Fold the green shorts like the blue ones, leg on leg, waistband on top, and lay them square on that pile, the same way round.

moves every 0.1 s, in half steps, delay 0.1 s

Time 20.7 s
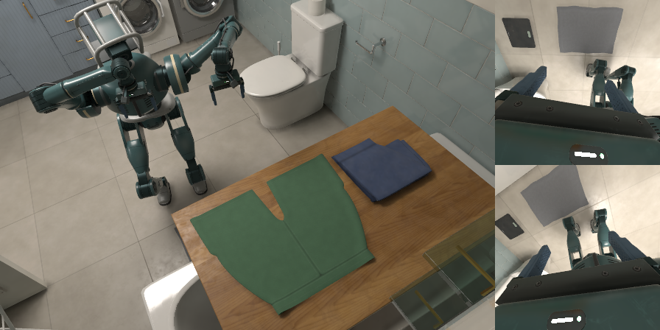C552 R367732514501600500404501472110e296691494 L457742532500600500404500473110e462703606

hold
E495510
E484535
E469568
E456599
E448616
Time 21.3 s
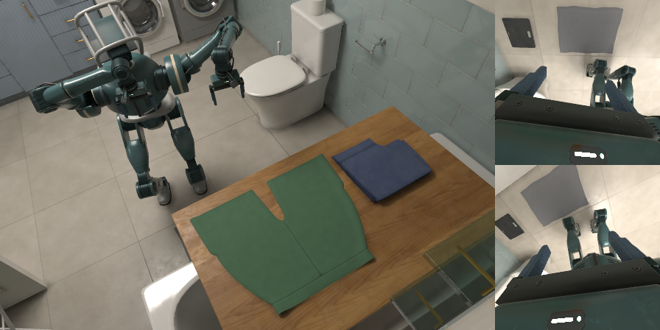C552 R367732514501600500404501472110e296691494 L457742532500600500404500473110e462703606

E449614
E458592
E474557
hold
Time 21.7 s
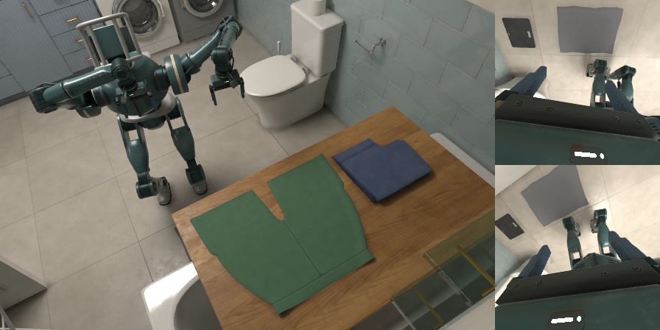C552 R367732514501600500404501472110e296691494 L457742532500600500404500473110e462703606

hold
hold
hold
hold
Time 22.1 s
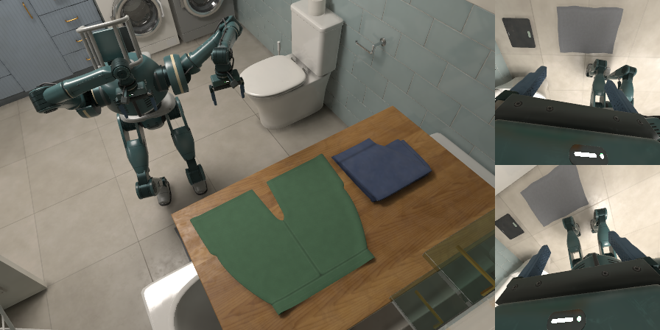C552 R367732514501600500404501472110e296691494 L457742532500600500404500473110e462703606

hold
B501500501
B504498505
B509495514
B517491524
B524488534
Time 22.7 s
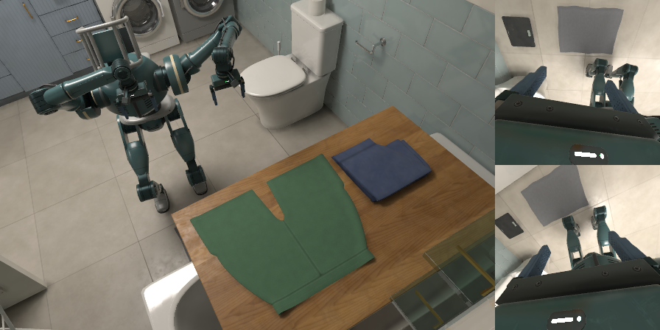C552 R368732511501600500405501469110e298691489 L458742533500600500405500469110e460703606

B531485543
B536483552
B542480559
B547478566
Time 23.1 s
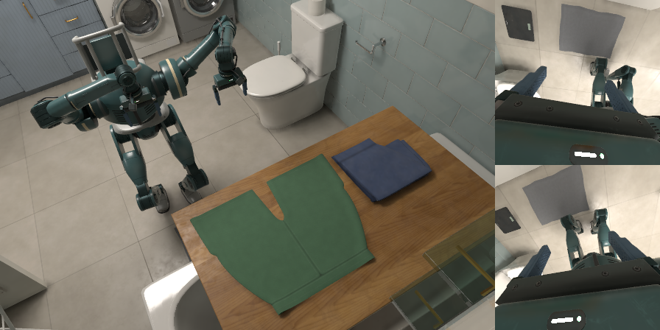C552 R376732500501600500410501455110e310691468 L461742534500600500410500456110e453703607

B551477571
B554476576
B557475581
B559474583
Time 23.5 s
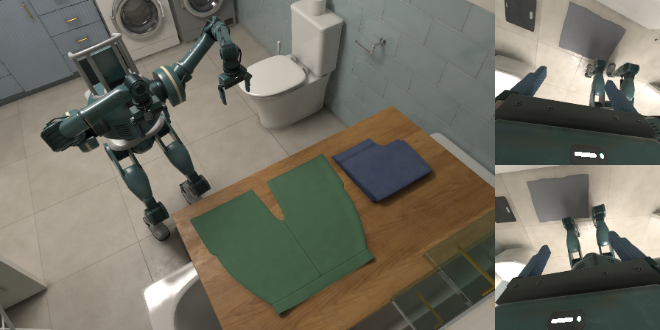C552 R390732485501600501422501437110e333691439 L465742538500600500422500437110e442703607

B560474584
B561474585
B560474584
B558474582
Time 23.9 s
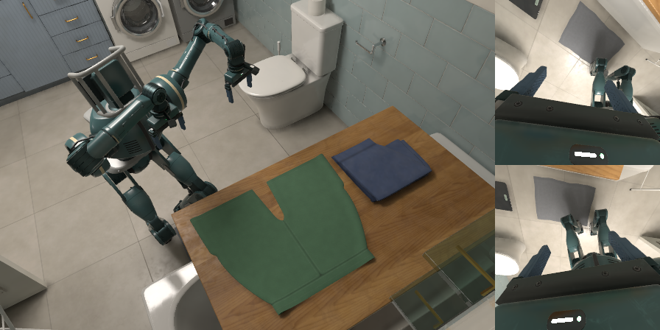C552 R409732473500600501440501420110e365691415 L470742542500600500440500420110e430703604

B555475578
B552476574
B549478569
B544480561
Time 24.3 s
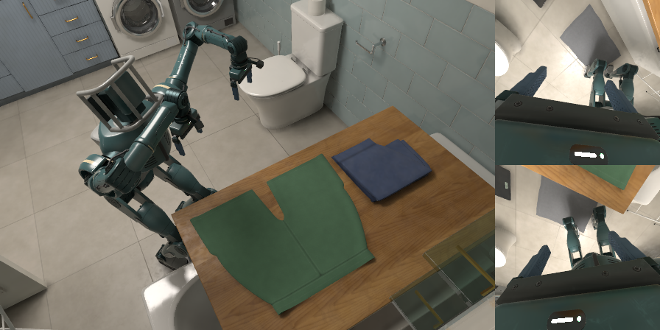C552 R429733466500600501459501409110e398691400 L472742547500600500458500409110e420703599

B538482554
B532484546
B526487538
B520491528
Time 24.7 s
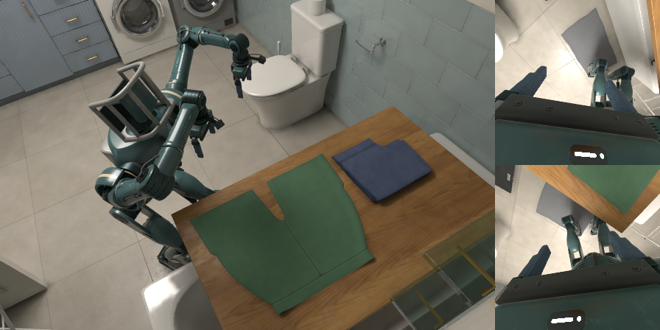C552 R441733464500600501472501404110e420691394 L474742550500600500471500404110e414703594

B513494519
B506497509
hold
hold
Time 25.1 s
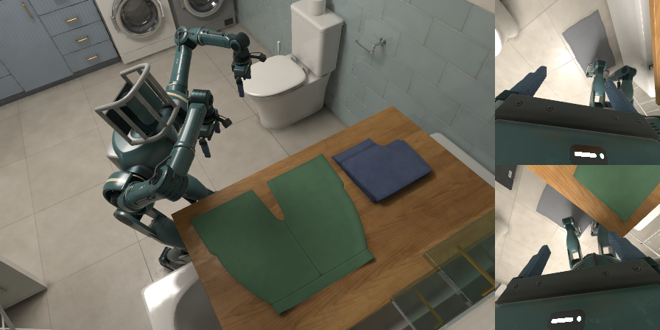C552 R445732465500600501475501403110e426691394 L474742552500600500475500403110e413703593

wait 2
E499499
E491486
E473458
E451424
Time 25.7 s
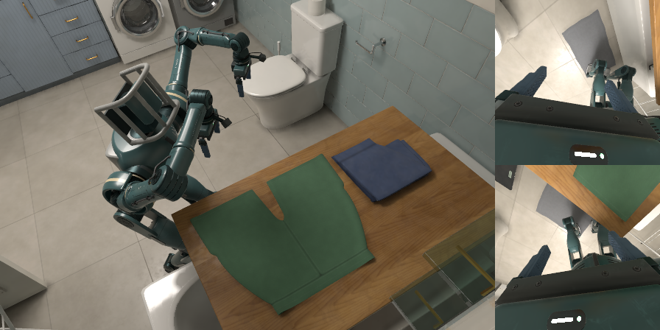C552 R445732465500600501475501403110e426691394 L474742552500600500475500403110e413703593

E435400
E432394
E442411
E463443
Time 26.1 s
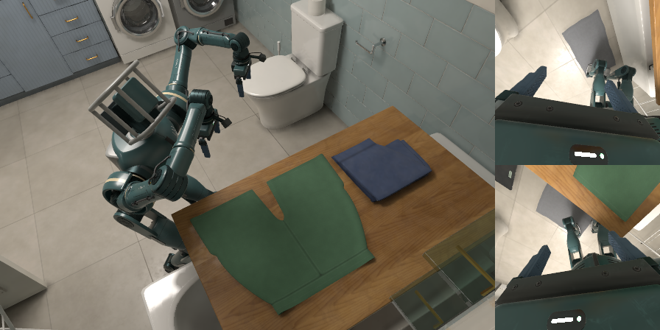C552 R445732465500600501475501403110e426691394 L474742552500600500475500403110e413703593

hold
hold
hold
hold
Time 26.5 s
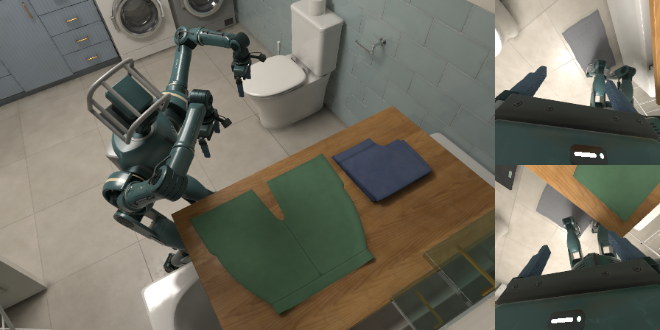C552 R445732465500600501475501403110e426691394 L474742552500600500475500403110e413703593

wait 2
R505504489500502500500
R510508476499504498496
R517514459499508498500
R524518447498510497496
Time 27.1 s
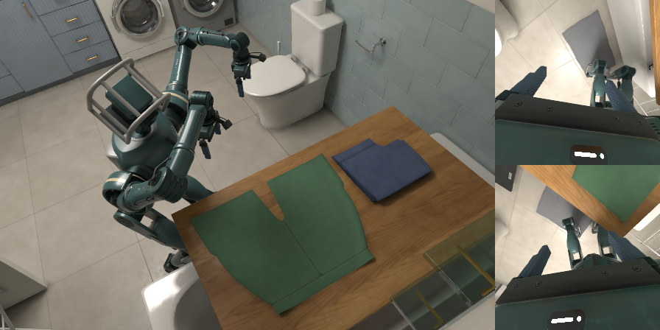C552 R446734461501600500473501404106e425692390 L474742552500600500475500403110e413703593

R530522435498512497500
R535526427496514498496
R534528423495514496500e482518449
R536528422497514495496
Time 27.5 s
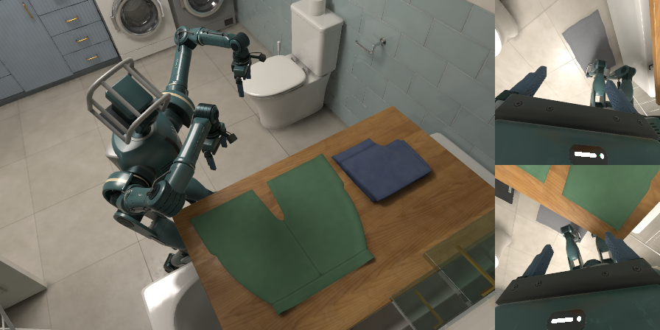C552 R452739448502600498464499407098e423696379 L474742552500600500475500403110e413703593

R536526422497516495500
R536526422497516495496
R534526423495514496500
R535526424495514496496
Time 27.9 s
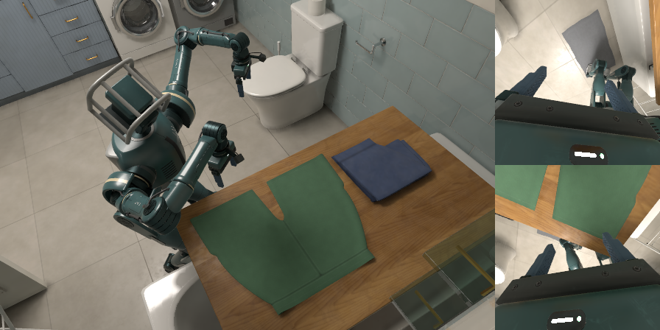C552 R460744431506600496454499411090e419701370 L474742552500600500475500403110e413703593

R535528424498514497500
R536526422498514497496e479520466
R536526422497516495500e479516470
R535526424495516496496
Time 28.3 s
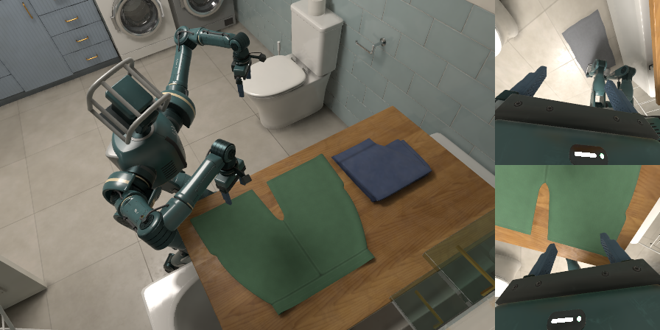C552 R467750415507600493445498416082e415706362 L474742551500600500475500403110e413703593

R535528424495514496500
R534526423497514495496
R534526423497514495500
R536526422497514495496
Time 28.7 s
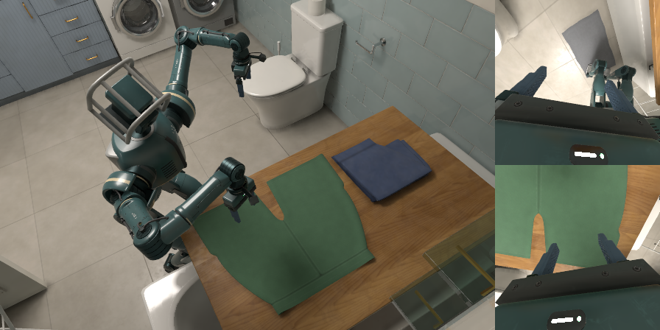C552 R474756399509599490436498423074e413711357 L474742552500600500475500403110e413703593

R536528422497514495500
R534528423497516495496
R534526423495516496500
R535526424495514496496e499510496
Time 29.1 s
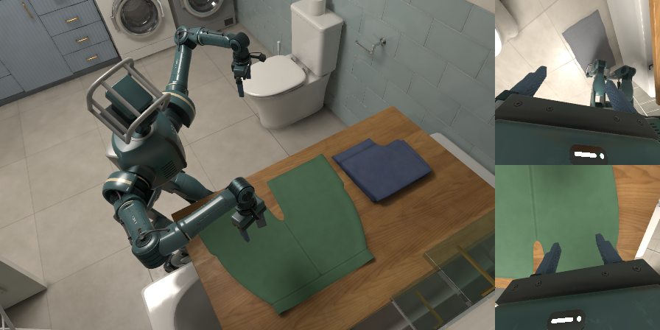C552 R482762383510599487428498430066e411716355 L474742551500600500475500403110e413703593

R537526423497514495500
R534526423497514495496
R534528423497516495500
R535526424497514495496
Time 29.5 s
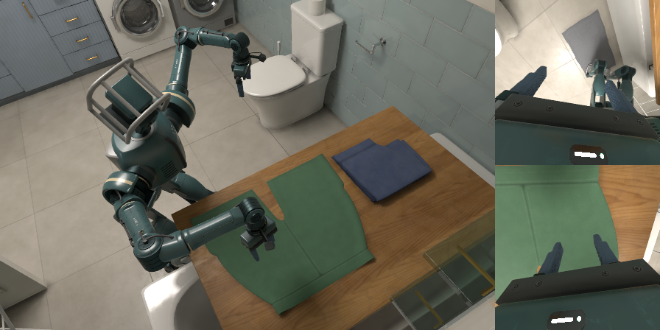C552 R489767367511598483421498438058e412719354 L474742552500600500475500403110e413703593

R535526424495514496500
R535526424495514496497
R530524431498514497500
R526522440498512497500
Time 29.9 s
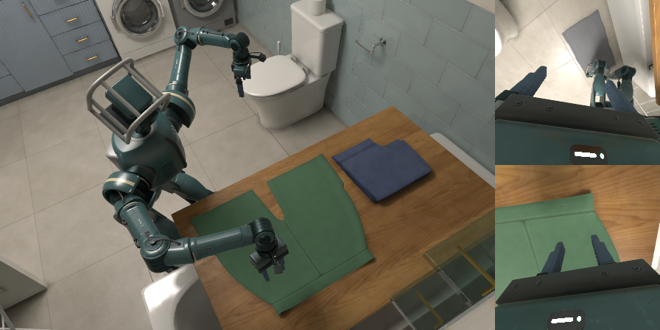C552 R496773351512597479415499447051e416723356 L474742552500600500475500403110e413703593

R521516456498508497500
R515512470498506497500
R507504483
hold
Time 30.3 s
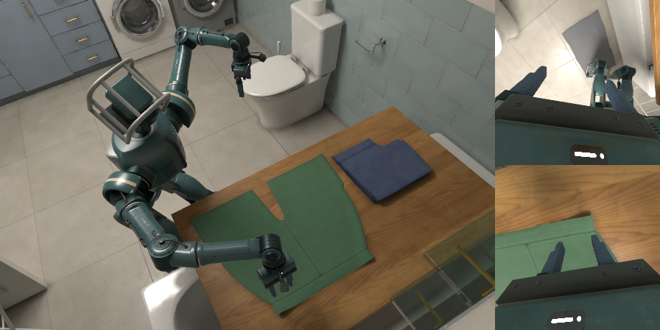C552 R500776342512597478412500452051e419725357 L474742552500600500475500403110e413703593

hold
hold
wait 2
L501502502496500498500
L502506503492500499500
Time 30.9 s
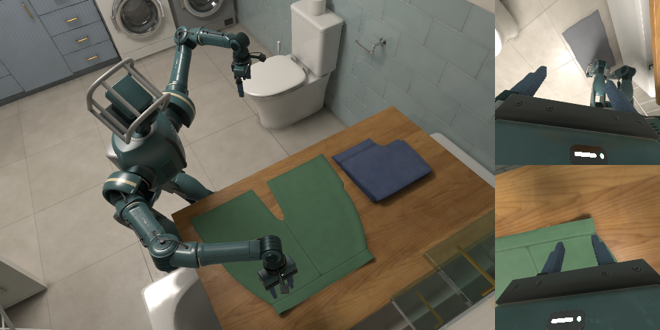C552 R500776342513597477412500452051e419725357 L474742552500600500475500403110e413703593

L504510502489502498500
L506510501488502496500
L504512499485504496500
L506516498482504495500
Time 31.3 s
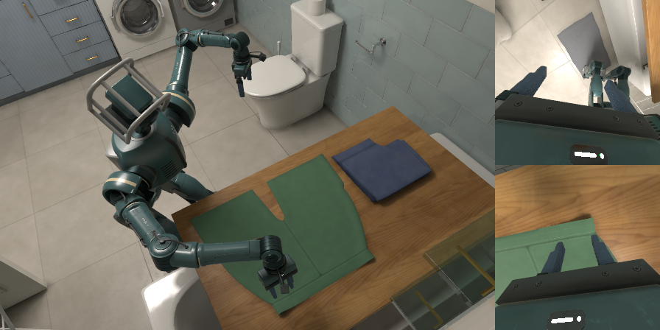C552 R500776342513597478412500452051e419725357 L475744552502600491474492404110e413710597

L510518493479506495500
L514518488477508494500
L516520481477510494500
L518522473475512493500e524570510
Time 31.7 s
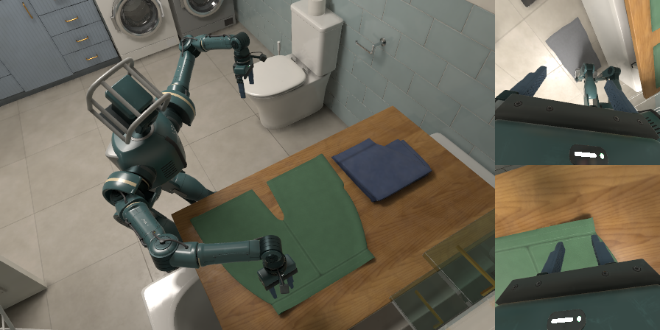C552 R500776342513597478412500452051e419725357 L477747550505597476468478408110e415723601

L520520462473514492500e533580506
L522518451472518491500e543580502
L524514440473520492500e548580491
L525512427473522492500e561574482
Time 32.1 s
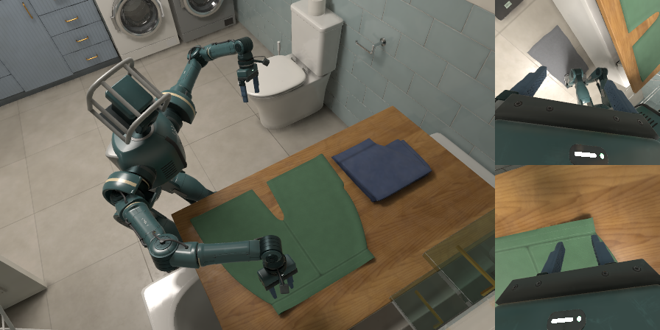C552 R500776342513597478412500452051e419725357 L481751541507590457456464418110e423739601

L525510414472522495500e567572470
L522504402472522498500e576564459
L518502390475520503500e581556448
L513500379479520508500e588550434
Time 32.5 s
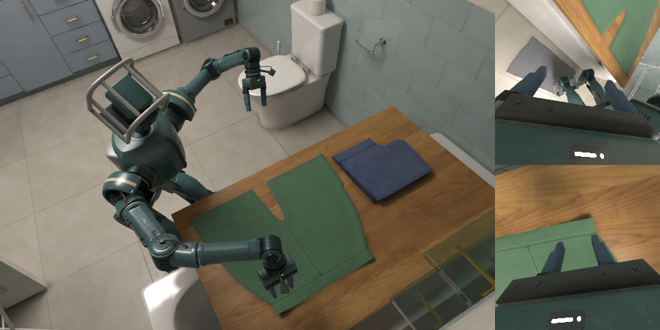C552 R500776342512597477412500452051e419725357 L486753523501579439443450434110e439753593

L503496368482520510500e590534423
L494494363486520512500e585520419
L483490356492522513500e584512407
L469488354496522512500e580500398
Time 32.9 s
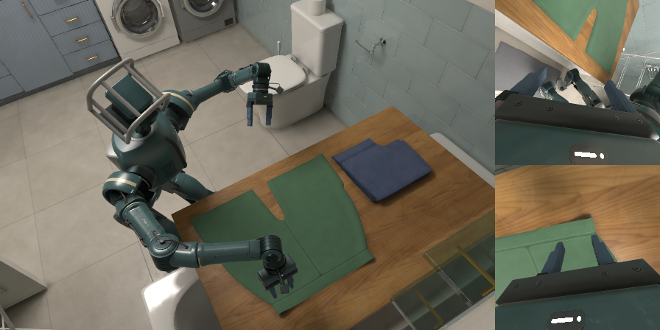C552 R500776342512597477412500452051e419725357 L486752495485572432439439449110e458758575

L456488353502522510500e572488394
L444488356506522508500e564472389
L431490363511522505500e555464386
L421494370514520500500e544458384
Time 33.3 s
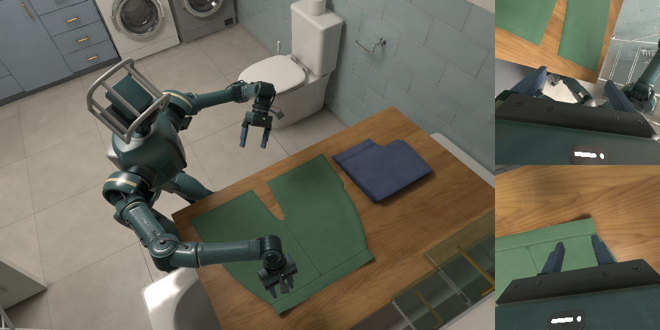C552 R500776342512597477412500452051e419725357 L476750464469572438436436458110e472753552

L414498380518520497500e533446387
Re501496502 L409504390520518493500e521440387
L409512405522516490500e511440390
L410518416524514486500e499438393
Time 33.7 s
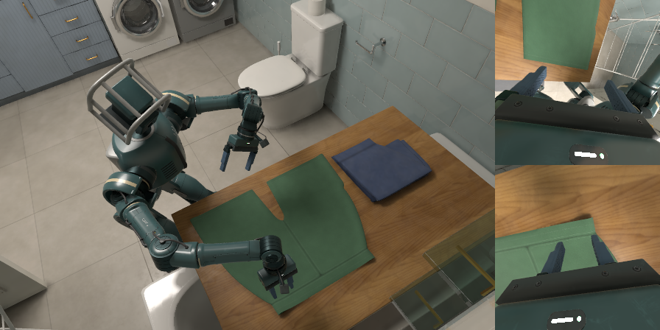C552 R500776342512597477412500452051e419724357 L458750440464581454428444459110e477741528

L414528429523510484500e490442402
L418534438523508481500e481440406
L427534451522508480500e475444415
L435538460520506479500e471450423
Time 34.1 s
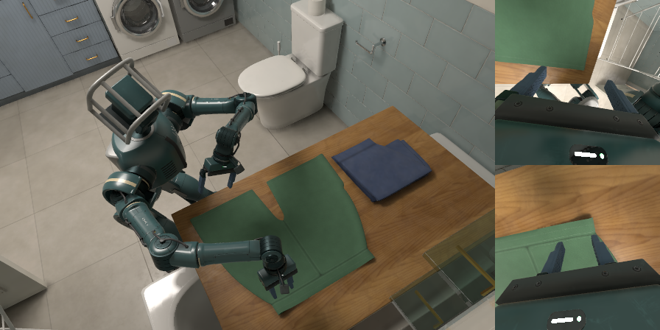C552 R500776342512597477412500452051e419724357 L441756425472592472419461457110e474729508

L444540468517504479500e469454434
L453542474517504479500e467460438
L459540480515502480500e464464442
L468536486513502481500e467470452
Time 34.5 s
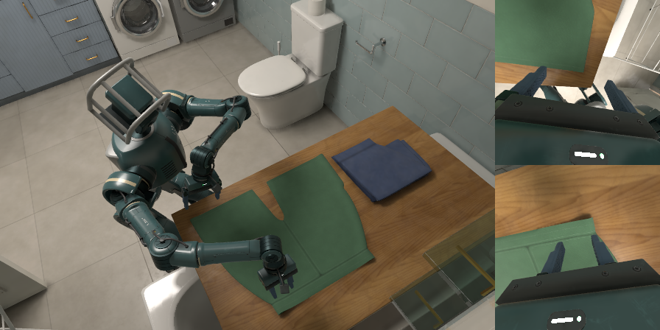C552 R500776342513597477412500452051e419724357 L429765419486598485413481456110e467720494

L476532490512502482500e470476460
L480528492509500484500e473480468
L485522493505500487500e477484474
L491516497505500489500e482488481
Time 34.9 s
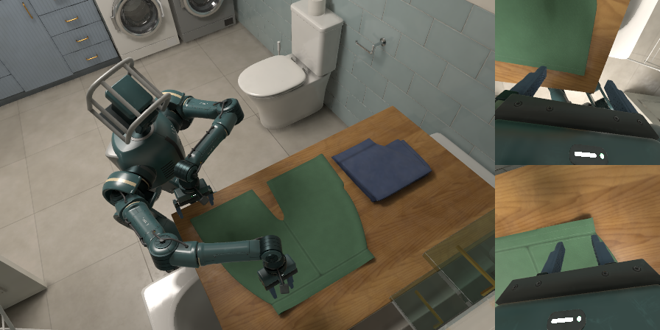C552 R500776342512597477412500452051e419724357 L424771417498600493411495455110e461716487

L494510499503500493500e488492486
L497508500
hold
hold
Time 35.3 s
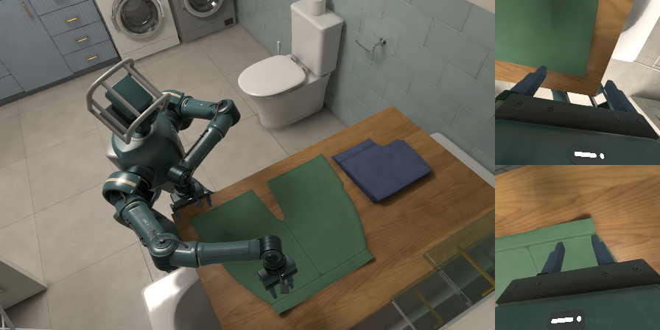C552 R500776342513597477412500452051e419724357 L423773417502600495411500455110e459715485

hold
R498504497 L497504500500500500495
R495508493 L496510501500500500486
R493514490501500502500 L496518501502498499500
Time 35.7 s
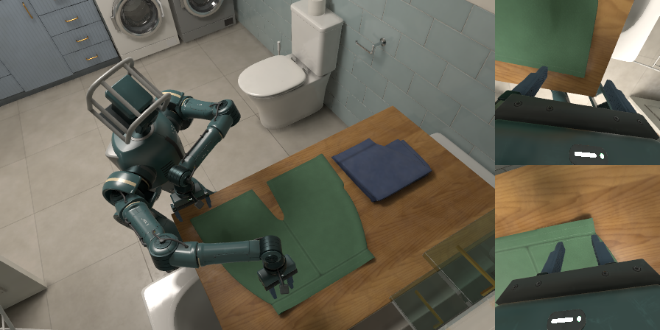C552 R500777341513597478412500452051e419724357 L423774417502600495411500455097e459715485

R491516487 L494522502500498500486
R490522485503500500500 L494528502500498500500
R487526485504500502500 L494530502500498500483
R488528486 L493532500500496500500
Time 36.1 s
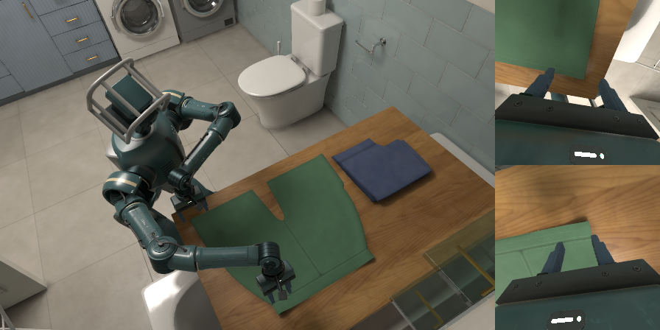C552 R497781338511597479412500452051e417726355 L422780417503600495411500454075e460717484

R492526489501500502500 L494532502500496500483
R493528490501500502500 L497534502
R494530492504500502500 L497534502500498500489
R497530495 L498534501
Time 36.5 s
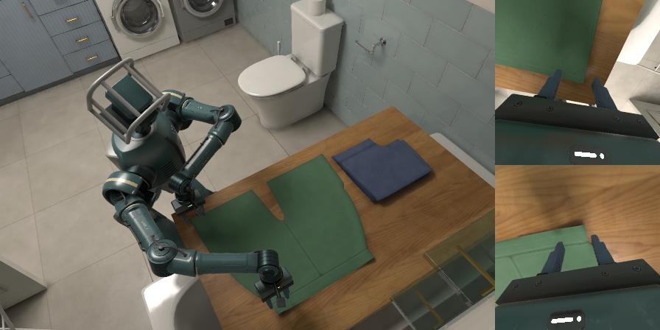C552 R496787336510598481412500452051e417729354 L421787417503600495412500452050e460721483

R499530498 L497532500500498500500
R500528500 L500530500e497504495
R498524501 L500526500e498504497
R498520501 L500520500
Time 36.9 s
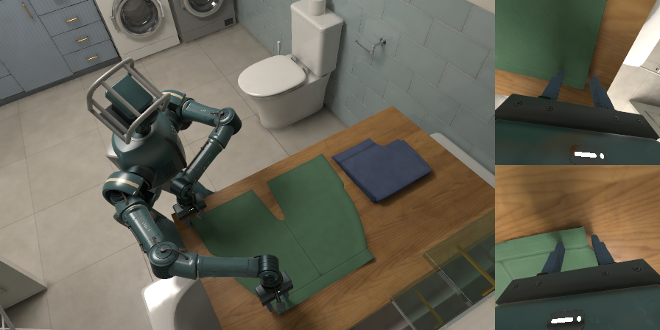C552 R496793336510598481412500452051e417732354 L421793417503600496413500451050e460722482

R500514500 L500512500
L500506500
hold
R500504500
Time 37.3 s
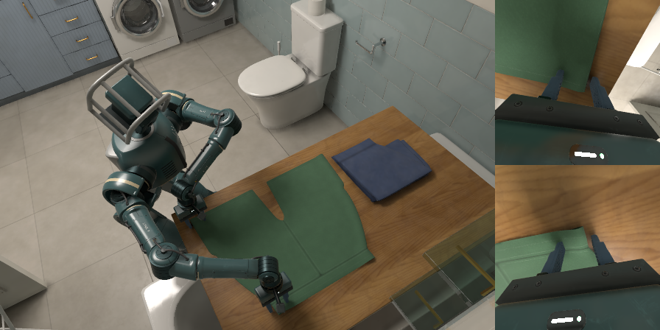C552 R496794336510598481412500452051e417733354 L420795417503600495413500451050e460723481

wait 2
R500506500 L502502499
R500508500501500502500 L503506500501498502500
R500510500
R500512500 L502506499
hold
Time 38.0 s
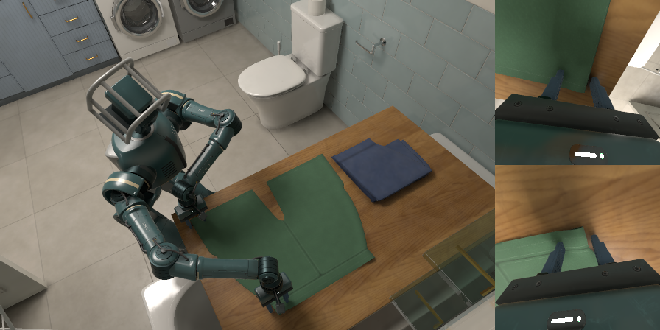C552 R496794336510598482412501452051e417733354 L421795417502600496413500450050e460724481

R500512500
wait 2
R500516500 L502506499
R500518500499500506494 L502508499499500498494
R501518502 L503508500
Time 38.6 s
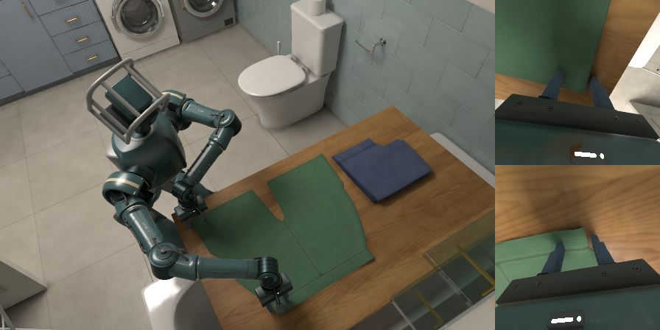C552 R496794336510598482412501452051e417733354 L421796417503600496413501450050e460724481

R504518502498500504488 L506508501498502501489
R500518500 L506506501
R500518500499500506494 L504506502500500503494
L506508501
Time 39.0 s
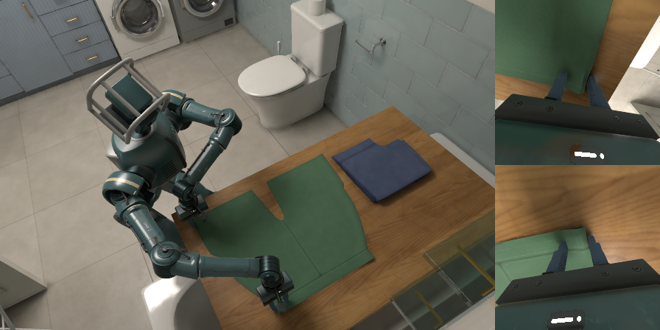C552 R497794337511598482412501452033e418733355 L422796418503600495413501451033e460724482

R500518500501500504495 L504508502500500500494
R503518500 L507508503500500500500
R502518499498498504494 L504508502500500503495
R503518500 L507508503
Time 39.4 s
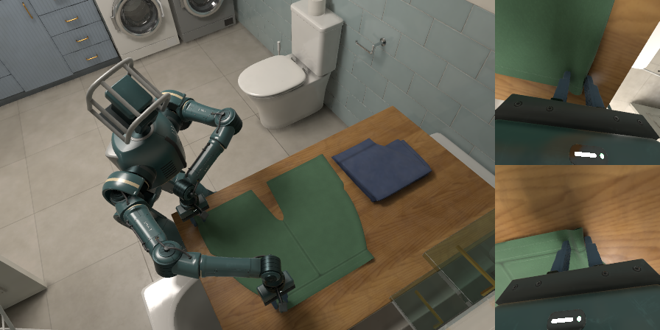C552 R498794338511598482412501452022e419733355 L423796418503600495413501450022e461724483

R502518499498500504494 L504508502501500502494
R503518500 L507508503
R502518499501500504494 L504508502500500500494
R503518500 L507508503
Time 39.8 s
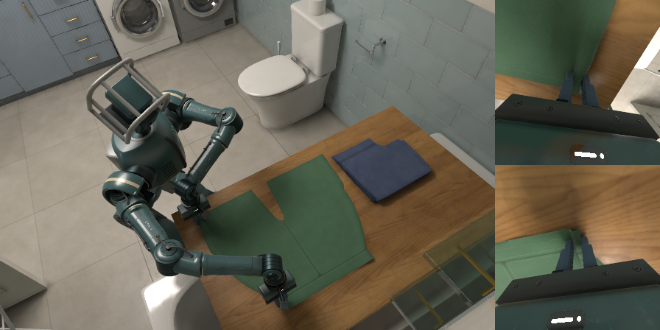C552 R499794338510598482412500452012e420733356 L424795419503600495413501450013e461724484

R502518499500500503496 L507508503500500503495
R504518499 L507508503
R504518499498500504495 L507508503500500500494
R506518501500500503495 L508508504502500499494
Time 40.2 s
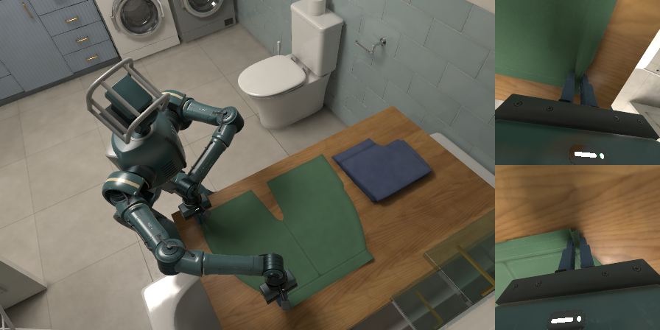C552 R500794338510598482412500452009e421733357 L424795419503600495413500451009e462724485

R506520501 L509510503502500499495
R506520501 L507508503
hold
hold
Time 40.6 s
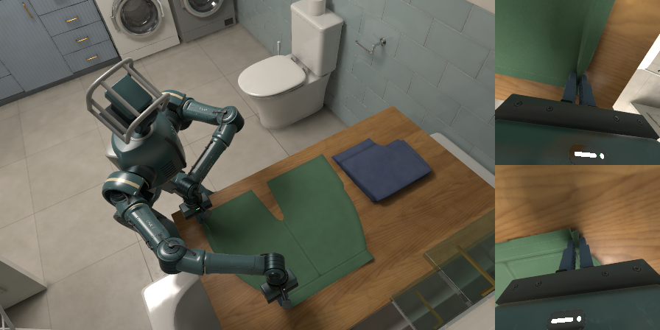C552 R500794338509598482412499452009e422734358 L425795420503600495413500451008e462724485

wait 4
R504516502 L507502503501500502500
R505512504498498501500 L511496505
R509506506 L513484508500498503500
R510500508496498501500 L514474510
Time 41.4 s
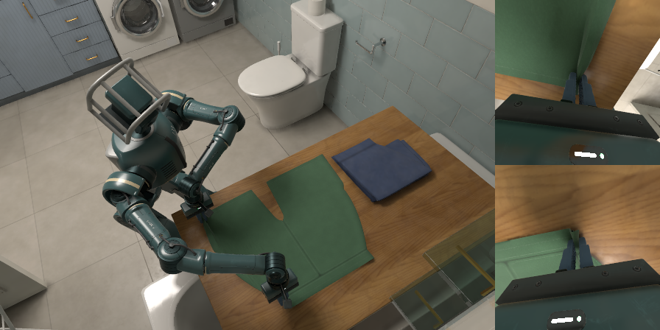C552 R501794339509598481413499451009e422733358 L427794421502600495413499450008e464724487

R510492510496496501500 L518466512498496501500
R511484512496496501500 L522462514498496501500
R511480512496496501500 L523460516498496501500
R512478511496496501500 L522462514
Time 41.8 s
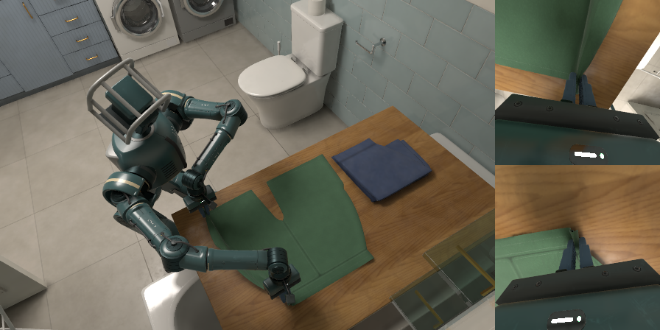C552 R503791341509597478414497449009e424732360 L431786423501600494415498448008e466720493

R510478510496496498500 L522462514498496501500e507478527
R510478510496496498500 L522462514
R510480510494496499500 L522460514498496501500
R512480511496496501500 L520462515500496503500
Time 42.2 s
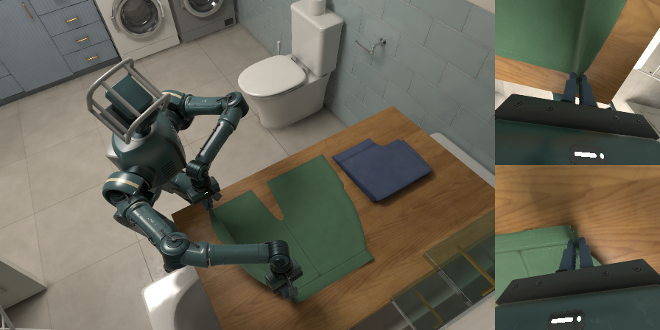C552 R505787343511596475415496447009e425730361 L436778426501600492416497446008e467716498

R511480509496496501500 L520462515500496503500
R510478510496496501500 L522460514497498502500
R510480510496496501500 L522460514498498501500
R511480512494496499500 L522462514498496501500
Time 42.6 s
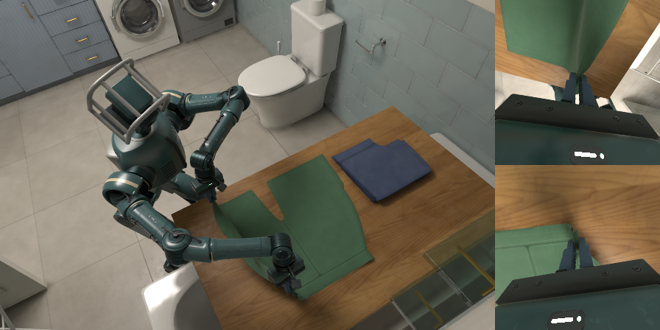C552 R507782345511596473417494445005e427728364 L440770429499600491417494444008e469714504

R510480510494496499500 L522462514498496501500
R509478509496496501500 L522460514498496501500
R510478510497496500500 L520460515498496501500
R511480512497496500490 L522462514498498501500
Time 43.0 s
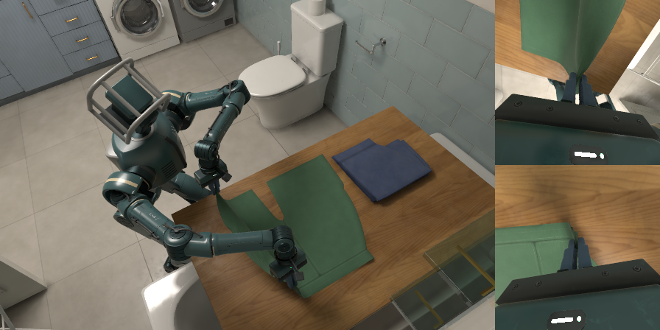C552 R509778348512595470419492442005e428726365 L445762432499599490419493442008e469712509

R510482510496496501500 L519466513498498501500e499486523
R509484509496496501500 L518470512500498503500e498486518
R506488505 L513476508498498501500
R504492502 L508484504
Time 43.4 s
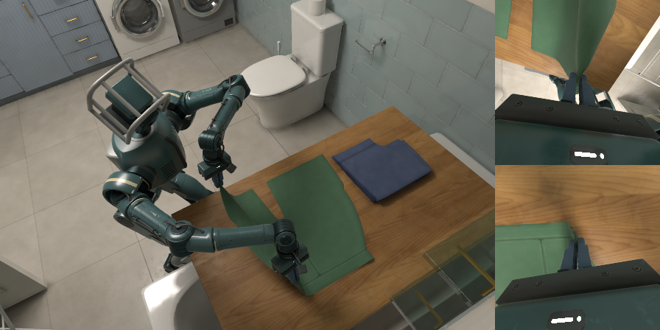C552 R511775349513594468420491441005e429724368 L448755435498599489420491441008e469709513

R501496502499500498500 L504492502
hold
hold
hold
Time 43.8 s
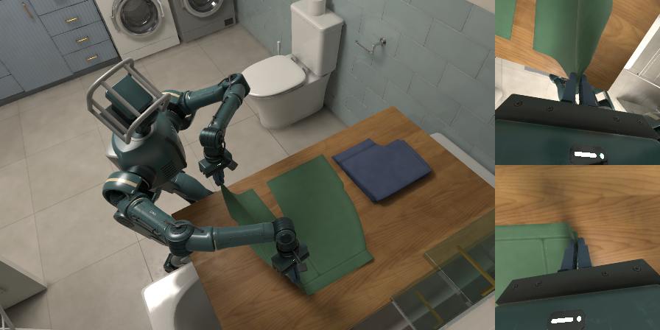C552 R511774350513594468420491441005e429724367 L449754435498599488420491441008e469709514

hold
hold
hold
hold
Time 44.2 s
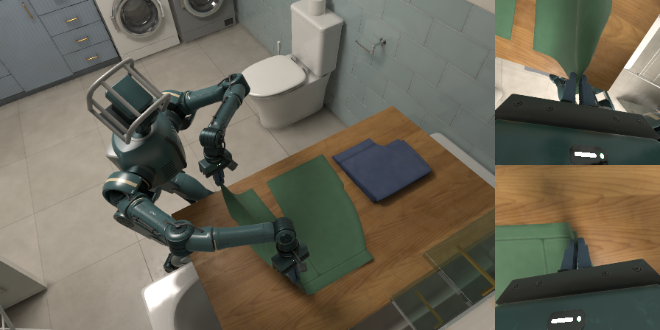C552 R511774350513594468420491441005e429724367 L449754435498599488420491441008e469709514

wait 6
B501503499
B504506497
B508510494
L501500502 B511513492
B513517491
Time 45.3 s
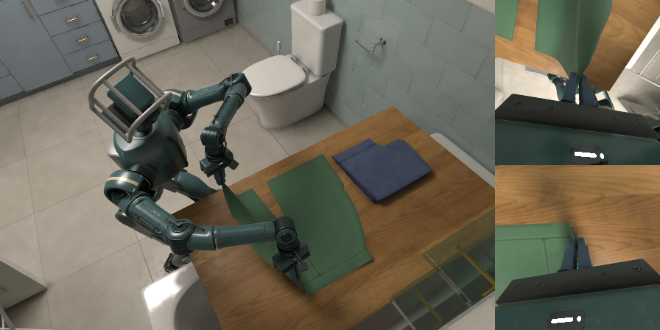C552 R512774350513594467419491442005e431724369 L451754436498599488419491442008e473709515

B516521490
B518524488
B521526485
B523529484
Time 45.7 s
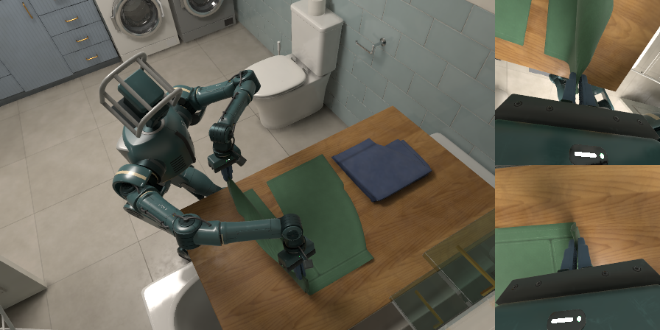C552 R517774353512594467418491444005e437724375 L459754441497599488417491444008e484709519

B525532483
B526534482
B528535481
B530537480
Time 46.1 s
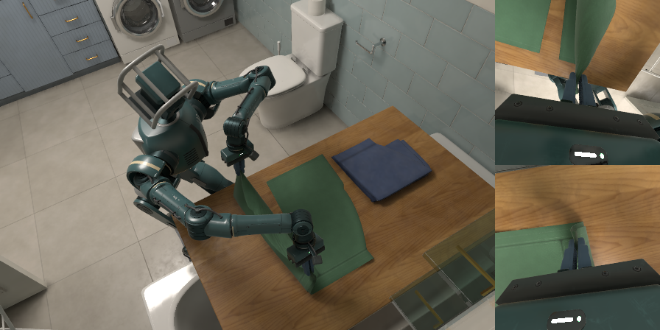C552 R524774356510594467415491448005e446724382 L470754447497599489415491449008e500709524

B531538479
B531539478
B531539478
B531540479
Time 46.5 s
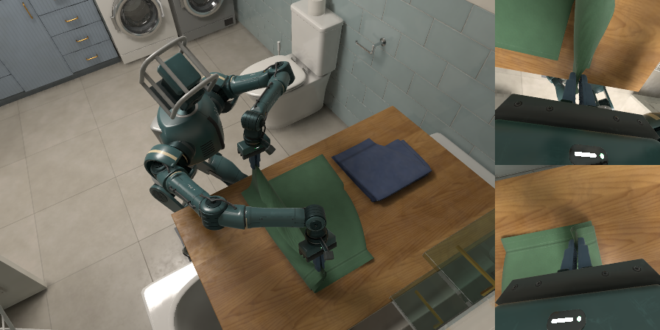C552 R533774359508594466412491454005e457724390 L485754453496599489412491454008e520709528

B531540479
B531539479
B531538479
B530537480
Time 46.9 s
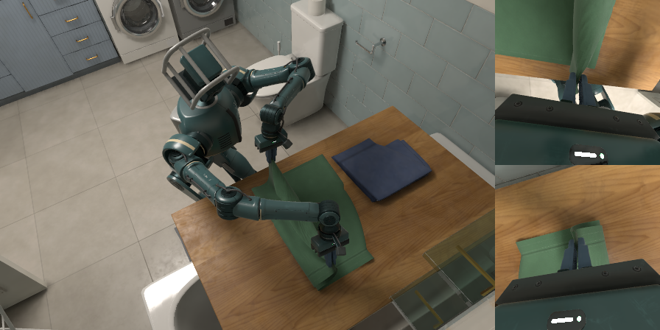C552 R543774362506594465409491459005e468724398 L500754459495599489409491460008e540709532

B528535481
B526533482
B524531483
B522529484
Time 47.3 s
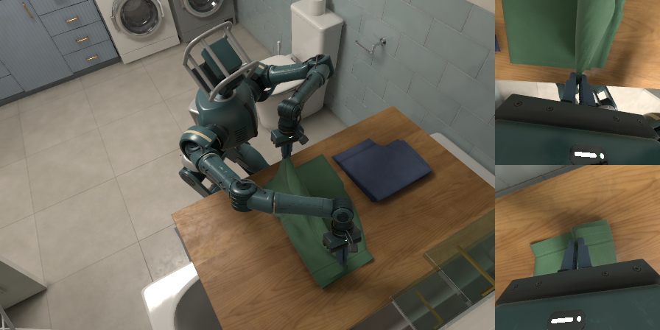C552 R551774364504594465407491464005e478724403 L514754463495599489407491465007e557709533

B520526486
B518523487
B516520489
B513517491
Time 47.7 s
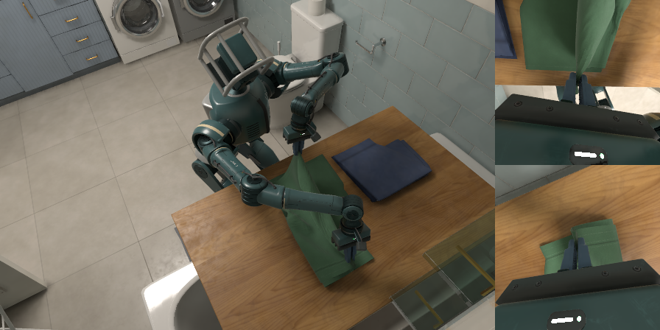C552 R557774365503594465406491468005e485724407 L524754465494599490406491468007e569709534

B510513493
B507509495
B504505497
hold
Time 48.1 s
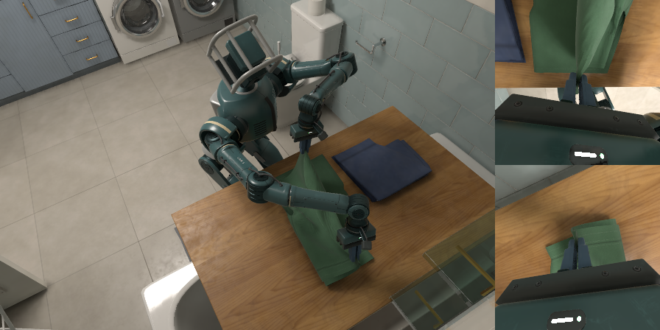C552 R560774365502594465405491470005e489724409 L529754466494599490405491470007e574709534

hold
hold
hold
hold
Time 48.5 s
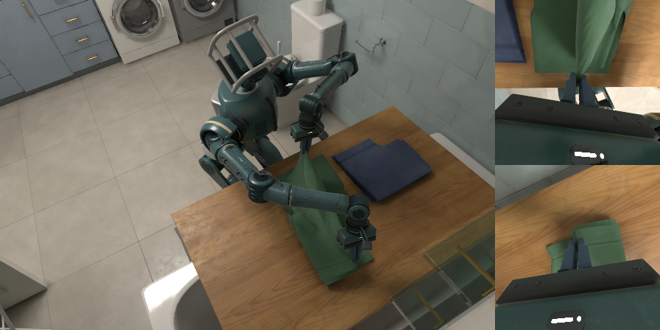C552 R560774365502594465405491470005e489724409 L529754466494599490405491470007e574709534

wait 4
R500500503499500502500 L500502507499498502500
R500500507496498505500 L498502516496498505500
R502502511494496508500 L498504526496496509500
R501502513493494510500 L498508533496494512500
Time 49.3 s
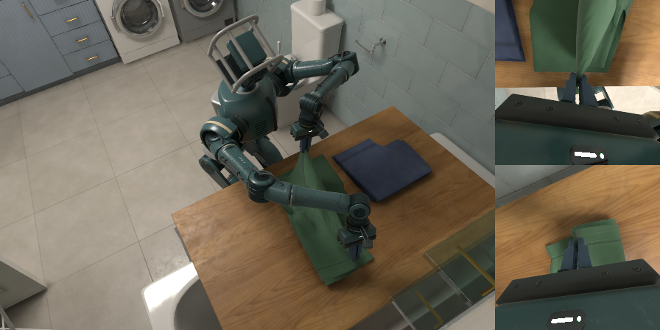C552 R560774367500593463406487469005e489724409 L529755469491599488406488469007e577710538

R501504516492492514500 L497512538495492514500
R501504516491492516500 L500514537491490516500
R504508515491492516500 L506516532493490517500
R505508511491492516500 L511520523494492515500
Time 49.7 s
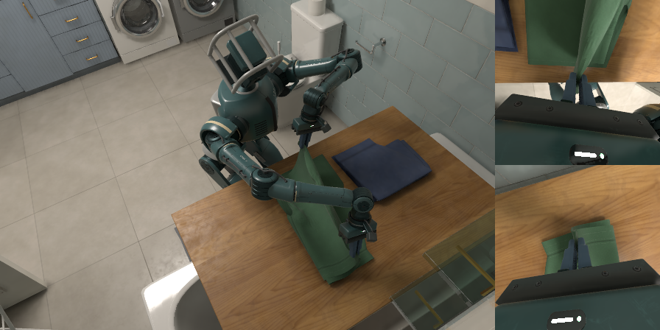C552 R561775370493590458410476464005e492723411 L529758476481596481410476464007e583715548

R509510509491494513500 L514524515495496514500
R509510509492496511500 L518526513493498513500
R509512509492496511500 L521528512493498513500
R508514506492496511500 L522532511493496513500
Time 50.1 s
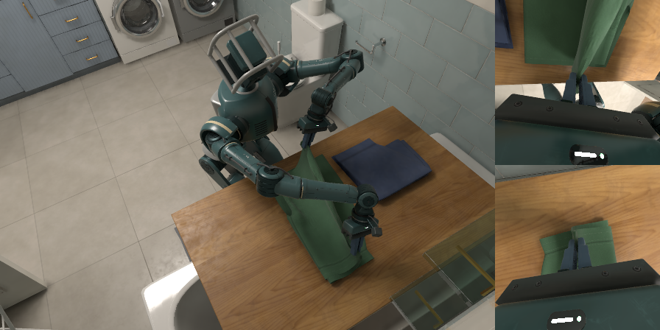C552 R562777372487587452414466463005e497724415 L533763479473593476414465463007e587723556

R510516507492496511500 L522536511493498513500
R510516507493496513500 L522538511495498514500
R510516507493496513500 L520538510493498513500
R508516506492496511500 L519538509493498513500e506534536
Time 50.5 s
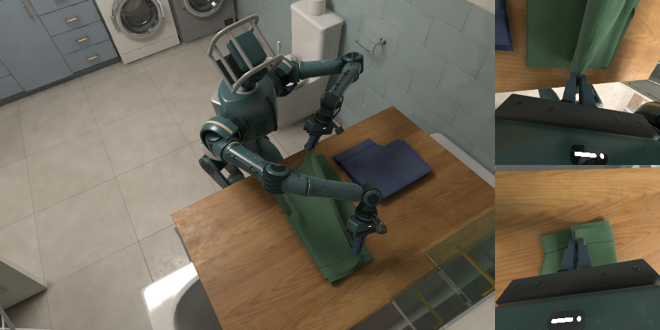C552 R564781373481583448418457462005e502727418 L537771481465589471418456464006e590732564

R509516504492496511500 L517538507493498513500
R508516503492496511500 L517536507495498511500
R508518506492496511500 L517538507495498511500
R506518505493496510500 L516538505496498512500
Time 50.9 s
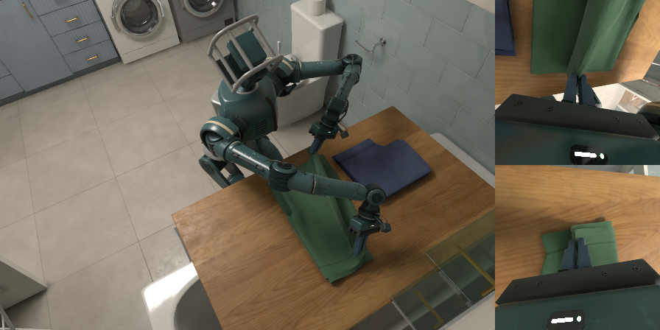C552 R566784374476578442423449463005e507731423 L540779483457584467423447465006e590740571

R508520503495496511500 L515538503495498514500
R508520503495496511500 L513536502493498513500
R508518503493496510500 L510534503495498511500
R505516504494496508500 L509530501496498509500
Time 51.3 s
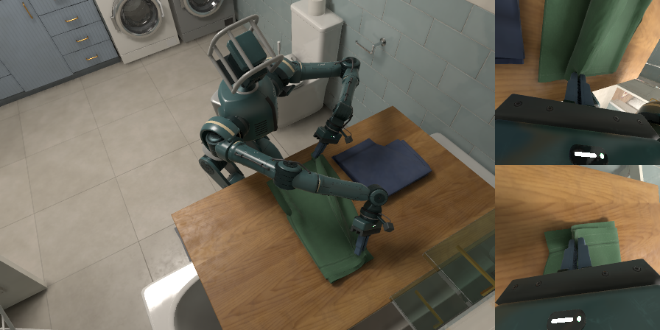C552 R567788375472574439428442463005e511735427 L543786483450579463428439466003e590747576

R503512502495498506500 L507524500
R502510501496498505500 L504518501498500503500
hold
L500502500499500502500
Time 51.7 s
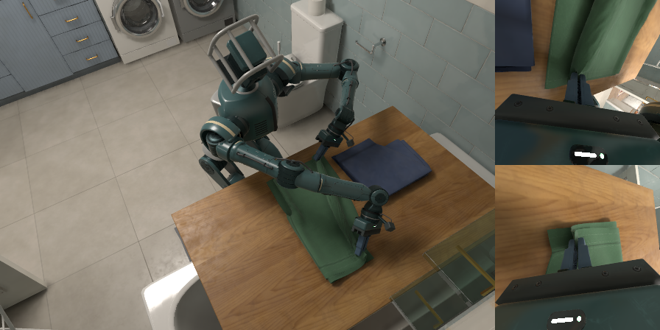C552 R568790375471571436430439463005e513737429 L544790483448576462431436467003e589750578

hold
hold
hold
L500500500
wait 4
R501500498
R503500500 L502500501
R503500502 L505500504
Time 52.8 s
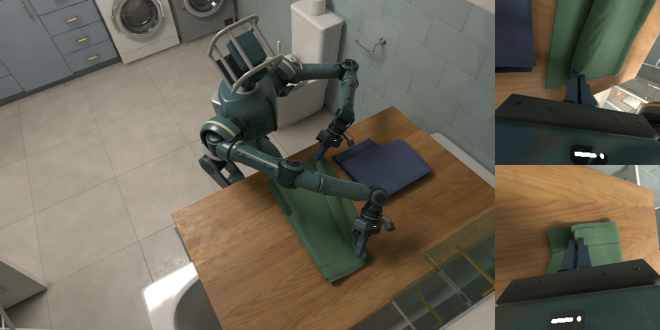C552 R568790375471571436430439463005e513738429 L544790483448576461431436467003e589750578

R506500505 L508500506499500502500
R508500506 L509500509
R510500507497498500500 L512500511500500503500
R513500507 L512500511500500503500
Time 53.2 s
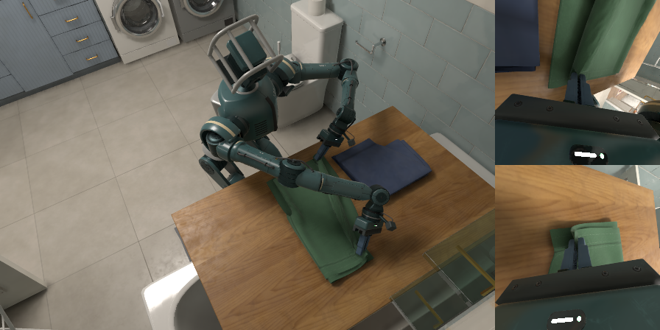C552 R569790376471571436430439463005e515739431 L546790485447576461431435467003e589751580

R513498507498498499500 L512500511
R513500509498498499500 L512500511499500502500
R513498507 L512500511499500502500
R511500505 L510500510
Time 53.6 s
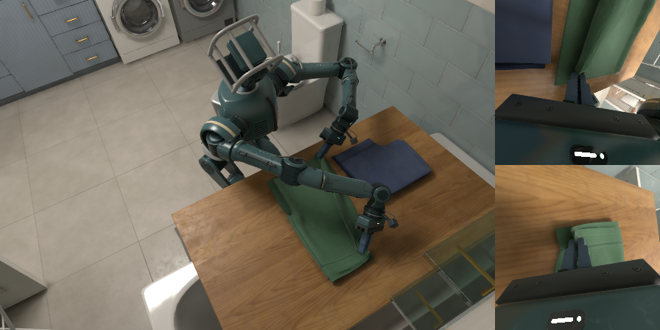C552 R572790378472571435430439463005e517740434 L548790487446575461432434468003e588751583

R508498503 L509500509499500502500
R503498502497498500500 L505498506
R502500501
hold
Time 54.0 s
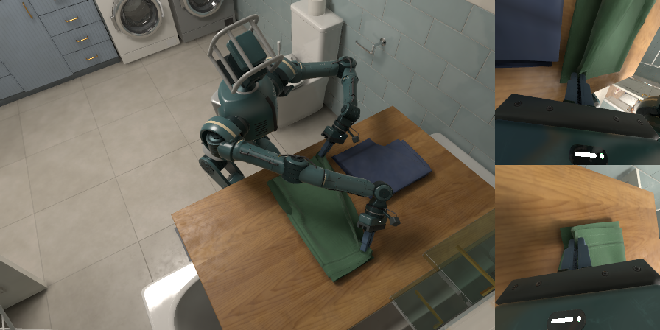C552 R573790379472570434430438464005e517740436 L550790488446574460433433468003e588752585

hold
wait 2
R500498500500500500510 L502498501500500500509
R500496500500500500521 L502496501500500500523
R500494503 L503494502
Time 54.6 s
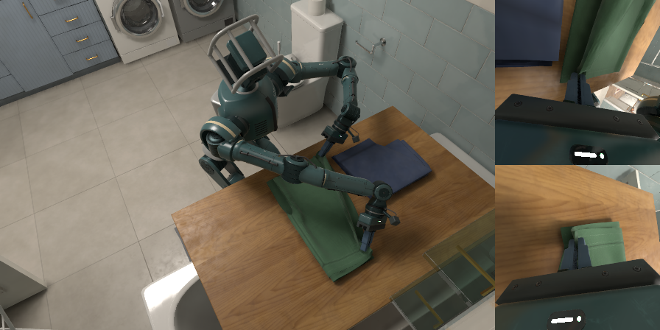C552 R573790379472570434430438464012e517740436 L550790488446574460433433468008e588751585

R502492504500500500518 L506490502500500500521
R505490506 L508488503
R506488509 L509488504500500500505e500488503
R509484514 L513484507
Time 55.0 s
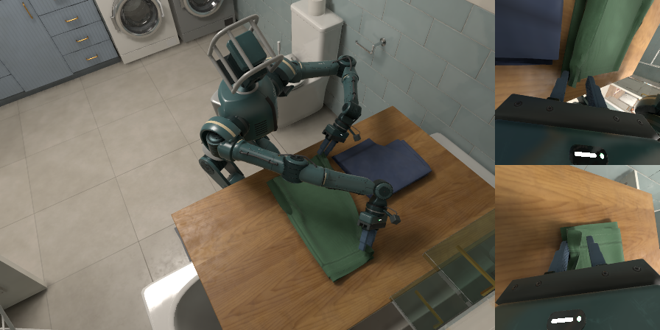C552 R574788380472570434430438464034e518740437 L551787489446574460433433468036e588750586

R511476518501500498506 L517476510500500500504
R511466523505500494500 L523464512505500494500
R506458522508500486505 L527454514508500486505
R499450522512502479500 L523446512511500478500
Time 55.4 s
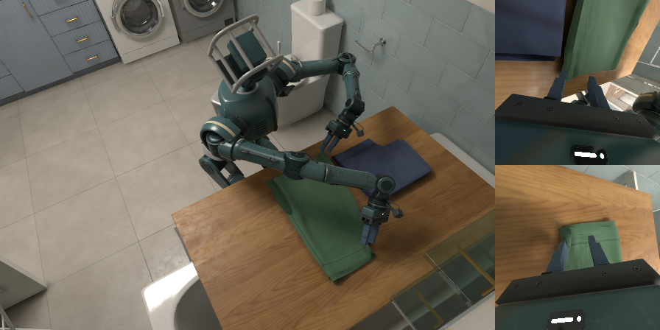C552 R576782384475572436428441462044e517734435 L555782491448576462431436467044e588746587

R494446522518502476505 L523442512513500472505
R489444519520502472500 L519440509514500471500
R484448515520502472500 L513446507514500471500
R485460511516502475500 L508458506512500474500e499448477
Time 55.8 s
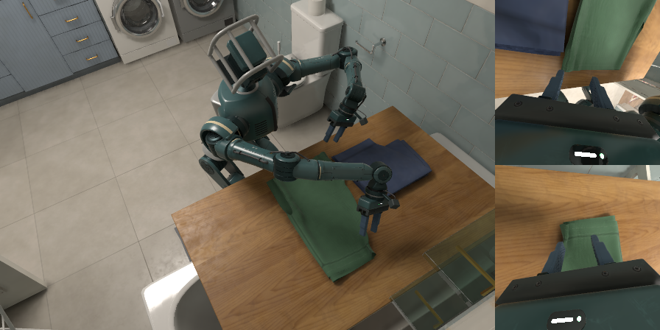C552 R575771388488583445419460457050e505721424 L560770493464588469420454461049e589735583

R486472505512500479500 L505472504510500480500
R492486501507500487500 L504486501505500489500
R497496500504500495500
hold
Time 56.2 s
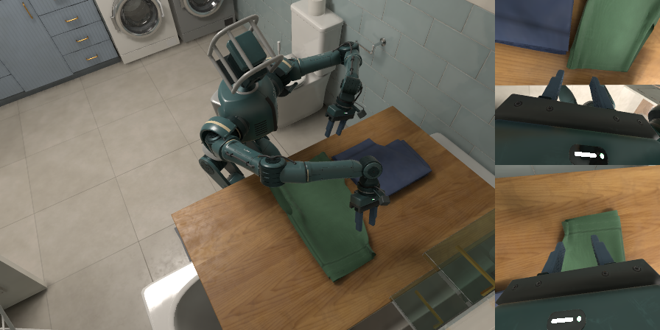C552 R572766389499587451414474455050e498717418 L561764494475593474415466459049e589730580

hold
hold
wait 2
R501502498
hold
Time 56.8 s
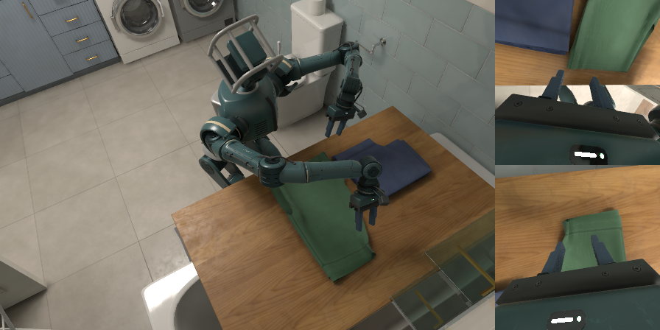C552 R572766389499588452414474455050e499718418 L561765494475593474415466459049e589730580

hold
hold
R498500499501504498500
R495500496505510496500
R490502493509516494500
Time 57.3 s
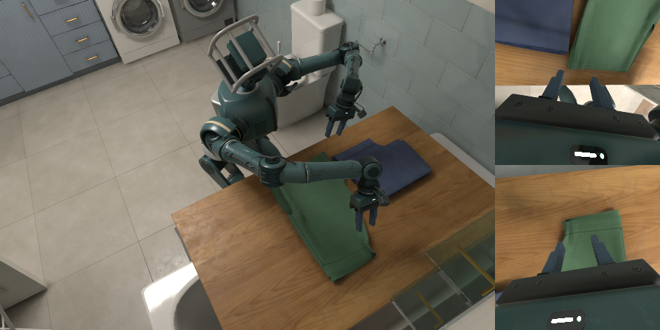C552 R572766389499588452413475457050e499718418 L561765494475593474415466459049e589730580

R487502491512522494500
R485504489514528491500
R484504488515530489503
R485504487517530490500
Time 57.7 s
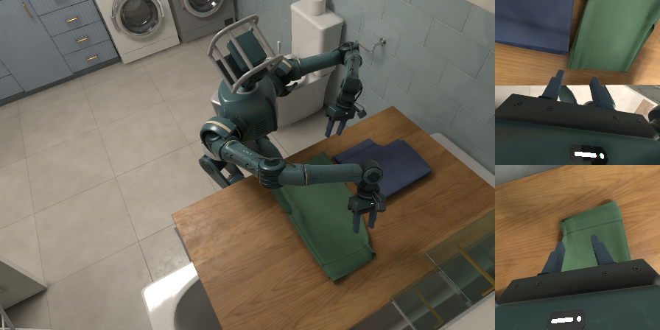C552 R570767387497592461406484470050e497719417 L561765494475593474415466459049e589730580

R487504488517532490500
R488506489517532490500
R487506488517532487500
R487506488517532487500
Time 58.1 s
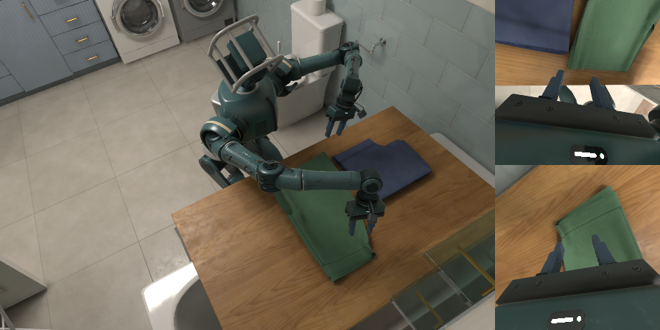C552 R567767385496596474401493491053e496721415 L561765494475593474415466459049e589730580

R488508489517532490500
R491508491517530490500
R491508489515532489503
R491508489515532489500
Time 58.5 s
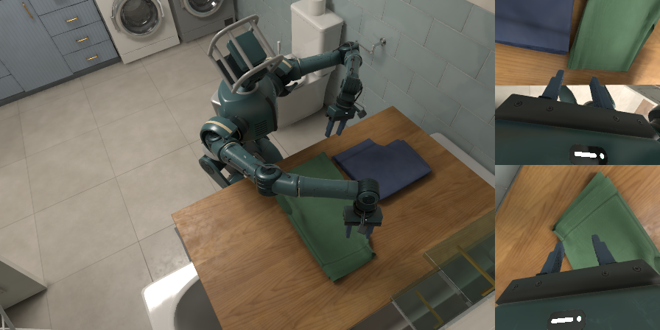C552 R565769383499599486401501513053e494723413 L561765494475593474415466459049e589730580

R493510490517530490500
R494510491518530489500
R494510491517532487500
R495510489515532489500
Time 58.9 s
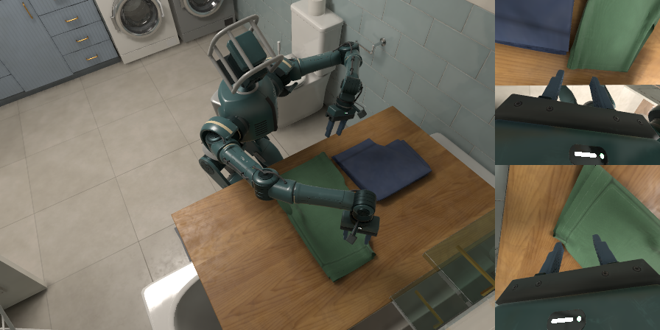C552 R563771380506600498407506536056e492726410 L561765494475593474415466459049e589730580

R495512489517532490503
R495514489517532490500
R497514490517532487500
R497514490517530487500
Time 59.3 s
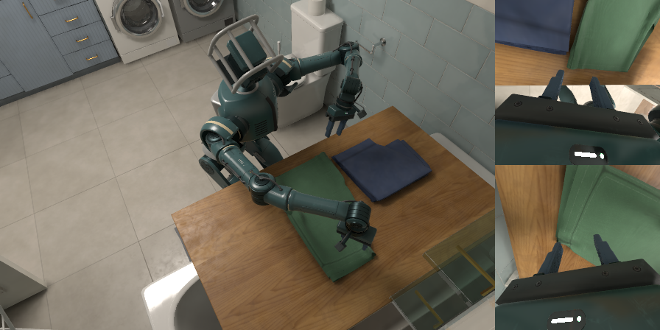C552 R562773378514599508418507557059e488729408 L561765494475593474415466459049e589730580

R498514489517530490500
R500514490517532490500
R500516490515532489500
R500518490517532487500
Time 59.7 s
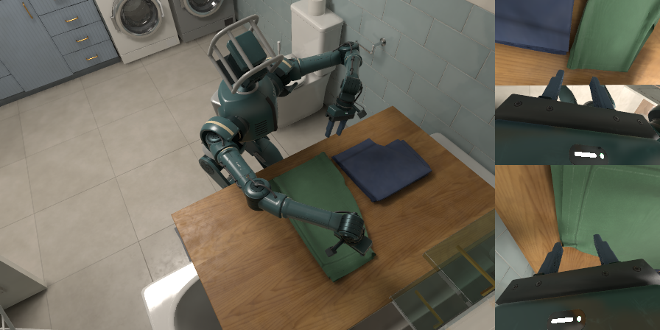C552 R562776376524596516434504575059e484732405 L561765494475593474415466459049e589730580

R500518490518532489503
R500518490517530490500
R501518488515530489500
R503520490517532487500e469510488
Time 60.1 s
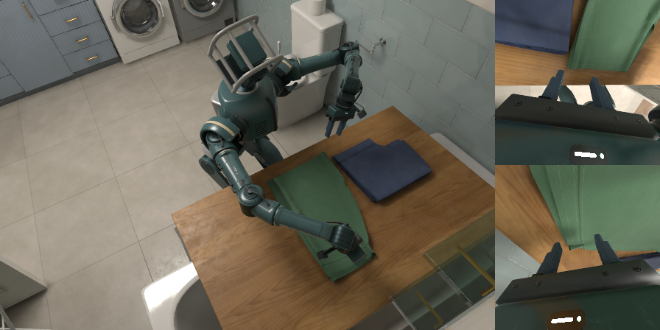C552 R562780374536591520453499588062e479736402 L561765494475593474415466459049e589730580

R503524490515530489500e474514488
R501528491510520493500
R500536493505510496500
R500536493
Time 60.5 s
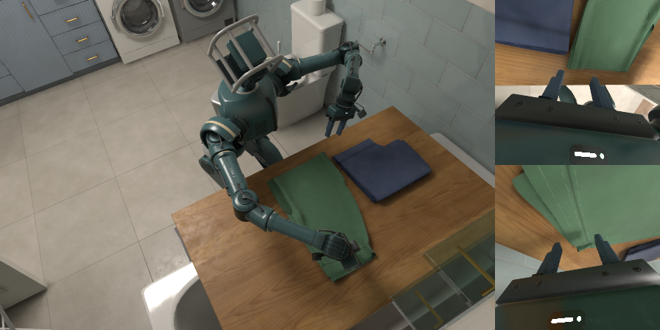C552 R562785372545587521469493595062e475739400 L561765494475593474415466459049e589730580

R501530496
R501516498
hold
R500500500
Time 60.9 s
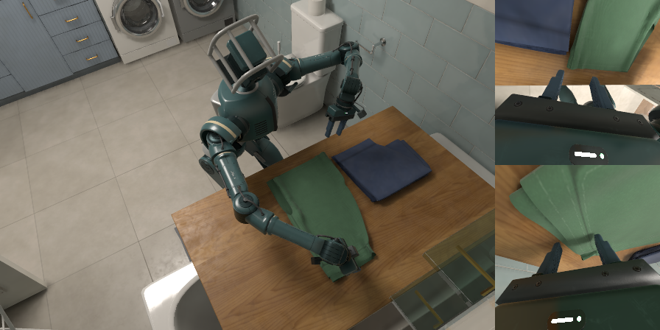C552 R562790371546586521470492595062e475741400 L561765494475593474415466459049e589730580

hold
hold
R501504496
R502506494
R502508497
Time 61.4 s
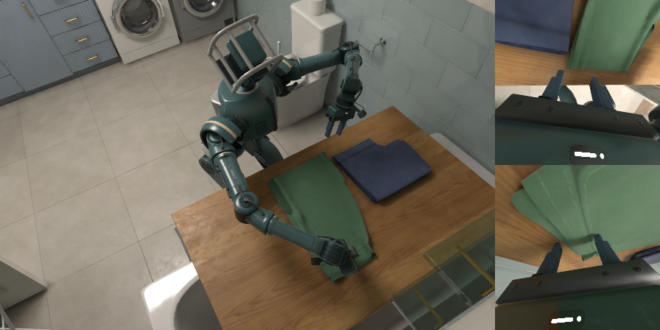C552 R563791370546586521470493595062e476742401 L561765494475593474415466459049e589730580

R501510498
R501512498
R500514500
hold
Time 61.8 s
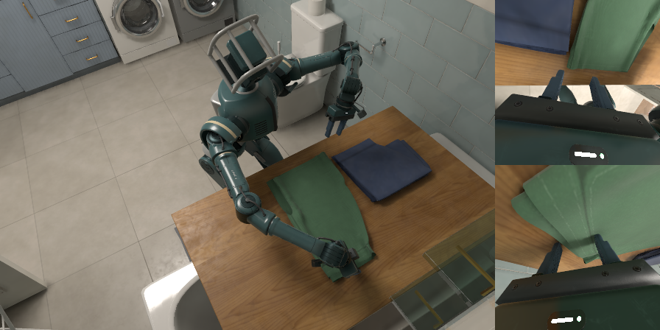C552 R563793370546586521470493595062e477743401 L561765494475593474415466459049e589730580

R500508500
R500508500502500501500 L500500500
hold
hold
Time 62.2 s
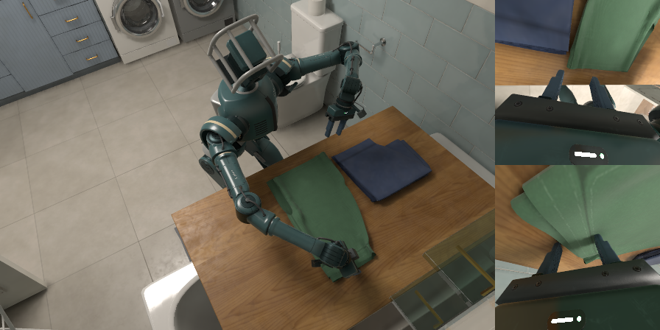C552 R563793370546586521470492595062e477743401 L561765494475593474415466459049e589730580

R499508504502500501494
R498506506502500501487
R497506510
R497506508502500501494
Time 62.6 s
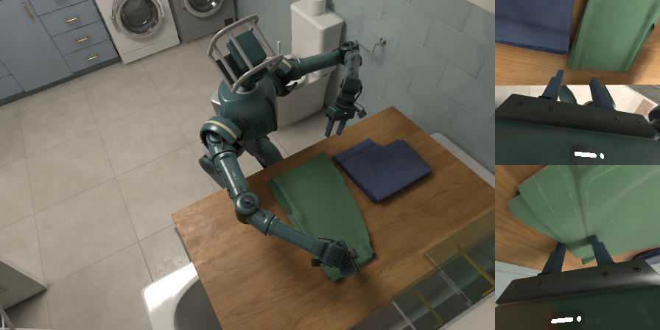C552 R563793371546586522470492595049e476743401 L561765494475593474415466459049e589730580

R497506508503500502500
R498506506503500502493
R497506508
R497506508502500501494
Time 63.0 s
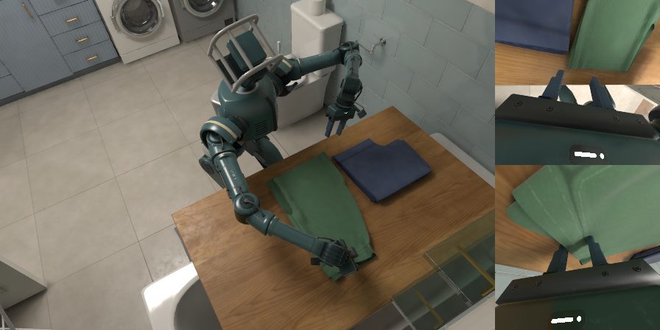C552 R562793372545586524470490595037e475743400 L561764494475593474415466459049e589730580

R497506508
R498506506502500501493
R497506508
R495508506502500501493
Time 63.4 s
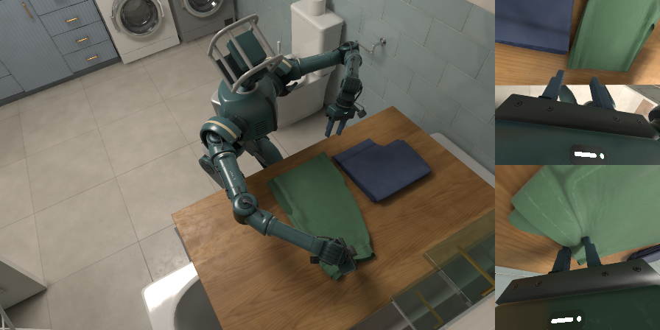C552 R562793374545586525470488595025e474743400 L561764494475593474415466459049e589730580

R497508508
R495508506500500503494
R497508508
R496510505
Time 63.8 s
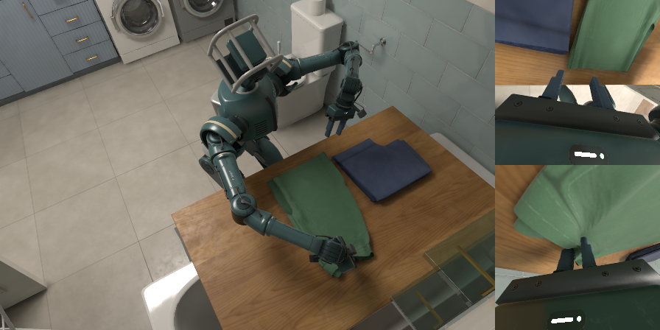C552 R561793375545586525470488595014e473743400 L561764494475593474415466459049e589730580

R498508503502500501500
hold
hold
R499508502500498503494
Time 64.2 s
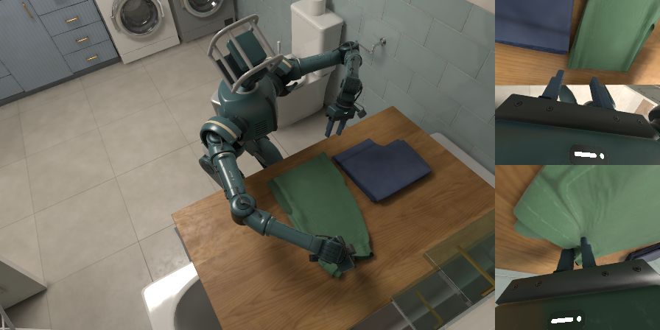C552 R561793375545585526470487595014e473743400 L561765494475593474415466459049e589730580

hold
hold
hold
R499510502500500500495
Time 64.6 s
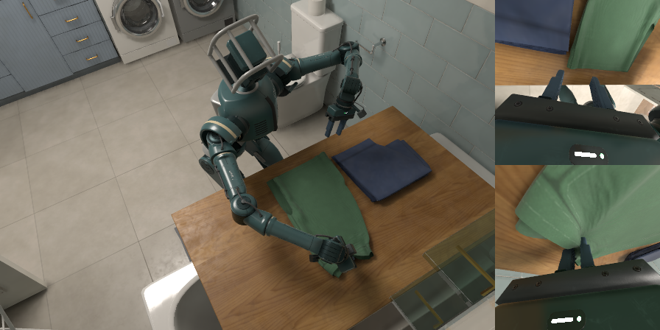C552 R561793375545586526470487594011e473743400 L561764494475593474415466459049e589730580

R499510502500500500495
R497508500500500503495
R499510502500500503495
hold
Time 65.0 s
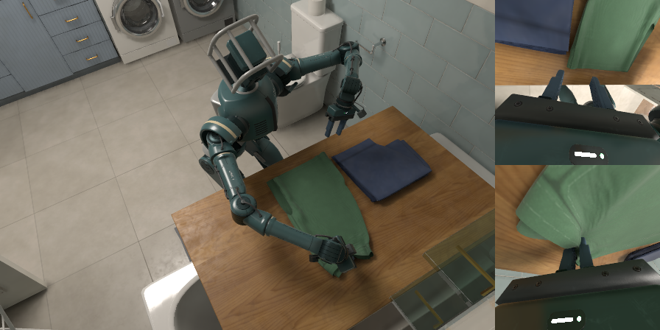C552 R561793375545586526470487594008e473743400 L561765494475593474415466459049e589730580

hold
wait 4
R498504503499500502500
R495496506497500500500
R494486508494500498500
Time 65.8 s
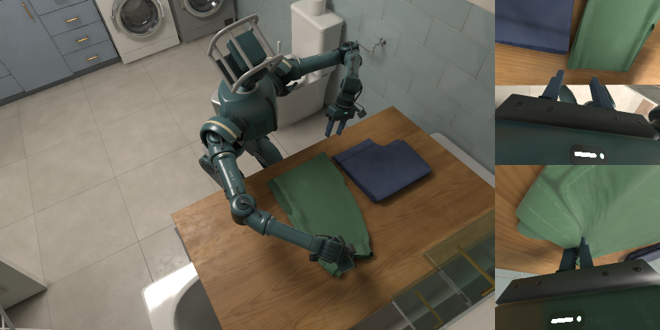C552 R561792376545586525470488595008e472742399 L561765494475593474415466459049e589730580

R493476510492500497500
R491468513492500497500
R491464516492500494500
R491462516492500494500
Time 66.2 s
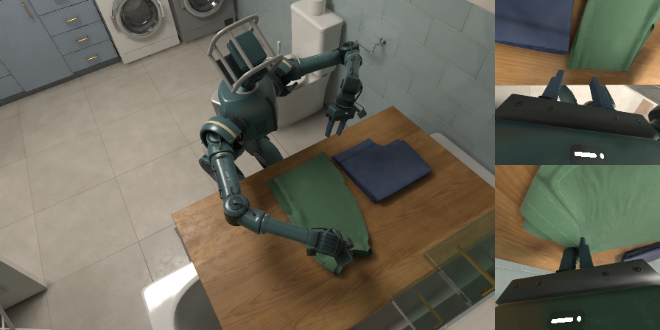C552 R559786379547586520470494595007e465739398 L561765494475593474415466459049e589730580

R491462516491500496500
R490462517491500496500
R489462519491500496500
R489462519492500494500
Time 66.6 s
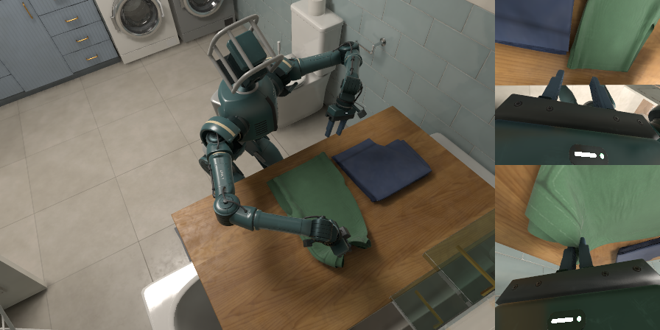C552 R557779382550585514470502595007e459736397 L561764494475593474415466459049e589730580

R489464519492500494500
R490464520491498496500e472478502
R489464519491500496500e477478501
R489464522491500496500
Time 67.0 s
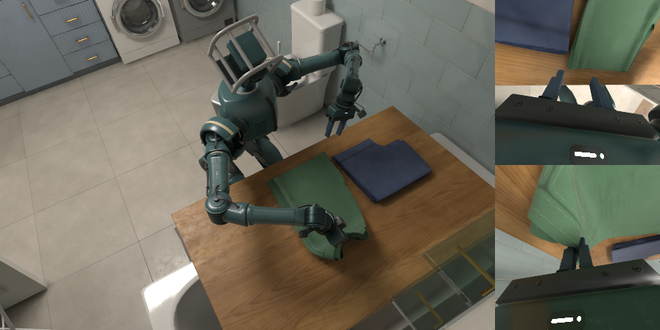C552 R555771387553584509470509595007e454732397 L561765494475593474415466459049e589730580

R488466521491500496500
R489470522491500496500
R490472517494500495500
R492478514495500496500
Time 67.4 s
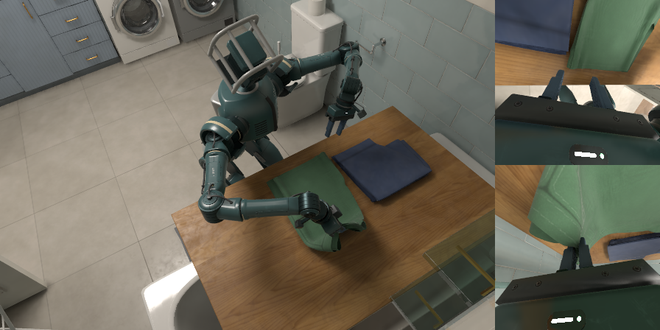C552 R553765391556583504470516594007e449730397 L561765494475593474415466459049e589730580

R496486509497500498500
R498494506
hold
hold
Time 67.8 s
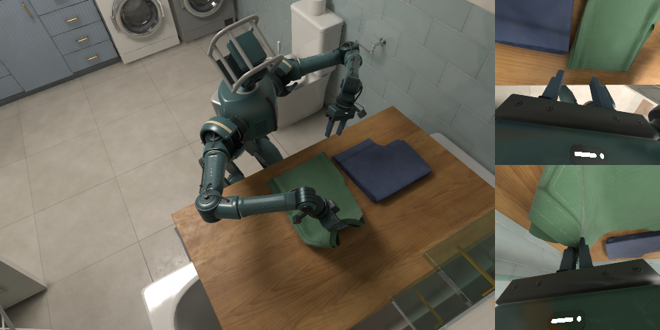C552 R552763392557582503471517594007e448730397 L561765494475593474415466459049e589730580

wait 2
B499502499
B494505498
R500498500497500500500 B486510497
B478516496
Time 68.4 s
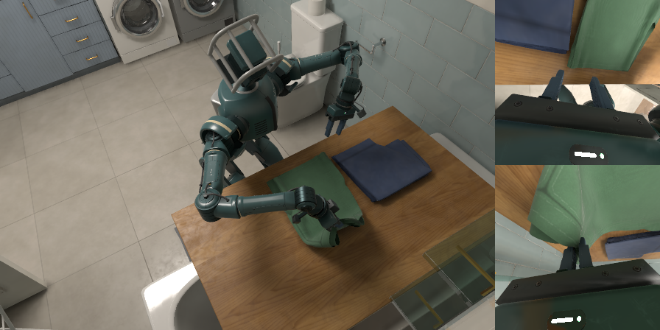C552 R550763394556583502471517594007e446730400 L560765496475593474415466460049e588730583

B471522494
B466527493
B460531492
B456534491
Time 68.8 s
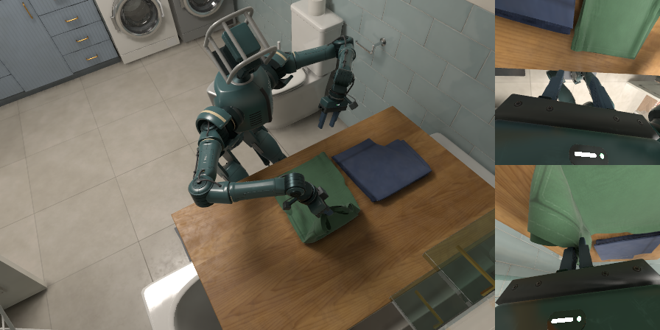C552 R542763409556583501473518595007e439730417 L554765511474593475414466461049e584730597

B453536489
B451538489
B450538489
B450538490
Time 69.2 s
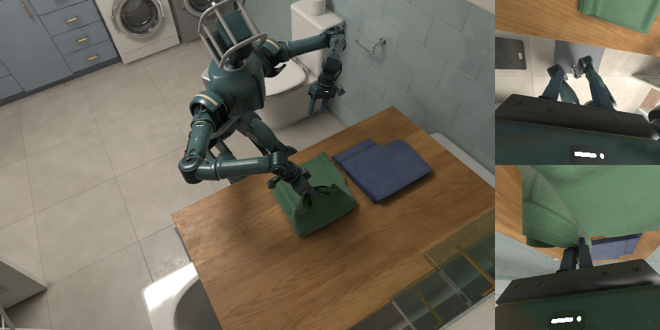C552 R530763432556583499476518595007e427730442 L545765533473593476413466464049e577730618

B452537490
B455535490
B459532491
B463528492
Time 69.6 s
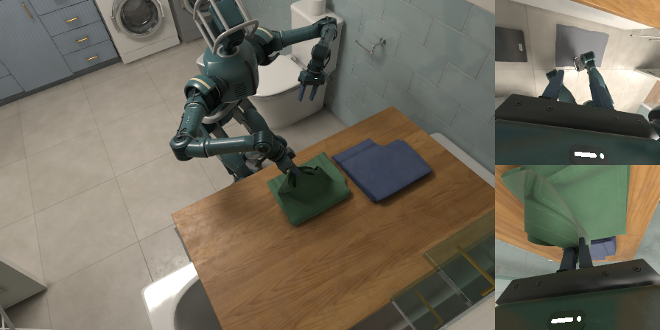C552 R520763453556582497478518596007e417730466 L537764554473593476412466467049e572730637

B468525493
B475520494
B482514496
B489508498
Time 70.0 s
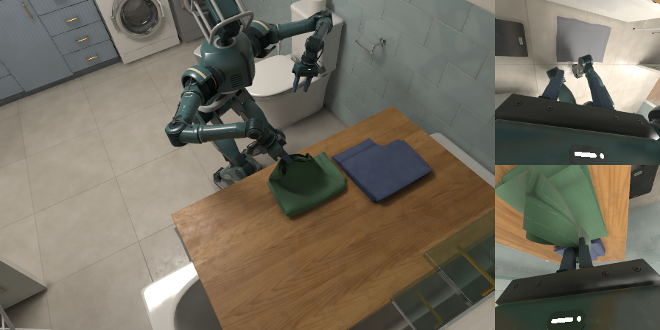C552 R514763466556583496480518596007e411730481 L533764566472593477412466468049e570730649

hold
hold
hold
hold
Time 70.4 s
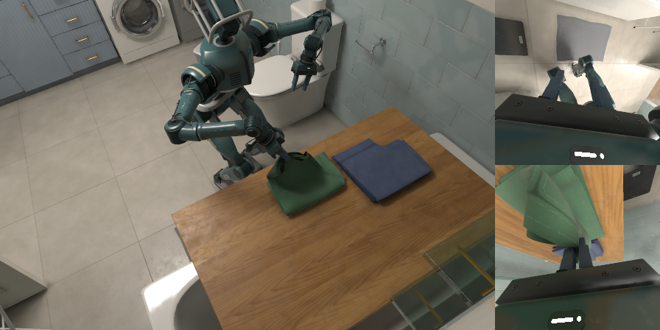C552 R513763466556583496480518596007e411730482 L533765567472593477412466468049e569730650

hold
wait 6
R499502502497498498500
R497506505492498498500
R495512509489496496500
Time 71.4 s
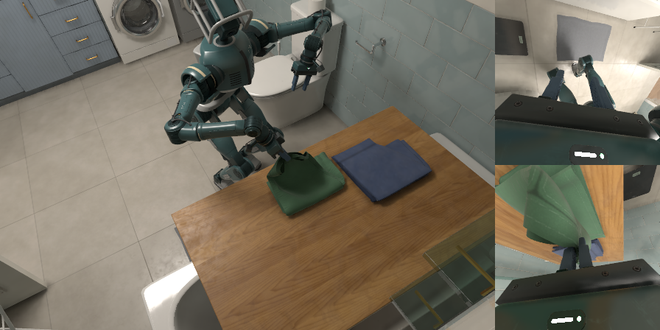C552 R513763467557582495479520596007e410730482 L533765567472593477412466468049e569730650

R496516511485494494500
R495520513482492494500
R494522515481490493500
R494524515479490492500
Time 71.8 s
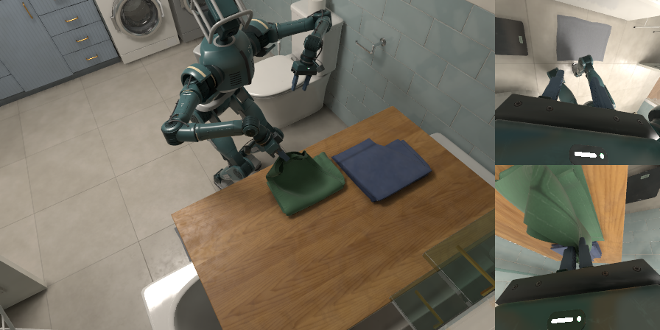C552 R512767469560579489476531592007e405732482 L533765567472593477412466468049e569730650

R494526515477490491500
R494524515477490491500
R494526515478490494500
R492526514478490494500
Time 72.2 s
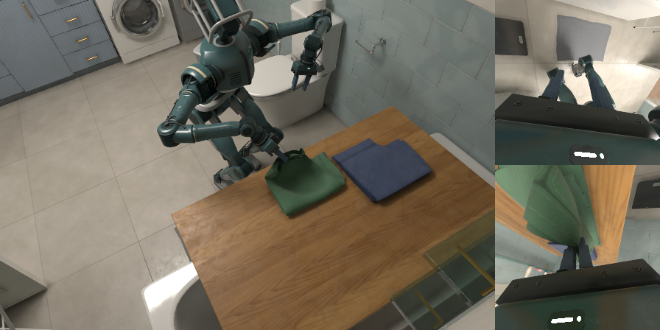C552 R511772472566573481472547584007e400735483 L533765567472593477412466468049e569730650

R494526515478490494500
R493526512478490494500
R495526513475492495500
R493528512476492493500
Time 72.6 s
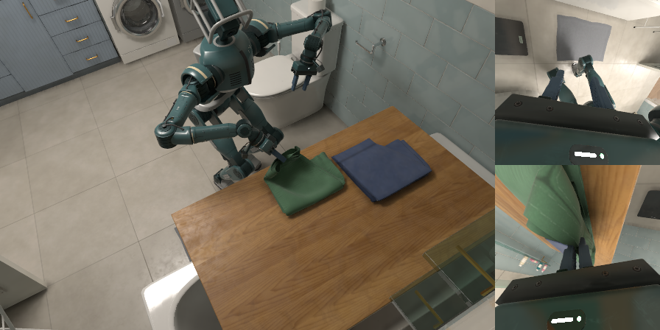C552 R510778475570567474469561573007e397738484 L533765567472593477412466468049e569730650

R493526512476492493500
R494528510477496491500
R496528511478498490500
R497528510481500489500
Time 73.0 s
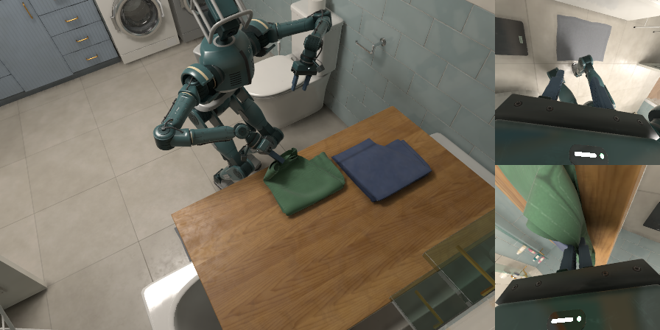C552 R508784477574558466470574560007e395742485 L533765567472593477412466468049e569730650

R496522507483500490500
R499516506486500492500
R498510503490500494500
hold
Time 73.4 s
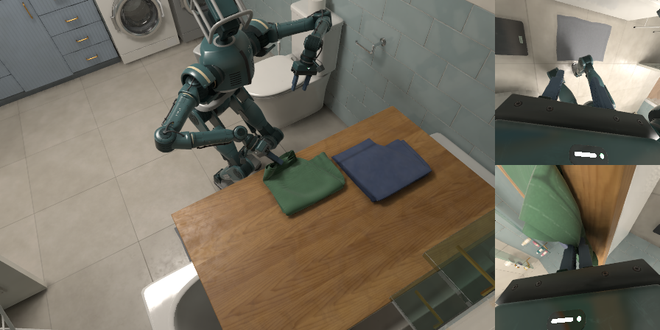C552 R508788479578549460475582552007e394745485 L533765567472593477412466468049e569730650

R500502500
hold
hold
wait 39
R500498500500500500507
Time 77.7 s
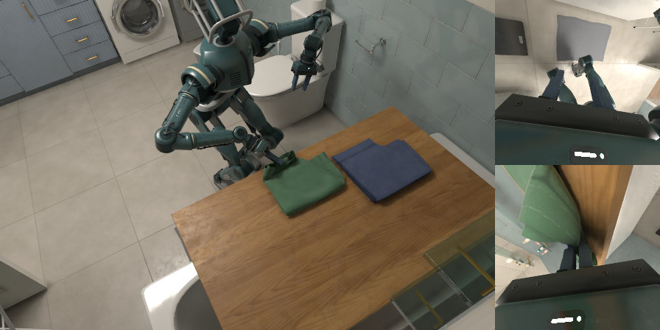C552 R508788479578548460475583551007e394745485 L533765567472593477412466468049e569730650

R499498502500500500517
R498498503
R498498503500500500511
R497498505
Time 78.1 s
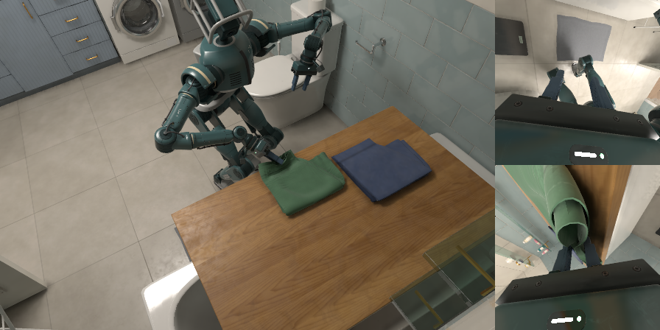C552 R507788479578548460475583551028e394745485 L533765567472593477412466468049e569730650

R495498509
R489498515
R486496520e484516507
R483496525e479522509
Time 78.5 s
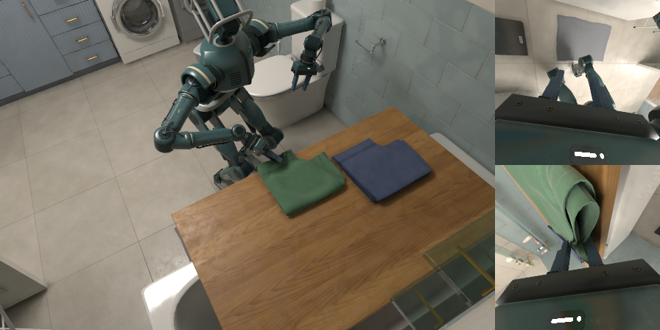C552 R505787482578548460475583550028e392746486 L533765567472593477412466468049e569730650

R479496527e480524511
R479490527502500501500
R478488526507500504500
R479480525510500506500
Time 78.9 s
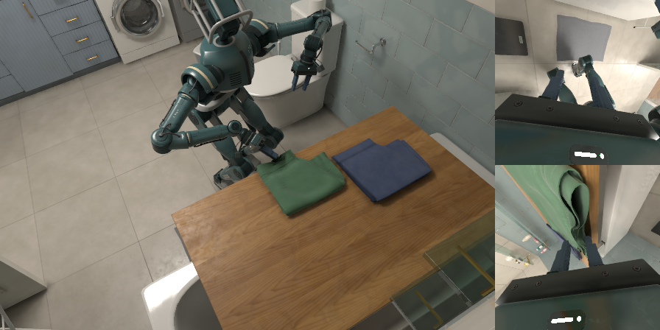C552 R501786488577550461474581552028e388748488 L533765567472593477412466468049e569730650

R479474520512500507508
R483462513517500507500
R487452506520500509515
R491446499522500513500
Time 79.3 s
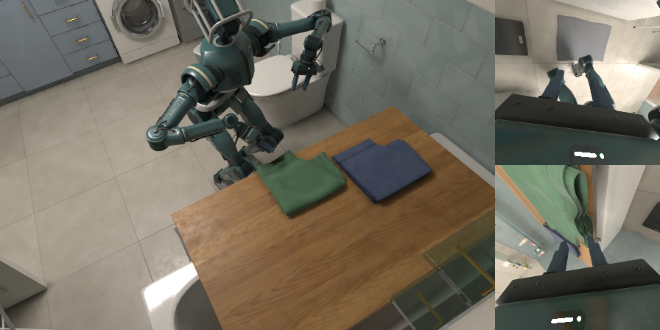C552 R497778491574558467470573561044e385745489 L533765567472593477412466468049e569730650

R496444495524500514506
R498452492522500513500
R500462493517500510500
R499478497510500506500
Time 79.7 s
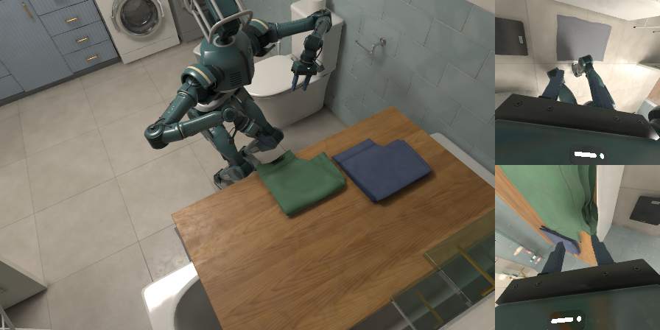C552 R496768490569569477464560571050e387742488 L533765567472593477412466468049e569730650

R500492500
hold
hold
B503499499
B510498496
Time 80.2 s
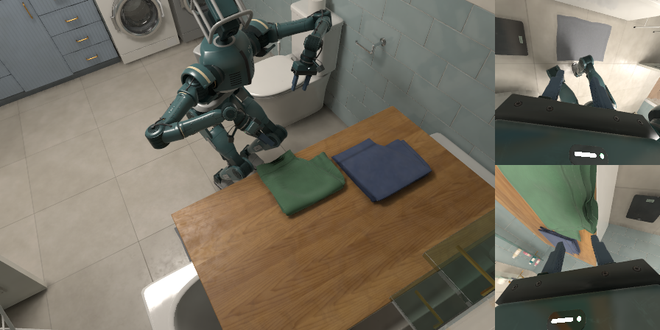C552 R496767490568570478463559572050e387741488 L533765567472593477412466468049e569730650

B521497492
B533496488
B543495484
B551493481
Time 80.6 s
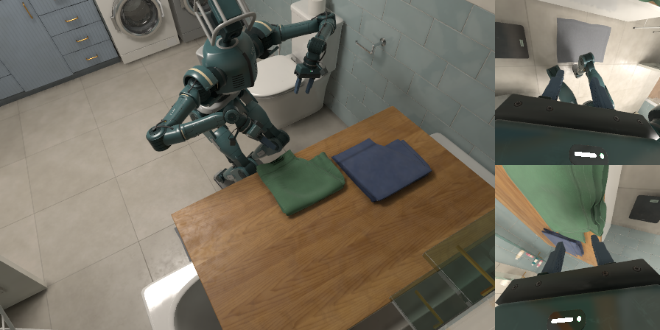C552 R500767481568570476465559573050e392741481 L538764557472593477411466470049e579730637

B558492478
B564490475
B568490474
B570490474
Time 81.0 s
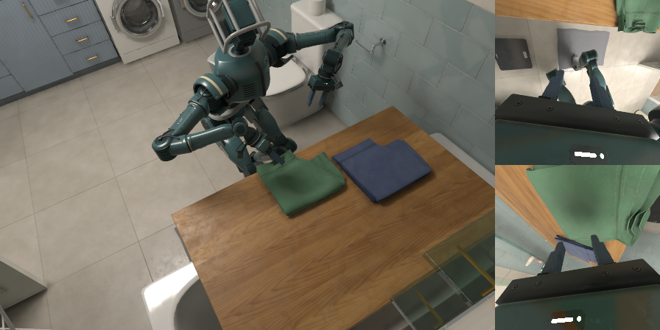C552 R508767459566570472470559575050e400741465 L551765533470593479409466476049e598730608

B569490474
B566490475
B561491476
B555492479
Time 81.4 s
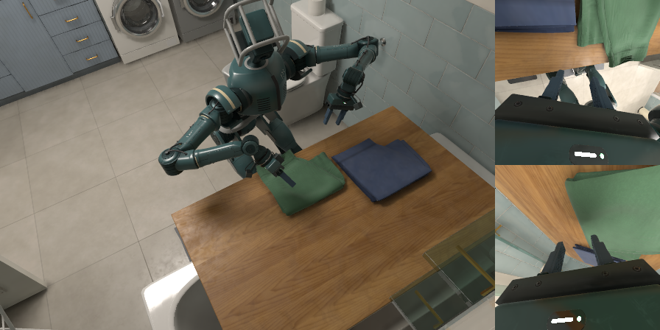C552 R516767433563570467476559577050e408741448 L564765503469593482408466483049e616730576

B548493481
B539494485
B529496489
B518498493
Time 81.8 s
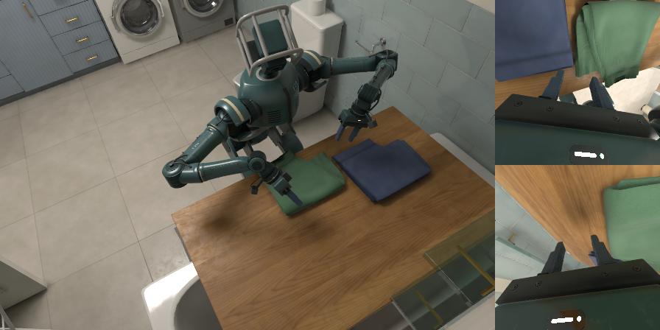C552 R519767416562570464480559578050e413741437 L571765483468593484407466488049e626730555

hold
hold
B500500500
E511503
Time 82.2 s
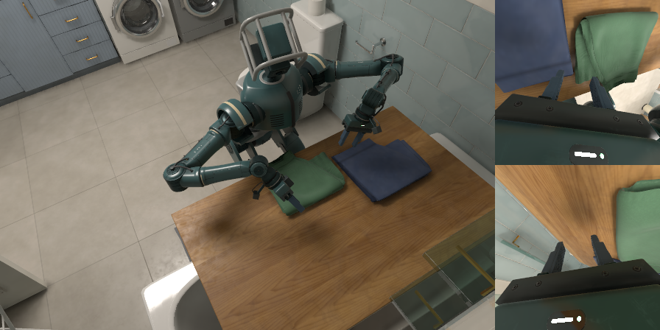C552 R520767413561570463481559579050e413741436 L572764480468593484407466489049e627730553

E535510
E565519
E585525
E584525
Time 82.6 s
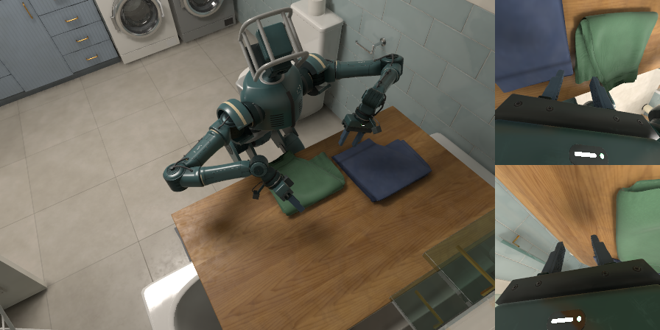C552 R520767413561570463481559579050e413741436 L573764480468593484407466489049e627730553

E561518
hold
hold
hold
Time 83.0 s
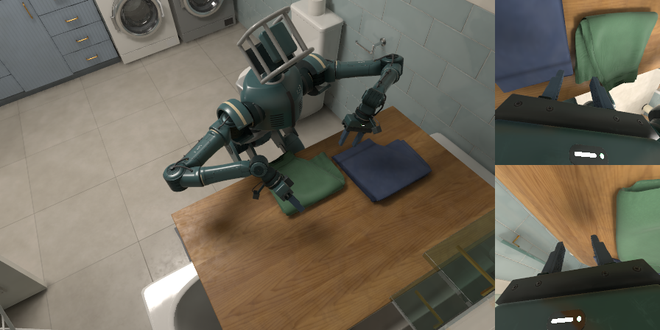C552 R520767413561570463481559579050e413741436 L573765480468593484407466489049e627730553

hold
hold
hold
R502500501503500503500 L497500495501506498500
R502502504506498502500 L495500488501512498500
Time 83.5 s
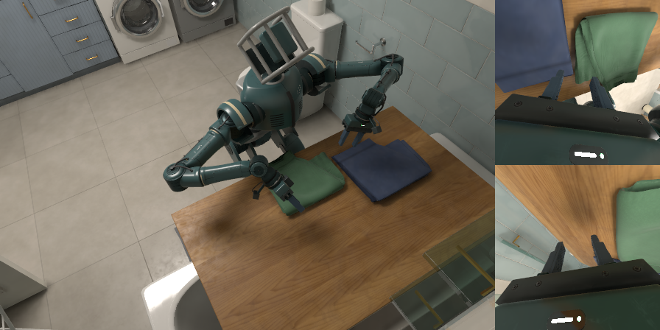C552 R520767413561570463480558579050e413741435 L572764480468593484406466490049e627730552

R503502505509496505500 L492502479501518496500
R505504507513496506500 L488504474502524494503
R505504510518496510500 L485506468504530493500
R505506512519494511503 L484508467504534493500
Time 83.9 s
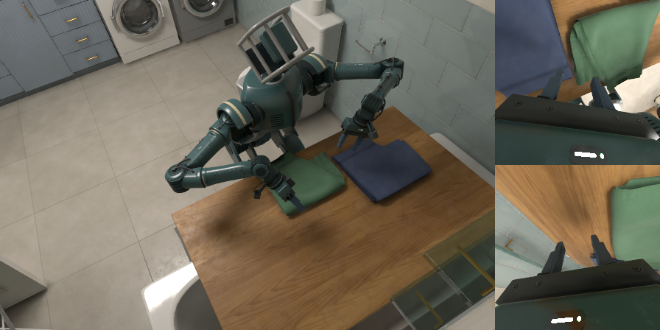C552 R521768415558576472475550583050e416741433 L570765474469595491405470505052e624729543

R504508514519494511500 L484508467504534493500
R504510514519494511500 L484510467504534493500
R504510514519494511500 L485512468502536491500
R505512515519494511500 L487514470502536491500
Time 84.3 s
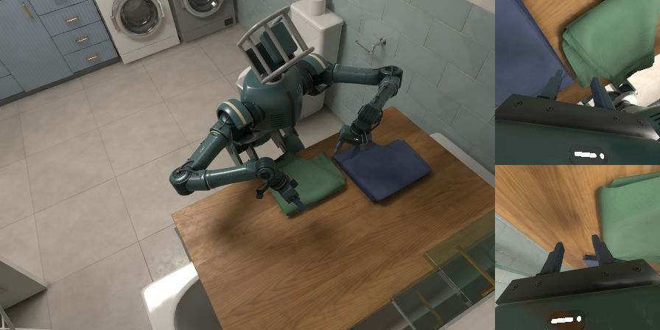C552 R522770418553584486468535588053e421741430 L567767468474596501408474529052e619729531

R502512515519494511500 L488516471504536493500
R502514515519494511503 L488518471504536493503e469496454
R502516515521494510500 L487518473502536491500
R501516517521494510500 L490518475502534491500
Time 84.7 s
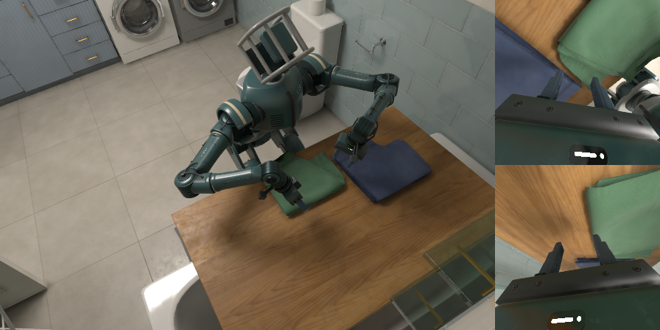C552 R523772421546589500462520590056e425742428 L564771462481598510417478551052e613729521

R500516516519494511500 L490522475504534493500
R501518517518494510500 L491524476504534493504
R501518517518494510500 L491524476502536491500
R501518517519494511500 L492524479502536491500
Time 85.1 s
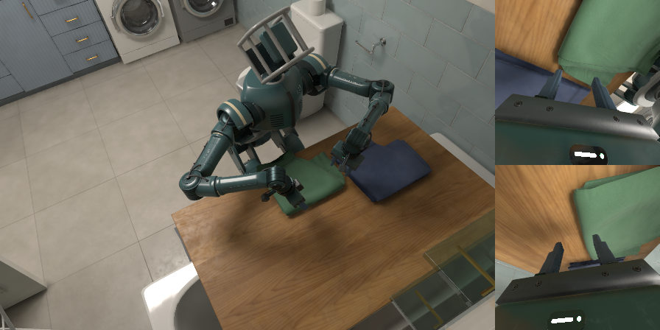C552 R523776424539591514457504590056e429743426 L562775457489598516432481570056e606730513

R500520516519494511500 L492526479502536491500
R498522517519494511500 L493528481504534493500
R498524517518494510500 L492530482504528495500
R501530517516496509500 L492534482503520497500
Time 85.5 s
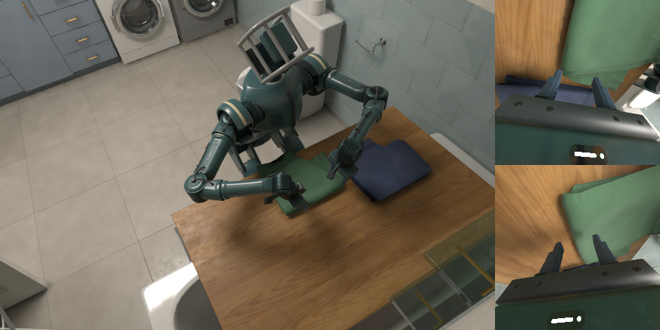C552 R522780428531591529453488588056e434745424 L561781453499598521450482584056e600732506

R500538516513498506500 L492538485504510498500
R498542514509500505500 L494540489e485514487
R499534510506500502500 L495534493502500501500
R501526508503500503500 L495526496502500501500
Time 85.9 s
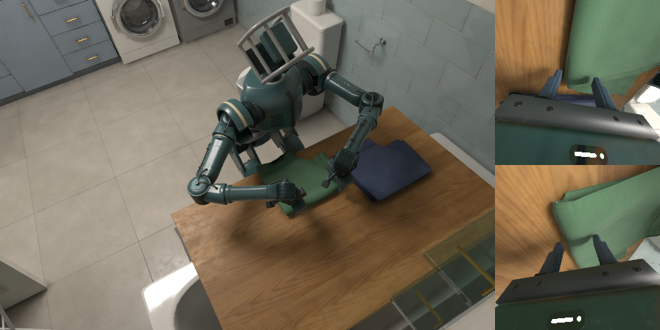C552 R522788431527589536453480586056e435747424 L559789450500597523453480586056e596736504

R500514503502500501500 L497514497
hold
R500500500
hold
L500500500
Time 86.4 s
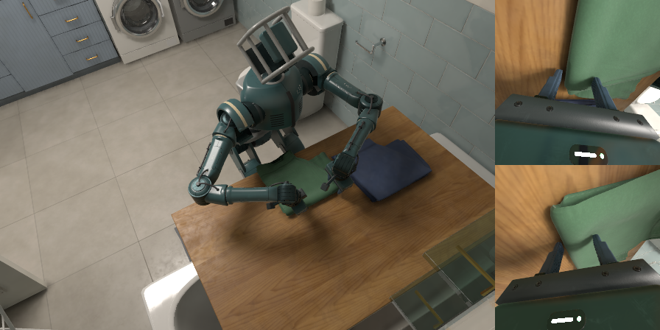C552 R522790431527589536453479586056e435748424 L559791450500597523453479586056e596737503

R501504498 L500504500
R501508498 L500510500
R501510498 L500514500
R500510500 L500514500
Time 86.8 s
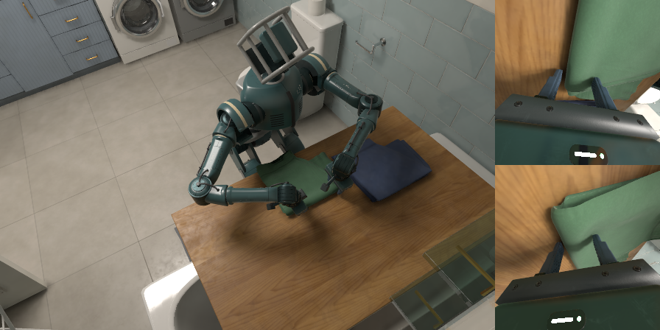C552 R523791431527589536453479586056e435749424 L559792450500597523453479586056e596738503

R500510500 L502512501
R498508499 L502510501
R498506499500500500503
R498506499500500500503
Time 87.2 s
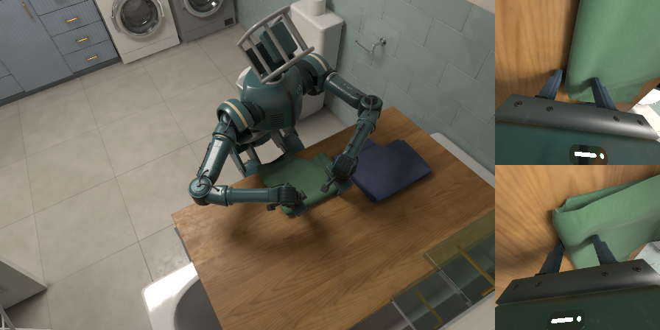C552 R523792431527589536453479586057e435749424 L559794450500597523453479586056e596739503

hold
hold
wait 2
R500506500502502501495 L499504502502500501496
R499506502503502503490 L497504503503500503492
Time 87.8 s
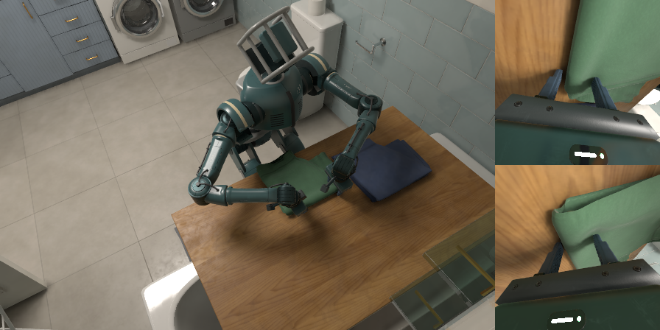C552 R523792431527589536453480586053e435749424 L559794450500597523453480586053e596739503

R496504507505500504500 L498504506506500502500
R495504509506498505495 L496504507506500502494
R495504509506498505500 L495504509506500502500
R496504507507500504495 L496502507507500504495
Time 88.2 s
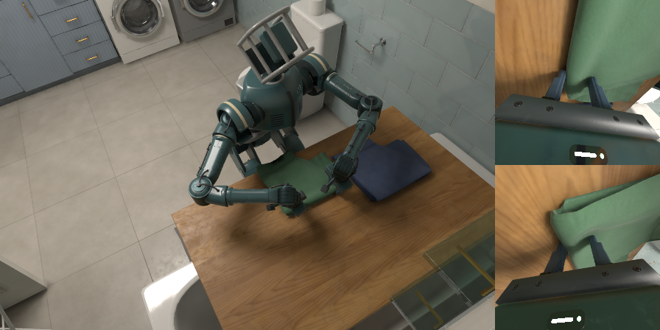C552 R522792431525589538453477585044e435749424 L559794451498597525454477585043e596739503

R495504509507500504500 L495504509509500505500
R495504509509500505494e504498498 L496502507507500504495
R495504509509500505500e504498498 L495504509509502505500
R496504507509500505495e504500498 L496502507510502504495
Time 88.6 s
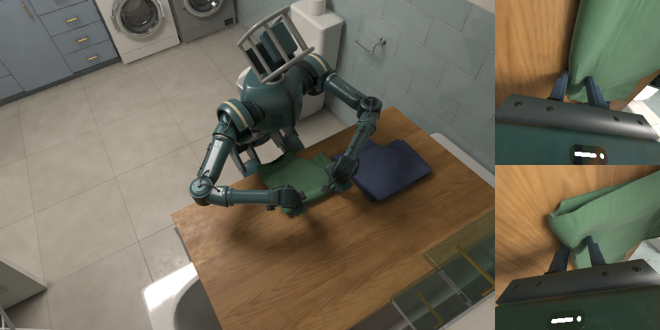C552 R522792433524587542454472584034e436749424 L558794452495595530454472584034e595740503

R495504509509500505500e507502498 L495504509510500504500
R496504507508500507494e504500498 L495502506507500504494
R496504507 L496502507
R498502506503498503494 L498500506503500503495
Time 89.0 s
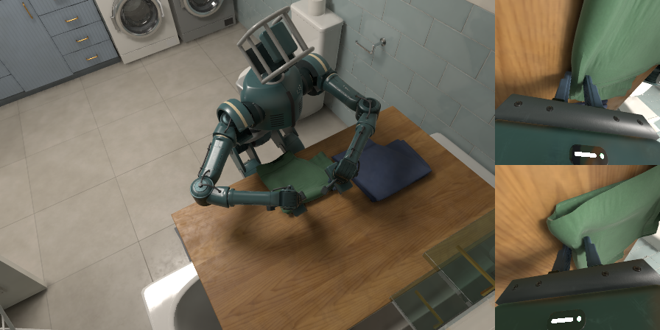C552 R521792434521586546456466583025e437749423 L557794453493594534456467583024e594741502

R496502507 L498500506
R496502505500500500500 L498500506
hold
L499500502
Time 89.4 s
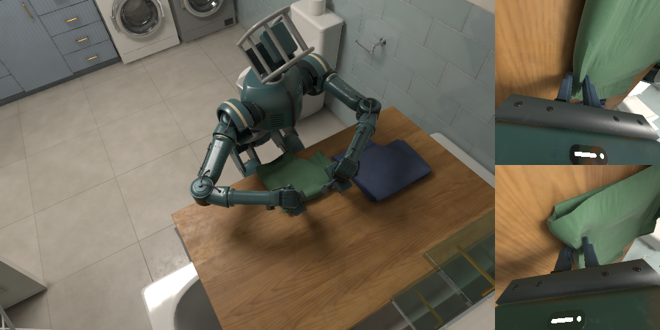C552 R520792435521586547455466583020e436749424 L557794454493593535456466583019e595741502

hold
R499504502499500502494 L500500500500500500495
hold
hold
L499502502
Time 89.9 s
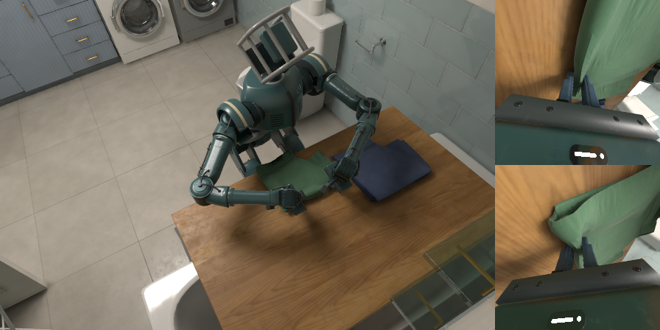C552 R520792435521586547455466583017e436749424 L557794454493593535456466583016e595741502

R498504499500500500493 L499502502501500498494
hold
hold
hold
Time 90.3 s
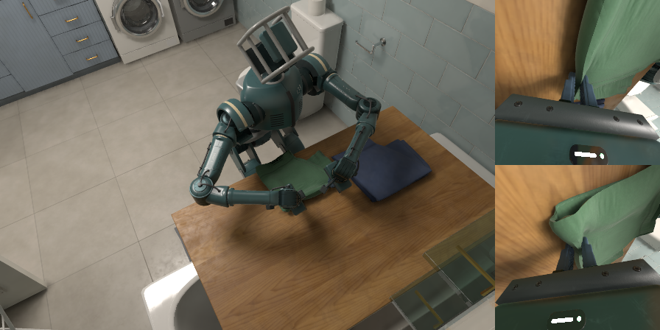C552 R520792435521585547455465582015e436749424 L556793454493593535455465583011e595741502

R498504499499500502492 L501504498500500500496
L501504498500500500504
hold
R500506497
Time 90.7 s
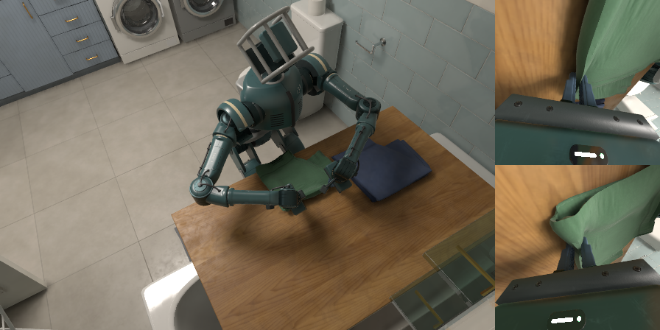C552 R520792435521585548455465582013e436749424 L556793454493593535455465582008e594741502

R500506497497500500493 L502504501498500499490
hold
L501504498
hold
hold
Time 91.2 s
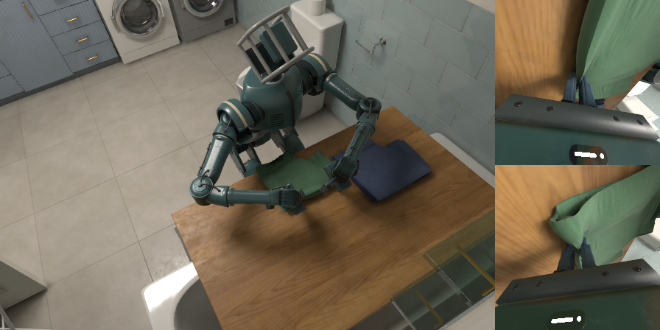C552 R520792435521586547455465582013e436749424 L556793454493594535455466583007e595741502

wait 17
R500506497
hold
hold
hold
hold
hold
hold
hold
hold
hold
hold
hold
hold
hold
hold
R498502499 L502500501
R497498500 L499496504
R496490505496500499500 L498488506497500497500
R495484506494500498500 L495482509
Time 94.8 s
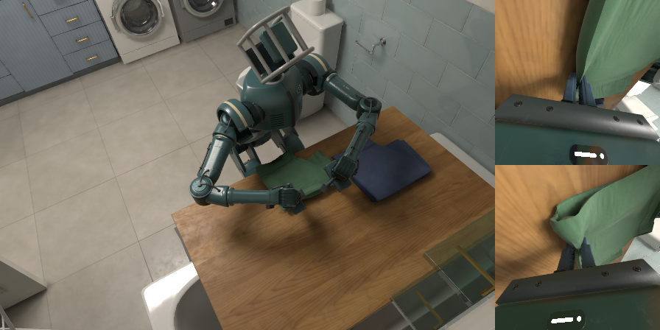C552 R520790436521586547455466583012e436748424 L556792455494594534455467583007e595740503

R492478509494500498500 L494476510494500498500e509478505
R492474509494500498500 L495472512494500498500e511464509
R492470512494500498500 L494470513494500498500e509454511
R492470512494500498500 L494470513497500497500
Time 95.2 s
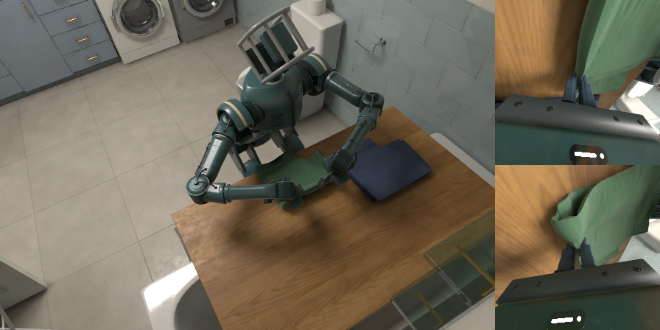C552 R519785438523587543455471584012e433746425 L555787457495595530455471584007e597734505

R492470512495500496500 L494470513495500496500
R492472512495500496500 L494470513494500498500
R492470512494500498500 L494470513494500498500
R494470510494500498500 L492470512495500496500
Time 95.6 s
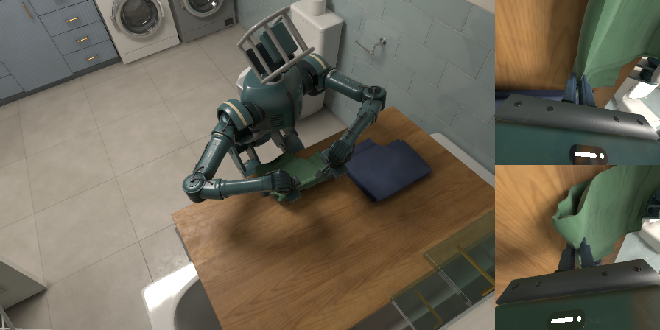C552 R517779441525588539454475585012e431744425 L553780460497596526454475585007e599729507

R494474510494500498500 L494474510495500496500
R494478510 L495478509
R496484507498500499500 L496484507498500499500
R497488503498498499500 L498488506498500499500
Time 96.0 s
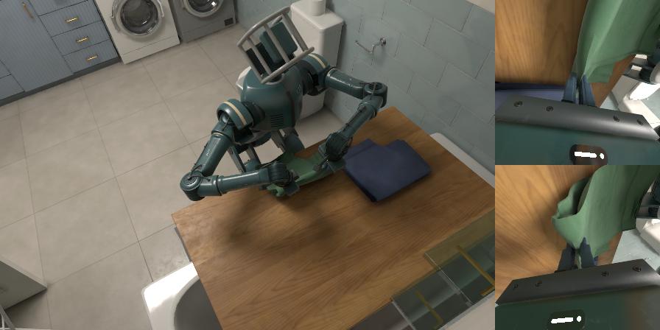C552 R516775443526589537454478586012e429743426 L552775462499597524454478586007e599726508

R499492502
hold
L500500500
hold
hold
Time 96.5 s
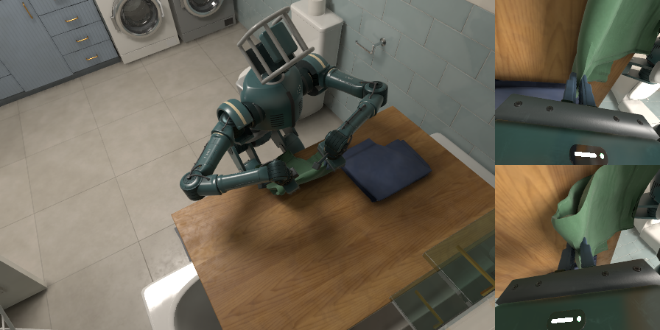C552 R516774443526589537453479586012e429742426 L552775462499597524453479586007e600726508

R497494503498500499500 L499492504498500499500
R495484509 L495484509496500499500
R490472515496502499500 L491472516496500499500
R489464519494502498500 L490464521495500496500e502468513
R489456522493500496500 L487456524495500496500e498448517
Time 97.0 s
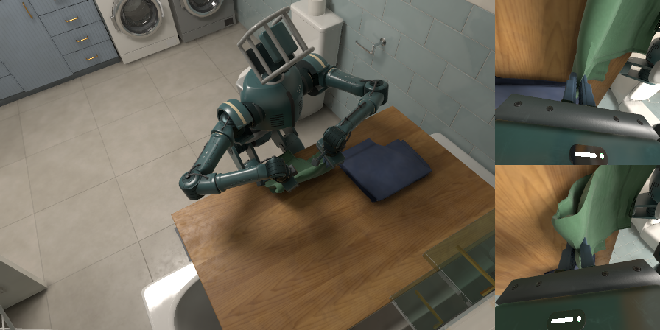C552 R515770445527590534453481586012e428741427 L551771464500598521453481586007e600722510

R487450524493498496500 L486450525493500496500e497440521
R487446524493500496500 L488448526493500496500e497448521
R487444524493500496500 L486446525493500496500e497460519
R487444524493500496500 L486446525493500496500
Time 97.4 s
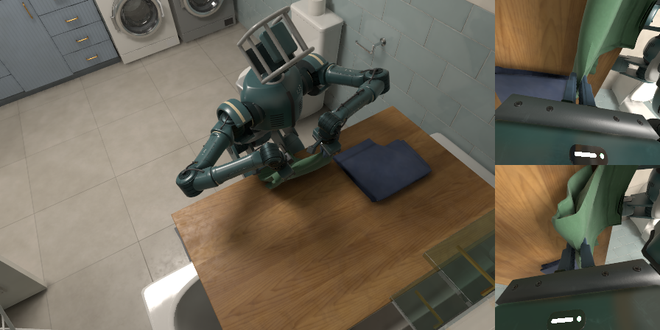C552 R512760450530591529453487587011e427737427 L548760470503599516453487587006e600711514

R489444522494500498500 L487444524493500496500
R492442522495500496500 L490442523493500496500e490448526
R493438523495500496500 L493438523494500495500e488440532
R495436524493500496500 L495436524495500496500e489450530
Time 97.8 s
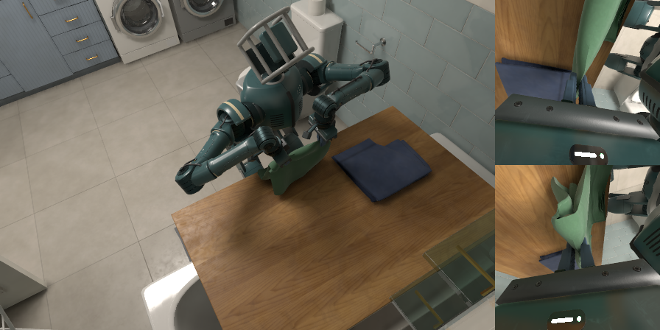C552 R510748455533591525452493588011e428732427 L546748474506599511452493588006e598701519

R497436524493500496500 L499438526494500498500e495464527
R503442524494500498500 L503442524493500496500e496468529
R507448522494500498500 L507448522493500496500e497464534
R514458520 L514458520e498464538
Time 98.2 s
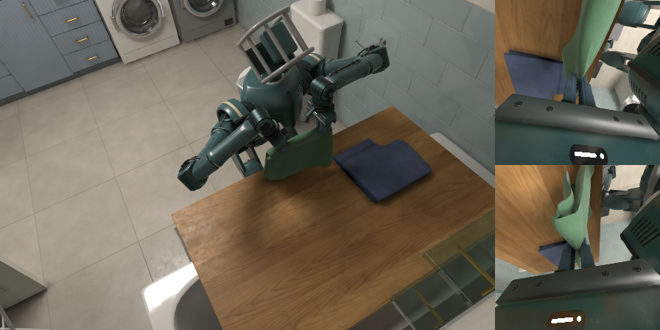C552 R510735460535591521452498588011e434725426 L545736480508599507452498588006e597694525

R523466523497500497500 L523466523498500499500e507476538
R537472527e545466494 L537472527e520490538
R549474532e556462496 L549476532e525490551
R558480534e564462497 L558480534e527488561
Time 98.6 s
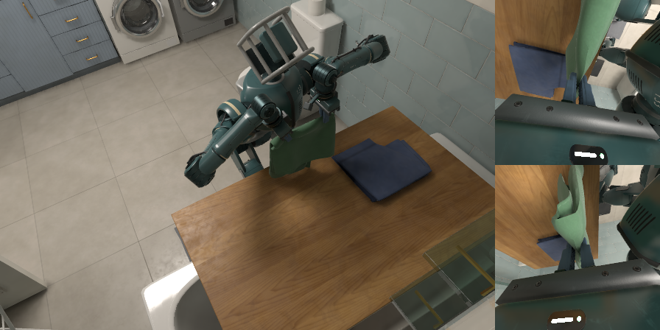C552 R516728465536591519452500588011e443718425 L551729485509599505452500588006e600690534

R559486536 L559484536e529496558
R556490533 L558490534e533506550
R553496533 L555496532e528504551
R552498532 L553500530e521500555
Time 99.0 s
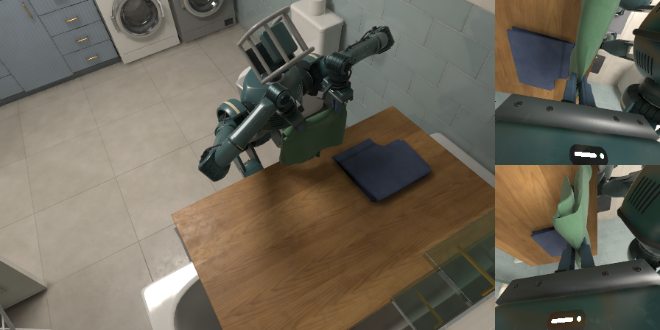C552 R527725472536591519452500588011e456711425 L563726492509599505452499588006e607690546

R553500530 L553500530e521506552
R553500530 L553500530e522510551
R553500530 L553498530e516504554
R552498532 L555498532e515506553
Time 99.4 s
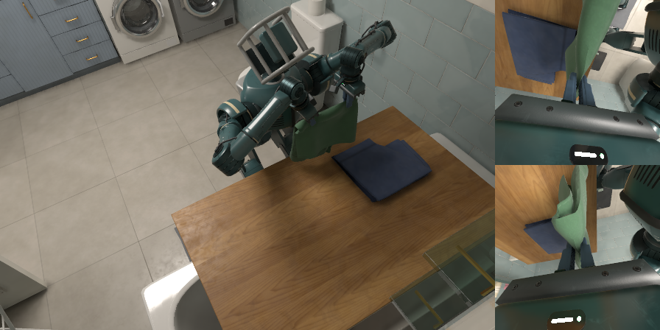C552 R539726479536591520452500588011e468707427 L574726498509599505452499588006e611692557

R553498530 L555498532e512508553
R555500532 L554500529e509508553
R553500530 L553500530e510512549
R552500532 L553500530e516520543
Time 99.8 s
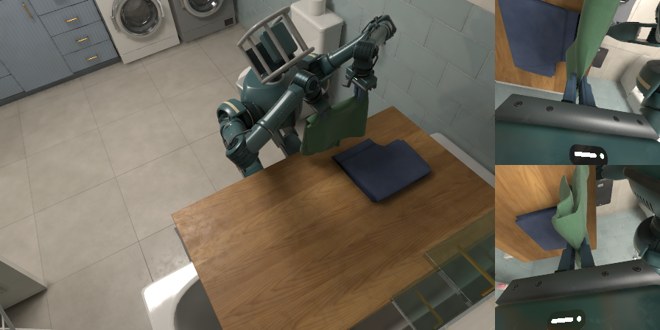C552 R550725486536591519452500588011e480704431 L586726505509599505452499588006e613694568

R553500530 L555500532e515524540
R553502530 L555502532e509516545
R553504530 L553504530e506514545
R552506532 L552506529e508520539
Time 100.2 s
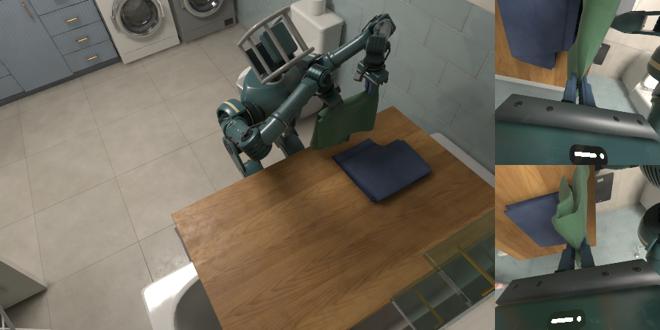C552 R561726492536591520452500588011e490701437 L597727511509599506452499588006e615698577

R550508531 L553508530e511528536
R547510528 L549510529
R540508524 L541508523
R530506518 L531506516
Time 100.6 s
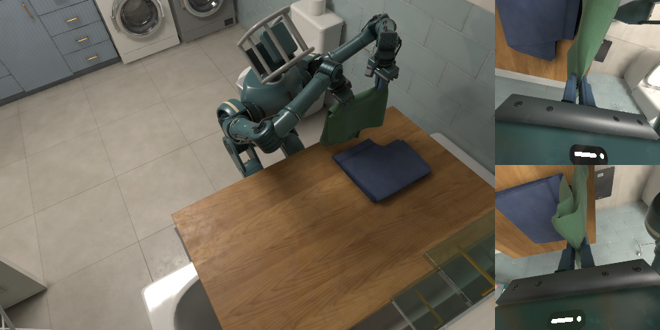C552 R572728498536591519452500588011e499701442 L607728517509599505452499588006e617703583

R519504511 L521504513
R510502506 L510502506
L503500503
hold
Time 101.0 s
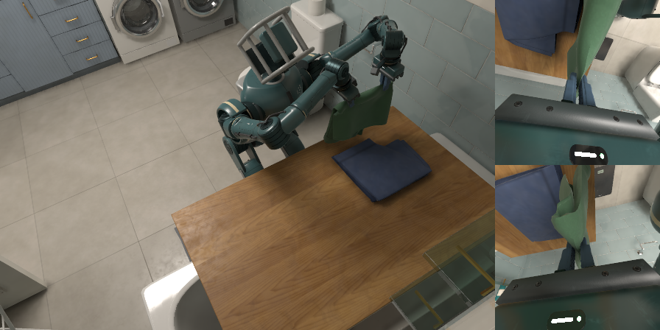C552 R575729501536591519452500588011e501701444 L611729520509599506452499588006e618705585

hold
hold
hold
R497496500
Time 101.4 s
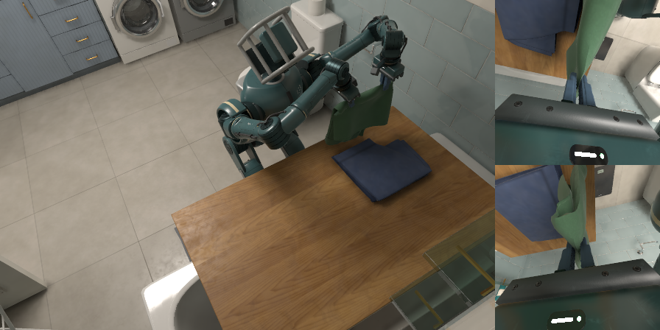C552 R575729501536591520452500588011e501701444 L611729520509599506452499588006e618705585

hold
hold
hold
hold
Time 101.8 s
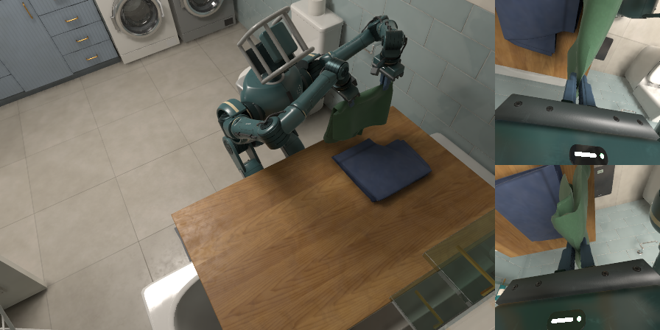C552 R575728501536591520452500588011e501701444 L611729520509599506452499588006e618705585

hold
hold
hold
hold
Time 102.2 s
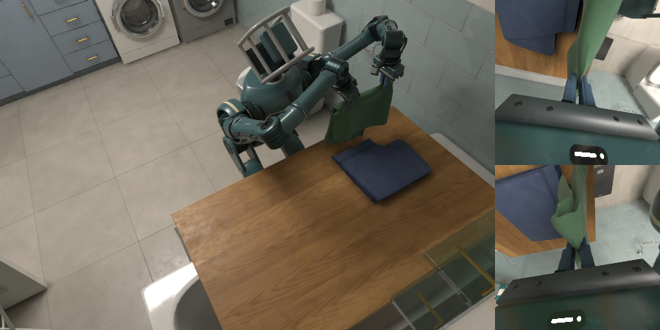C552 R575728501536591520452500588011e501701444 L611729520509599506452499588006e618705585

hold
hold
hold
hold
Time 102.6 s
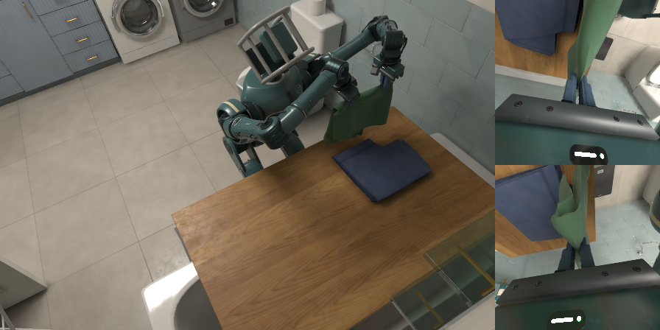C552 R575728501536591520452500588011e501701444 L611729520509599506452499588006e618705585

hold
hold
hold
hold
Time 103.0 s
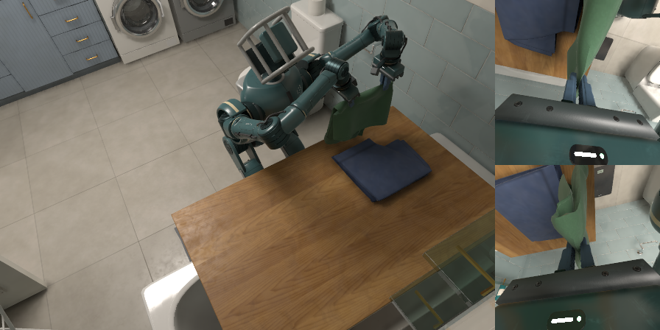C552 R575728501536591520452500588011e501701444 L611729520509599506452499588006e618705585

hold
hold
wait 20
R501500498 L501500498
R502502494 L504502495
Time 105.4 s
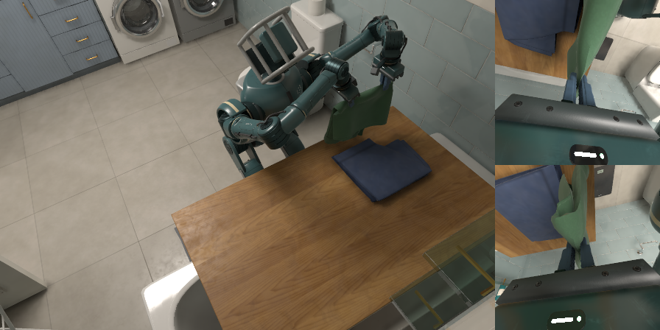C552 R575728501536591520452500588011e501701444 L611729520509599506452499588006e618705584

R505504488 L506506490
R509508481 L510510482e498494493
R513512476 L513512476498500499500
R514518472 L515516471
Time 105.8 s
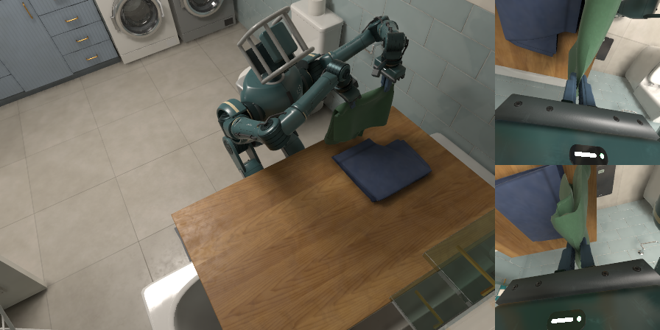C552 R577730498536591520452500588011e501703443 L612731517509599506452499588006e618704583

R516520469 L518520468
R518522468 L518524468e500492482
R516524469 L516524469e495486485
R515524471 L515524471e496490483
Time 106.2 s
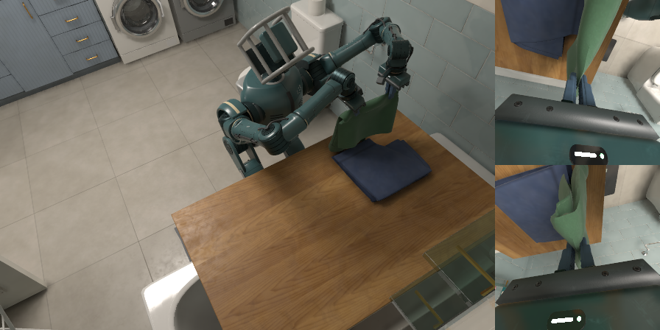C552 R580734491536591520452500588011e502706441 L616735510509599506452499588006e618703579

R514526472500500500500 L514526472500500500500
R514530472502500501500 L515530473
R512532474 L515532473
R514530475 L514532475500500500500
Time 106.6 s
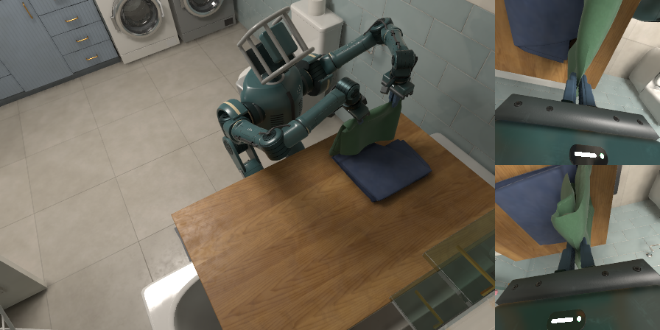C552 R583740486535591520452499588011e502711438 L619741505509599506452499588006e619704574

R514530475500500500500 L514532475
R514530472 L515530473503500500500
R514530472502500501500 L515528471
R515528471 L515528471
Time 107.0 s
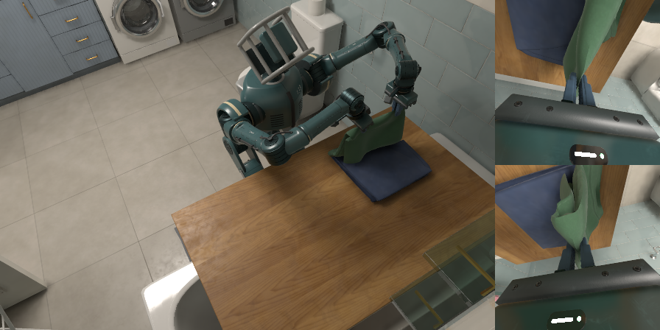C552 R586747480535591521452498588011e503715437 L622748499508599507452498588006e620705569

R515526471 L517528472500500500500e501500474
R515526471502500501500 L517526472
R515526471 L515524471502500501500
R517526472 L515526471
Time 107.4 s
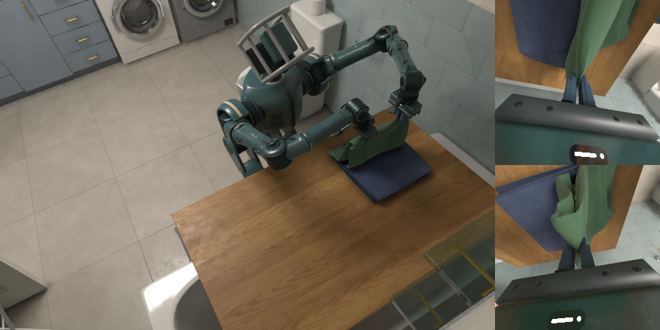C552 R589753474534591522452497588011e503719436 L625753493508599508452497588006e621705563

R515526471502500501500 L516526469
R515526471 L516526469500500500500
R515526471 L517526472
R515526471501500498500 L517526472503500500500
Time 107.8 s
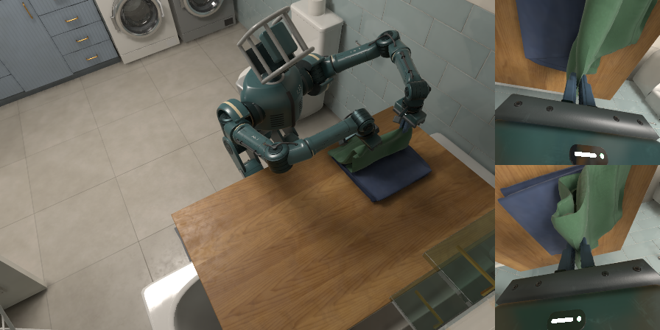C552 R593758468533591523452495588011e505723435 L629759487507599509452495588006e621708556

R515526471503500500500 L517526472
R515528471 L516528469
R517526472502500501500 L515526471502500501500
R517526472503500503500 L517526472
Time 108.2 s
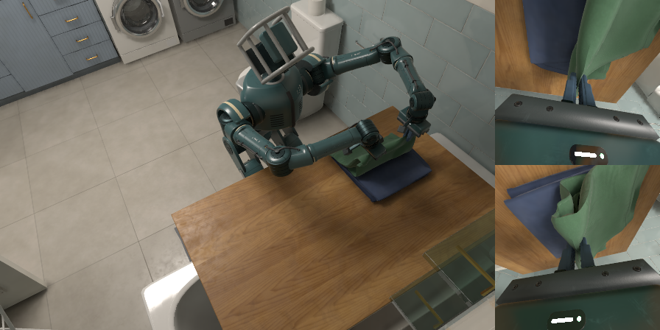C552 R596764462533591524452494588011e506727435 L632765481506599511452494588006e621710549

R515526471 L517526472503500500500
R515528471502500501500 L517528472503500500500
R515528471502500501500 L515528471
R515528473 L515528471502500501500
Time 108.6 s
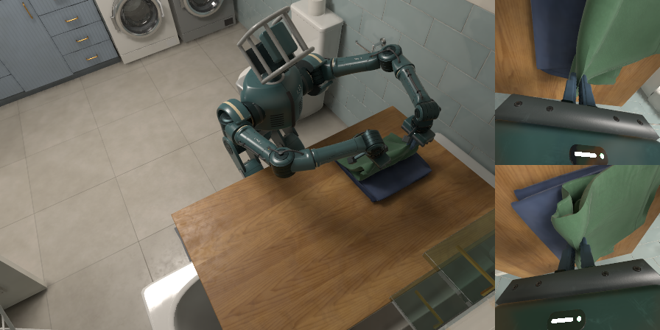C552 R599769456532591526452491587011e509731437 L635771475505599513453491588006e620714541

R515528473504500501500 L517526472502500501500
R515526471 L515526471502500501500
R515526471 L515526471503500500500
R515528471502502501500 L517528472503500500500
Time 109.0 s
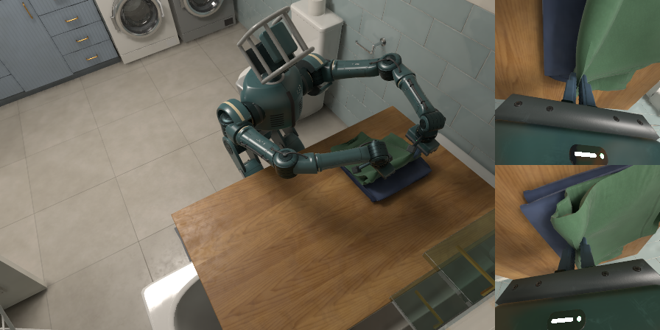C552 R603775450531591529452489587011e512735439 L638776469504599515453489587006e618719533

R515528473503502503500 L515528473502500501500
R514526475 L514526475502500501500
R513520479502500501500 L511522478
R509516481 L509518484
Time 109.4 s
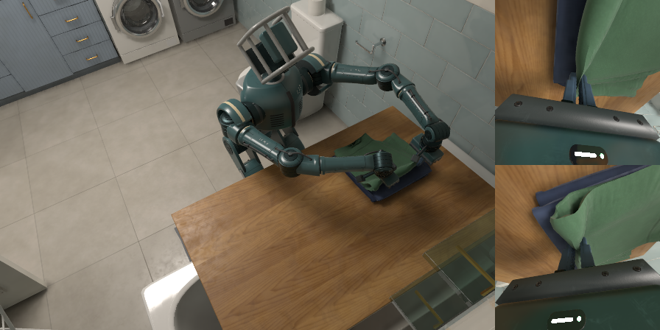C552 R606781444530591530453487587011e517738443 L641782463503599517453487587006e615724525

R506514487 L508512488500500500500
hold
R502506494 L501504496
hold
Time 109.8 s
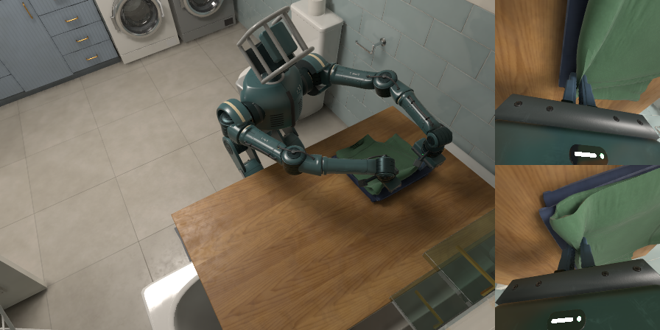C552 R606782443530590531452485587012e518738445 L642784461503599517453486587007e613726522

hold
R502504494497500500510 L504500498500500500510
R507500492494500498513 L505498497498500499518
R508498491493502496500 L505498494494500498500
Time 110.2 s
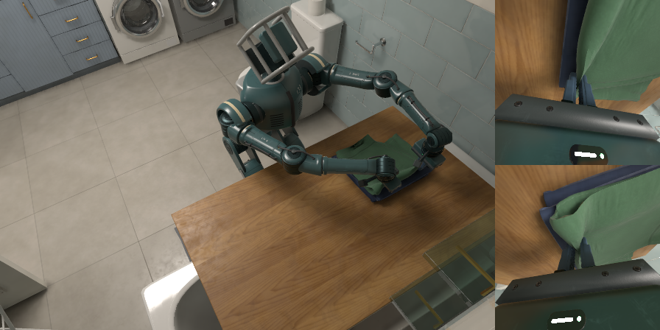C552 R607782442529590531452486587021e519738445 L643784461503599517453486587016e613726522

R507492492491500495511 L504494493491500495516
R505492491491500495500 L505492491491500495500
R505492488491500495512 L506492490491500495512
R506492487491500495500 L508492488491500495500
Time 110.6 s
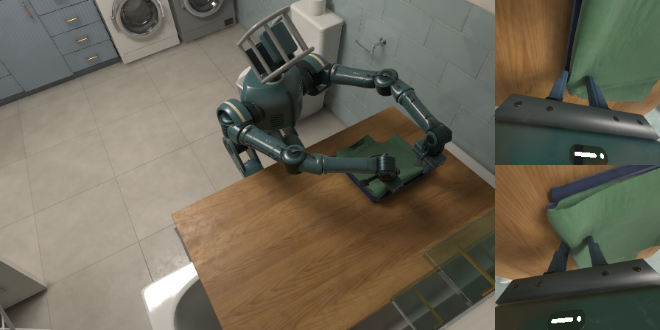C552 R608781440532591525452493588040e518737444 L644783459506599512453493588040e614725524

R506492490491500495507 L506492490491500495507e502488507
R505494494493500496500 L502494491493500496500e502488504
R502496494 L501496496
R501496498498500499500 L503498497497500500500
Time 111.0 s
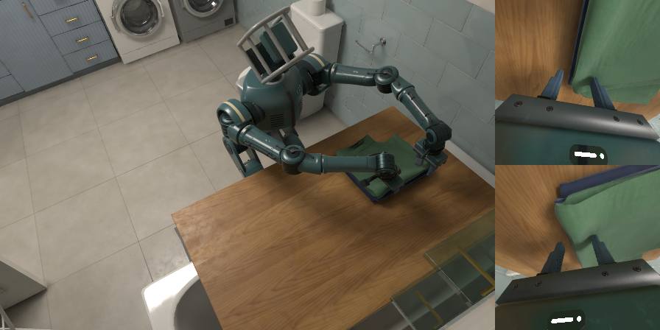C552 R609780438535591520452499588052e517736444 L645781457509599506452499588052e615723525

L501500498
R500500500
hold
hold
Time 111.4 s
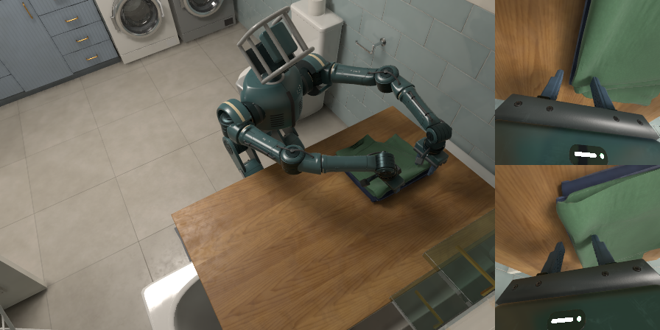C552 R609780438536591520452500588052e517736443 L645781457509599505452500588052e615723525

hold
R499490502500500500504 L499488502500500500504
R496478502500500500512 L499476504500500500512
R492462503 L499462507
R489452504500500500509 L498454509500500500510
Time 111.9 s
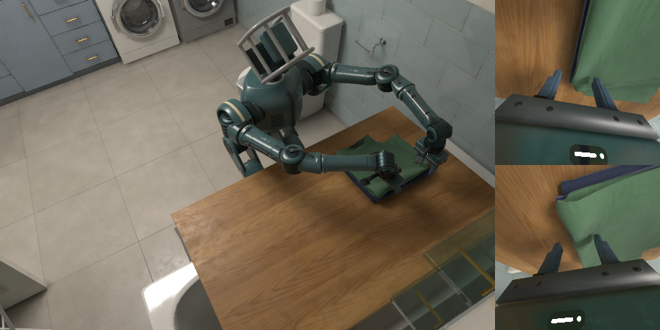C552 R609777439536591520452500588064e516734443 L645778458509599505452500588064e615721526

R483446504499498502500 L498448511500498500500
R478448507497496503505 L498448517500496500505
R472450510497494503500 L497450521500494500500e500468521
R467454511497492503506 L495452524500492500505
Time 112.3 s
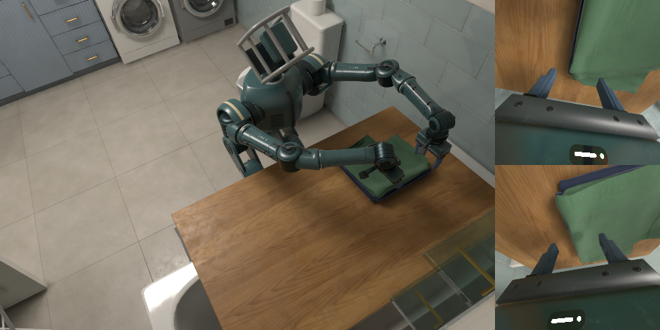C552 R605766440534592519451500587077e513728441 L644767461509599505451500587077e615715530

R461456511498490506500 L493454526499490502500
R458458511498490506505 L495456530499490502506
R454460516496490505500 L494456534500490503500
R449460516496490505505 L494458537500490503505
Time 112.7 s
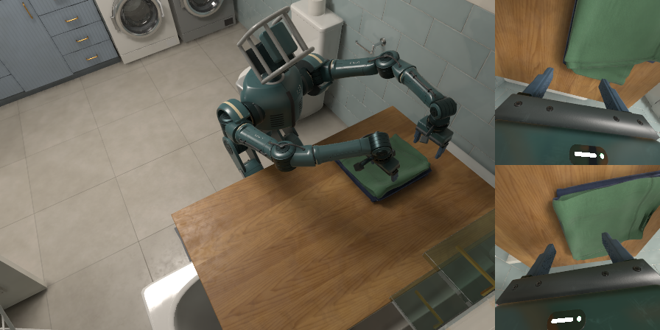C552 R597757442530593519445500583088e507723437 L643758467508600505445500583088e616710536

R443462517498490506500 L493462539499492502500
R440464517498492506505 L494466543500492500505
R435470517498492506500 L492468546500490500500e505478546
R430472519498490506506 L492470549499490502506
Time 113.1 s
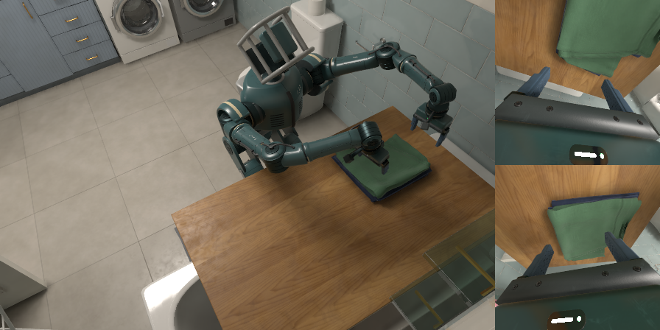C552 R585749446526595519440501580098e498718433 L642750475507600505440500580098e618706545

R423476521498490506500 L491474553500490503500
R422478522496490505504e441482480 L491478556500490503504
R426484521499492504500 L491484553500492500500
R433490519499492504500 L493488547500494500500
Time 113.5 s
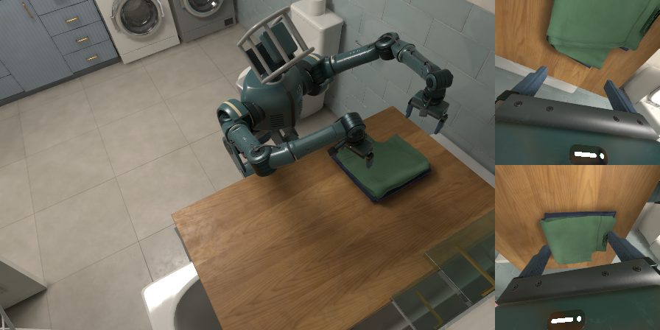C552 R569744450522596518434501575108e487715428 L640745486506600505434500575108e619704557

R447496515499494504500 L495494536502494501500
R462498510 L496496526
R480498504 L497498513
R493500502500498500500 L499500504
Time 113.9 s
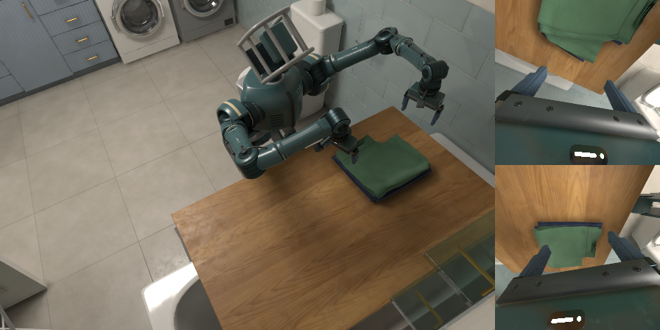C552 R559743453519597518432500573108e480715426 L639743493505600505432500573108e620705562

hold
hold
hold
hold
R501500498
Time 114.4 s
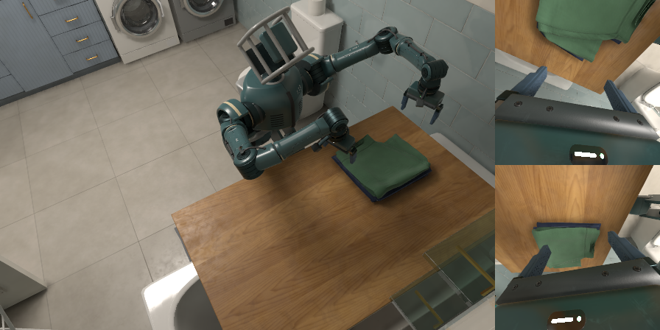C552 R558743453519597518431500572108e480715426 L639743493505600505432500573108e620705562

hold
hold
hold
hold
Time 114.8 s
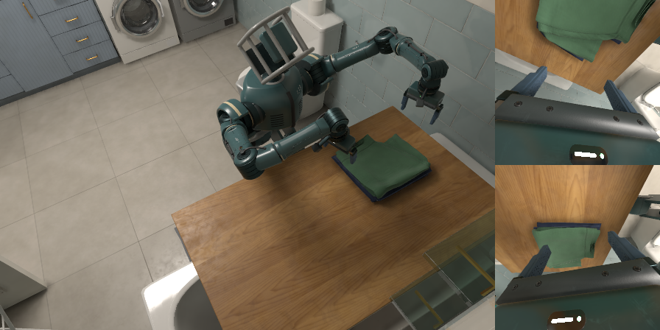C552 R559743453519597518431500572108e481715426 L639743493505600506432500573108e620705562

hold
hold
hold
hold
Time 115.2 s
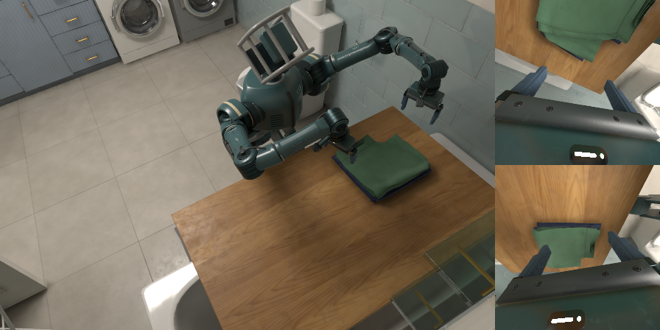C552 R559743453519597518431500572108e481715426 L639743493505600506432500573108e620705562

hold
hold
hold
hold
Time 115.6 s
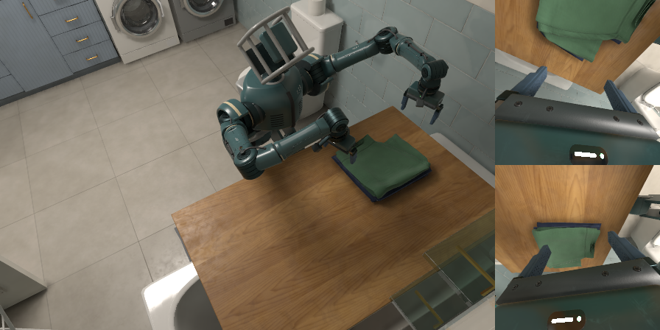C552 R559743453519597518431500572108e481715426 L639743493505600506432500573108e620705562

done
